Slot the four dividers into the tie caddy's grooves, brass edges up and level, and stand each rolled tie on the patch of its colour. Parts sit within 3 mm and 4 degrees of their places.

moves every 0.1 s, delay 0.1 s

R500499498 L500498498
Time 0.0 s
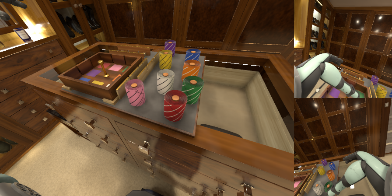C546 R551492276438553558570503571081t513490603i518589604m503590605e620511219 L430498322580546540534520408081t513510603i518411604m503411605e371548269 E520532

R500497498 L500497498
R500493498e500495496 L500493497e499494497
R500489497501500500500e500490492 L500488497501500500500e498489493
R500485495e499486491 L500484496e497484492
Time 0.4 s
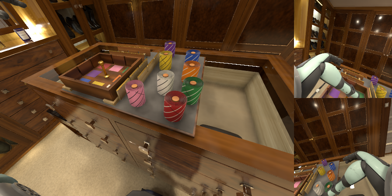C545 R551492276438553558570503571081t513490603i518589604m503590605e620511218 L430497322580546539534520408081t513510603i518411604m503411605e371548269 E520532

R500482496e499482490 L500482496e497481491
R500478498e498478490 L500478497e496477490
R500475499e497476490 L500475498e497473490
R500475499e497478493 L500475499e498473492
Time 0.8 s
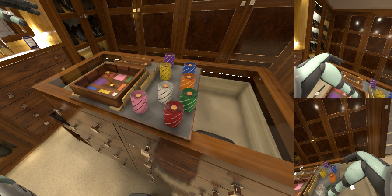C543 R553494280439553559570502571081t513490603i518589604m503590605e621512219 L432499326580545540534521408081t513510603i518411604m503411605e371549271 E520532

R501478499e498480494 L500477500e498476493
R501480499e499480493 L501479499e497478493
R500478498e498478492 L501478498e497476492
R500478498e498479493 L500478498e497477493
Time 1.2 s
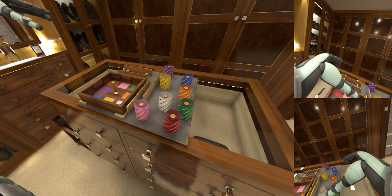C540 R555495286439553559570502571081t513490603i518589604m503590605e622515221 L434500333580545539534520408081t513510603i518411604m503411605e372549274 E520532

R501480499e498481494 L500480499e498478494
R501481500e499482495 L501481499e498480494
R501481499e499482495 L501481499e498480494
R500481499e499481495 L500481499e498480494
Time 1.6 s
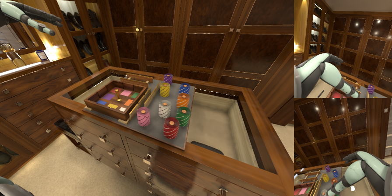C538 R557496291439553559570502571081t513490603i518589604m503590605e623515223 L436501337580545539533521408081t513510603i518411604m503411605e373549277 E520532

R500480499e498480496 L500479499e498478495
R500479498e498480495 L500479499e498477495
R501481499e499481496 L500480499e498479495
R501479499e499480496 L501479499e498478495
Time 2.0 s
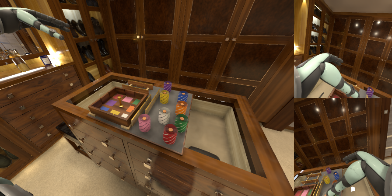C536 R558497295439553559570502571081t513490603i518589604m503590605e624516225 L437502342580545539533520408081t513510603i518411604m503411605e374549278 E520532

R501479499e499479495 L501478499e498477495
R501479499e499479496 L501479499e498477496
R501478499e499478496 L501478499e499477496
R501477499e498477497 L500476499e499475496
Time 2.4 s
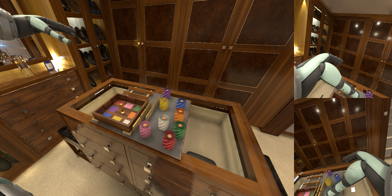C535 R560498299439553559571502571081t513490603i518589604m503590605e624518227 L439504346580545539533520408081t513510603i518411604m503411605e375549280 E520532

R500478499e498478497 L500477499e499475496
R500481499e499480497 L501481499e499479497
R501480499e499480498 L501480499e499479497
R501478499e499479498 L500478499e499477497
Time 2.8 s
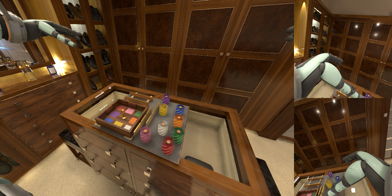C534 R561500302439553559571502571081t513490603i518589604m503590605e625518228 L440505349580545539533521408081t513510603i518411604m503411605e375549281 E520532

R501478499e499479498 L500478499e499477498
R501479499e499479498 L501478499e500478499
R501480499e499479498 L501479499e500479499
R501481499e500479499 L501480499e499480499
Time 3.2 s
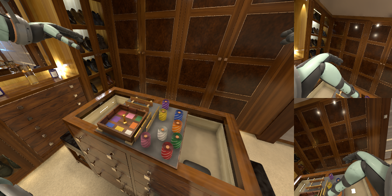C533 R562500304439553559571502571081t513490603i518589604m503590605e625518229 L441505351580545539533520408081t513510603i518411604m503411605e375548282 E520532

R500483499e500480498 L501483500e499482499
R500486500e501482498 L500486499e499485499
R501490499499500500500e501489498 L500490499499500500500
R501494499e500495499 L501494499
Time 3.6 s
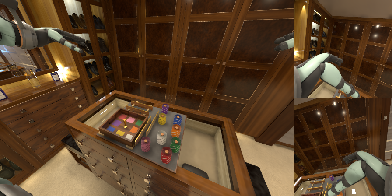C532 R562503305439553559571502571081t513490603i518589604m503590605e626519229 L441508352580545539533520408081t513510603i518411604m503411605e375550282 E520532

hold
hold
hold
hold
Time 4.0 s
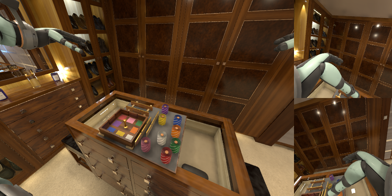C532 R562502305439553559571503571081t513490603i518589604m503590605e626518229 L441508352580546539533520408081t513510603i518411604m503411605e375548282 E520532

B500500499
B499501493
B498503482
B496505468
B494507456
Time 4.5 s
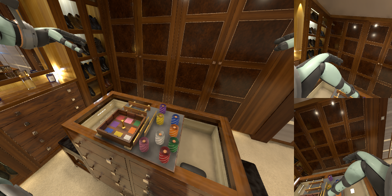C532 R562502305439553559571503571081t513490603i518589604m503590605e625518230 L441508352580546539533520408081t513510603i518411604m503411605e375548281 E520532

B493509446
B493510438
B492511432
B491512428
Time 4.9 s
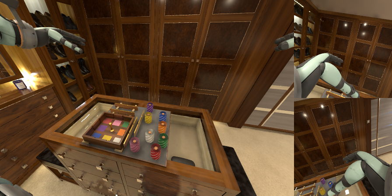C532 R562502305439553559571503571081t513490603i518589604m503590605e626518233 L441508352580546539533520408081t513510603i518411604m503411605e375548279 E520532

B492512427
B492512429
B492511433
B493510439
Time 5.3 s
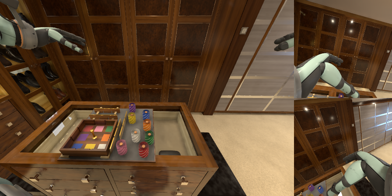C532 R562502305439553559571503571081t513490603i518589604m503590605e626518232 L441508352580546539533520408081t513510603i518411604m503411605e375548279 E520532

B494509447
B495507458
B496504470
B497502483
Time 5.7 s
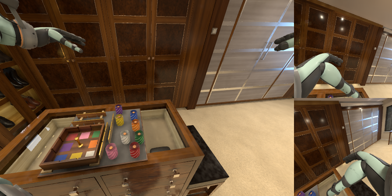C532 R562502305439553559571503571081t513490603i518589604m503590605e626518231 L441508352580546539533520408081t513510603i518411604m503411605e376548281 E520532

hold
hold
hold
hold
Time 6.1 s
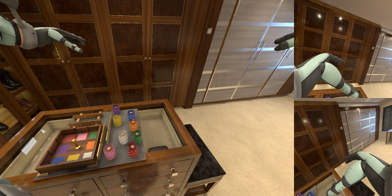C532 R562502305439553559571503571081t513490603i518589604m503590605e626518229 L441507352580546539533520408081t513510603i518411604m503411605e375548282 E520532

hold
hold
hold
hold
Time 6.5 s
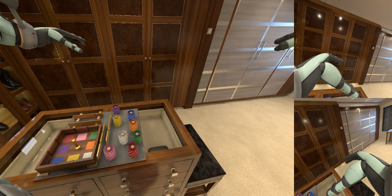C532 R562502305439553559571503571081t513490603i518589604m503590605e626518229 L441508352580546539533520408081t513510603i518411604m503411605e375548282 E520532

hold
E501500
E514504
E542513
E575523
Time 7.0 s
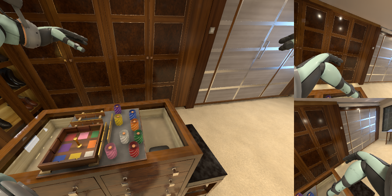C533 R565502303441553561573503568081t513490603i518589604m503590605e625518225 L445507354581546536530520407081t513510603i518411604m503411605e377548286 E522533

E601531
E612534
E603531
E576523
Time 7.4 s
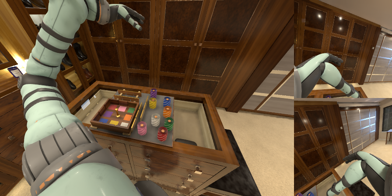C539 R586500276466553578592503538081t513490603i518589604m503590605e616516181 L493505366589546505495520402081t513510603i518411604m503411605e406546327 E543539

hold
hold
hold
hold
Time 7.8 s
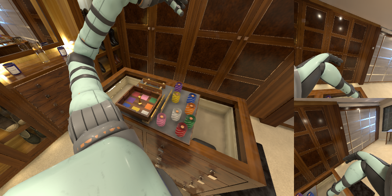C544 R595498253488553584599503513081t513490603i518589604m503590605e599514154 L529504364587546482470520407081t513510603i518411604m503411605e434544349 E558544

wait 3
L500499499
L499502500502501502500
L498508503505502505500
L498516507508503509500
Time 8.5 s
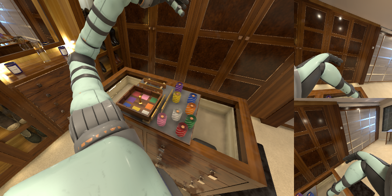C544 R595498253488553584599503512081t513490603i518589604m503590605e599514154 L529504364587546481469520407081t513510603i518411604m503411605e434544350 E558544

L497524511511505512500e496506498
L494530514514508515500e494508497
L491537515516511518500e494511497
L488542516518513520500e495511497
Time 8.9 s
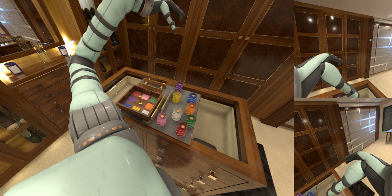C544 R595498253488553584599503512081t513490603i518589604m503590605e599514154 L527514369577561484460527413081t513510603i518411604m503411605e433548349 E558544

L485546516520516522500e492512496
L482549516521520522500e490514494
L479551515522522521500e490514493
L476551514522524520500e488513491
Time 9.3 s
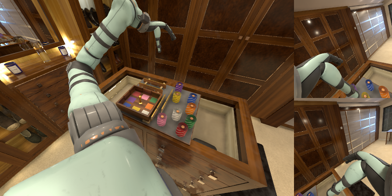C544 R595498253488553584599503512081t513490603i518589604m503590605e599514154 L521535376551586490432533434081t513510603i518411604m503411605e429554347 E558544

L474549512521527519500e489511491
L473548510520528517500e490511491
L473546508519528514500e488511489
L474540506517527511500e488508489
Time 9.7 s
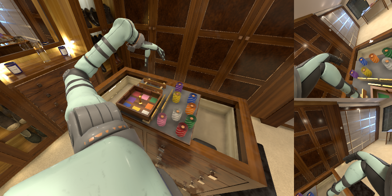C544 R595498253488553584599503512081t513490603i518589604m503590605e599514154 L507562384521597509404522482081t513510603i518411604m503411605e424560343 E558544

L475536505516526509500e490508490
L478531503514523507500e491505491
L481525501511520505500e491503491
L484520500509517504500e494505493
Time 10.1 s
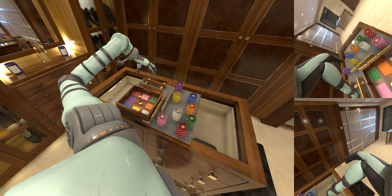C544 R595498253488553584599503512081t513490603i518589604m503590605e599514154 L496579387514596526403508524081t513510603i518411604m503411605e420564338 E558544

L488515499507513503500e495504494
L492509499505509502500e496500496
L496503499e498500498
L500500499501501500500e499500499
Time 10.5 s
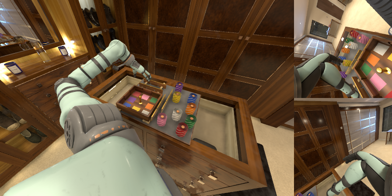C544 R595498253488553584599503512081t513490603i518589604m503590605e599514154 L491587388517593533410500544081t513510603i518411604m503411605e417566335 E558544

hold
L500498498
hold
L503499499t500496501i500504501m500504500
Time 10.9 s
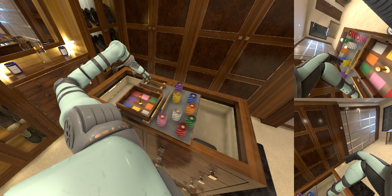C544 R595498253488553584599503512081t513490603i518589604m503590605e599514154 L490587388517593534411500545081t513510603i518411604m503411605e417566335 E558544

L510502499t500490501i500510501m500510500
L516505499500500501500t500489501i500512501m500512500
L520507499t500487500i500512500m500512500
L521508498501500501500t500489500i500511500m500512500
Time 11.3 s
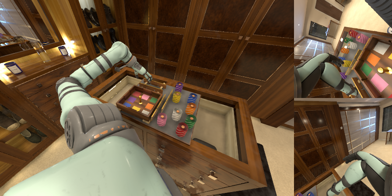C544 R595498253488553584599503512081t513490603i518589604m503590605e599514154 L494589388516593534411499545070t513502605i518420606m503419605e419566337 E558544

L521508498501500501500t500489500i500511500m500512500
L521507498501500501500t500487500i500511500m500512500
L520507498501500502500t500488500i500511500m500512500
L520508498t500489500i500512500m500512500
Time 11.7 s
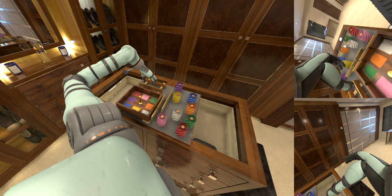C544 R595498253488553584599503512081t513490603i518589604m503590605e599514154 L502593388515593534411497545047t513491605i518432606m504431605e423565341 E558544

L521508498501500501500t500490500m500511500
L520507499501500501500t500494500i500506500m500505500
L520507499501501501500t500496500i500504500m500504500
L521508498501501501500t500499499i500503499
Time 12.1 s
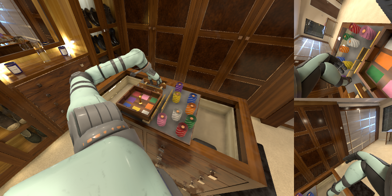C544 R595498253488553584599503512081t513490603i518589604m503590605e599514154 L513598388512593535411494545019t513477605i518445606m504446605e429564345 E558544

L521508498501500501500t500493498i500506498m500504499
L520507498501500501500t500499500i500501500m500501500
L520507498501500501500t500495499i500503499m500502499
L520508498501500501500t501492498i500505499m500502499
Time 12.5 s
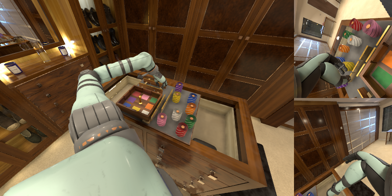C544 R595498253488553584599503512081t513490603i518589604m503590605e599514154 L522602388510593536411492545011t513473604i518450604m504449605e435565349 E558544

L520508498501500501500t500501500i500498500m500499500
L519509498501500501500t500503501
L518511499501500502500
L516513498i500498501
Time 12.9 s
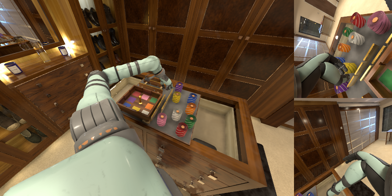C544 R595498253488553584599503512081t513490603i518589604m503590605e599514154 L531607387508592538411489545010t513471603i518449605m504448605e443568353 E558544

L512516498501500501500
L508517498
L504515499
L501511499501500500500
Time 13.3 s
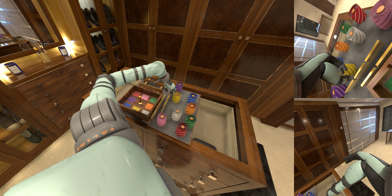C544 R595498253488553584599503512081t513490603i518589604m503590605e599514154 L537614387506592538412487545014t513474604i518447606m504448605e449573353 E558544

L500505498
hold
L499498499
hold
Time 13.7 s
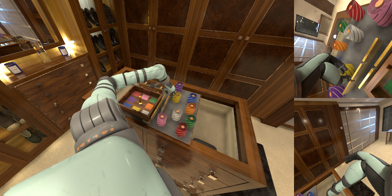C544 R595498253488553584599503512081t513490603i518589604m503590605e599514154 L537618387505592539412486545013t513474604i518447606m504448605e450575353 E558544

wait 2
L499497498
L499496497
L499497498
hold
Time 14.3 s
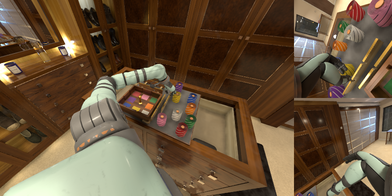C544 R595498253488553584599503512081t513490603i518589604m503590605e599514154 L537617387505592539412486545013t513474604i518447606m504448605e449575353 E558544

L499498499
hold
L499502499
L499509500500501500500
L499514500
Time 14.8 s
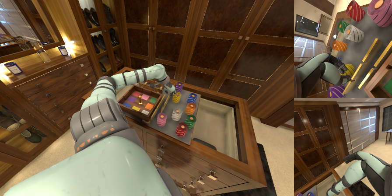C544 R595498253488553584599503512081t513490603i518589604m503590605e599514154 L537618387505592539412486545013t513474604i518447606m504448605e449575353 E558544

L499518499
L499518499
L499515498
L499511498
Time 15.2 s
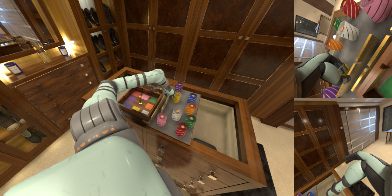C544 R595498253488553584599503512081t513490603i518589604m503590605e599514154 L537626388506592539412486546013t513474604i518447606m504448605e450580351 E558544

L499508499
L499504499
hold
hold
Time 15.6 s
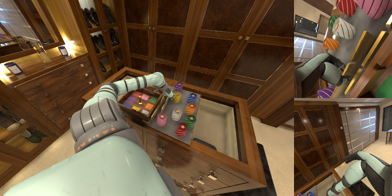C544 R595498253488553584599503512081t513490603i518589604m503590605e599514154 L537631388506592539412486546013t513474604i518447606m504448605e451582350 E558544

hold
Lt501492500i500508498m500505501
hold
Lt501491499i500508498m500505500
Lt500492498i500508497
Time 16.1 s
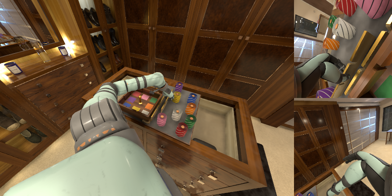C544 R595498253488553584599503512081t513490603i518589604m503590605e599514154 L537631387506592539412486546004t514469605i518453604m504451606e451583350 E558544

Lt501489497i499508497
L499499499t501485495i499509496m500502499
Lt501484494i499509496m500503498
Lt501483494m500504498
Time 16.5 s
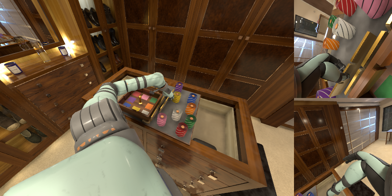C544 R595498253488553584599503512081t513490603i518589604m503590605e599514154 L537631388506592539412486546002t513467605i518454604m503452606e451583350 E558544

Lt501483493m500506497
Lm500507497
hold
hold
L499489499
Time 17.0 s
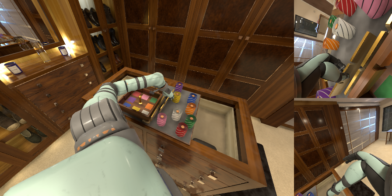C544 R595498253488553584599503512081t513490603i518589604m503590605e599514154 L537631388506592539412486546001t512466604i518453604m503452606e451583350 E558544

L499477499
L499467499500497500500
L497462499500494500500
L494468499500489499500
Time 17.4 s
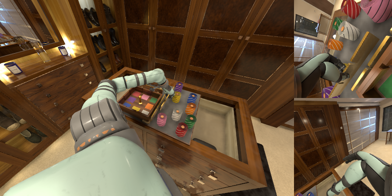C544 R595498253488553584599503512081t513490603i518589604m503590605e599514154 L536622388505592539411486544001t513466604i518453604m503452606e449577352 E558544

L491477499500485499500e489487500
L489484499500483499500e487489498
L487488500501483499500
L485491501501483499500
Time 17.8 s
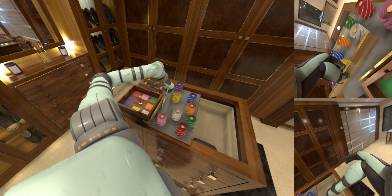C544 R595498253488553584599503512081t513490603i518589604m503590605e599514154 L533612388498592539404487524001t513466604i518453604m503452606e444570353 E558544

L484492500500483499500
L484493500500483499500
L484495501500483499500
L483495501500483499500
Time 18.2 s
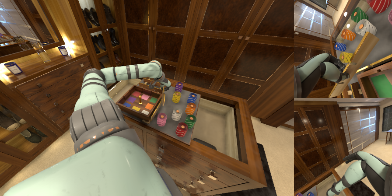C544 R595498253488553584599503512081t513490603i518589604m503590605e599514154 L526609388489592538401489498001t513466604i518453604m503452606e438564351 E558544

L483496500501483499500
L483497500501483499500
L483497501500482499500
L483497501500482499500
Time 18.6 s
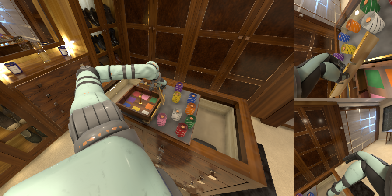C544 R595498253488553584599503512081t513490603i518589604m503590605e599514154 L518608389481592535404491472001t513466604i518453604m503452606e434560349 E558544

L483497500500483499500e493498496
L483497500500483499500
L483498501501483500500
L483499501501483500500
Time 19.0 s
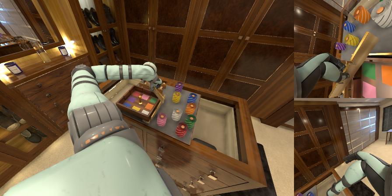C544 R595498253488553584599503512081t513490603i518589604m503590605e599514154 L510608390474592528415493447001t513466604i518453604m503452606e431558347 E558544

L483499501500483499500
L483499501500483499500
L483499501500483499500
L483499500500483499500
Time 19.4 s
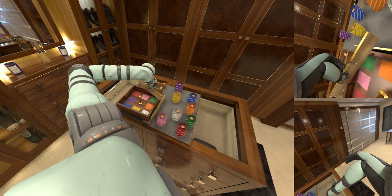C544 R595498253488553584599503512081t513490603i518589604m503590605e599514154 L503608390469593521432494427001t513466604i518453604m503452606e429557346 E558544

L483501500501483500500
L484502501501484500500
L484504501500487500500
L488507500500492500500
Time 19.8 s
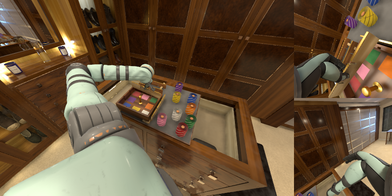C544 R595498253488553584599503512081t513490603i518589604m503590605e599514154 L496609391466593514450495413001t513466604i518453604m503452606e428555346 E558544

L493509499500496500500
L496506499
hold
hold
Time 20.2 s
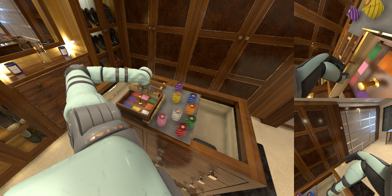C544 R595498253488553584599503512081t513490603i518589604m503590605e599514154 L491613391465593510460495408001t513466604i518453604m503452606e427557345 E558544

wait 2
L500500499501500499500
L499502499
L499503498500501499500
L499503498500502498500
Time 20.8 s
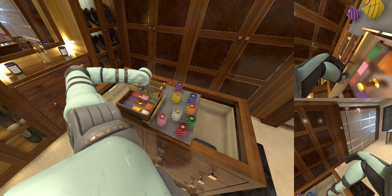C544 R595498253488553584599503512081t513490603i518589604m503590605e599514154 L491614391465593511460496408001t513466604i518453604m503452606e426558345 E558544

L499503499
L499502499
L500502498
L500502498
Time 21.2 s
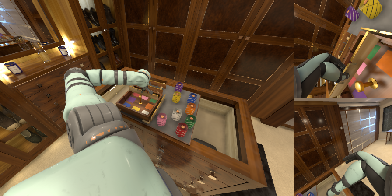C544 R595498253488553584599503512081t513490603i518589604m503590605e599514154 L491616391467594511458496409001t513466604i518453604m503452606e425560344 E558544

L500501499
L500501499
L500502499
L500502499
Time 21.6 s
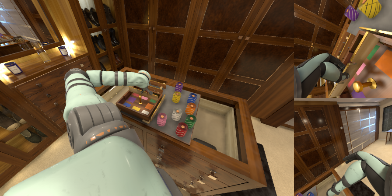C544 R595498253488553584599503512081t513490603i518589604m503590605e599514154 L491617391467594511458496409001t512466604i518453604m503452606e425561344 E558544

L500502499
hold
L501500499
hold
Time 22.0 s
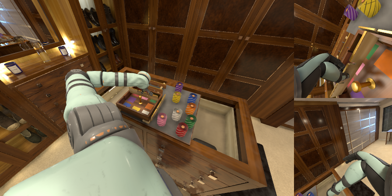C544 R595498253488553584599503512081t513490603i518589604m503590605e599514154 L491619391467594511458496409001t512466604i518453604m503452606e426561344 E558544

L500499499
hold
L500499499501500501500t501496499i499500500m501502499
L500499499503500506500t502485494i499507497m501506497
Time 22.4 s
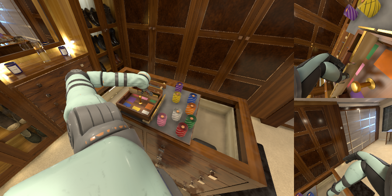C544 R595498253488553584599503512081t513490603i518589604m503590605e599514154 L491619391467594511458496409001t512466604i518453604m503452606e426561344 E558544

L500499499505500510500t504475487i499513494m501510495
L500500500504500507500t504471484i499516492m501511494
L500501500502500503500t504472485
L499502500500500502500
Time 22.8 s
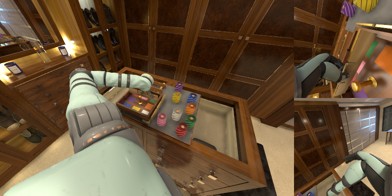C544 R595498253488553584599503512081t513490603i518589604m503590605e599514154 L491619391458589516459497409000t512465604i519453604m504452606e428561346 E558544

L499503500498499500500t504473486m500512494
L499502500496499497500
L500502499495500495500
L500501499496500496500
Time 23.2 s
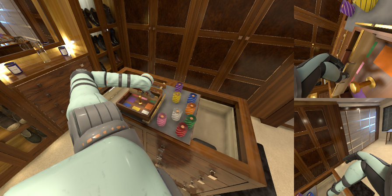C544 R595498253488553584599503512081t513490603i518589604m503590605e599514154 L491620391459590513459495409000t512465604i518453604m503452605e429562346 E558544

hold
L499499499
hold
hold
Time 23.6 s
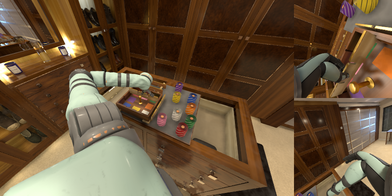C544 R595498253488553584599503512081t513490603i518589604m503590605e599514154 L491621391462592510459493409000t512465604i518453604m503452605e428562345 E558544

L500501499498500500500
L500503499496500500500
L500506500494500501500
L500508500492500503500
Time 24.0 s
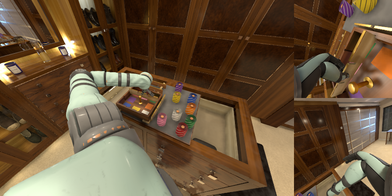C544 R595498253488553584599503512081t513490603i518589604m503590605e599514154 L491622391461592507459489409000t512465604i518453604m503452605e429562346 E558544

L501509500491500503500
L501510500492500503500
L501510499494500501500t504472485m501509496
L500509499
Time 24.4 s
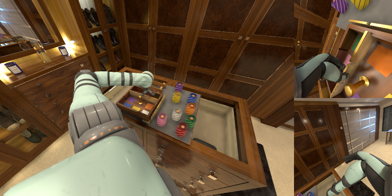C544 R595498253488553584599503512081t513490603i518589604m503590605e599514154 L491626391457590496460477411000t513466604i518454604m503453605e432564348 E558544

L500508499
L500506498
hold
hold
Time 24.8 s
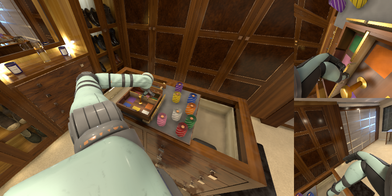C544 R595498253488553584599503512081t513490603i518589604m503590605e599514154 L491629391458591495460476412000t513466604i518454604m503453605e433566348 E558544

hold
L500501500t501484494i499508497m500504498
L500500500t500499500i500500501m500501500
Lt500501500i500499500m500499500
Lt500501500i500498500m500498500
Lt500501499i500498499m500497500
Lt500501499i500497500m500497500
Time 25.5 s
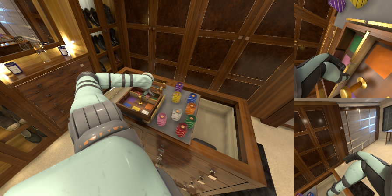C544 R595498253488553584599503512081t513490603i518589604m503590605e599514154 L492629391458591494460476412004t512469605i518452604m503453605e432566348 E558544

Lt500502499
L500496499i500499500
L500488499i500502500m500499500
L500479499500501500500t501503500i500501500
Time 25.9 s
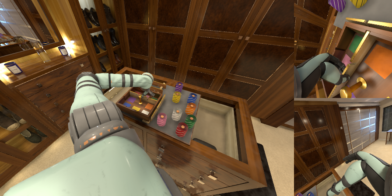C544 R595498253488553584599503512081t513490603i518589604m503590605e599514154 L492629391458591494460476412009t512471604i518450604m503449605e433566347 E558544

L502476497499506501500i500499501m500499500
L505477495499513503500
L507481493499516503500i500498501
L508486492499517503500e500497500
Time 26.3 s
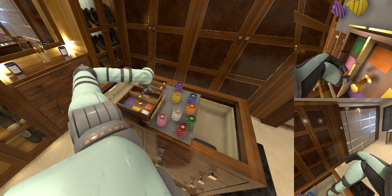C544 R595498253488553584599503512081t513490603i518589604m503590605e599514154 L493620391456590498451474416012t513474604i518450605m503449605e432559348 E558544

L509490492499517503500
L510493491499517503500i500499500
L511494490499518504500
L512495490499518504500
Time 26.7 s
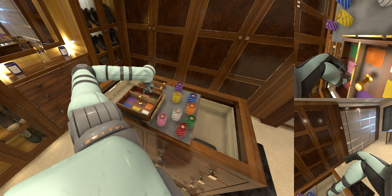C544 R595498253488553584599503512081t513490603i518589604m503590605e599514154 L497616388452587509433470432013t513474604i518449605m503448605e432558348 E558544

L512496490499517503500
L512496490499517503500
L511497490499517503500
L511497490499517503500
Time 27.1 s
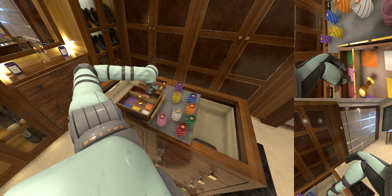C544 R595498253488553584599503512081t513490603i518589604m503590605e599514154 L502614384451585521419465454013t513474604i518448605m503448605e433558349 E558544

L511498490499517503500
L511498490499518503500
L511498490499518503500
L511498490499517503500e506508502
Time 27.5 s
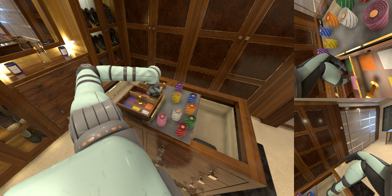C544 R595498253488553584599503512081t513490603i518589604m503590605e599514154 L507614381455583533411460478013t513474604i518448605m503448605e435559350 E558544

L511499489499517504500
L511499490499517504500
L511499490499517503500
L510499490499517503500
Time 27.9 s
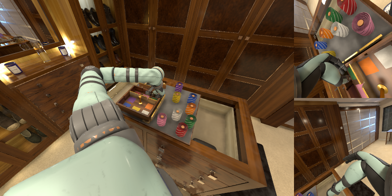C544 R595498253488553584599503512081t513490603i518589604m503590605e599514154 L512614377459581542411455499013t513474604i518448605m503448605e438562351 E558544

L510500490499518503500
L510501490499517503500
L510502491499515503500
L509503492499513503500
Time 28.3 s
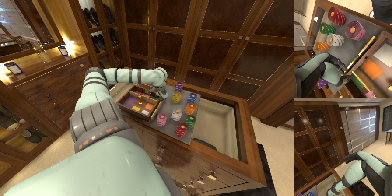C544 R595498253488553584599503512081t513490603i518589604m503590605e599514154 L518615373469580552417451526013t513474604i518448605m503448605e441564353 E558544

L507506493499510502500
L505508495499506501500
L503505497500502500500
hold
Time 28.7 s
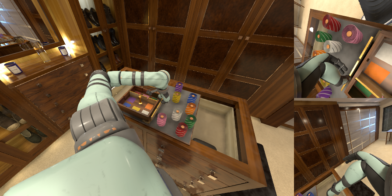C544 R595498253488553584599503512081t513490603i518589604m503590605e599514154 L521618371475580555424448540013t513474604i518448605m503448605e444568353 E558544

hold
hold
L499506499e499508498
L498515499e499514496
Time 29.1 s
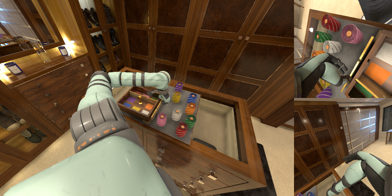C544 R595498253488553584599503512081t513490603i518589604m503590605e599514154 L522619371475579555424448539013t513474604i518448605m503448605e445568353 E558544

L498517499e499515495
L499515498
L500511498
L500507499
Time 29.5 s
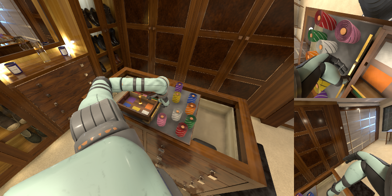C544 R595498253488553584599503512081t513490603i518589604m503590605e599514154 L522627370475580555424448539013t513474604i518448605m503448605e444575351 E558544

L500503499
L501501498
L502500497
L503499497t500499500
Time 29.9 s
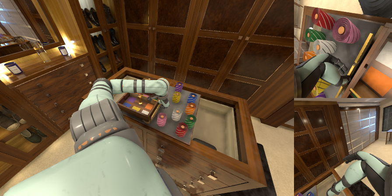C544 R595498253488553584599503512081t513490603i518589604m503590605e599514154 L522629370475579555424448539014t513474604i518448605m503448605e445577351 E558544

L503496497
L501495498
L500496499
hold
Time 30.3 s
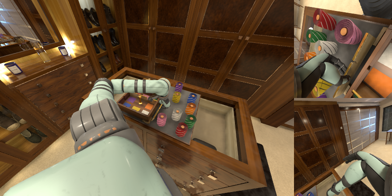C544 R595498253488553584599503512081t513490603i518589604m503590605e599514154 L523628370475579555424448539013t513473604i518448605m503448605e446577351 E558544

hold
L499501499499500498500
L498503499498500496500
L498504500498500495500
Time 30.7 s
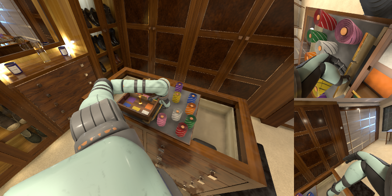C544 R595498253488553584599503512081t513490603i518589604m503590605e599514154 L523629370476581554423450540012t513473604i518448605m503448605e446577351 E558544

L498504500498500495500
L498504500497500495500
L498504499498500496500
L499501499499500497500
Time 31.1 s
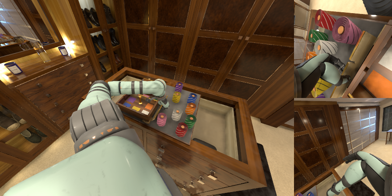C544 R595498253488553584599503512081t513490603i518589604m503590605e599514154 L523631370482584551419458542012t513473604i518448605m503448605e442579349 E558544

hold
hold
Lt500495500i500505500m500505500
Lt501492500i500507499
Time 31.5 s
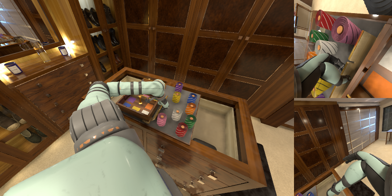C544 R595498253488553584599503512081t513490603i518589604m503590605e599514154 L523632370484585550419460542012t513473604i518448605m503448605e441579348 E558544

Lt501492499i500507498
Lt501494499i499509497
Lt501491498i499509496m501502500
Lt501488497i499509496m501503500
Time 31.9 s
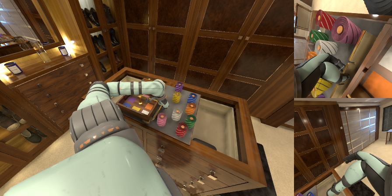C544 R595498253488553584599503512081t513490603i518589604m503590605e599514154 L523632370484585550419460542003t513468605i518454604m503452605e441579348 E558544

Lt501487496i499509496m501503500
Lt501484494m500503500
Lt501483494m500504499
Lt501483493i500509496m499504498
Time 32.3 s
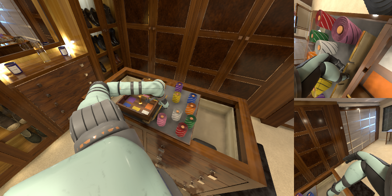C544 R595498253488553584599503512081t513490603i518589604m503590605e599514154 L523632370484585550419460542001t513467605i517454604m504453606e441579348 E558544

hold
hold
L499488499
L499476499
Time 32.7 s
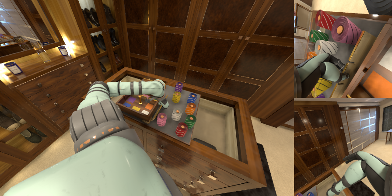C544 R595498253488553584599503512081t513490603i518589604m503590605e599514154 L523631370484585550419460542001t513466604i518453604m503452606e441579348 E558544

L500463499
L499453499500499500500e500469509
L495455499500495499500e494470505
L491463500501491497500
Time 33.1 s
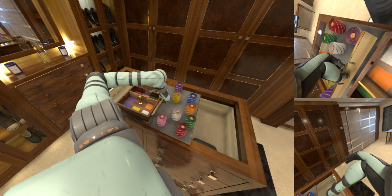C544 R595498253488553584599503512081t513490603i518589604m503590605e599514154 L523617370484585551418460541001t513466604i518453604m503452606e440569351 E558544

L487476501501487496500
L485488501501483495500
L485494501502482495500
L485496501502483495500e485501491
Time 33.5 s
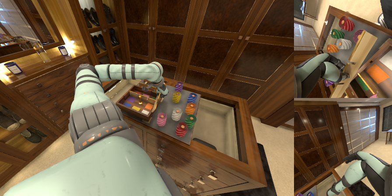C544 R595498253488553584599503512081t513490603i518589604m503590605e599514154 L517606371478585548408465521001t513466604i518453604m503452606e434559350 E558544

L485496502502483495500e485506490
L485497502502483495500
L485497501502483495500
L485498500501482495500
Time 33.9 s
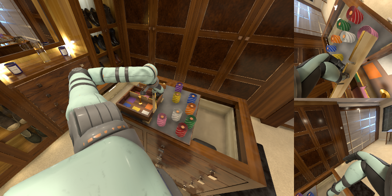C544 R595499253488553584599503512081t513490603i518589604m503590605e599514154 L510606371473586543404473495001t513466604i518453604m503452606e428561345 E558544

L485498501501482495500
L484498502502483495500
L484498502502483495500
L485498501502483495500
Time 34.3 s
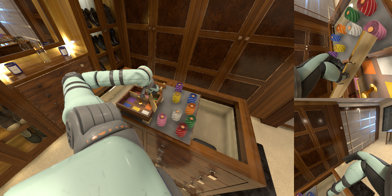C544 R595499253488553584599503512081t513490603i518589604m503590605e599514154 L503605372470588537407481468001t513466604i518453604m503452606e423563341 E558544

L485499501502483495500
L485499501502483495500
L485499502501482496500
L485498502501482496500
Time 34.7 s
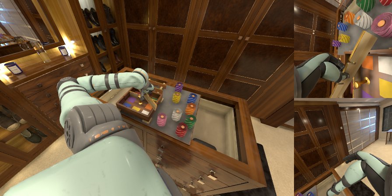C544 R595499253488553584599503512081t513490603i518589604m503590605e599514154 L496606373468589531418490444001t513466604i518453604m503452606e419566337 E558544

L485499501502483495500
L485500501502483495500
L485500502502483495500
L485502502502483495500
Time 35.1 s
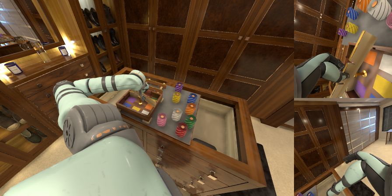C544 R595499253488553584599503512081t513490603i518589604m503590605e599514154 L490606374467591525433496426001t513466604i518453604m503452606e416568333 E558544

L485506501502485496500
L486510501501488497500
L491514500500493498500
L497514499
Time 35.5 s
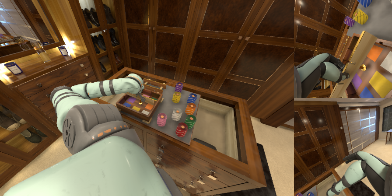C544 R595499253488553584599503512081t513490603i518589604m503590605e599514154 L484609375468593519451502413001t513466604i518453604m503452606e414572329 E558544

L500508499
L501502500501500500500
hold
L500498499
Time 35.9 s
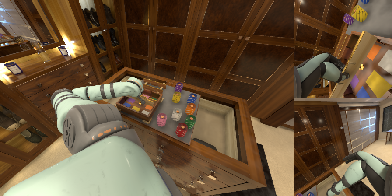C544 R595499253488553584599503512081t513490603i518589604m503590605e599514154 L483614375469593519453503412001t513466604i518453604m503452606e414575328 E558544

hold
L500500499500499500500
L500502500
L500503500501499500500
L501504499501499500500
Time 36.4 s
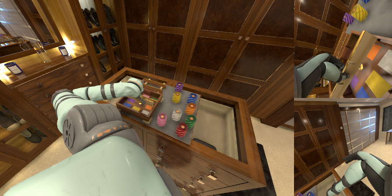C544 R595499253488553584599503512081t513490603i518589604m503590605e599514154 L483615375468593519454503411001t513466604i518453604m503452606e414575328 E558544

L501503499501499500500
L500502499
L500502499
L500502499
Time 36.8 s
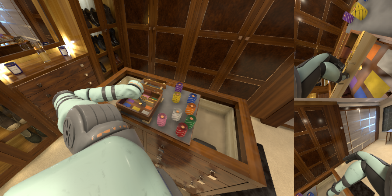C544 R595499253488553584599503512081t513490603i518589604m503590605e599514154 L483617375468593520455504411001t513466604i518453604m503452606e414577327 E558544

L500501499
L500501500
L500502500
L500502499
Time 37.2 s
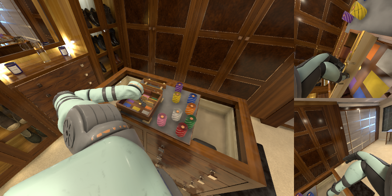C544 R595499253488553584599503512081t513490603i518589604m503590605e599514154 L483618375468593520455504411001t513466604i518453604m503452606e414577327 E558544

L500502499
L500503500
hold
hold
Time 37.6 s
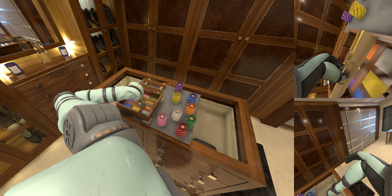C544 R595499253488553584599503512081t513490603i518589604m503590605e599514154 L483619375468593520455504411001t512466604i518453604m503452606e414578327 E558544

hold
L500500500501500502500t501490497i499503499m501506498
L499500500502500504500t503480491i499510496m501509495
L499501500502500504500t504472485i498516493m501512494
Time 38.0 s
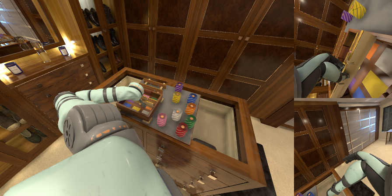C544 R595499253488553584599503512081t513490603i518589604m503590605e599514154 L483619375466592521455504411001t512466604i518453604m503452606e415578328 E558544

L500502500
L499502500t504472485
L499503500m502512494
L499503499501500498500i492515492
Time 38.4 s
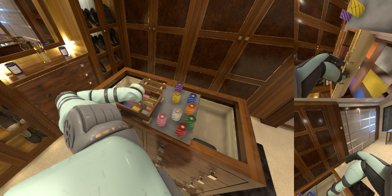C544 R595499253488553584599503512081t513490603i518589604m503590605e599514154 L483620375464590522455504411000t513466604i525454605m502453606e415578328 E558544

L499502499501500496500
L499501500501500497500
hold
hold
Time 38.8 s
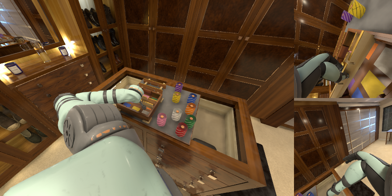C544 R595499253488553584599503512081t513490603i518589604m503590605e599514154 L483621375467591524455507411000t512465604i514453604m504452606e414579327 E558544

hold
L499502500500500494500
L499503500502500489500
L498505500508500490500
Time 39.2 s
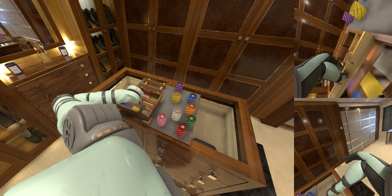C544 R595499253488553584599503512081t513490603i518589604m503590605e599514154 L483622375473593524456510411000t511465604i514453604m504452606e413579325 E558544

L498508499513499492500
L498509499515499493500
L499510500515499494500
L499511501515499494500
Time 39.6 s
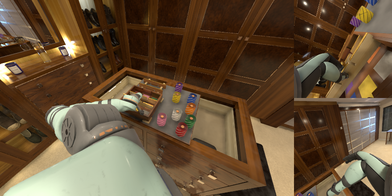C544 R595499253488553584599503512081t513490603i518589604m503590605e599514155 L483624375482590539458529414000t511465604i514453604m504452606e410585316 E558544

L499511501513500495500
L499511501508500498500t507474486i503518491
L499511503504500500500
L500510503t507476487i502519491m501516492
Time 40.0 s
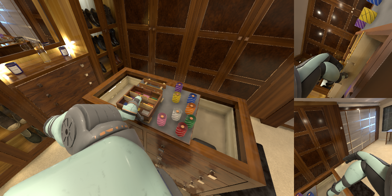C544 R595499253488553584599503512081t513490603i518589604m503590605e599514155 L483627375487583555461546421000t510464603i514452605m504450607e410591308 E558544

L500507503
L500505503
Lt506476488i498517492m495518490
hold
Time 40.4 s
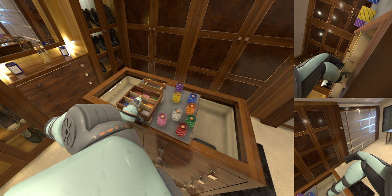C544 R595499253488553584599503512081t513490603i518589604m503590605e599514154 L483630375487582556461547421000t512463603i520452605m509451607e411592306 E558544

hold
L500500502t506481492i501515494m498514493
L499499502t503493497i502505498m500504498
Lt502500500i501499500m502499500
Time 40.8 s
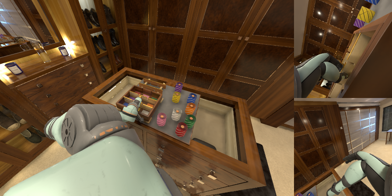C544 R595499253488553584599503512081t513490603i518589604m503590605e599514155 L483630375487582556460547421000t509464603i514452605m505451607e410592306 E558544

Lt501501500i501498500m502498500
Lt501501500i500498500m502498500
Lt501501500i500497500m501498500
Lt501502499i500497500m501497499
Lt501502499i500499500
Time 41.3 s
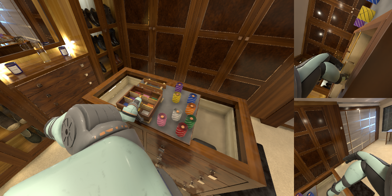C544 R595499253488553584599503512081t513490603i518589604m503590605e599514154 L483630375487582556461547421006t510467604i516450605m507448607e411592306 E558544

Lt501500499i500502500m501500500
L500492500t502505500i500499500m499498499e498496504
L500483500t502507501i501498500m498500499e497493506
L502473503499500501500t502507501e498492509
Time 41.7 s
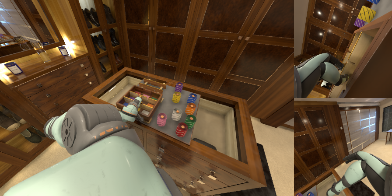C544 R595499253488553584599503512081t513490603i518589604m503590605e599514154 L483630375487582556461547421008t511469603i516450605m507446607e410591306 E558544

L504463507498500501500t501503501i501498501m498501499e500490515
L510467519494500503500m498501500e508490530
L517476534491500505500m498501500e520491545
L521484542489500506500m499500500e527488550
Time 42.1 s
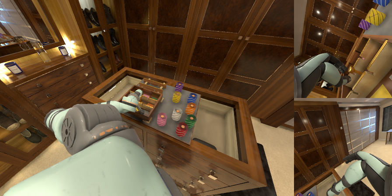C544 R595498253488553584599503512081t513490603i518589604m503590605e599514154 L485615379485584552459542419016t513475604i517447605m505446605e411587315 E558544

L523491545488500506500
L523495545488500506500
L523497544489501506500
L522498543489501506500
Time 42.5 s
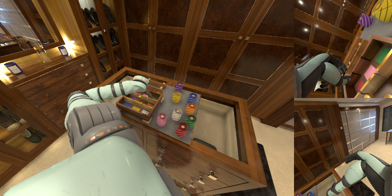C544 R595498253488553584599503512081t513490603i518589604m503590605e599514154 L493612396478590538457526414016t513475604i518447606m504446606e424581335 E558544

L521500543489500506500
L520503539491500505500
L517507532493501503500
L511512520496501502500
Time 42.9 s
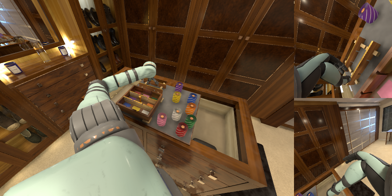C544 R595498253488553584599503512081t513490603i518589604m503590605e599514154 L503612417468592521455505411016t513475604i518447606m504446605e443577349 E558544

L505514508
L500510501500500500500
hold
hold
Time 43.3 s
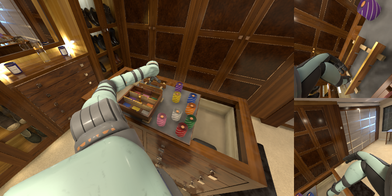C544 R595498253488553584599503512081t513490603i518589604m503590605e598514153 L506617423466593517454500411016t513475604i518447606m504446605e449579351 E558544

hold
L501499498
hold
L500501499
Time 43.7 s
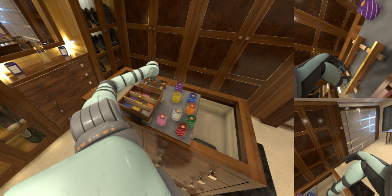C544 R595498253488553584599503512081t513490603i518589604m503590605e599514154 L506618423466593517455500411016t513475604i518447606m504446605e450580351 E558544

L500507498
L500513498
L500517498
L500518498
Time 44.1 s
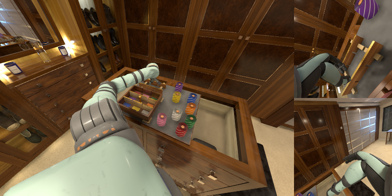C544 R595498253488553584599503512081t513490603i518589604m503590605e599514154 L506621423466593517454500411016t513475604i518447606m504446605e450581351 E558544

L500516499
L499512499
L499509499
L500506498
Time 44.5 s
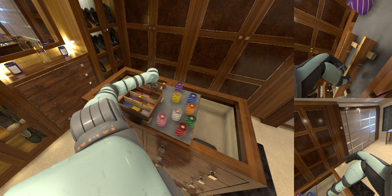C544 R595498253488553584599503512081t513490603i518589604m503590605e599514154 L506629423466593517454500411016t513475604i518447606m504446605e451585350 E558544

hold
hold
Lt500499501i500502500m500502500
Lt501492500i500508498m500505500
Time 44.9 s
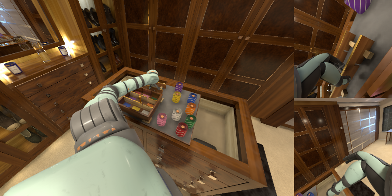C544 R595498253488553584599503512081t513490603i518589604m503590605e599514154 L506631423466593517454500411016t513475604i518447606m504446605e452586349 E558544

Li500508498m500505500
Lt501490499i500508498m500506500
L499498499i500508498
Lt501489497i500508497
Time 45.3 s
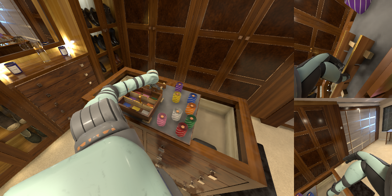C544 R595498253488553584599503512081t513490603i518589604m503590605e599514154 L506631423466593517454500411003t513469605i518453604m504452606e452586349 E558544

Lt501486495i499509496
Lt501485495i499509496m500502499
Lt501483494m500502498
hold
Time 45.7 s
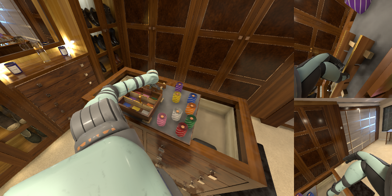C544 R595498253488553584599503512081t513490603i518589604m503590605e599514154 L506631423466593517455500411002t513467605i518454604m503452606e452586349 E558544

Lt500483493
hold
L500496499
L500488499
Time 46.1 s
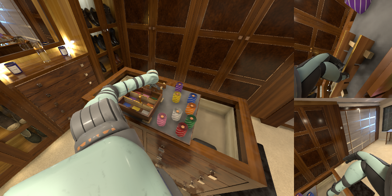C544 R595498253488553584599503512081t513490603i518589604m503590605e599514154 L506631423466593517455500411001t513466604i518453605m503451605e452586349 E558544

L499478499500501500500
L498467497500504500500
L497462495500508500500
L495468493500513500500
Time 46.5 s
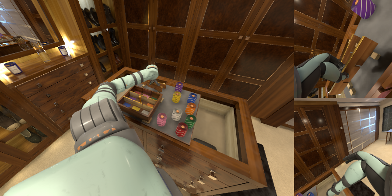C544 R595498253488553584599503512081t513490603i518589604m503590605e599514153 L506623422467593518452500412001t512466604i518453605m503451606e449582350 E558544

L492477491500516500500
L490484489500517500500
L490487487500518500500
L489490485499518499500
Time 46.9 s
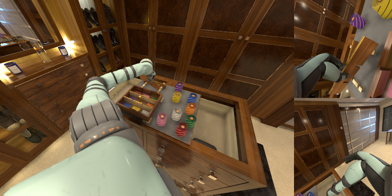C544 R595498253488553584599503512081t513490603i518589604m503590605e599514154 L503613419472593525433500425001t512465604i518453605m503450606e440574349 E558544

L488492484499517499500
L487493484500517500500
L487494484500518500500
L487495484500518500500
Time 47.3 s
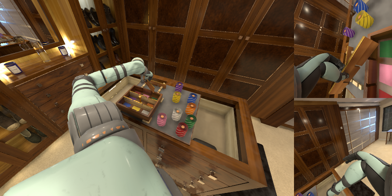C544 R595498253488553584599503512081t513490603i518589604m503590605e599514154 L498609412482593532414500450001t512465604i518453605m503450606e429569344 E558544

L487497484500517500500
L487497484500517500500
L487497484499518500500
L487498484499518500500
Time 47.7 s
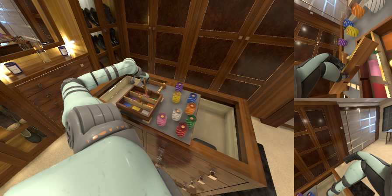C544 R595498253488553584599503512081t513490603i518589604m503590605e599514154 L493608406491593536403501475001t512465604i518453605m503450606e421568338 E558544

L487498484500517500500
L487498484500517500500
L487499485500518500500
L487500485500518500500
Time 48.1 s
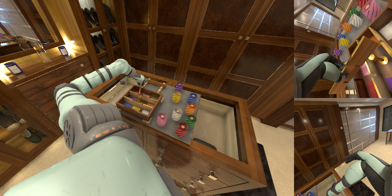C544 R595498253488553584599503512081t513490603i518589604m503590605e599514154 L487608399502593537400501502001t512465604i518453605m503450606e416571332 E558544

L487500485500518500500t499497499m500504500
L488500485500518500500t500495498m500506499
L488501485500517500500t500494497
L488503485500515500500t501490496m501508497
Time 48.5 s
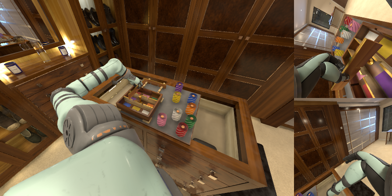C544 R595498253488553584599503512081t513490603i518589604m503590605e599514154 L482609393513593536404502529002t511469605i518456604m503452606e414574328 E558544

L488506485499513500500t502487495m501508496
L492510489499509501500t503482493
L496512494
L499507497
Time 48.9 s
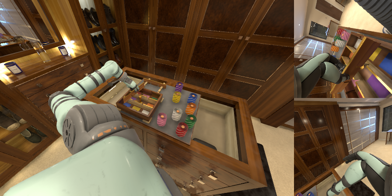C544 R595498253488553584599503512081t513490603i518589604m503590605e599514154 L478613387518593533411502545001t512469604i518456604m504454606e412576325 E558544

L501501499500500500500
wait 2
L500498499
hold
L500499499500499500500
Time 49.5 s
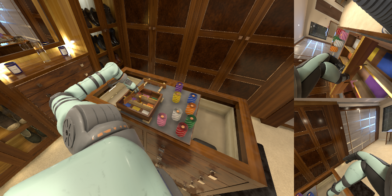C544 R595498253488553584599503512081t513490603i518589604m503590605e599514154 L478614387518593532411502545001t512469604i518456604m504454606e412577325 E558544

L501500498501496499500
L502501498502494499500
L502502498502494499500
L502502498501496499500
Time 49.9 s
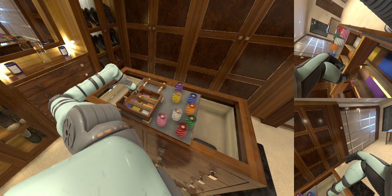C544 R595498253488553584599503512081t513490603i518589604m503590605e599514154 L478615387517592535408502540001t512469604i518456604m504454606e412578323 E558544

L501502499500498500500
L501502499
L500502499
L500502499
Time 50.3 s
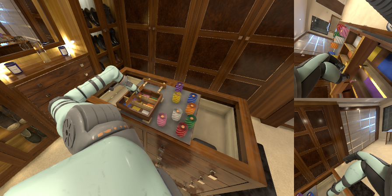C544 R595498253488553584599503512081t513490603i518589604m503590605e599514154 L478617387516592536407502537001t512469604i518456604m504454606e412580322 E558544

L500501499
L500501499
L500502499
L500502499
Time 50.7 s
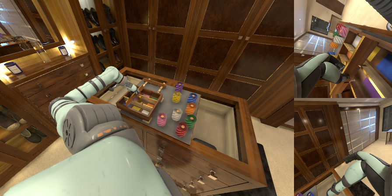C544 R595498253488553584599503512081t513490603i518589604m503590605e599514154 L478618387516592536407502537001t512468604i518456604m504454605e412581322 E558544

L501502500t501491498m499499500
L501502500t502488497m498498500
Lm498498499
Lt503485495
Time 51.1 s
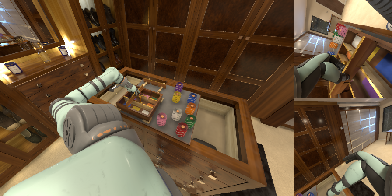C544 R595498253488553584599503512081t513490603i518589604m503590605e599514154 L478619387516592536407502536002t512468605i518455604m503452606e412581322 E558544

Lt503483493m500501498
Lt504481492m502503499
L501499500499500501500t502489496i499503499
L501498500496500502500t503480491i499511495m501507497
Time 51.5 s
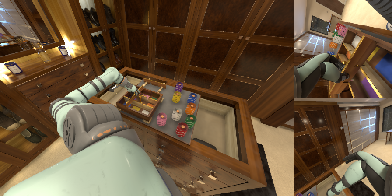C544 R595498253488553584599503512081t513490603i518589604m503590605e599514154 L478619387516592536407502536001t512466604i518454604m503451605e412581322 E558544

L500499499495500503500t504472485i498517491m501511495
L501501499497500502500i498518491
L501502499
L500502499499500499500t505473486
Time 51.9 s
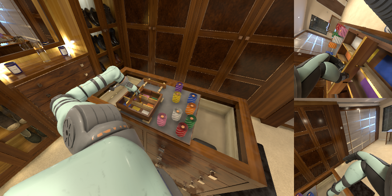C544 R595498253488553584599503512081t513490603i518589604m503590605e599514154 L478620387513594531407501536000t512466604i519454604m504452605e412579324 E558544

L499502499500500498500
L499503499502500496500
L500502499502500496500
hold
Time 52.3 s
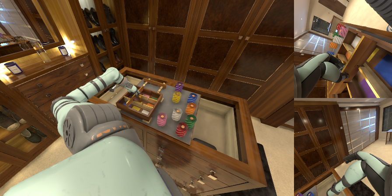C544 R595498253488553584599503512081t513490603i518589604m503590605e599514154 L478621387517593532407505536000t512466604i519454604m504452605e413581323 E558544

hold
hold
L500502499503500496500
L500504499505500492500
L500506500502500490500
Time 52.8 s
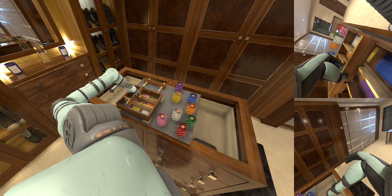C544 R595498253488553584599503512081t513490603i518589604m503590605e599514154 L478621387519593533407506536000t512466604i519454604m504452605e413583321 E558544

L500507500497501490500
L500508500494501490500t506472486
L501509501493500490500
L501509501492500490500
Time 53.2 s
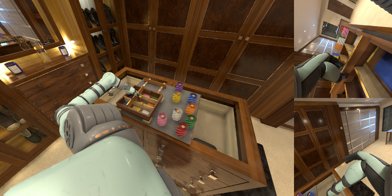C544 R595498253488553584599503512081t513490603i518589604m503590605e600514154 L478624387534589531410522536000t512466604i519455604m505451605e416589319 E558544

L502509500493501491500
L502509500496500495500
L503509499497500499500t508473486m499511494
L503508499
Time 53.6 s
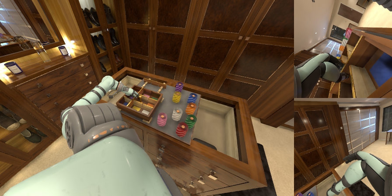C544 R595498253488553584599503512081t513490603i518589604m503590605e600514154 L478627387544587523413536534000t511466604i519454604m505451606e418593319 E558544

L503506499
hold
L503502499
hold
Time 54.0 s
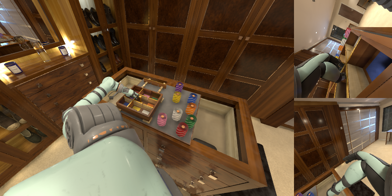C544 R595498253488553584599503512081t513490603i518589604m503590605e600514154 L478629387544587522413536534000t511465604i519454604m502450606e419593320 E558544

hold
L503501499499500501500t510473486
L503501499498500501500
L503503499
L503505499500500500500
hold
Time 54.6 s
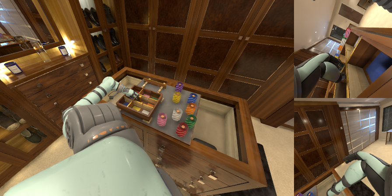C544 R595498253488553584599503512081t513490603i518589604m503590605e600514154 L478630387544588520413536533000t511465604i519454604m502450606e419593320 E558544

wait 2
L503503500t509479491i498513494m501509496
L502502500t503493498i499505498m501503499
Lt500501500i500499500m500499500
Lt500501500m500499500
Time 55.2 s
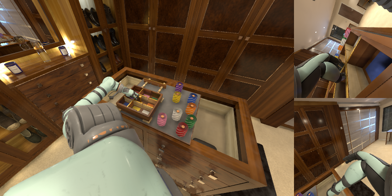C544 R595498253488553584599503512081t513490603i518589604m503590605e600514154 L478630388544588521413536533001t511466604i520454604m502450606e419593320 E558544

Lt500501500i500498500m499498500
Lt501501500i500498500m500497500
Lt501503500i500496500m500496500
Lt501503499i500497500m500496499
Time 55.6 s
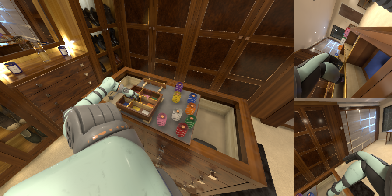C544 R595498253488553584599503512081t513490603i518589604m503590605e599514154 L478631387544588520413536533006t510469604i520452605m502448606e419593320 E558544

Li500499500m500496500
L502496498t500502500m500495500
L502487498t501504500i499499500m500494500
L502477499501499500500t501504501i499498501m501495500
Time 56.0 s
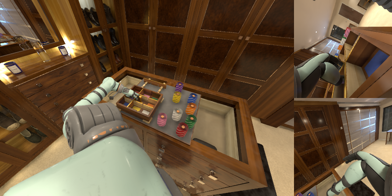C544 R595498253488553584599503512081t513490603i518589604m503590605e599514153 L478630387544588520413536533011t511471604i519450605m502446605e419593320 E558544

L505470504500494502500i499497501
L509467509499489503500t501502500m501503500
L511473514499485504500i499499500m501505500
L514482517499483504500t501500500
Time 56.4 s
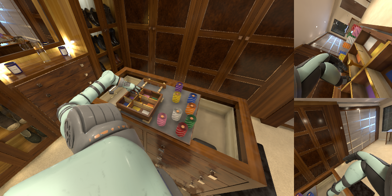C544 R595498253488553584599503512081t513490603i518589604m503590605e599514154 L480617391538589525408533522017t512475604i518447606m503443605e416588321 E558544

L516487519500483504500
L517490520500482505500m500501500
L517493520499482505500
L517494520499483504500
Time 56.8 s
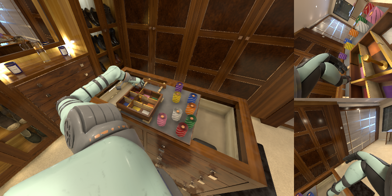C544 R595498253488553584599503512081t513490603i518589604m503590605e599514154 L487613400523592532403526496016t513475604i518447605m504446605e416582325 E558544

L518495521500482504500
L518496521500482505500
L517497521499482505500
L517498521499482505500
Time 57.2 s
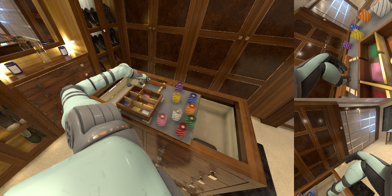C544 R595498253488553584599503512081t513490603i518589604m503590605e599514154 L494612410508594534407519470016t513475604i518447605m504446605e419574334 E558544

L517498522499483505500
L517498522499482505500
L517498522500482505500
L517498522500482505500
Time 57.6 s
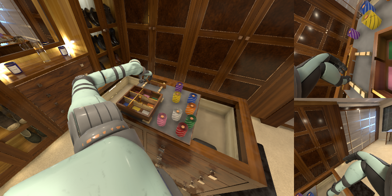C544 R595498253488553584599503512081t513490603i518589604m503590605e599514154 L501612420492594532417511445016t513475604i518447605m504446605e429569344 E558544

L516499522499482505500
L516499522499482505500
L517500522500482506500
L517501521500483506500
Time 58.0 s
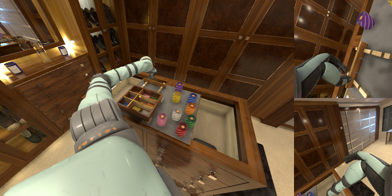C544 R595498253488553584599503512081t513490603i518589604m503590605e599514154 L508612430477594526434505425016t513475604i518447605m504446605e444571352 E558544

L517504521499484505500
L516506520500486504500
L512509513500491503500
L506511506
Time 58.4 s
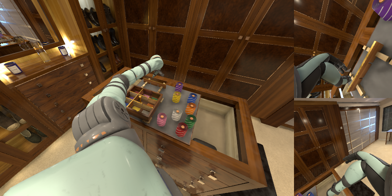C544 R595498253488553584599503512081t513490603i518589604m503590605e599514153 L514615439466592519453501412016t513475604i518447605m504446605e465575357 E558544

L501507502
hold
L499499498
hold
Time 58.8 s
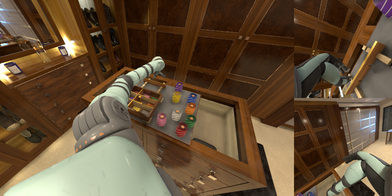C544 R595498253488553584599503512081t513490603i518589604m503590605e598514153 L515618441465592518454500411016t513475604i518447605m504446605e470576357 E558544

hold
hold
L500508498
L499518497
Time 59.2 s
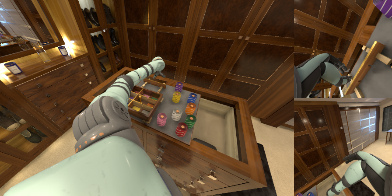C544 R595498253488553584599503512081t513490603i518589604m503590605e599514154 L515618441465592518454500411016t513475604i518447605m504446605e471576357 E558544

L499522497
L499522498
L499516499
L500510499
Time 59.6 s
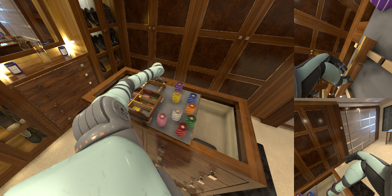C544 R595498253488553584599503512081t513490603i518589604m503590605e599514154 L515629440465592518454500411016t513475604i518447605m504446605e472580356 E558544

L501504498
hold
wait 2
Lt501491500i500507499m500505501
L499498499
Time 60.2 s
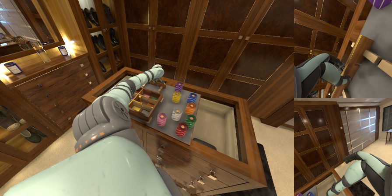C544 R595498253488553584599503512081t513490603i518589604m503590605e599514154 L515631440465592518454500411016t513475604i518447605m504446605e473581355 E558544

Lt501491499i500507498m500505500
Lt501494499i500508497m500504499
Lt501492497i500509496
Lt501489496
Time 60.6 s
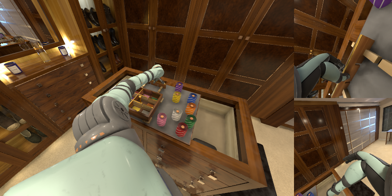C544 R595498253488553584599503512081t513490603i518589604m503590605e599514154 L515631440465592518454500411003t514468605i518453604m504451606e473581355 E558544

Lt500486495i499509496m500502499
Lt500484494m500503499
Lm499504498
Lt500484493m499505498
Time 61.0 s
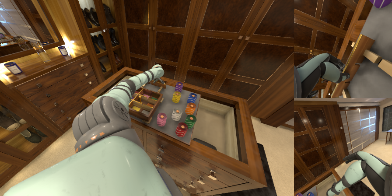C544 R595498253488553584599503512081t513490603i518589604m503590605e599514153 L515631440465592518454500411002t513467604i518454604m504452606e473581355 E558544

hold
hold
L500488498
L499477498
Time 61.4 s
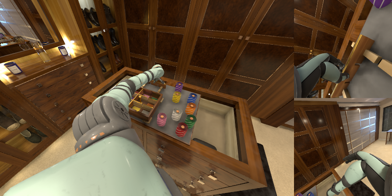C544 R595498253488553584599503512081t513490603i518589604m503590605e599514154 L515631440465592518454500411001t513466604i518453604m502452606e473581355 E558544

L498467495500505500500t499496499m502501500
L497462491500510500500t499493498m502502499
L495467487500514500500t500490497m502503499
L493476482500516500500t501486496m501504498
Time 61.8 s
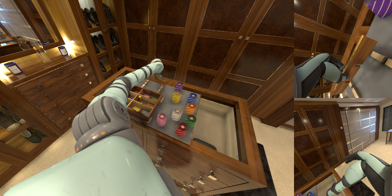C544 R595498253488553584599503512081t513490603i518589604m503590605e598514153 L515618439466592521447500415002t512468605i518455603m503452606e466577356 E558544

L492482478500517500500t502484494m501506497
L491486476500518500500t503482493m500507497
L492489475499518500500
L491491474499518500500
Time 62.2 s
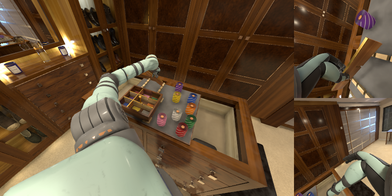C544 R595498253488553584599503512081t513490603i518589604m503590605e599514154 L512610430472591530427501431001t512467605i518455603m505452606e451572354 E558544

L491493473499518500500
L491495473499518500500
L490496473499518500500
L490496473499517500500
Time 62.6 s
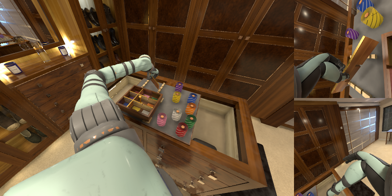C544 R595498253488553584599503512081t513490603i518589604m503590605e599514154 L509608420481591536411500454001t512467605i518454604m504452606e438565350 E558544

L490496473500517500500
L491497473500518500500
L491498474499518500500
L490499474499518500500
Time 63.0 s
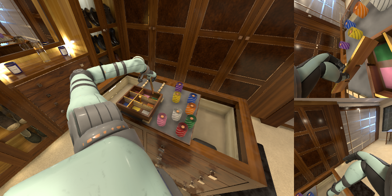C544 R595498253488553584599503512081t513490603i518589604m503590605e599514154 L505607408491591540402500479001t512467605i518454604m504452606e428562345 E558544

L490499474500518500500
L490499474500517500500
L490499474499517500500
L490500474499518500500
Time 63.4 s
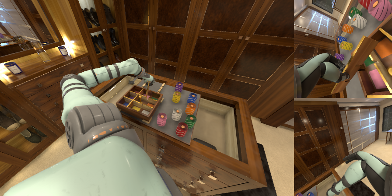C544 R595498253488553584599503512081t513490603i518589604m503590605e599514154 L502607397502591540400499506001t512467605i518454604m504452606e421565339 E558544

L491501474500518500500
L491502474500517500500
L491505474499516500500
L491508476499513500500
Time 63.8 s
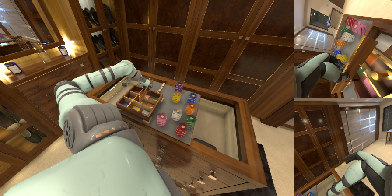C544 R595498253488553584599503512081t513490603i518589604m503590605e599514154 L498608386513591539405499532001t512467605i518454604m504452606e416569333 E558544

L494511482499508500500
L497511490500504500500
L499507496
hold
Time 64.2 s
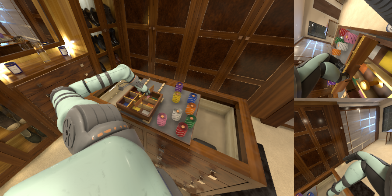C544 R595498253488553584599503512081t513490603i518589604m503590605e599514154 L495613379518592536411500545001t512467605i518454604m504452606e414573329 E558544

L500499499
hold
hold
hold
L501500499500497500500
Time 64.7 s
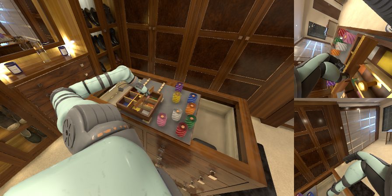C544 R595498253488553584599503512081t513490603i518589604m503590605e599514154 L495614378518592536411500545001t512467605i518454604m504452606e413573328 E558544

L501502498501494500500
L501502498502493500500
L501502498502494500500
L501502498501496500500
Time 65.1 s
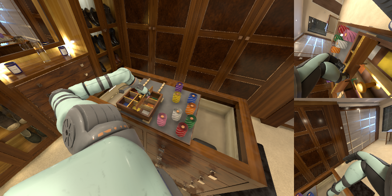C544 R595498253488553584599503512081t513490603i518589604m503590605e599514154 L496615378515591539407499538001t512467605i518454604m504452606e413574327 E558544

L501502498
L500502499
L500502499
L500502499
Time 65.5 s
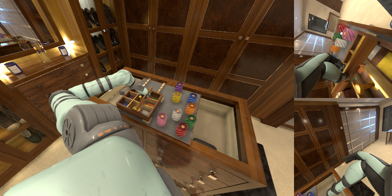C544 R595498253488553584599503512081t513490603i518589604m503590605e599514154 L496617378514591540406499535001t512467605i518454604m504452606e412575326 E558544

L500501499
L500501499
L500502499
L500502499
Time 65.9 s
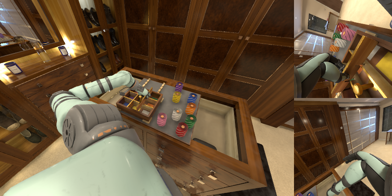C544 R595498253488553584599503512081t513490603i518589604m503590605e599514154 L496618378514591540406499535001t512467605i518454604m504452606e413576326 E558544

L500502499
hold
L500499499
hold
hold
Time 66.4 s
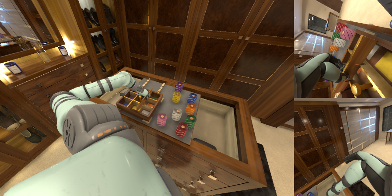C544 R595498253488553584599503512081t513490603i518589604m503590605e599514154 L496619378514591540406499535001t512467605i518454604m504452606e413576326 E558544

L500498499506500497500t502489497i499501500m500504498
L500499499510500495500t503479491i499508497m500508496
L500500499508500496500t504471484i499514493m500511494
L501501500t504471485
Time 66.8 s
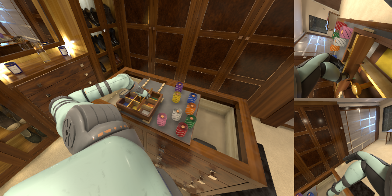C544 R595498253488553584599503512081t513490603i518589604m503590605e599514154 L496619378518586547406500535001t512466605i518453604m504452606e412580322 E558544

L501502500i498515493m500512494
L501503500
L501502500497500502500
L500501500494500503500
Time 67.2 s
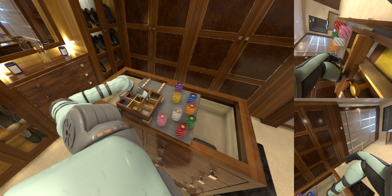C544 R595498253488553584599503512081t513490603i518589604m503590605e599514154 L496620379518585549406500535000t512466604i523455604m503452606e412582321 E558544

L500501500495500502500
hold
Lt505472485i493515492m502512494
hold
L501499500499500501500
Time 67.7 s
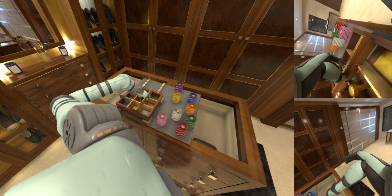C544 R595498253488553584599503512081t513490603i518589604m503590605e599514154 L496621378516589544406499535000t512466604i523455604m502452606e413580323 E558544

L501500500495500503500
L500501500492500505500
L500505500494500503500
L501508499t507472485i495517491
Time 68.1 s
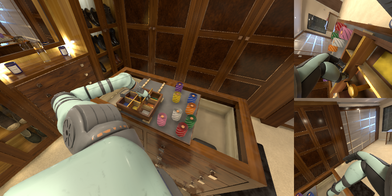C544 R595498253488553584599503512081t513490603i518589604m503590605e599514154 L496621378512592538406498535000t511466604i521454604m504452606e414576327 E558544

L500509499501500500500
L500510498502500499500
L501510498502500499500
L501509499503500499500i498516492
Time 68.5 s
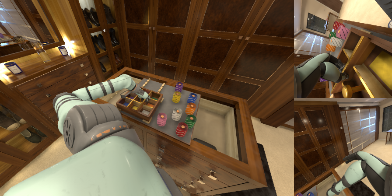C544 R595498253488553584599503512081t513490603i518589604m503590605e599514154 L496626378512592537406498535000t511466604i518454604m504452605e414579326 E558544

L501508499
L501506499
hold
hold
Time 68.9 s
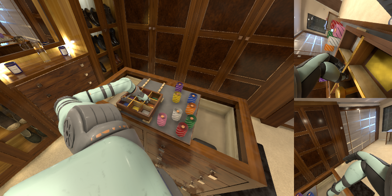C544 R595498253488553584599503512081t513490603i518589604m503590605e599514154 L496629378513591540406498535000t511466604i518454604m504452605e415582324 E558544

L501500500499500500500
L501500500498500501500
L501502500499500501500
L501504500t509472485
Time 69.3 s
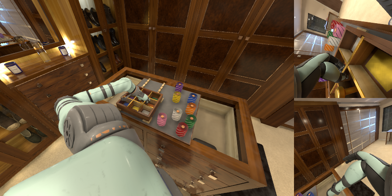C544 R595498253488553584599503512081t513490603i518589604m503590605e599514154 L496629378513591538406498535000t511466604i518454604m504452605e415581325 E558544

hold
L501503500500500500500
hold
L501503500
Lt508477490i498512494m500508497
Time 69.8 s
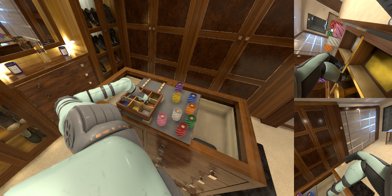C544 R595498253488553584599503512081t513490603i518589604m503590605e599514154 L496629378513591539407499535000t511466604i518455604m504453605e415582325 E558544

L501502500t503492497i499504498m500503499
L502501500t500501500i501500500m500499500
Lt500501500i502499500m500499500
Lt500501500i501498501m500498500
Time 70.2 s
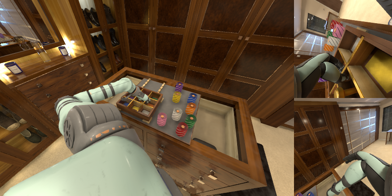C544 R595498253488553584599503512081t513490603i518589604m503590605e599514154 L496630378513591539407498535003t510469605i518454604m503452605e415582325 E558544

Lt500501499i500497500m500497500
Lt500503499i500496500m500496500
Li500497500m500497500
Li501500500
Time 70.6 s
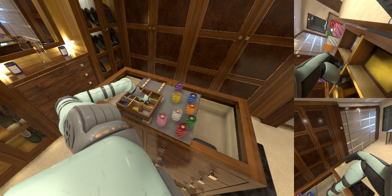C544 R595498253488553584599503512081t513490603i518589604m503590605e599514154 L496630378513591538406498535009t510471604i518451604m503449605e415582325 E558544

Lt501502501i500500501
L501498499t502502501i500499501
Li499498501
Lt502500500
L500499499
Li500499500
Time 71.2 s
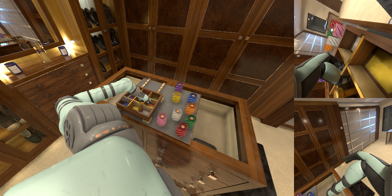C544 R595498253488553584599503512081t513490603i518589604m503590605e599514154 L496630378513591539406498535013t512474605i518449605m503448605e415582325 E558544

L500493499t500505500i500494500m500495500
L500483499t500511500i500489500m500490500
L503472501t500515500i500484500m500485500
L508461504501499500500t500518500i500482500m500483500
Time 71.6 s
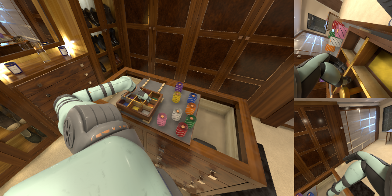C544 R595498253488553584599503512081t513490603i518589604m503590605e599514154 L496625378513591538406498535025t513479605i518442605m503442605e414580325 E558544

L519461510501497500500t500517500i500484500m500484500
L532470518501495500500i500490500
L541479524501493499500t500506500
L545487527501493499500
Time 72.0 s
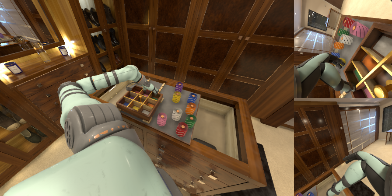C544 R595498253488553584599503512081t513490603i518589604m503590605e599514154 L504612383511591540405498531059t512496605i518425605m503425606e419571335 E558544

L545492527502493499500
L545494527502493499500
L545495527502493499500e545510523
L545496526502493499500
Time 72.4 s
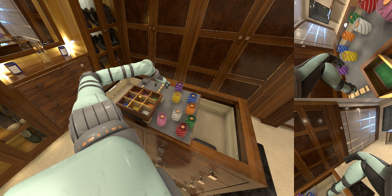C544 R595498253488553584599503512081t513490603i518589604m503590605e599514154 L524608395507590542402498520062t512498605i518424605m503423605e435567348 E558544

L546498526502493498500
L546499526502493498500
L547501525502493499500
L547502525502493499500
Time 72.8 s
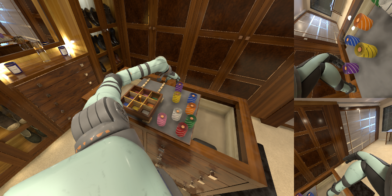C544 R595498253488553584599503512081t513490603i518589604m503590605e599514154 L543608408504590544400499509062t512498605i518424605m503423605e457573356 E558544

L544505524502494499500
L538509520502496500500
L528511513502498500500
L515514505
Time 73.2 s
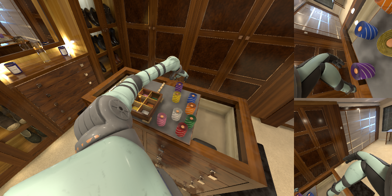C544 R595498253488553584599503512081t513490603i518589604m503590605e598514154 L563611420500589546400500500062t512498605i518424605m503423605e482575357 E558544

L505511500
L500505499
hold
hold
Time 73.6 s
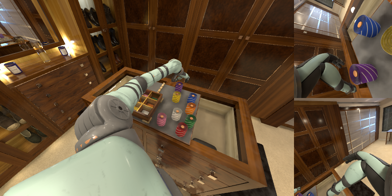C544 R595498252488553584599503512081t513490603i518589604m503590605e598514154 L566615422500588547400500500062t512498605i518424605m503423605e488577356 E558544

hold
L499506498
L498513498
L498515499
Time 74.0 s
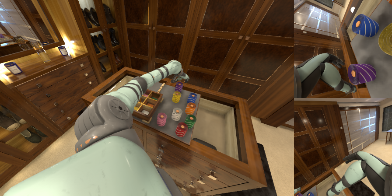C544 R595498253488553584599503512081t513490603i518589604m503590605e598514154 L566618422500588547400500500062t512498605i518424605m503423605e488577355 E558544

L498515499
L498511499
L499507498
L500503498
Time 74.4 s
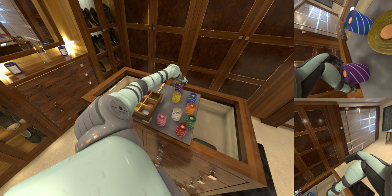C544 R595498253488553584599503512081t513490603i518589604m503590605e598514154 L565624422500588547400500500062t512498605i518424605m503423605e489580354 E558544

hold
hold
Li500502500m500503500
Lt500497500i500504500m500505500
Li500504500
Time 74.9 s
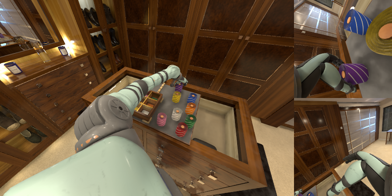C544 R595498253488553584599503512081t513490603i518589604m503590605e598514154 L565625422500588547400500500061t512498605i518424605m503424605e489580354 E558544

Li500505500m500505500
Lt500498500i500504500m500505500
Lt500497500i500505500m500505500
Li500505500m500505500
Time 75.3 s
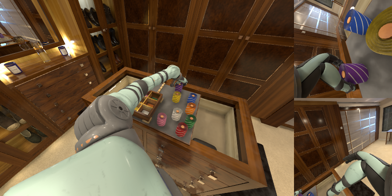C544 R595498253488553584599503512081t513490603i518589604m503590605e598514154 L565625422500588547400500500054t513496605i518429605m503430606e489580354 E558544

Lt500502500i500505500m500505500
Lt500499500i500501500m500501500
Lt500491500i500504500m500501499
Lt501483499i500507499m500502499
Lt501483499i500508499m500504499
L499496499t501484499i499510499m500506499
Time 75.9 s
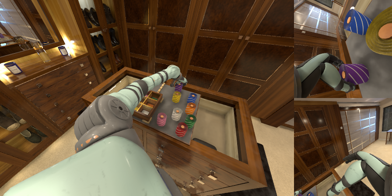C544 R595498253488553584599503512081t513490603i518589604m503590605e598514154 L565625422500588547400500500049t512494605i518432606m503433605e489580354 E558544

L499487499t501484499i499511499m500508499
L497477498500499500500t501484498i499512498
L488467495500498500500
L478460492500498499500
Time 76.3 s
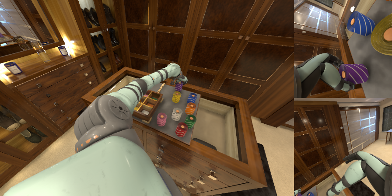C544 R595498253488553584599503512081t513490603i518589604m503590605e598514153 L565620421499588547400500499046t513493605i517433605m503435605e487579355 E558544

L465465488500497499500
L454475485500496500500
L449483484499496500500
L448488484499496500500
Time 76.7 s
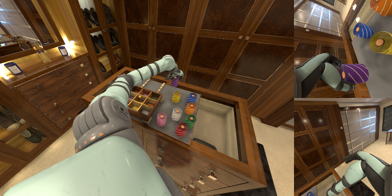C544 R595498252488553584599503513081t513490603i518589604m503590605e598514153 L550606417498588547400500495046t513493605i517434605m503435605e468574357 E558544

L448491483499496500500
L449494483499496500500e448477487
L449495483500496501500e451476483
L448496482500496501500e454475480
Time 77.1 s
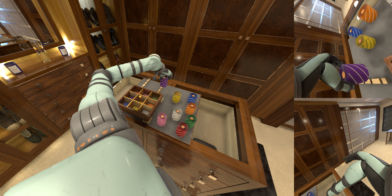C544 R595498253488553584599503513081t513490603i518589604m503590605e599514154 L528603410495588547401501488046t513493605i517434605m503435605e444565353 E558544

L449497482499496500500e457485476
L449498482499496500500e458498471
L447499483500495501500
L447500483500495501500
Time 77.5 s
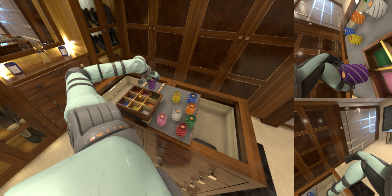C544 R595498253488553584599503513081t513490603i518589604m503590605e599514154 L509602404493588546401501483046t513493605i517434605m503435605e424560342 E558544

L447500484500495500500
L447502484500495501500t500483499i500509499m500505499
L452506485500496501500
L460508488e483517466
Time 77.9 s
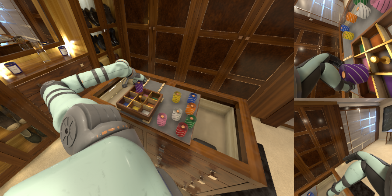C544 R595498253488553584599503513081t513490603i518589604m503590605e599514154 L486603396490588546403501477046t513493605i517434605m503435605e409565325 E558544

L474511492e493525475
L487512495e499519486
L496507498
hold
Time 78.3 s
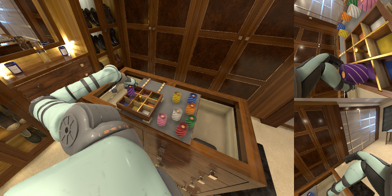C544 R595498253488553584599503512081t513490603i518589604m503590605e599514154 L471609392488588546403500474046t512493605i518434605m503435605e405573314 E558544

L501499500500499500500
hold
hold
L501506499
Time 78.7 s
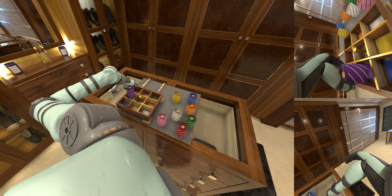C544 R595498253488553584599503512081t513490603i518589604m503590605e599514154 L470610392488588545404500474046t512493605i518434605m503435605e405574314 E558544

L502514499
L502518499
L502518499501500500500
L501516499
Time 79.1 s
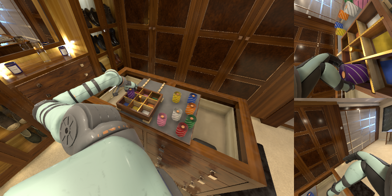C544 R595498253488553584599503512081t513490603i518589604m503590605e599514154 L471614392488588545404500474046t512493605i518434605m503435605e406577313 E558544

L501513499
L500510499
L500506499
L501502499
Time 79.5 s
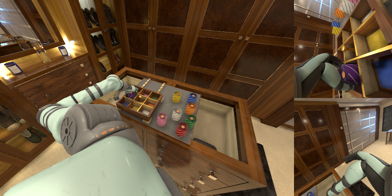C544 R595498253488553584599503512081t513490603i518589604m503590605e599514154 L471622392488588546404500474046t512493605i518434605m503435605e407581312 E558544

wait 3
Lt501492500i500505500m500503500
Lt501500500i500500501m500501500
Lt500501500i500499500m500499500
Lt500501500i500498500m500498500
Lt500501500i500498499m500498500
Lt500502500i500497500m500497500
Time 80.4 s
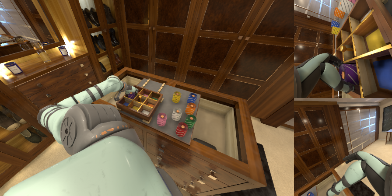C544 R595498253488553584599503512081t513490603i518589604m503590605e599514154 L471623392488588546404500474049t511495605i517432606m503434606e407582312 E558544

L500499499t501506500i500492500m500490500
hold
Lt501503500
Lt501499500
L500493500t501497500m501500500
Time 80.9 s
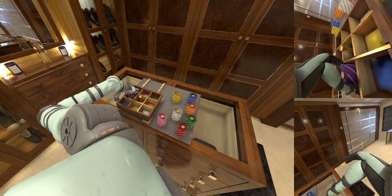C544 R595498253488553584599503512081t513490603i518589604m503590605e599514154 L471623392488588546404500474064t512501605i518424606m503424606e407582312 E558544

L500483500
L507474499
L519469498500501501500
L533472497500504500500
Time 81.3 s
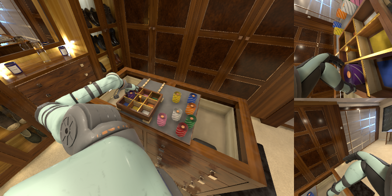C544 R595498253488553584599503512081t513490603i518589604m503590605e599514154 L472617392488588546404500474062t512498605i518424606m503423606e406578314 E558544

L545482497499508500500
L551490498499511500500e521495534
L553494498500512500500e524497533
L553495497500512500500e527495533
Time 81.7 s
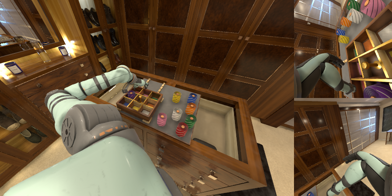C544 R595498253488553584599503512081t513490603i518589604m503590605e599514154 L490609391492588546401500484062t513498605i518424606m504423606e412573327 E558544

L553496496499512499500e530494532
L553497496499512499500e533495531
L553497496500513500500e536498529
L553498496500513499500e539504525
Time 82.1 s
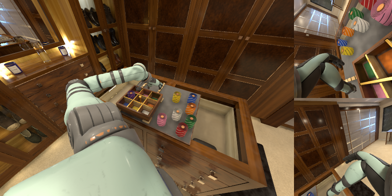C544 R595498253488553584599503512081t513490603i518589604m503590605e599514154 L514608390500589546400499502062t513498605i518424606m504423606e425570341 E558544

L553498496499512499500e542509522
L553498496499512499500e546513519
L553499497500513499500e548516515
L553500496500513499500e550516511
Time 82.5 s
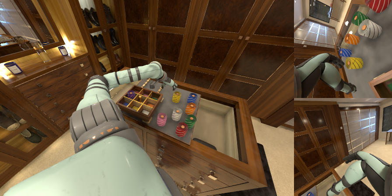C544 R595498253488553584599503512081t513490603i518589604m503590605e599514154 L535608389507589545402499518062t513498605i518424606m504423606e444573351 E558544

L553500495499513499500e553515508
L554501495499512499500
L554503495500512499500
L550504495500511500500
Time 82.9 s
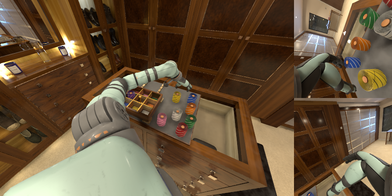C544 R595498253488553584599503512081t513490603i518589604m503590605e599514154 L558608388516589542407500536062t513498605i518424606m504423606e467579355 E558544

L544507495500508500500
L533511496501505499500
L518513497
L506511497
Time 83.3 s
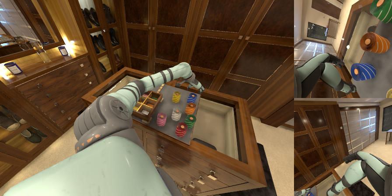C544 R595498253488553584599503512081t513490603i518589604m503590605e598514154 L580612387521590539413499549062t513498605i518424606m504423606e486581354 E558544

L501504498
hold
hold
hold
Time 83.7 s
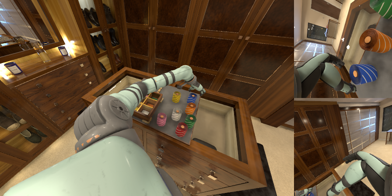C544 R595498252488553584599503512081t513490603i518589604m503590605e598514154 L582615387522589539413500550062t513498605i518424606m504423606e488583353 E558544

L499506499
L497514500
L497516500
L498515499
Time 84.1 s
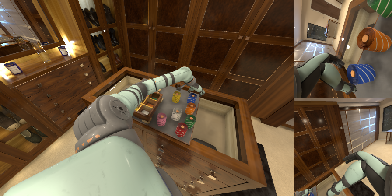C544 R595498253488553584599503512081t513490603i518589604m503590605e598514154 L582619387522589539413500550062t513498605i518424606m504423606e488584352 E558544

L499511499
L499507499
L499503499
hold
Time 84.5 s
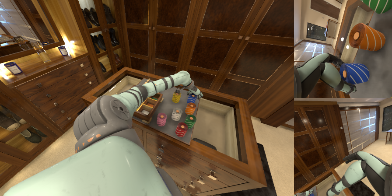C544 R595498253488553584599503512081t513490603i518589604m503590605e598514154 L582625387522589539413500550062t513498605i518424606m504423606e488587351 E558544

hold
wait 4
L498499499
hold
L499498499
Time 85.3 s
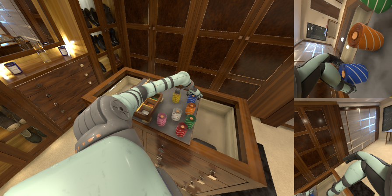C544 R595498253488553584599503512081t513490603i518589604m503590605e598514154 L581625387522589539413500550062t513498605i518424606m504423606e488587351 E558544

hold
Lt500496500i500504500m500505500
hold
hold
Lt500496500i500504500m500505500
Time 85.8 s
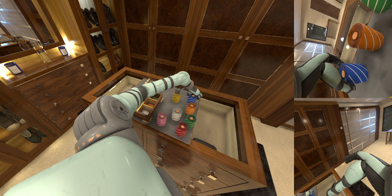C544 R595498253488553584599503512081t513490603i518589604m503590605e598514154 L581625387522589539413500550055t513495605i517427606m504427606e488587351 E558544

Lt500496500i500504500m500505500
Li500504500m500506500
Lt500501500i500499500m500501499
Lt500494500i500503500m500502499
Lt501487499i500506500m500503499
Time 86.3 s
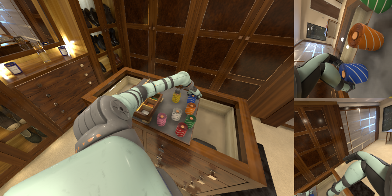C544 R595498253488553584599503512081t513490603i518589604m503590605e598514154 L581625387522589539413500550051t513494605i517429606m504431606e488587351 E558544

Lt501483498i500510499m500505499
L499493499
L499482499t500484498i500512499m500508499
L496470499
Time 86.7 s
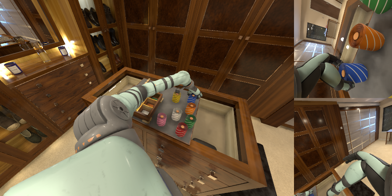C544 R595498253488553584599503512081t513490603i518589604m503590605e598514154 L581623387522589539413500550046t513490604i518431605m503431605e488587351 E558544

L490459499499499500500
L478458497499497500500
L462467496500493500500
L451477495500491500500
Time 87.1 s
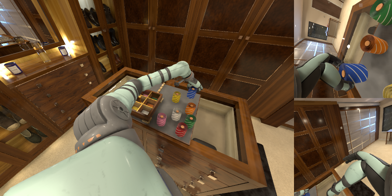C544 R595498253488553584599503512081t513490603i518589604m503590605e598514154 L574607387521589540411500546045t513490604i518432606m503433605e481580355 E558544

L447485495500490500500
L446490495500489500500e446489496
L445493494499489500500e446486492
L446495494499489500500
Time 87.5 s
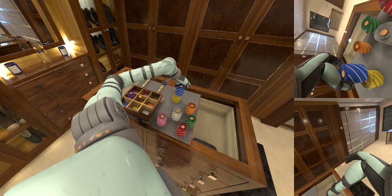C544 R595498253488553584599503513081t513490603i518589604m503590605e599514153 L551602385515589543405500531045t513490605i518432606m503433605e458575356 E558544

L446496494500489501500
L446496493500489501500e451479481
L446497493500489500500e453489475
L445498493499489500500e457497471
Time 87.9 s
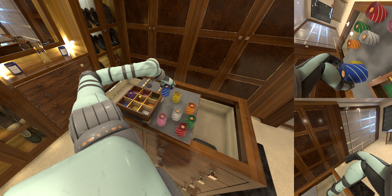C544 R595498253488553584599503513081t513490603i518589604m503590605e599514154 L527600382507589545401501515045t513490605i518432606m503433605e435566349 E558544

L445498494499489501500e460506467
L445498495500489501500
L445499495501489501500
L445500495501488501500
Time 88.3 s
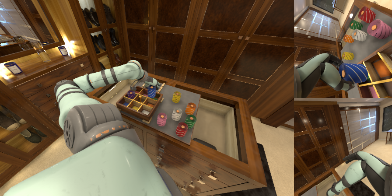C544 R595498253488553584599503513081t513490603i518589604m503590605e599514154 L504600380501590544400501499045t513490605i518432606m503433605e417568334 E558544

L445500495500488501500
L445501495500488501500
L445503495500489501500e482516453
L448506495500491501500e490524455
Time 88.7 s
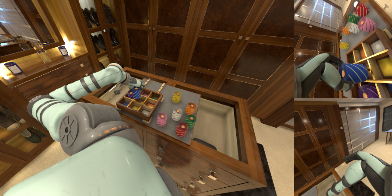C544 R595498253488553584599503513081t513490603i518589604m503590605e599514154 L479601378492589544402500482045t513490605i518432606m503433605e404572315 E558544

L454510496500493501500e498528460
L467514497e503526470
L484516499e505518483
L496513500
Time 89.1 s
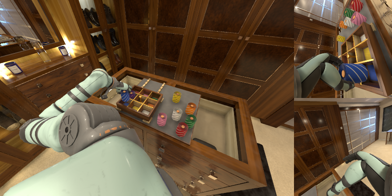C544 R595498253488553584599503512081t513490603i518589604m503590605e599514154 L462607376489589543403500475045t513490605i518432606m503433605e403583298 E558544

L500505500
hold
hold
hold
hold
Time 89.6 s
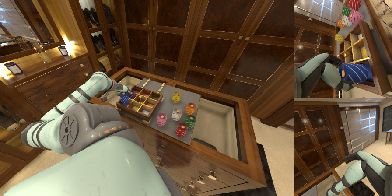C544 R595498253488553584599503512081t513490603i518589604m503590605e599514154 L462610376488589543403500474045t513490605i518432606m503433605e404586296 E558544

hold
L501499500
hold
L501498500
hold
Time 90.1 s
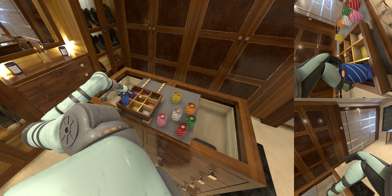C544 R595498253488553584599503512081t513490603i518589604m503590605e599514154 L462610376488589543403500474045t513490605i518432606m503433605e404586296 E558544

hold
L501506499500499500500
L501514499
L501518499499500500500
L501519499
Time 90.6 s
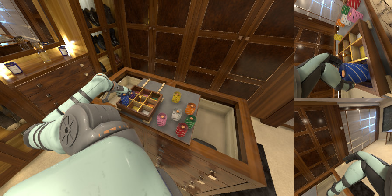C544 R595498253488553584599503512081t513490603i518589604m503590605e599514154 L462613376488589543404500474045t513490605i518432606m503433605e405588295 E558544

L501516500
L501513499
L501509499
L500506499
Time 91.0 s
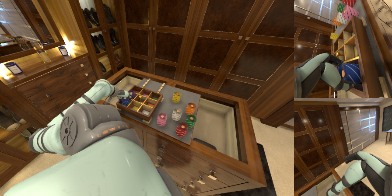C544 R595498253488553584599503512081t513490603i518589604m503590605e599514154 L462621376488590542404500474045t513490605i518432606m503433605e407592293 E558544

hold
Lt502484498i499510499
L501500500
hold
Lt501488499i500507499m501505499
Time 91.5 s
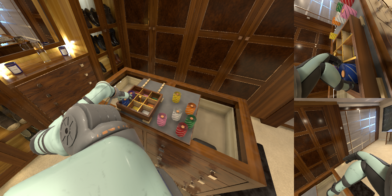C544 R595498253488553584599503512081t513490603i518589604m503590605e599514154 L462623376488590542403500474045t512490604i517432606m503433605e408593292 E558544

Lt500496500i500502500m500501500
Lt500501500i500499500m500499500
Lt500501500i500499500m500499500
Lt500501500i500498500m500498500
Lt500501500i500498500m500497500
L500499500t501505500i500494500m500493500
Lt501507500i500494500m500493500
Lt501505500
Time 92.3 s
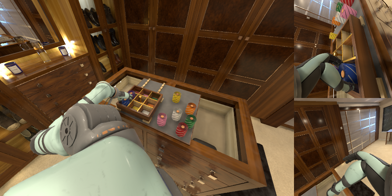C544 R595498253488553584599503512081t513490603i518589604m503590605e599514154 L462623376488590542403500474053t512494605i517428606m503429606e408593292 E558544

Lt500502500
L501497500
L501488500t500499500e498497503
L502478498e495491506
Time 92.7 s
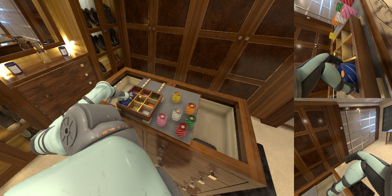C544 R595498253488553584599503512081t513490603i518589604m503590605e599514154 L462623376488590542404500474063t513499605i517423606m503424605e408593292 E558544

L512473493500505500500e492485510
L522472487500511501500e492482514
L529479483499515500500e495485516
L533488481498517500500e499491517
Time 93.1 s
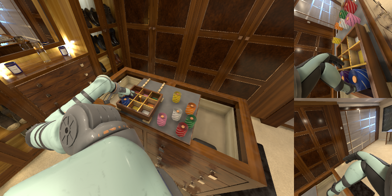C544 R595498253488553584599503512081t513490603i518589604m503590605e599514154 L466614374490590543402499479062t513498605i517423606m503424605e405587297 E558544

L534493481498518500500
L534495481499518500500
L534497481499518500500
L534498481498519500500
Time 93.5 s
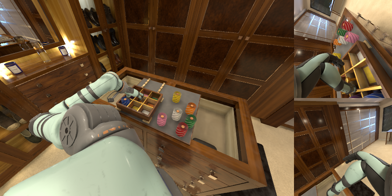C544 R595498253488553584599503512081t513490603i518589604m503590605e599514154 L480609366500591542400498505062t513498605i517423606m503423605e405584305 E558544

L534498481498519500500
L533498481498518500500e512500525
L534499480498518499500
L534500480498518499500
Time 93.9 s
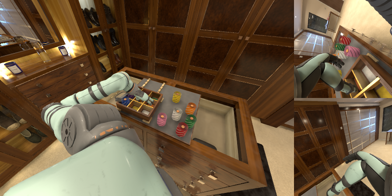C544 R595498253488553584599503512081t513490603i518589604m503590605e599514154 L498609356513592538407498536062t513498605i517423606m503423605e409582316 E558544

L534501481499518500500
L533502482499518500500
L532504482498516500500
L529507484498513500500e526508521
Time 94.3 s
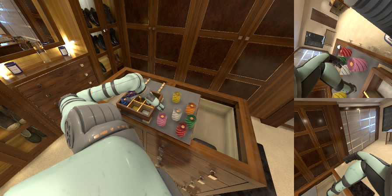C544 R595498253488553584599503512081t513490603i518589604m503590605e599514154 L513610348522592531420499560062t513498605i517423606m503423605e418581329 E558544

L520511488499508499500e518513509
L510512493e509511501
L503506497500501500500e504507499
L500500498e501502500
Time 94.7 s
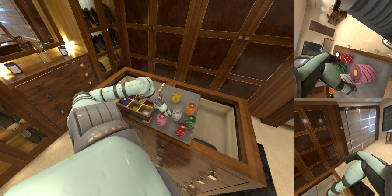C544 R595498253488553584599503512081t513490603i518589604m503590605e599514154 L522615342526593527429500570062t513498605i517423606m503423605e426585335 E558544

hold
hold
L499507500
L498514500
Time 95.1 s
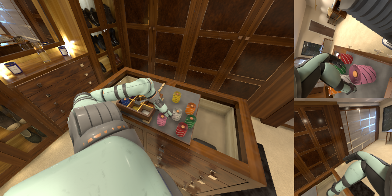C544 R595498253488553584599503512081t513490603i518589604m503590605e599514154 L522615342526593527429500570062t513498605i517423606m503423605e427586335 E558544

L498515499
L498514499
L499512499
L500508499
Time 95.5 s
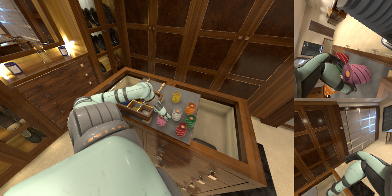C544 R595498253488553584599503512081t513490603i518589604m503590605e599514154 L522621342526593526429500570062t513498605i517423606m503423605e426590332 E558544

L500503499
hold
hold
Lt500497500i501502500m500503500
Lt500495500i501504500m500505500
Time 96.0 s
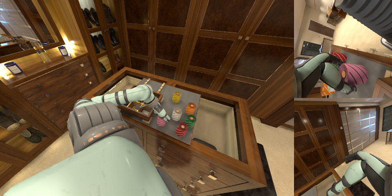C544 R595498253488553584599503512081t513490603i518589604m503590605e599514154 L522625342526593527429500570062t513498605i517423606m503424605e426591331 E558544

hold
Lt500495500i500504500m500505500
Lt500495500i500504500m500505500
Li500504500m500505500
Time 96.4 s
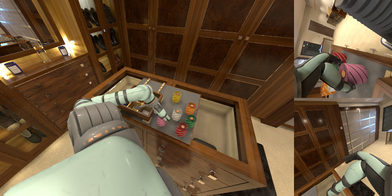C544 R595498253488553584599503512081t513490603i518589604m503590605e599514154 L522625342526593527429500570052t513493605i518428606m503429605e426591331 E558544

Lt500501500i500504500m500505500
Lt500496500i500502500m500501500
Lt500489499i499505499m500502499
Lt501482498i499508499m500503499
L499497500m500505498
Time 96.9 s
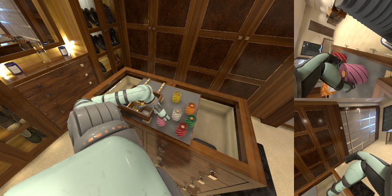C544 R595498253488553584599503512081t513490603i518589604m503590605e599514154 L522625342526593527429500570048t513492604i518430605m503431605e426591331 E558544

L499488500t501483498i500511499m500507499
L499477501500499499500m500508499
L496466508500494499500t500484498i500511499e494483507
L493459516500490500500e493477509
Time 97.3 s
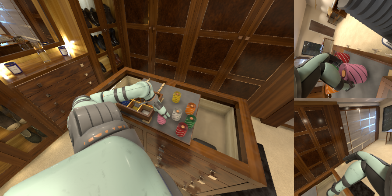C544 R595498253488553584599503512081t513490603i518589604m503590605e599514154 L521618343526593527427500569045t513490604i518431605m503432605e425588332 E558544

L487464528500487500500e491478505
L482474539500485500500e491484500
L480483545500485500500
L479490547500485500500
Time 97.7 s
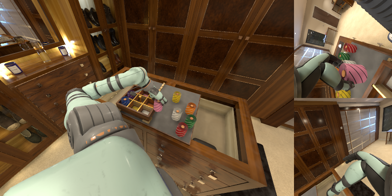C544 R595498253488553584599503512081t513490603i518589604m503590605e599514154 L515604358520593531415501553045t513490604i518431605m503433605e422579334 E558544

L478494549501484500500
L478497549501484500500
L478500549501484501500
L478502548501484501500e504502503
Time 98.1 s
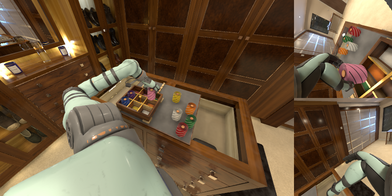C544 R595498253488553584599503512081t513490603i518589604m503590605e599514154 L505603379513593535405501531045t513490604i518431605m503433605e420577334 E558544

L480505543501487501500
L483508536501490500500
L489511523501493500500
L495513511
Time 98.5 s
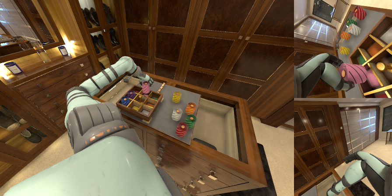C544 R595498253488553584599503512081t513490603i518589604m503590605e599514154 L496606397506593536401501514045t513490604i518431605m503433605e422578335 E558544

L498508503
hold
L500499498
hold
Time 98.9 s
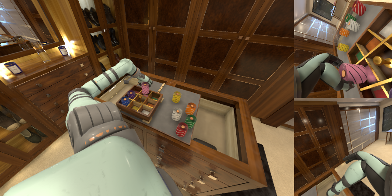C544 R595498253488553584599503512081t513490603i518589604m503590605e599514154 L496609399505593537401500513045t513490604i518431605m503433605e423580335 E558544

L500498499
hold
L500502499
L500510498
L500516497
L500518498
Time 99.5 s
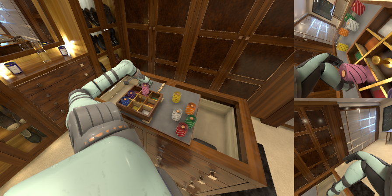C544 R595498253488553584599503512081t513490603i518589604m503590605e599514154 L496612399505593537401500513045t513490604i518431605m503433605e423581335 E558544

L500517499
L500515498
L500511498
L500508499
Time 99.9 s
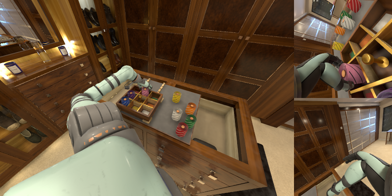C544 R595498253488553584599503512081t513490603i518589604m503590605e599514154 L496620399505593537401500513045t513490604i518431605m503433605e425586333 E558544

L500504499
hold
L499500499500500501500
hold
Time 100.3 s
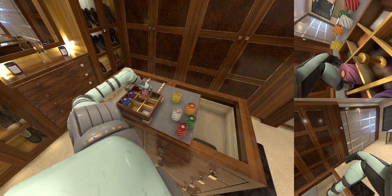C544 R595498253488553584599503512081t513490603i518589604m503590605e599514154 L496623399505593537401500513045t512490604i518431605m503433605e425587332 E558544

hold
L500498500500500500500
hold
L500499499
hold
L500498499
hold
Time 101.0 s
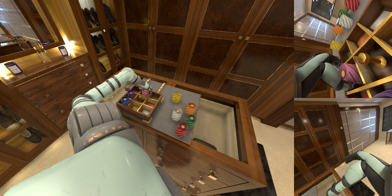C544 R595498253488553584599503512081t513490603i518589604m503590605e599514154 L496622399505593537401500513045t512490604i518431605m503433605e425587332 E558544

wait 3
Lt501492500i500505500m500503500
Lt500501500i500501500m500501500
Li500499500m500499500
Lt500501500i500498500m500498500
Lt500501500i500497500m500497500
Lt500502500i500497500m500497500
Lt500506500i500493500m500493500
Li500495500
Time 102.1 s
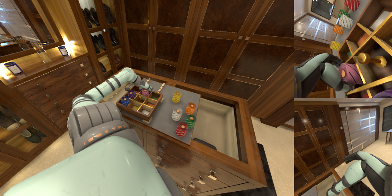C544 R595498253488553584599503512081t513490603i518589604m503590605e599514154 L496623399505593537401500513053t512494604i518428605m503429606e425587333 E558544

Lt501504500m501495500
Lt501501500
L500493499
L500484498
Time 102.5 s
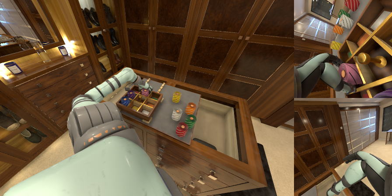C544 R595498253488553584599503512081t513490603i518589604m503590605e599514154 L496622399505593537401500513062t513498605i518423605m503423606e425587333 E558544

L506477493
L518472483500502500500
L528475473500504500500
L536484467500506500500
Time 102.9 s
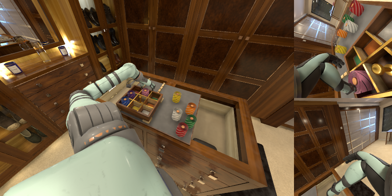C544 R595498253488553584599503512081t513490603i518589604m503590605e599514154 L500614396505593537401500514062t513498604i518423605m504423606e424582334 E558544

L540490465500507499500
L541493464500508499500e514502511
L540496463500508500500e518503512
L540497464500508500500e519503513
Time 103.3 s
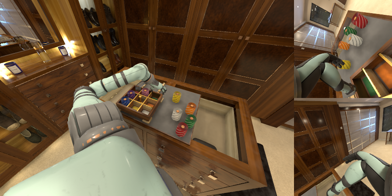C544 R595498253488553584599503512081t513490603i518589604m503590605e599514154 L516609381509592537403500523062t513498604i518423605m504423606e428580339 E558544

L540497464500508499500e524503514
L540498463500508499500e528506514
L541498463500508499500e532509513
L541500463500507499500e536512512
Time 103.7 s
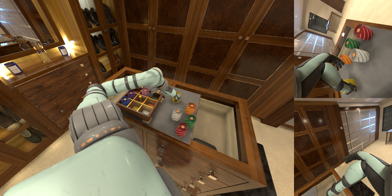C544 R595498253488553584599503512081t513490603i518589604m503590605e599514154 L536609363513592537407499536062t513498604i518423605m504423606e438581345 E558544

L541501463500507499500e539514509
L541501463500508499500e542516506
L538503466500507499500e542516502
L534507469500506499500e538517498
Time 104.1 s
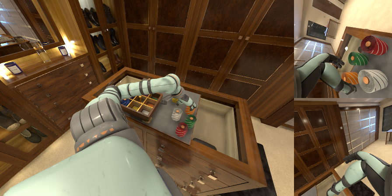C544 R595498253488553584599503512081t513490603i518589604m503590605e599514154 L555610348517592535411499545062t513498604i518423605m504423606e455587350 E558544

L525509476e528515495
L514511485499502500500e515513494
L505509493
hold
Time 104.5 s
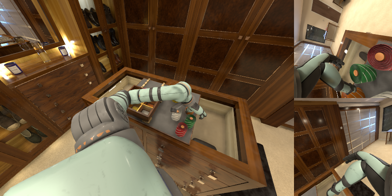C544 R595498253488553584599503512081t513490603i518589604m503590605e598514154 L564614339519592534413499549062t513498604i518423605m504423606e467593348 E558544

L499499499
hold
hold
Le501504497
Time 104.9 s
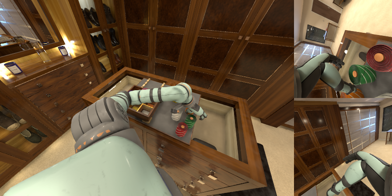C544 R595498253488553584599503512081t513490603i518589604m503590605e599514154 L564615339519592534413500550062t513498604i518423605m504423606e468594348 E558544

Le502511493
hold
hold
hold
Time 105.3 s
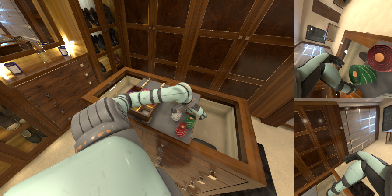C544 R595498253488553584599503512081t513490603i518589604m503590605e598514154 L564615339519592534413500550062t513498604i518423605m504423606e468596346 E558544

hold
L499507500
L498514501501500499500
L498516500
L499514499500500500500
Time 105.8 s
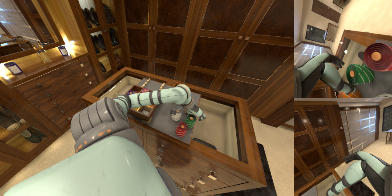C544 R595498253488553584599503512081t513490603i518589604m503590605e599514154 L564618339519592534413500550062t513498604i518423605m504423606e467598345 E558544

L499511499e499508493
L499508499
L499504500
hold
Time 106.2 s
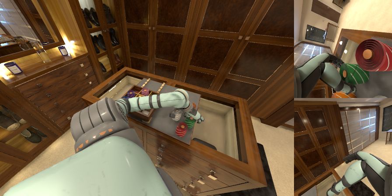C544 R595498253488553584599503512081t513490603i518589604m503590605e599514154 L564624339520592534413500550062t513498604i518423605m504423606e466601342 E558544

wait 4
L499498499
hold
hold
Lt500497500i500503500m500503500
Lt500495500i500505500m500505500
Lt500495500i500505500
Lt500495500i500505500m500505500
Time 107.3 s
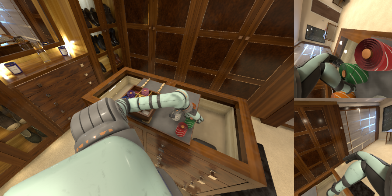C544 R595498253488553584599503512081t513490603i518589604m503590605e599514154 L564625339520592534413500550058t513496605i518426605m504425606e466602342 E558544

Lt500495500i500505500m500505500
Li500505500m500505500
Lt500501500i499500500m500505500
Li500499500m500503500
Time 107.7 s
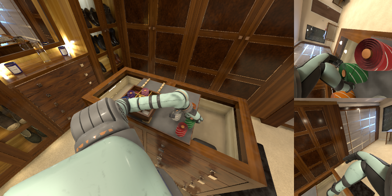C544 R595498253488553584599503512081t513490603i518589604m503590605e599514154 L564625339520592534413500550050t513493604i518430605m504431606e466602342 E558544

Lt500493500i500504500m500501499
Lt500486499i500508500m500502499
L499497499t501481498i500511499m500504499
L499489499t501483498m500505499
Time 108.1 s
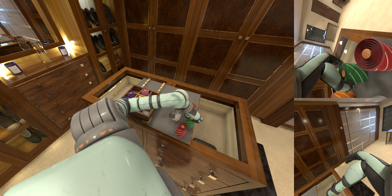C544 R595498253488553584599503512081t513490603i518589604m503590605e599514154 L564625339520592534413500550048t513492604i518431605m504432605e466602342 E558544

L499478500t501483498i500512499m500507499
L497466502500498500500
L493458505500494500500
L484459513500489500500e494478514
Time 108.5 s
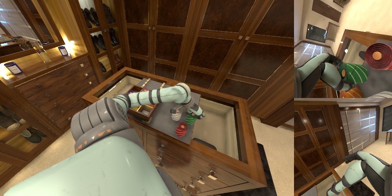C544 R595498253488553584599503512081t513490603i518589604m503590605e599514154 L563614340519592535412500547045t513491604i518432605m504433605e467597346 E558544

L476464522500485500500
L470474529500483500500
L467483532500483500500
L465489534500483500500e468486499
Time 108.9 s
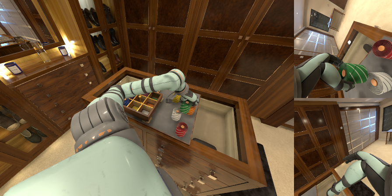C544 R595498253488553584599503512081t513490603i518589604m503590605e598514154 L552600351510592538403500526045t513491604i518432606m504434605e460587351 E558544

L465493535500482500500e469491495
L465495535500482500500e471492493
L465497534501482501500e472493492
L465499534501483501500e475495491
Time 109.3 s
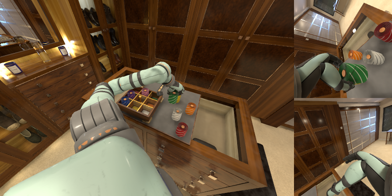C544 R595498253488553584599503513081t513490603i518589604m503590605e599514154 L536598366500592539400501499045t513491604i518432606m504434605e446581349 E558544

L465501535501483500500e477499489
L465504535501482500500e481501489
L466508534500483501500e484504489
L471514528500486501500
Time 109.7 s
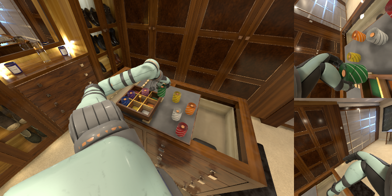C544 R595498253488553584599503513081t513490603i518589604m503590605e599514154 L523599380491592538403501476045t513491604i518432606m504434605e436580345 E558544

L478519521501490500500
L487519512501495500500
L495515504
L499508500500499501500
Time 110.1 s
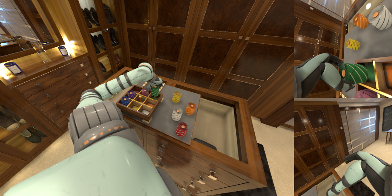C544 R595498253488553584599503512081t513490603i518589604m503590605e599514154 L513606390486592536407501462045t513491604i518432606m504434605e432585340 E558544

L500502498
hold
hold
L500505499500500499500t502483498i499511498m500505499
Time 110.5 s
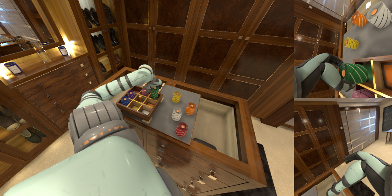C544 R595498253488553584599503512081t513490603i518589604m503590605e599514154 L513609390485592536408500461045t513491604i518432606m504434605e432586339 E558544

L500514499500500498500
L499518499
L499519499
L500517499
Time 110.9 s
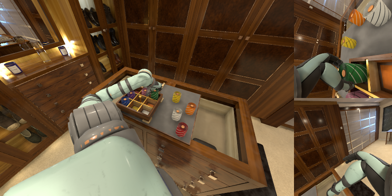C544 R595498253488553584599503512081t513490603i518589604m503590605e599514154 L513616390486592536408501461045t513491604i517432605m504434605e432590337 E558544

L500513498
L500509498
L500506499e502507496
L499502499
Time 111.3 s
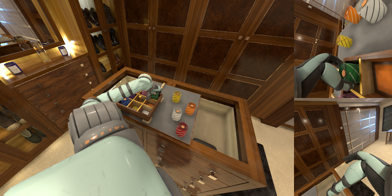C544 R595498253488553584599503512081t513490603i518589604m503590605e599514154 L513622390486592536408502461045t513491604i517432605m504434605e433593334 E558544

hold
hold
hold
L499500500499500500500t501492500i500505500m500503500
Lt501500500i500501500m500501500
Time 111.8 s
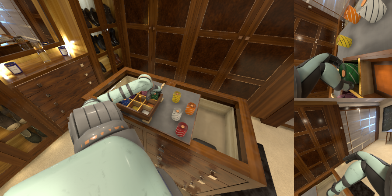C544 R595498253488553584599503512081t513490603i518589604m503590605e599514154 L513623390486592536408502461045t513491604i517432605m503434605e433594334 E558544

Lt500501500i500499500m500499500
Lt500501500i500499500m500498500
Lt500502500i500498500m500498500
Lt500502500i500498500m500497500
Lt500507500i500493500m500491500
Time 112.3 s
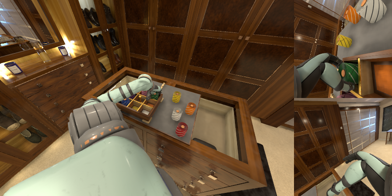C544 R595498253488553584599503512081t513490603i518589604m503590605e599514154 L513623390486592535408501461050t512493604i517429605m503431605e433594334 E558544

Lt500505500i500493500m500492500
Lt500503500i500496500m500495500
hold
L500493499
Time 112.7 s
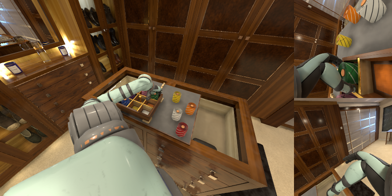C544 R595498253488553584599503512081t513490603i518589604m503590605e599514154 L513623390486593535408501461062t512498605i518423605m503423606e433594334 E558544

L500484499
L503476492
L509471481500498500500
L516473470500495500500
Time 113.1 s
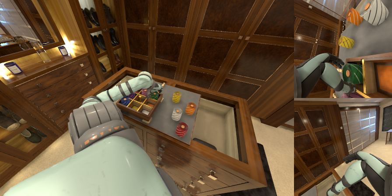C544 R595498253488553584599503512081t513490603i518589604m503590605e599514154 L513617389486593535408501461062t512498604i518423605m503423606e433592336 E558544

L522482461500493500500e517501510
L525490456500492500500
L526493454499492500500
L525496454499491500500
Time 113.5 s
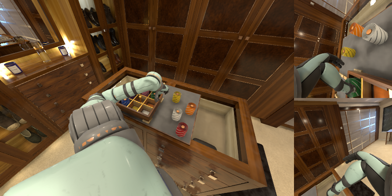C544 R595498253488553584599503512081t513490603i518589604m503590605e599514154 L521610376483592535411501454062t512498604i518423605m503423606e440591340 E558544

L525498455499491500500e544516507
L524499455499492500500e550521501
L524499455499492500500e554521496
L524499455499492500500e554504504
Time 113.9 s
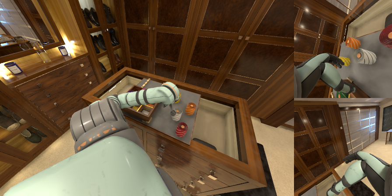C544 R595498253488553584599503512081t513490603i518589604m503590605e599514154 L533609353478593531419501441062t512498604i518423605m503423606e458598344 E558544

L526499456499493500500e553462529
L523503460500493500500e555431540
L516507467499493500500e553434526
L512509474499494500500e545457509
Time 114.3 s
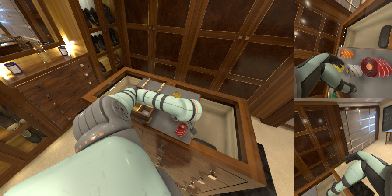C544 R595498253488553584599503512081t513490603i518589604m503590605e599514154 L545610334475592529425501433062t512498604i518423605m503423606e483584353 E558544

L506510484e526482500
L502509492498498500500e510497498
L499504497
L498500499
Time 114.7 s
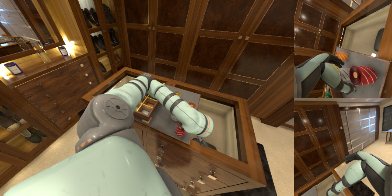C544 R595498253488553584599503512081t513490603i518589604m503590605e598514154 L548615326473592527429501429062t512498604i518423605m503423606e496573355 E558544

hold
hold
hold
L498506500e497505499
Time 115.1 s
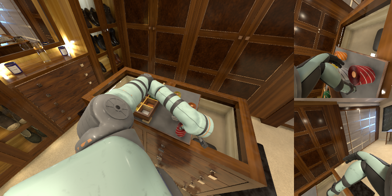C544 R595498253488553584599503512081t513490603i518589604m503590605e599514154 L549615326473593526430500429062t512498604i518423605m503423606e496573355 E558544

L497514501e495507499
L497516501e497506498
L498514500e499504499
L498511499
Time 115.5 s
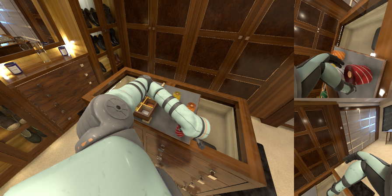C544 R595498253488553584599503512081t513490603i518589604m503590605e598514154 L548621326473593526430500429062t512498604i518423605m503423606e495575355 E558544

L499508499
hold
L499500500
hold
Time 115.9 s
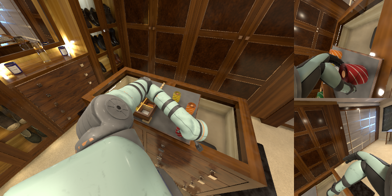C544 R595498253488553584599503512081t513490603i518589604m503590605e598514154 L548625326473593526430500429062t512498604i518423605m503423606e494577354 E558544

hold
Lt500497500i500503500m500503500
Lt500495500i500505500m500505500
Lt500495500i500505500
Lt500495500i500505500m500505500
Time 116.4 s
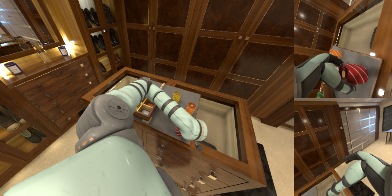C544 R595498253488553584599503512081t513490603i518589604m503590605e598514154 L548625326473593526430500429058t513496604i517426605m503426606e494577354 E558544

Lt501500500i500505500m500505500
Lt500501500i500505500m500505500
Li501500500m500505500
Li500499500m500505500
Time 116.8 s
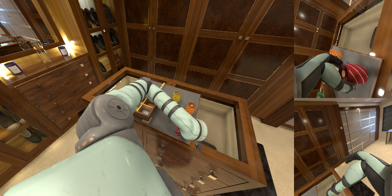C544 R595498253488553584599503512081t513490603i518589604m503590605e598514154 L548625326473593526430500429052t513494604i517430605m503431606e494577354 E558544

Lt500498500i500501500m500501499
Lt500491500i500505500m500502499
Lt501485500i500509500m500503499
Lt501482499i500511499m500505499
L499497499t501484499m500506499
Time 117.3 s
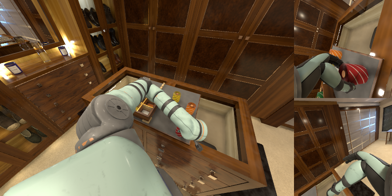C544 R595498253488553584599503512081t513490603i518589604m503590605e598514154 L548625326473593526430500429050t513494604i518431605m503433605e494577354 E558544

L499489499t501484498i499511498m500507498e506486503
L499479500t500485498e510470507
L496468503500501500500m501506499e506460509
L492459508i500510499e494461511
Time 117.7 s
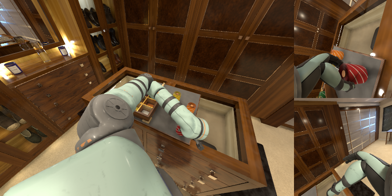C544 R595498253488553584599503512081t513490603i518589604m503590605e598514154 L548621326474593526430500429046t513492605i518433605m503434605e496571356 E558544

L484460517500503500500e473470512
L477468525500505500500e453482512
L477479523501505500500e456491507
L483489518501504500500e462518501
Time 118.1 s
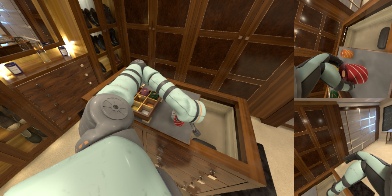C544 R595498253488553584599503512081t513490603i518589604m503590605e598514154 L543606332475593527427500432046t513492604i518433605m504434605e484557361 E558544

L489493513500504500500e467561489
L489493514500503500500e472590473
L484493520501502501500e476590461
L479494527501504500500e480583448
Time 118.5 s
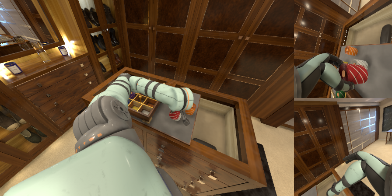C544 R595498253488553584599503513081t513490603i518589604m503590605e599514154 L536601340477593528422500438046t513492604i518433605m504434605e470579356 E558544

L471497531501504501500e470548462
L467498530501504501500e446487498
L473496527501505500500e445469508
L476495528502505500500e461490493
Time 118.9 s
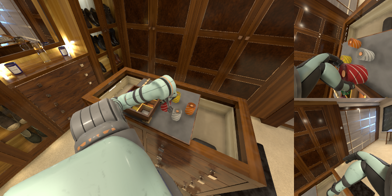C544 R595498253488553584599503513081t513490603i518589604m503590605e598514154 L524599353478593530418499443046t513492604i518433605m504434605e454596344 E558544

L473497531501506500500e469508479
L469497535501507500500e472513475
L467497536501507500500e478512477
L467499537501507501500e484510481
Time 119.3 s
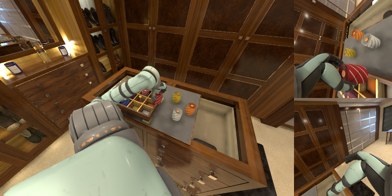C544 R595498253488553584599503512081t513490603i518589604m503590605e599514154 L513598367482593533413500451046t513492604i518433605m504434605e439596336 E558544

L467499537501507501500e489507485
L467500537501507500500t502484499m500506499e493504489
L467502537500507500500e496503494
L467503537500507501500e500501499
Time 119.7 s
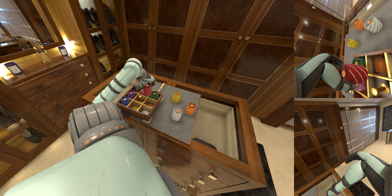C544 R595498253488553584599503512081t513490603i518589604m503590605e599514154 L498598385486593535408501461046t513492604i518433605m504434605e433599330 E558544

L468505537501507501500e502500502
L470507535501507501500e504499504
L475512529500505501500e506501504
L481517522500503501500
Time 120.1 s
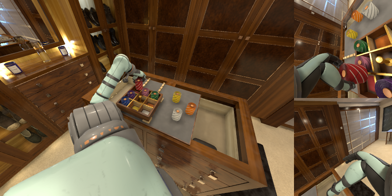C544 R595498253488553584599503512081t513490603i518589604m503590605e599514154 L483601401490593536404501471046t514492605i518433605m504434605e433599330 E558544

L490517512
L498514503t499484498
L501507499
hold
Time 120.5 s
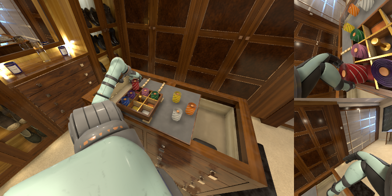C544 R595498253488553584599503512081t513490603i518589604m503590605e599514154 L478608408490593536404500474046t514492605i518433605m504434605e436601329 E558544

hold
hold
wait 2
L501498498
hold
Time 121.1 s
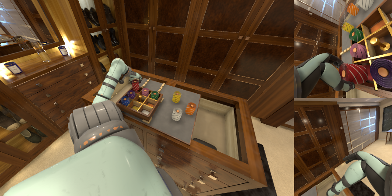C544 R595498253488553584599503512081t513490603i518589604m503590605e599514154 L478609408490593536404500474046t513492605i518433605m504434605e436601329 E558544

hold
hold
L501506498
L502514498499500500500
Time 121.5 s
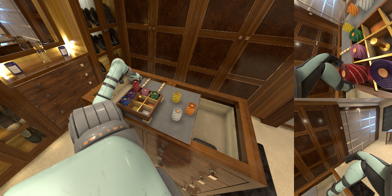C544 R595498253488553584599503512081t513490603i518589604m503590605e599514154 L478610408490593536404500474046t513492605i518433605m504434605e436601329 E558544

L502517499
L501518499e508510493
L500516499e508510493
L500513499
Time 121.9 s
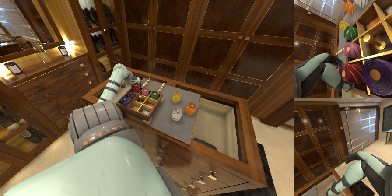C544 R595498253488553584599503512081t513490603i518589604m503590605e599514154 L479618408490593535404499474046t513492605i518433605m504434605e439605327 E558544

L500509499
L500505498
L500502498
hold
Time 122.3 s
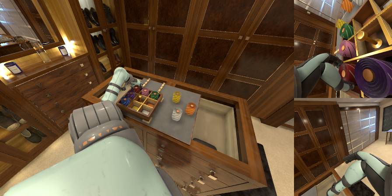C544 R595498253488553584599503512081t513490603i518589604m503590605e599514154 L479623408490593536404500474046t513492605i518433605m504434605e440607325 E558544

L500499499t502485498m500505499
hold
Lt502488499i500508499m500504499
Lt500496500i500503500m500501500
Lt499500500i500499500m500499500
Lt499501500i500498500m500499500
Lt500501500i500498500m500498500
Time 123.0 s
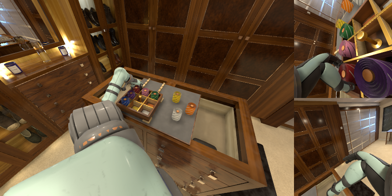C544 R595498253488553584599503512081t513490603i518589604m503590605e599514154 L479623408490593536404500474048t513493604i518432605m503433605e440608325 E558544

Lt500502500i500498500m500498500
Lt500505500i500494500m500492500
Lt500507500i500493500m500491500
Lt500503500m500493500
hold
L500496499t500498500
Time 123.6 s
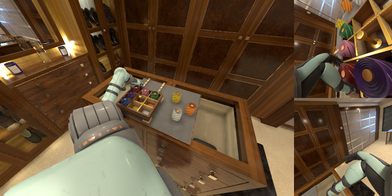C544 R595498253488553584599503512081t513490603i518589604m503590605e599514154 L479623408490593535404499474062t512500604i518425605m503425605e440608325 E558544

L500489499
L501480499
L508472497500501500500
L517468495500503500500e500488514
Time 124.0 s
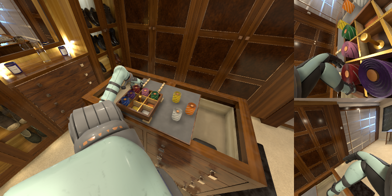C544 R595498253488553584599503512081t513490603i518589604m503590605e599514154 L479620408490593536404499474063t512499604i518423605m503423605e439606326 E558544

L530475492501507500500
L542485490501511499500
L547491489501512499500
L548494488501513499500e521501511
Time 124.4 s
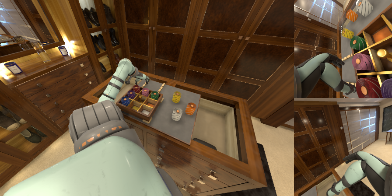C544 R595498253488553584599503512081t513490603i518589604m503590605e599514154 L492609405493593537401500483062t512498604i518423605m503423605e441602332 E558544

L548496488501513499500e524502511
L547497488502513500500e525501510
L546498488502513500500e526501510
L547498488501513499500e528500509
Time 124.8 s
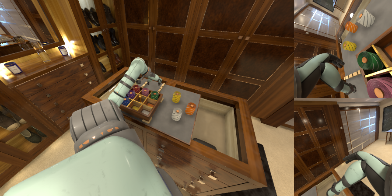C544 R595498253488553584599503512081t513490603i518589604m503590605e599514154 L513607401501592540400500503062t512498604i518423605m503423605e451602337 E558544

L547499488501513499500e530500508
L547499488501513499500e531499507
L546502488501513499500e532499505
L545503489502512499500e533499503
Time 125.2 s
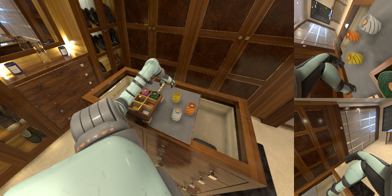C544 R595498253488553584599503512081t513490603i518589604m503590605e599514154 L535608396509591540403500523062t512498604i518423605m503423605e464601341 E558544

L539506490502510499500e529501500
L531510491501507499500e524503497
L518512494
L506511497
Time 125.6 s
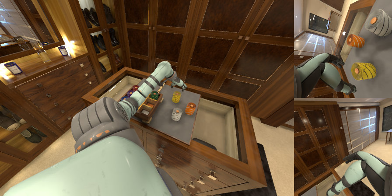C544 R595498253488553584599503512081t513490603i518589604m503590605e598514154 L553612392516590540407500538062t512498604i518423605m503423605e477602342 E558544

L500506499
hold
hold
hold
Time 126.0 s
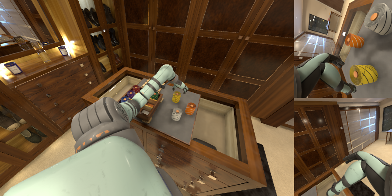C544 R595498253488553584599503512081t513490603i518589604m503590605e599514154 L555615392517590540407500538062t512498604i518423605m503423605e478603340 E558544

hold
hold
hold
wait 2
Le493495505
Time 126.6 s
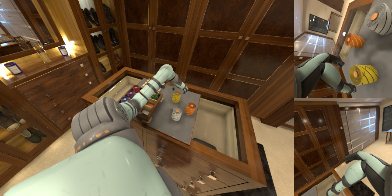C544 R595498253488553584599503512081t513490603i518589604m503590605e598514154 L555615392517590540407500538062t512498604i518423605m503423605e478603340 E558544

Le481485514
Le474477519
Le474472520
Le478469519
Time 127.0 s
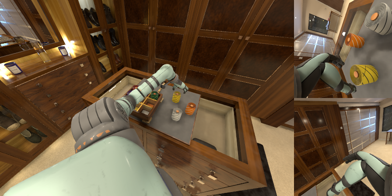C544 R595498253488553584599503512081t513490603i518589604m503590605e598514154 L555615392516590540407500538062t512498604i518423605m503423605e471597346 E558544

Le481468517
Le488475512
hold
L499498499
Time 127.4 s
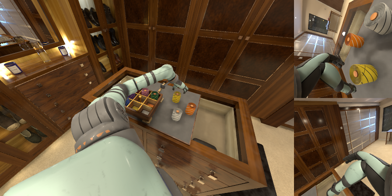C544 R595498253488553584599503512081t513490603i518589604m503590605e599514154 L555615392516590540407500538062t512498604i518423605m503423605e463585352 E558544

hold
hold
L497506499
L496514500500501500500
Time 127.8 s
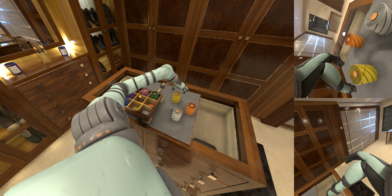C544 R595498253488553584599503512081t513490603i518589604m503590605e599514154 L555615392517590540407500538062t512498604i518423605m503423605e463584353 E558544

L497516500
L498515499
L499512499
L500508499
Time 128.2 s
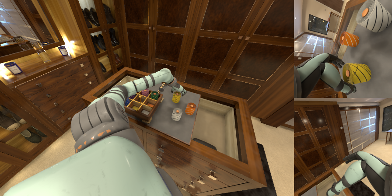C544 R595498253488553584599503512081t513490603i518589604m503590605e599514154 L554623392517590540408500539062t512498604i518423605m503423605e463588351 E558544

L500503499
hold
hold
Lt500497500i500503500m500503500
Lt500495500i500505500m500505500
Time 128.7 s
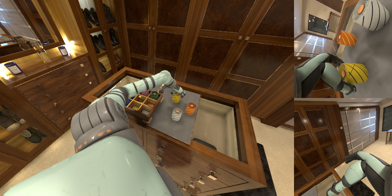C544 R595498253488553584599503512081t513490603i518589604m503590605e599514154 L554625392517590540408500539062t512498604i518423605m503423605e463589350 E558544

Lt500495500i500505500
Lt500495500i500505500m500505500
Lt500495500i500505500m500505500
Lt500495500i500505500m500505500
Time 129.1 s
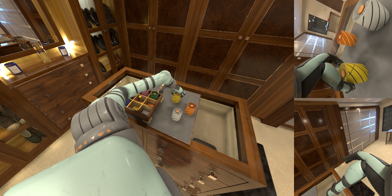C544 R595498253488553584599503512081t513490603i518589604m503590605e599514154 L554625392517590540408500539052t512493604i518429605m503429605e463589350 E558544

Lt500501500i499500500m500505500
Lt500496500i500502500m500501500
Lt501489500i500506500m500502500
Lt501482498i500510499m500503499
L499497499m500505499
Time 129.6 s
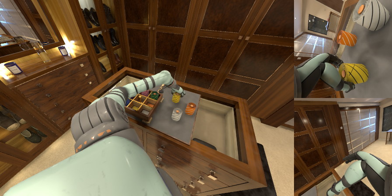C544 R595498253488553584599503512081t513490603i518589604m503590605e599514154 L554625392517590540408500539049t513492605i518430605m503431606e463589350 E558544

L499489498t501483498i499512499m500506499
L498478498m500507499
L494466497500499500500
L487458495500498500500
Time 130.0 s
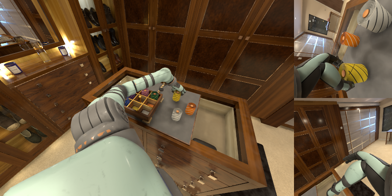C544 R595498253488553584599503512081t513490603i518589604m503590605e599514154 L553619392517590540408500538046t513490604i518431605m503432606e462587351 E558544

L473463491499497500500
L461471487499495500500
L454480484500495500500
L451487483500496500500e452483485
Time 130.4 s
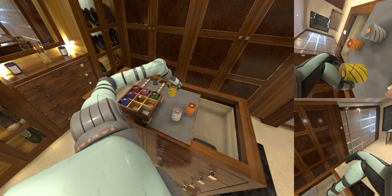C544 R595498253488553584599503513081t513490603i518589604m503590605e598514153 L540604388514590541405500533045t513490604i517432605m503433606e449576352 E558544

L451492482499495500500e454489479
L451495483499495501500e457494475
L451496483500495501500
L451498483500495500500
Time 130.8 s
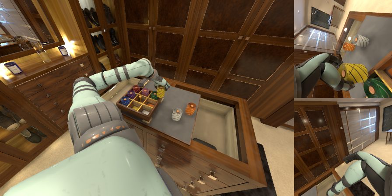C544 R595498253488553584599503513081t513490603i518589604m503590605e599514154 L519601380512590542403500526045t513490604i517432605m503433606e429571344 E558544

L450499483500495501500
L449500483499495501500t499484498m501505499
L449502484499495501500
L451504484500495501500
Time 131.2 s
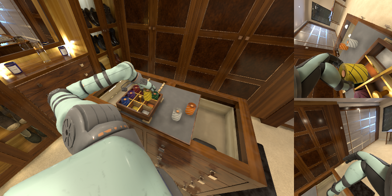C544 R595498253488553584599503513081t513490603i518589604m503590605e599514154 L500601374509590542402500520045t513490604i517432605m503433606e412573326 E558544

L456508485500495500500e480512454
L464512488e487513460
L478514493
L491514498500499501500
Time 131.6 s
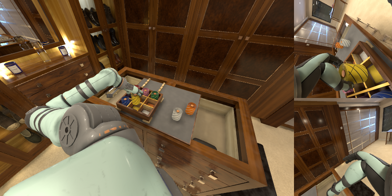C544 R595498253488553584599503512081t513490603i518589604m503590605e599514154 L481605368507590543401501514045t512490604i518432605m504432606e403578307 E558544

L498508500
hold
hold
L500499499
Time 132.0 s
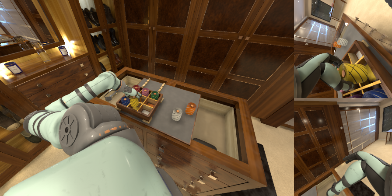C544 R595498253488553584599503512081t513490603i518589604m503590605e599514154 L479609367506590543401500513045t512490604i518432605m504432606e403580304 E558544

L500500499
L501506498499500500500t502484498
L502513498
L502518499499499500500
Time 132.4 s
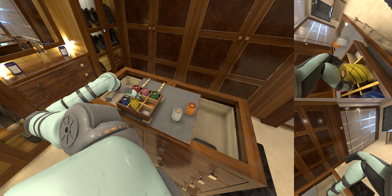C544 R595498253488553584599503512081t513490603i518589604m503590605e599514154 L479611367506591542401500513045t512490604i518432605m504432606e403581304 E558544

L501519499
L500517499499500501500
L500513500
L501509500
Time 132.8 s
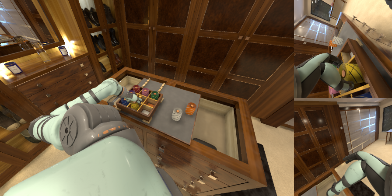C544 R595498253488553584599503512081t513490603i518589604m503590605e599514154 L479620367505591541401500513046t513490604i518432605m504432606e405585302 E558544

L501506499
L500502499
L500500499
hold
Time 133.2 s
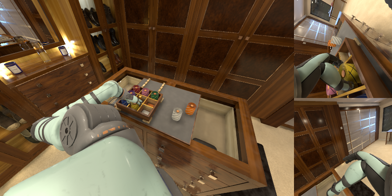C544 R595498253488553584599503512081t513490603i518589604m503590605e599514154 L479623367505591541401500513045t512490604i517432605m503432605e406587301 E558544

hold
L500499500
L500498501
L501498501
hold
L501499500
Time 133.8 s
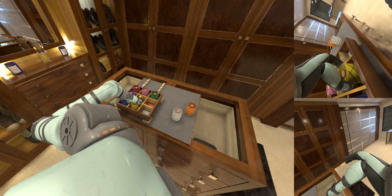C544 R595498253488553584599503512081t513490603i518589604m503590605e599514154 L479622367505591541401500513045t513490604i518432605m504432605e406587302 E558544

L500500500
hold
L501500500
hold
hold
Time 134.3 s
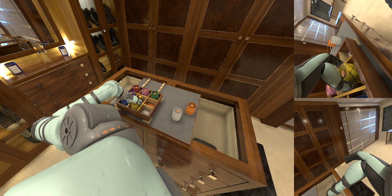C544 R595498253488553584599503512081t513490603i518589604m503590605e599514154 L479623367505591541401500513045t512490604i517432605m504432605e406587302 E558544

L500499500
hold
L501499500
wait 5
Lt501485498i500510499m500505499
Lt500493500i500505500m500502500
Lt500501500i500499500m500499500
hold
Lt500501500i500498500m500498500
Lt500501500i500498500m500498500
Lt500502500i500497500m500497500
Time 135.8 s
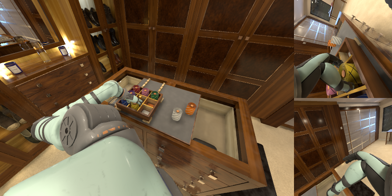C544 R595498253488553584599503512081t513490603i518589604m503590605e599514154 L479623367505591541401500513051t512493605i518429606m503430606e406587302 E558544

Lt500506500i500493500m500493500
Li500495500
Lt500504500
Lt500501500
L500493499
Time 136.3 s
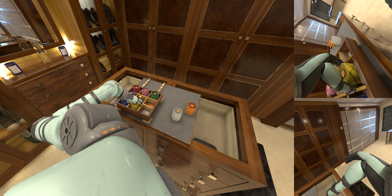C544 R595498253488553584599503512081t513490603i518589604m503590605e599514154 L479623367505591541401500513062t512498605i518423606m503424606e406587302 E558544

L500484500
L507476500
L517469499500501500500
L530473498500503500500
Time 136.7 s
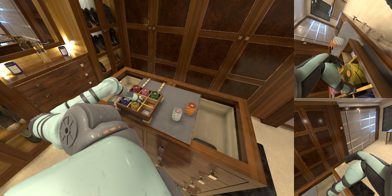C544 R595498253488553584599503512081t513490603i518589604m503590605e599514154 L480617367505591541401500513062t512498605i518423606m503423606e405583304 E558544

L542483498501505500500
L549490498500506499500e521499540
L551494498500507499500e526500541
L551496498500507500500e530498541
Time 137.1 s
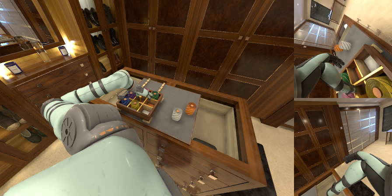C544 R595498253488553584599503512081t513490603i518589604m503590605e599514154 L494609367507591541402499518062t512498605i518423606m503423606e410579320 E558544

L551497497500507500500
L551497496500507499500
L551498496500507499500
L551498497501507499500e543505529
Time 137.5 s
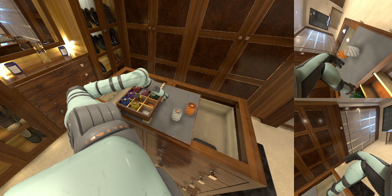C544 R595498253488553584599503512081t513490603i518589604m503590605e599514154 L520608365511591539404499529062t512498605i518423606m503423606e424577338 E558544

L551499497500507499500e546510524
L551500497500507499500e548512520
L551500496500507499500e550514515
L551501495500508499500e551515510
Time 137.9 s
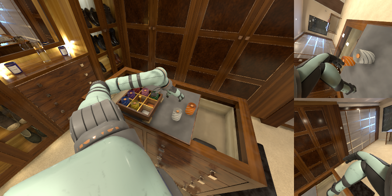C544 R595498253488553584599503512081t513490603i518589604m503590605e599514154 L543608365515591539408499538062t512498605i518423606m503423606e445579350 E558544

L551502496500508499500e552514506
L547505496500506499500e548513502
L540509495501504499500e540513498
L527512496501503499500e528512495
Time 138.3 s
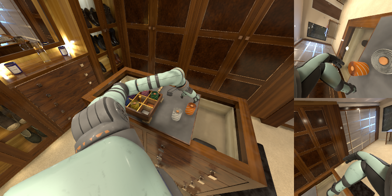C544 R595498253488553584599503512081t513490603i518589604m503590605e599514154 L562609364519591537412500547062t512498605i518423606m503423606e466585353 E558544

L513513497
L504509498
hold
L499500499
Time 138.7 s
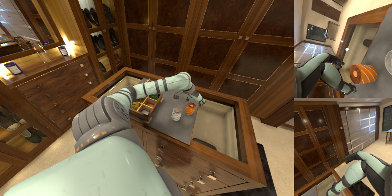C544 R595498253488553584599503512081t513490603i518589604m503590605e598514154 L572615363521591536413500550062t512498605i518423606m503423606e473589351 E558544

hold
hold
hold
L499506499
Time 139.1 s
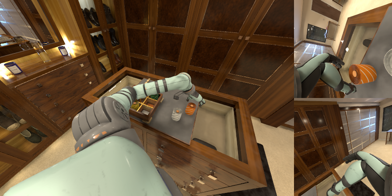C544 R595498253488553584599503512081t513490603i518589604m503590605e599514154 L572616363521591537413500550062t512498605i518423606m503423606e474589351 E558544

L497513500
L497515499
L498514499
L499511500
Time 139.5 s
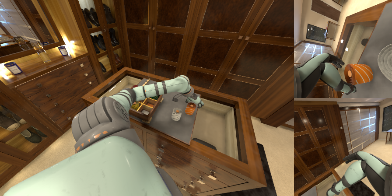C544 R595498253488553584599503512081t513490603i518589604m503590605e598514154 L572621363521591536413500550062t512498605i518423606m503423606e473591350 E558544

L500508499
L500504499
hold
L499498499
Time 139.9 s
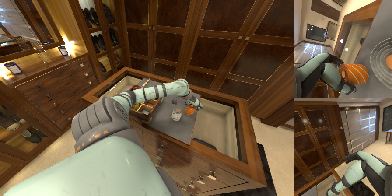C544 R595498253488553584599503512081t513490603i518589604m503590605e599514154 L572625364521591536413500550062t512498605i518423606m503423606e473593348 E558544

hold
Lt501498500i500502500m500503500
Lt501495500i500504500m500505500
hold
Lt500495500i500504500m500505500
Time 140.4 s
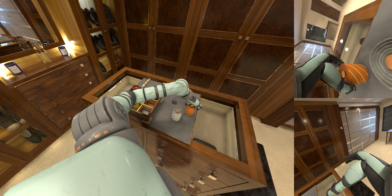C544 R595498253488553584599503512081t513490603i518589604m503590605e599514154 L572625363521591537413500550059t513497605i518425606m503426606e473593348 E558544

Lt500496500i500504500m500505500
Lt500496500i500504500m500505500
Lt500501500i500504500m500505500
Lt500497500i500501500m500501500
Lt500490500i500504500m500502499
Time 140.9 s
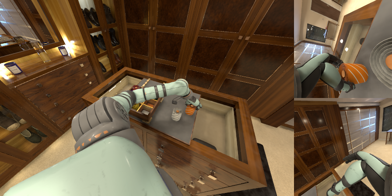C544 R595498253488553584599503512081t513490603i518589604m503590605e599514154 L572625363521591537413500550050t513493605i518430606m503432606e473593348 E558544

Lt501482499i500507500m500503499
L499497499t501483498i500508499m500505499
L499488499t501484498i500510499m500507499
L497477500500498500500i499512499m500508499
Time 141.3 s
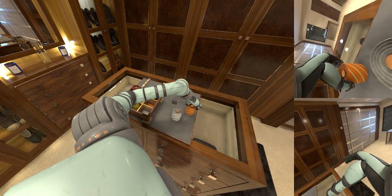C544 R595498253488553584599503512081t513490603i518589604m503590605e599514154 L572625363521591537413500550047t513490605i518430606m503431605e473593348 E558544

L490466501500493500500
L482460502500488500500t500485498e487483510
L471465503500485500500e477484507
L461474505500483500500
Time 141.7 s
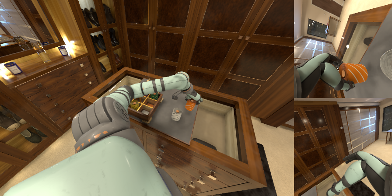C544 R595498253488553584599503512081t513490603i518589604m503590605e598514154 L569614364518591538410500543045t513490605i517431606m503433605e469587352 E558544

L455482506500482500500
L452489507499482500500
L452493507499482500500e458485493
L452495507500481501500e460487490
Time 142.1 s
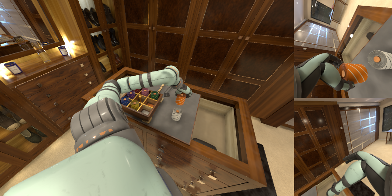C544 R595498253488553584599503513081t513490603i518589604m503590605e599514154 L551604367508591542402500518045t513490605i517432606m503433605e452579353 E558544

L452497507500481501500
L452499507500482501500
L451501507500482501500
L452502508500482501500e466502477
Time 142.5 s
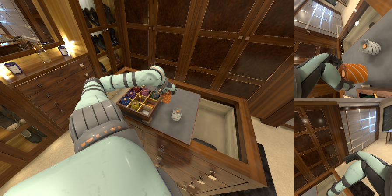C544 R595498253488553584599503513081t513490603i518589604m503590605e599514154 L527603370495591541401500487045t513490605i517432606m503433605e435573347 E558544

L455505507501484500500e471509474
L461509506501487501500
L474513504500492501500
L487513502
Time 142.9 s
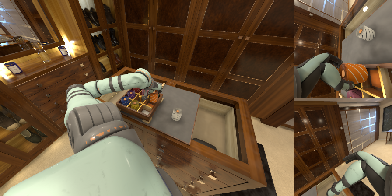C544 R595498253488553584599503513081t513490603i518589604m503590605e599514154 L508605374485591539407500464045t513490605i517432606m503433605e422576336 E558544

L495508500500499501500
hold
hold
hold
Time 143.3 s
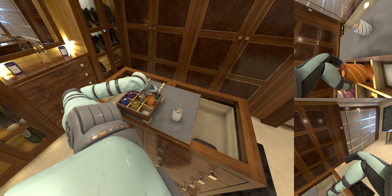C544 R595498253488553584599503512081t513490603i518589604m503590605e599514154 L505609374484591539408500462045t513490605i517432606m503433605e419578333 E558544

L500506499
L500514499
L500518499
L500519499
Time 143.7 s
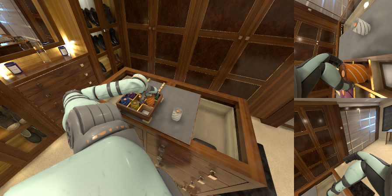C544 R595498253488553584599503512081t513490603i518589604m503590605e599514154 L505613374484591538408500461045t513490605i517432606m503433605e420580332 E558544

L500517499
L500514499
L499510499
L500505499
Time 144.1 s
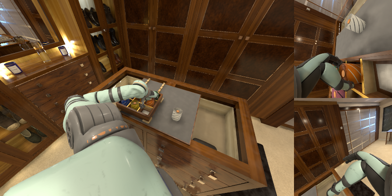C544 R595498253488553584599503512081t513490603i518589604m503590605e599514154 L505621374484591539408500461045t513490605i517432606m503433605e420585329 E558544

L500502499
hold
hold
hold
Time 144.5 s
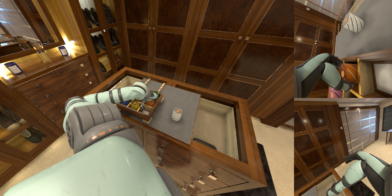C544 R595498253488553584599503512081t513490603i518589604m503590605e599514154 L505623374484591539408500461045t512490605i517432606m503433605e420586329 E558544

L500499500
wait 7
Lt501489499i500506499m501504499
Lt500497500i500502500m500501500
Lt500501500i500499500m500499500
Lt500501500i500499500m500499500
Lt500501500i500498500m500498500
Lt500502500i500498500m500498500
Lt500506500i500494500m500492500
L500498499t501507500i500494500
Lt501504500
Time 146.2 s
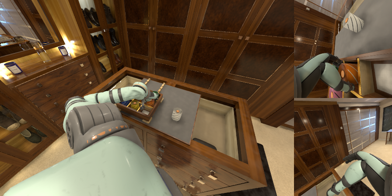C544 R595498253488553584599503512081t513490603i518589604m503590605e599514154 L505623374484591539408500461052t511494605i517429606m503430605e420586329 E558544

Lt501501500
L500496500m501499500
L500489499
L501481498500501500500i501500500
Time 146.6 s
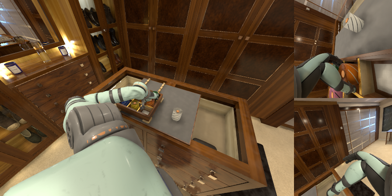C544 R595498253488553584599503512081t513490603i518589604m503590605e599514154 L505623374484591539408500461063t512499605i517423606m503423605e420586329 E558544

L508475494500506500500
L515475491500512500500
L520482488499516500500
L522490487499517500500
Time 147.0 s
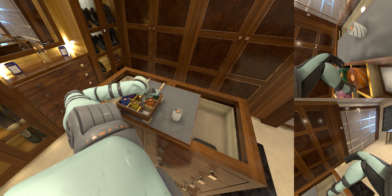C544 R595498253488553584599503512081t513490603i518589604m503590605e599514154 L508613372487591540404500471063t513498605i518423606m504423606e421579333 E558544

L523494487499517499500
L523495487499518499500
L523497487499518500500
L523498487499517500500
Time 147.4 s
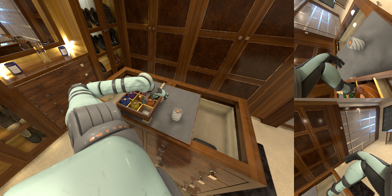C544 R595498253488553584599503512081t513490603i518589604m503590605e599514154 L519610367498591541400500497063t513498605i518423606m504423606e425575339 E558544

L523498487499517500500e515499512
L523498486499518499500e516500511
L523498487499518499500e517501511
L523499487500518500500e520503511
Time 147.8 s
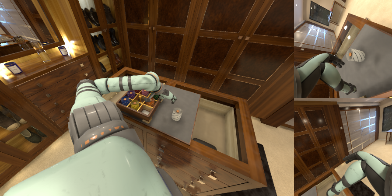C544 R595498253488553584599503512081t513490603i518589604m503590605e599514154 L530610361509592539403499524063t513498605i518423606m504423606e432574345 E558544

L522500487499517500500e521505510
L522501487499517500500
L521503487499516500500
L519505488499513500500
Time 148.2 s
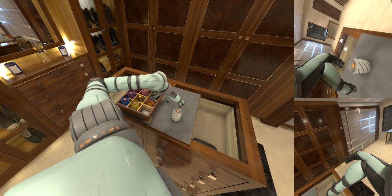C544 R595498253488553584599503512081t513490603i518589604m503590605e599514154 L540611356519592534413499549063t513498605i518423606m504423606e441575350 E558544

L513508492500508499500
L507509495500504499500
L502505497500501500500
hold
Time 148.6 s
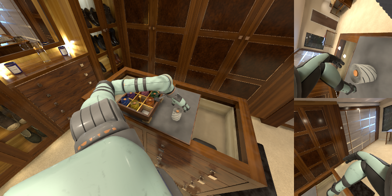C544 R595498253488553584599503512081t513490603i518589604m503590605e599514154 L547615352523592531421500561063t513498605i518423606m504423606e447580350 E558544

hold
hold
L499507499
L498514499
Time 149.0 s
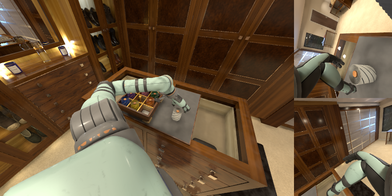C544 R595498253488553584599503512081t513490603i518589604m503590605e599514154 L547616352523592531420500561063t513498605i518423606m504423606e448580351 E558544

L498515500
L499514499
L499511499
L499507499
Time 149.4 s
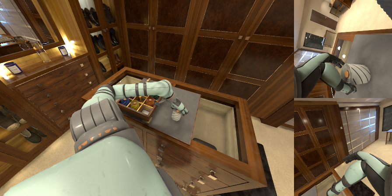C544 R595498253488553584599503512081t513490603i518589604m503590605e599514154 L547623352523592531421500561063t513498605i518423606m504423606e447584348 E558544

L499503499
hold
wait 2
Lt500495500i500504500m500505500
hold
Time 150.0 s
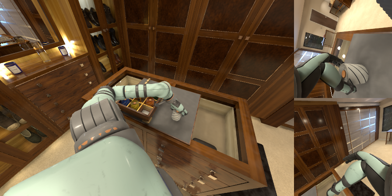C544 R595498253488553584599503512081t513490603i518589604m503590605e599514154 L547625352523592531420500561063t513498605i518423606m504423606e447586348 E558544

Li500504500
Lt500496500i500504500m500505500
Lt500496500i500504500m500505500
Lt500496500i500504500m500505500
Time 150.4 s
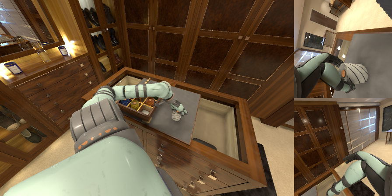C544 R595498253488553584599503512081t513490603i518589604m503590605e599514154 L547625352523592531420500561052t513494605i518428606m504429606e447586348 E558544

Lt500499500i499500500m500500499
Lt500494500i500503500m500501499
Lt501487499i500507499m500503499
Lt501483498i500510499m500506499
L499493499
L499483499t501484498i499511499m500508499
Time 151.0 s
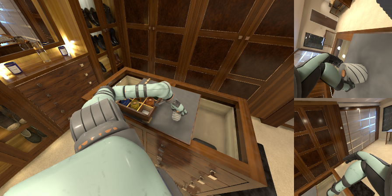C544 R595498253488553584599503512081t513490603i518589604m503590605e599514154 L547625352523592531420500561047t513491604i518430605m504431605e447586348 E558544

L494471499500502500500i499512499e496484506
L486460500500506500500e489473507
L473460503500509500500t500484498e478467503
L459470504500511500500e465471493
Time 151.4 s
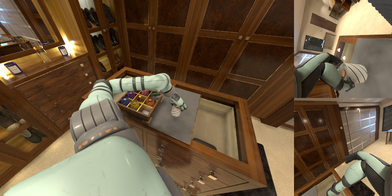C544 R595498253488553584599503512081t513490603i518589604m503590605e599514154 L544613352524592530423500564046t513490604i518431605m503432605e445578350 E558544

L450480505500511500500e459479484
L446488506500511500500e462488479
L445494506499511500500e464497475
L446498506499511501500e468502474
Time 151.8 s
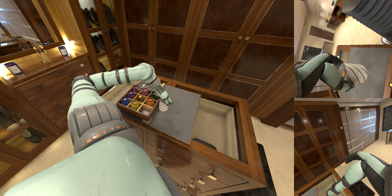C544 R595498253488553584599503513081t513490603i518589604m503590605e599514154 L521604355530592525436500577046t513490604i518431605m503432605e428569344 E558544

L449502506500510501500
L454505506500509501500
L465509504500507501500
L480512502
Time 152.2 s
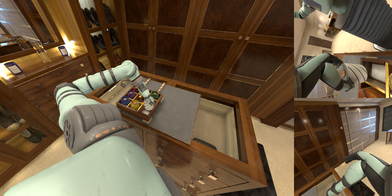C544 R595498253488553584599503513081t513490603i518589604m503590605e599514154 L500605357534592520448501586046t513490604i518431605m503432605e416570333 E558544

L491510501
L497504500
L500500499
hold
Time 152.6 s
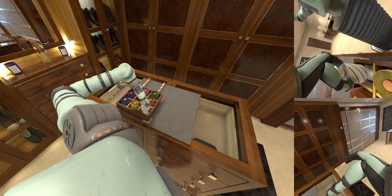C544 R595498253488553584599503512081t513490603i518589604m503590605e599514154 L496609358534592519450500586046t513490604i518431605m503432605e414572329 E558544

hold
hold
L500506499
L500514499
L500518499
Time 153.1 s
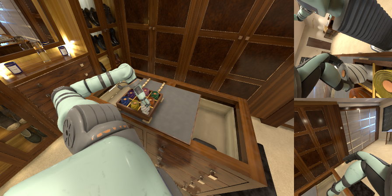C544 R595498253488553584599503512081t513490603i518589604m503590605e599514154 L496611358533592519449500586046t513490604i518431605m503432605e414573329 E558544

L500519499
L500516499
L500513499
L500509499t499484498i500510499m500506499
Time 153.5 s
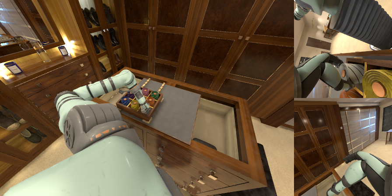C544 R595498253488553584599503512081t513490603i518589604m503590605e599514154 L496619358533592519450500586046t513490604i518431605m503432605e415578328 E558544

L500505499
L500502499
hold
hold
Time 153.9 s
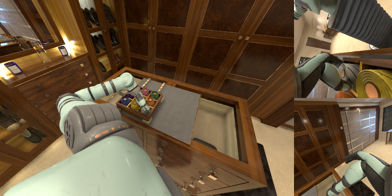C544 R595498253488553584599503512081t513490603i518589604m503590605e599514154 L496623358533592519449500586046t511490604i518431605m503432605e416580327 E558544

hold
Lt501492500i500505500m500503500
Lt501500500i500501500m500501500
Lt500501500i500499500m500499500
Lt500501500i500498500m500498500
Lt500501500i500498500m500498500
Lt500502500i500497500m500497500
Lt501506500i500493500m500492500
Li500495500m500494500
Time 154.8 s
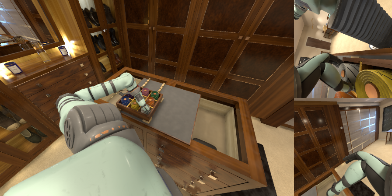C544 R595498253488553584599503512081t513490603i518589604m503590605e599514154 L496623358533592519449500586053t511494604i518427605m503429605e416580327 E558544

Lt501504500
Lt501501500
L500493499
L500483499
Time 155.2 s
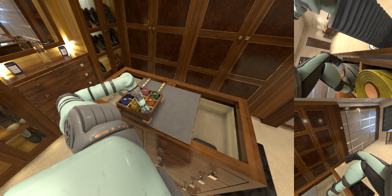C544 R595498253488553584599503512081t513490603i518589604m503590605e599514154 L496623358533592519449500586063t512498604i518423605m503423605e416580327 E558544

L499472500500497500500
L497463501501492500500
L494464502501487500500
L490470503500483500500
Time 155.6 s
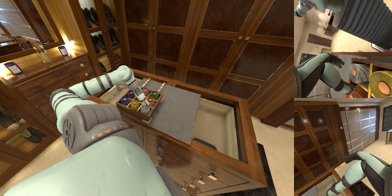C544 R595498253488553584599503512081t513490603i518589604m503590605e599514154 L495610359531592523442499582062t512498604i518423605m503423605e413574327 E558544

L486476505500481500500
L482480508501482500500
L480484510501482499500
L478488510501481499500
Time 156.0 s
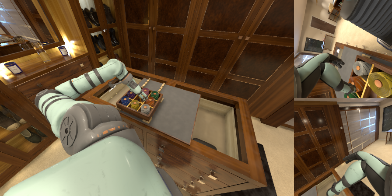C544 R595498253488553584599503512081t513490603i518589604m503590605e599514154 L489601362525592530424499565062t512498604i518423605m503423605e407570321 E558544

L477491511500482500500e491506480
L477493511500482500500e495512482
L477494512501481500500e496510483
L477495512501482501500e495506484
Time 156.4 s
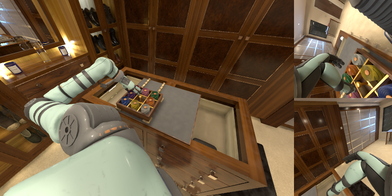C544 R595498253488553584599503512081t513490603i518589604m503590605e599514154 L477597368515592537407500538062t512498604i518423605m503423605e403572312 E558544

L477496511501482501500e498511485
L477497511501481500500e500513486
L477498512501482500500
L477498512501482500500
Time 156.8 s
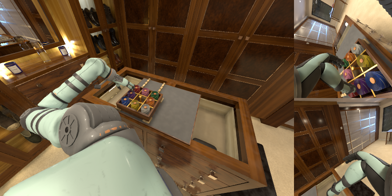C544 R595498253488553584599503512081t513490603i518589604m503590605e599514154 L467596372505591541401499513062t512498604i518423605m503423605e402577305 E558544

L477498512501482500500e500507490
L477499512501482500500e504514493
L478500513500481500500e503512494
L478501513500481500500
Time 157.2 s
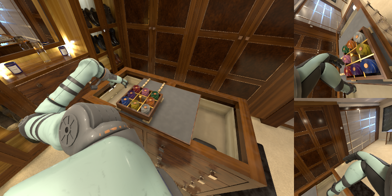C544 R595498253488553584599503512081t513490603i518589604m503590605e599514154 L455596379492591541402500482062t512498604i518423605m503423605e402580301 E558544

L477502512501483501500
L477504512501484501500
L481507510501488500500
L487510507501493500500
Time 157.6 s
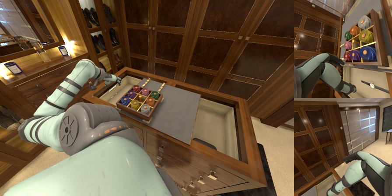C544 R595498253488553584599503512081t513490603i518589604m503590605e599514154 L445598384483591538409500459062t512498604i518423605m503423605e402582299 E558544

L493509503
hold
L501499500
hold
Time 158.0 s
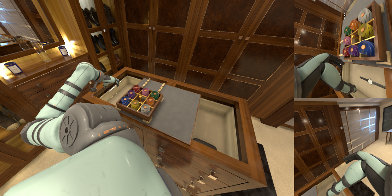C544 R595498253488553584599503512081t513490603i518589604m503590605e599514154 L441601386481591538411500454062t512498604i518423605m503423605e404585297 E558544

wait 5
L502499500
hold
L501498500
hold
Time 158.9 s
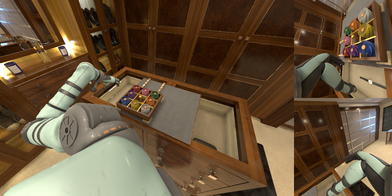C544 R595498253488553584599503512081t513490603i518589604m503590605e599514154 L442601386481591538411500454062t512498604i518423605m503423605e404585298 E558544

hold
hold
hold
hold
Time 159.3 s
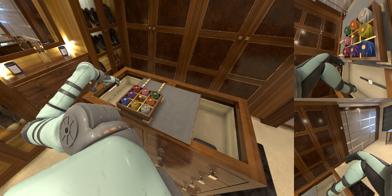C544 R595498253488553584599503512081t513490603i518589604m503590605e599514154 L442601386481591538411500454062t512498604i518423605m503423605e404585298 E558544

hold
hold
hold
hold
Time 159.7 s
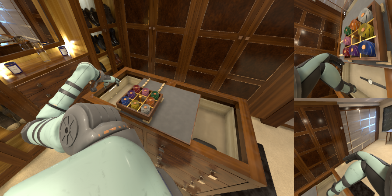C544 R595498253488553584599503512081t513490603i518589604m503590605e599514154 L442601386481591538411500454062t512498604i518423605m503423605e404585298 E558544

done
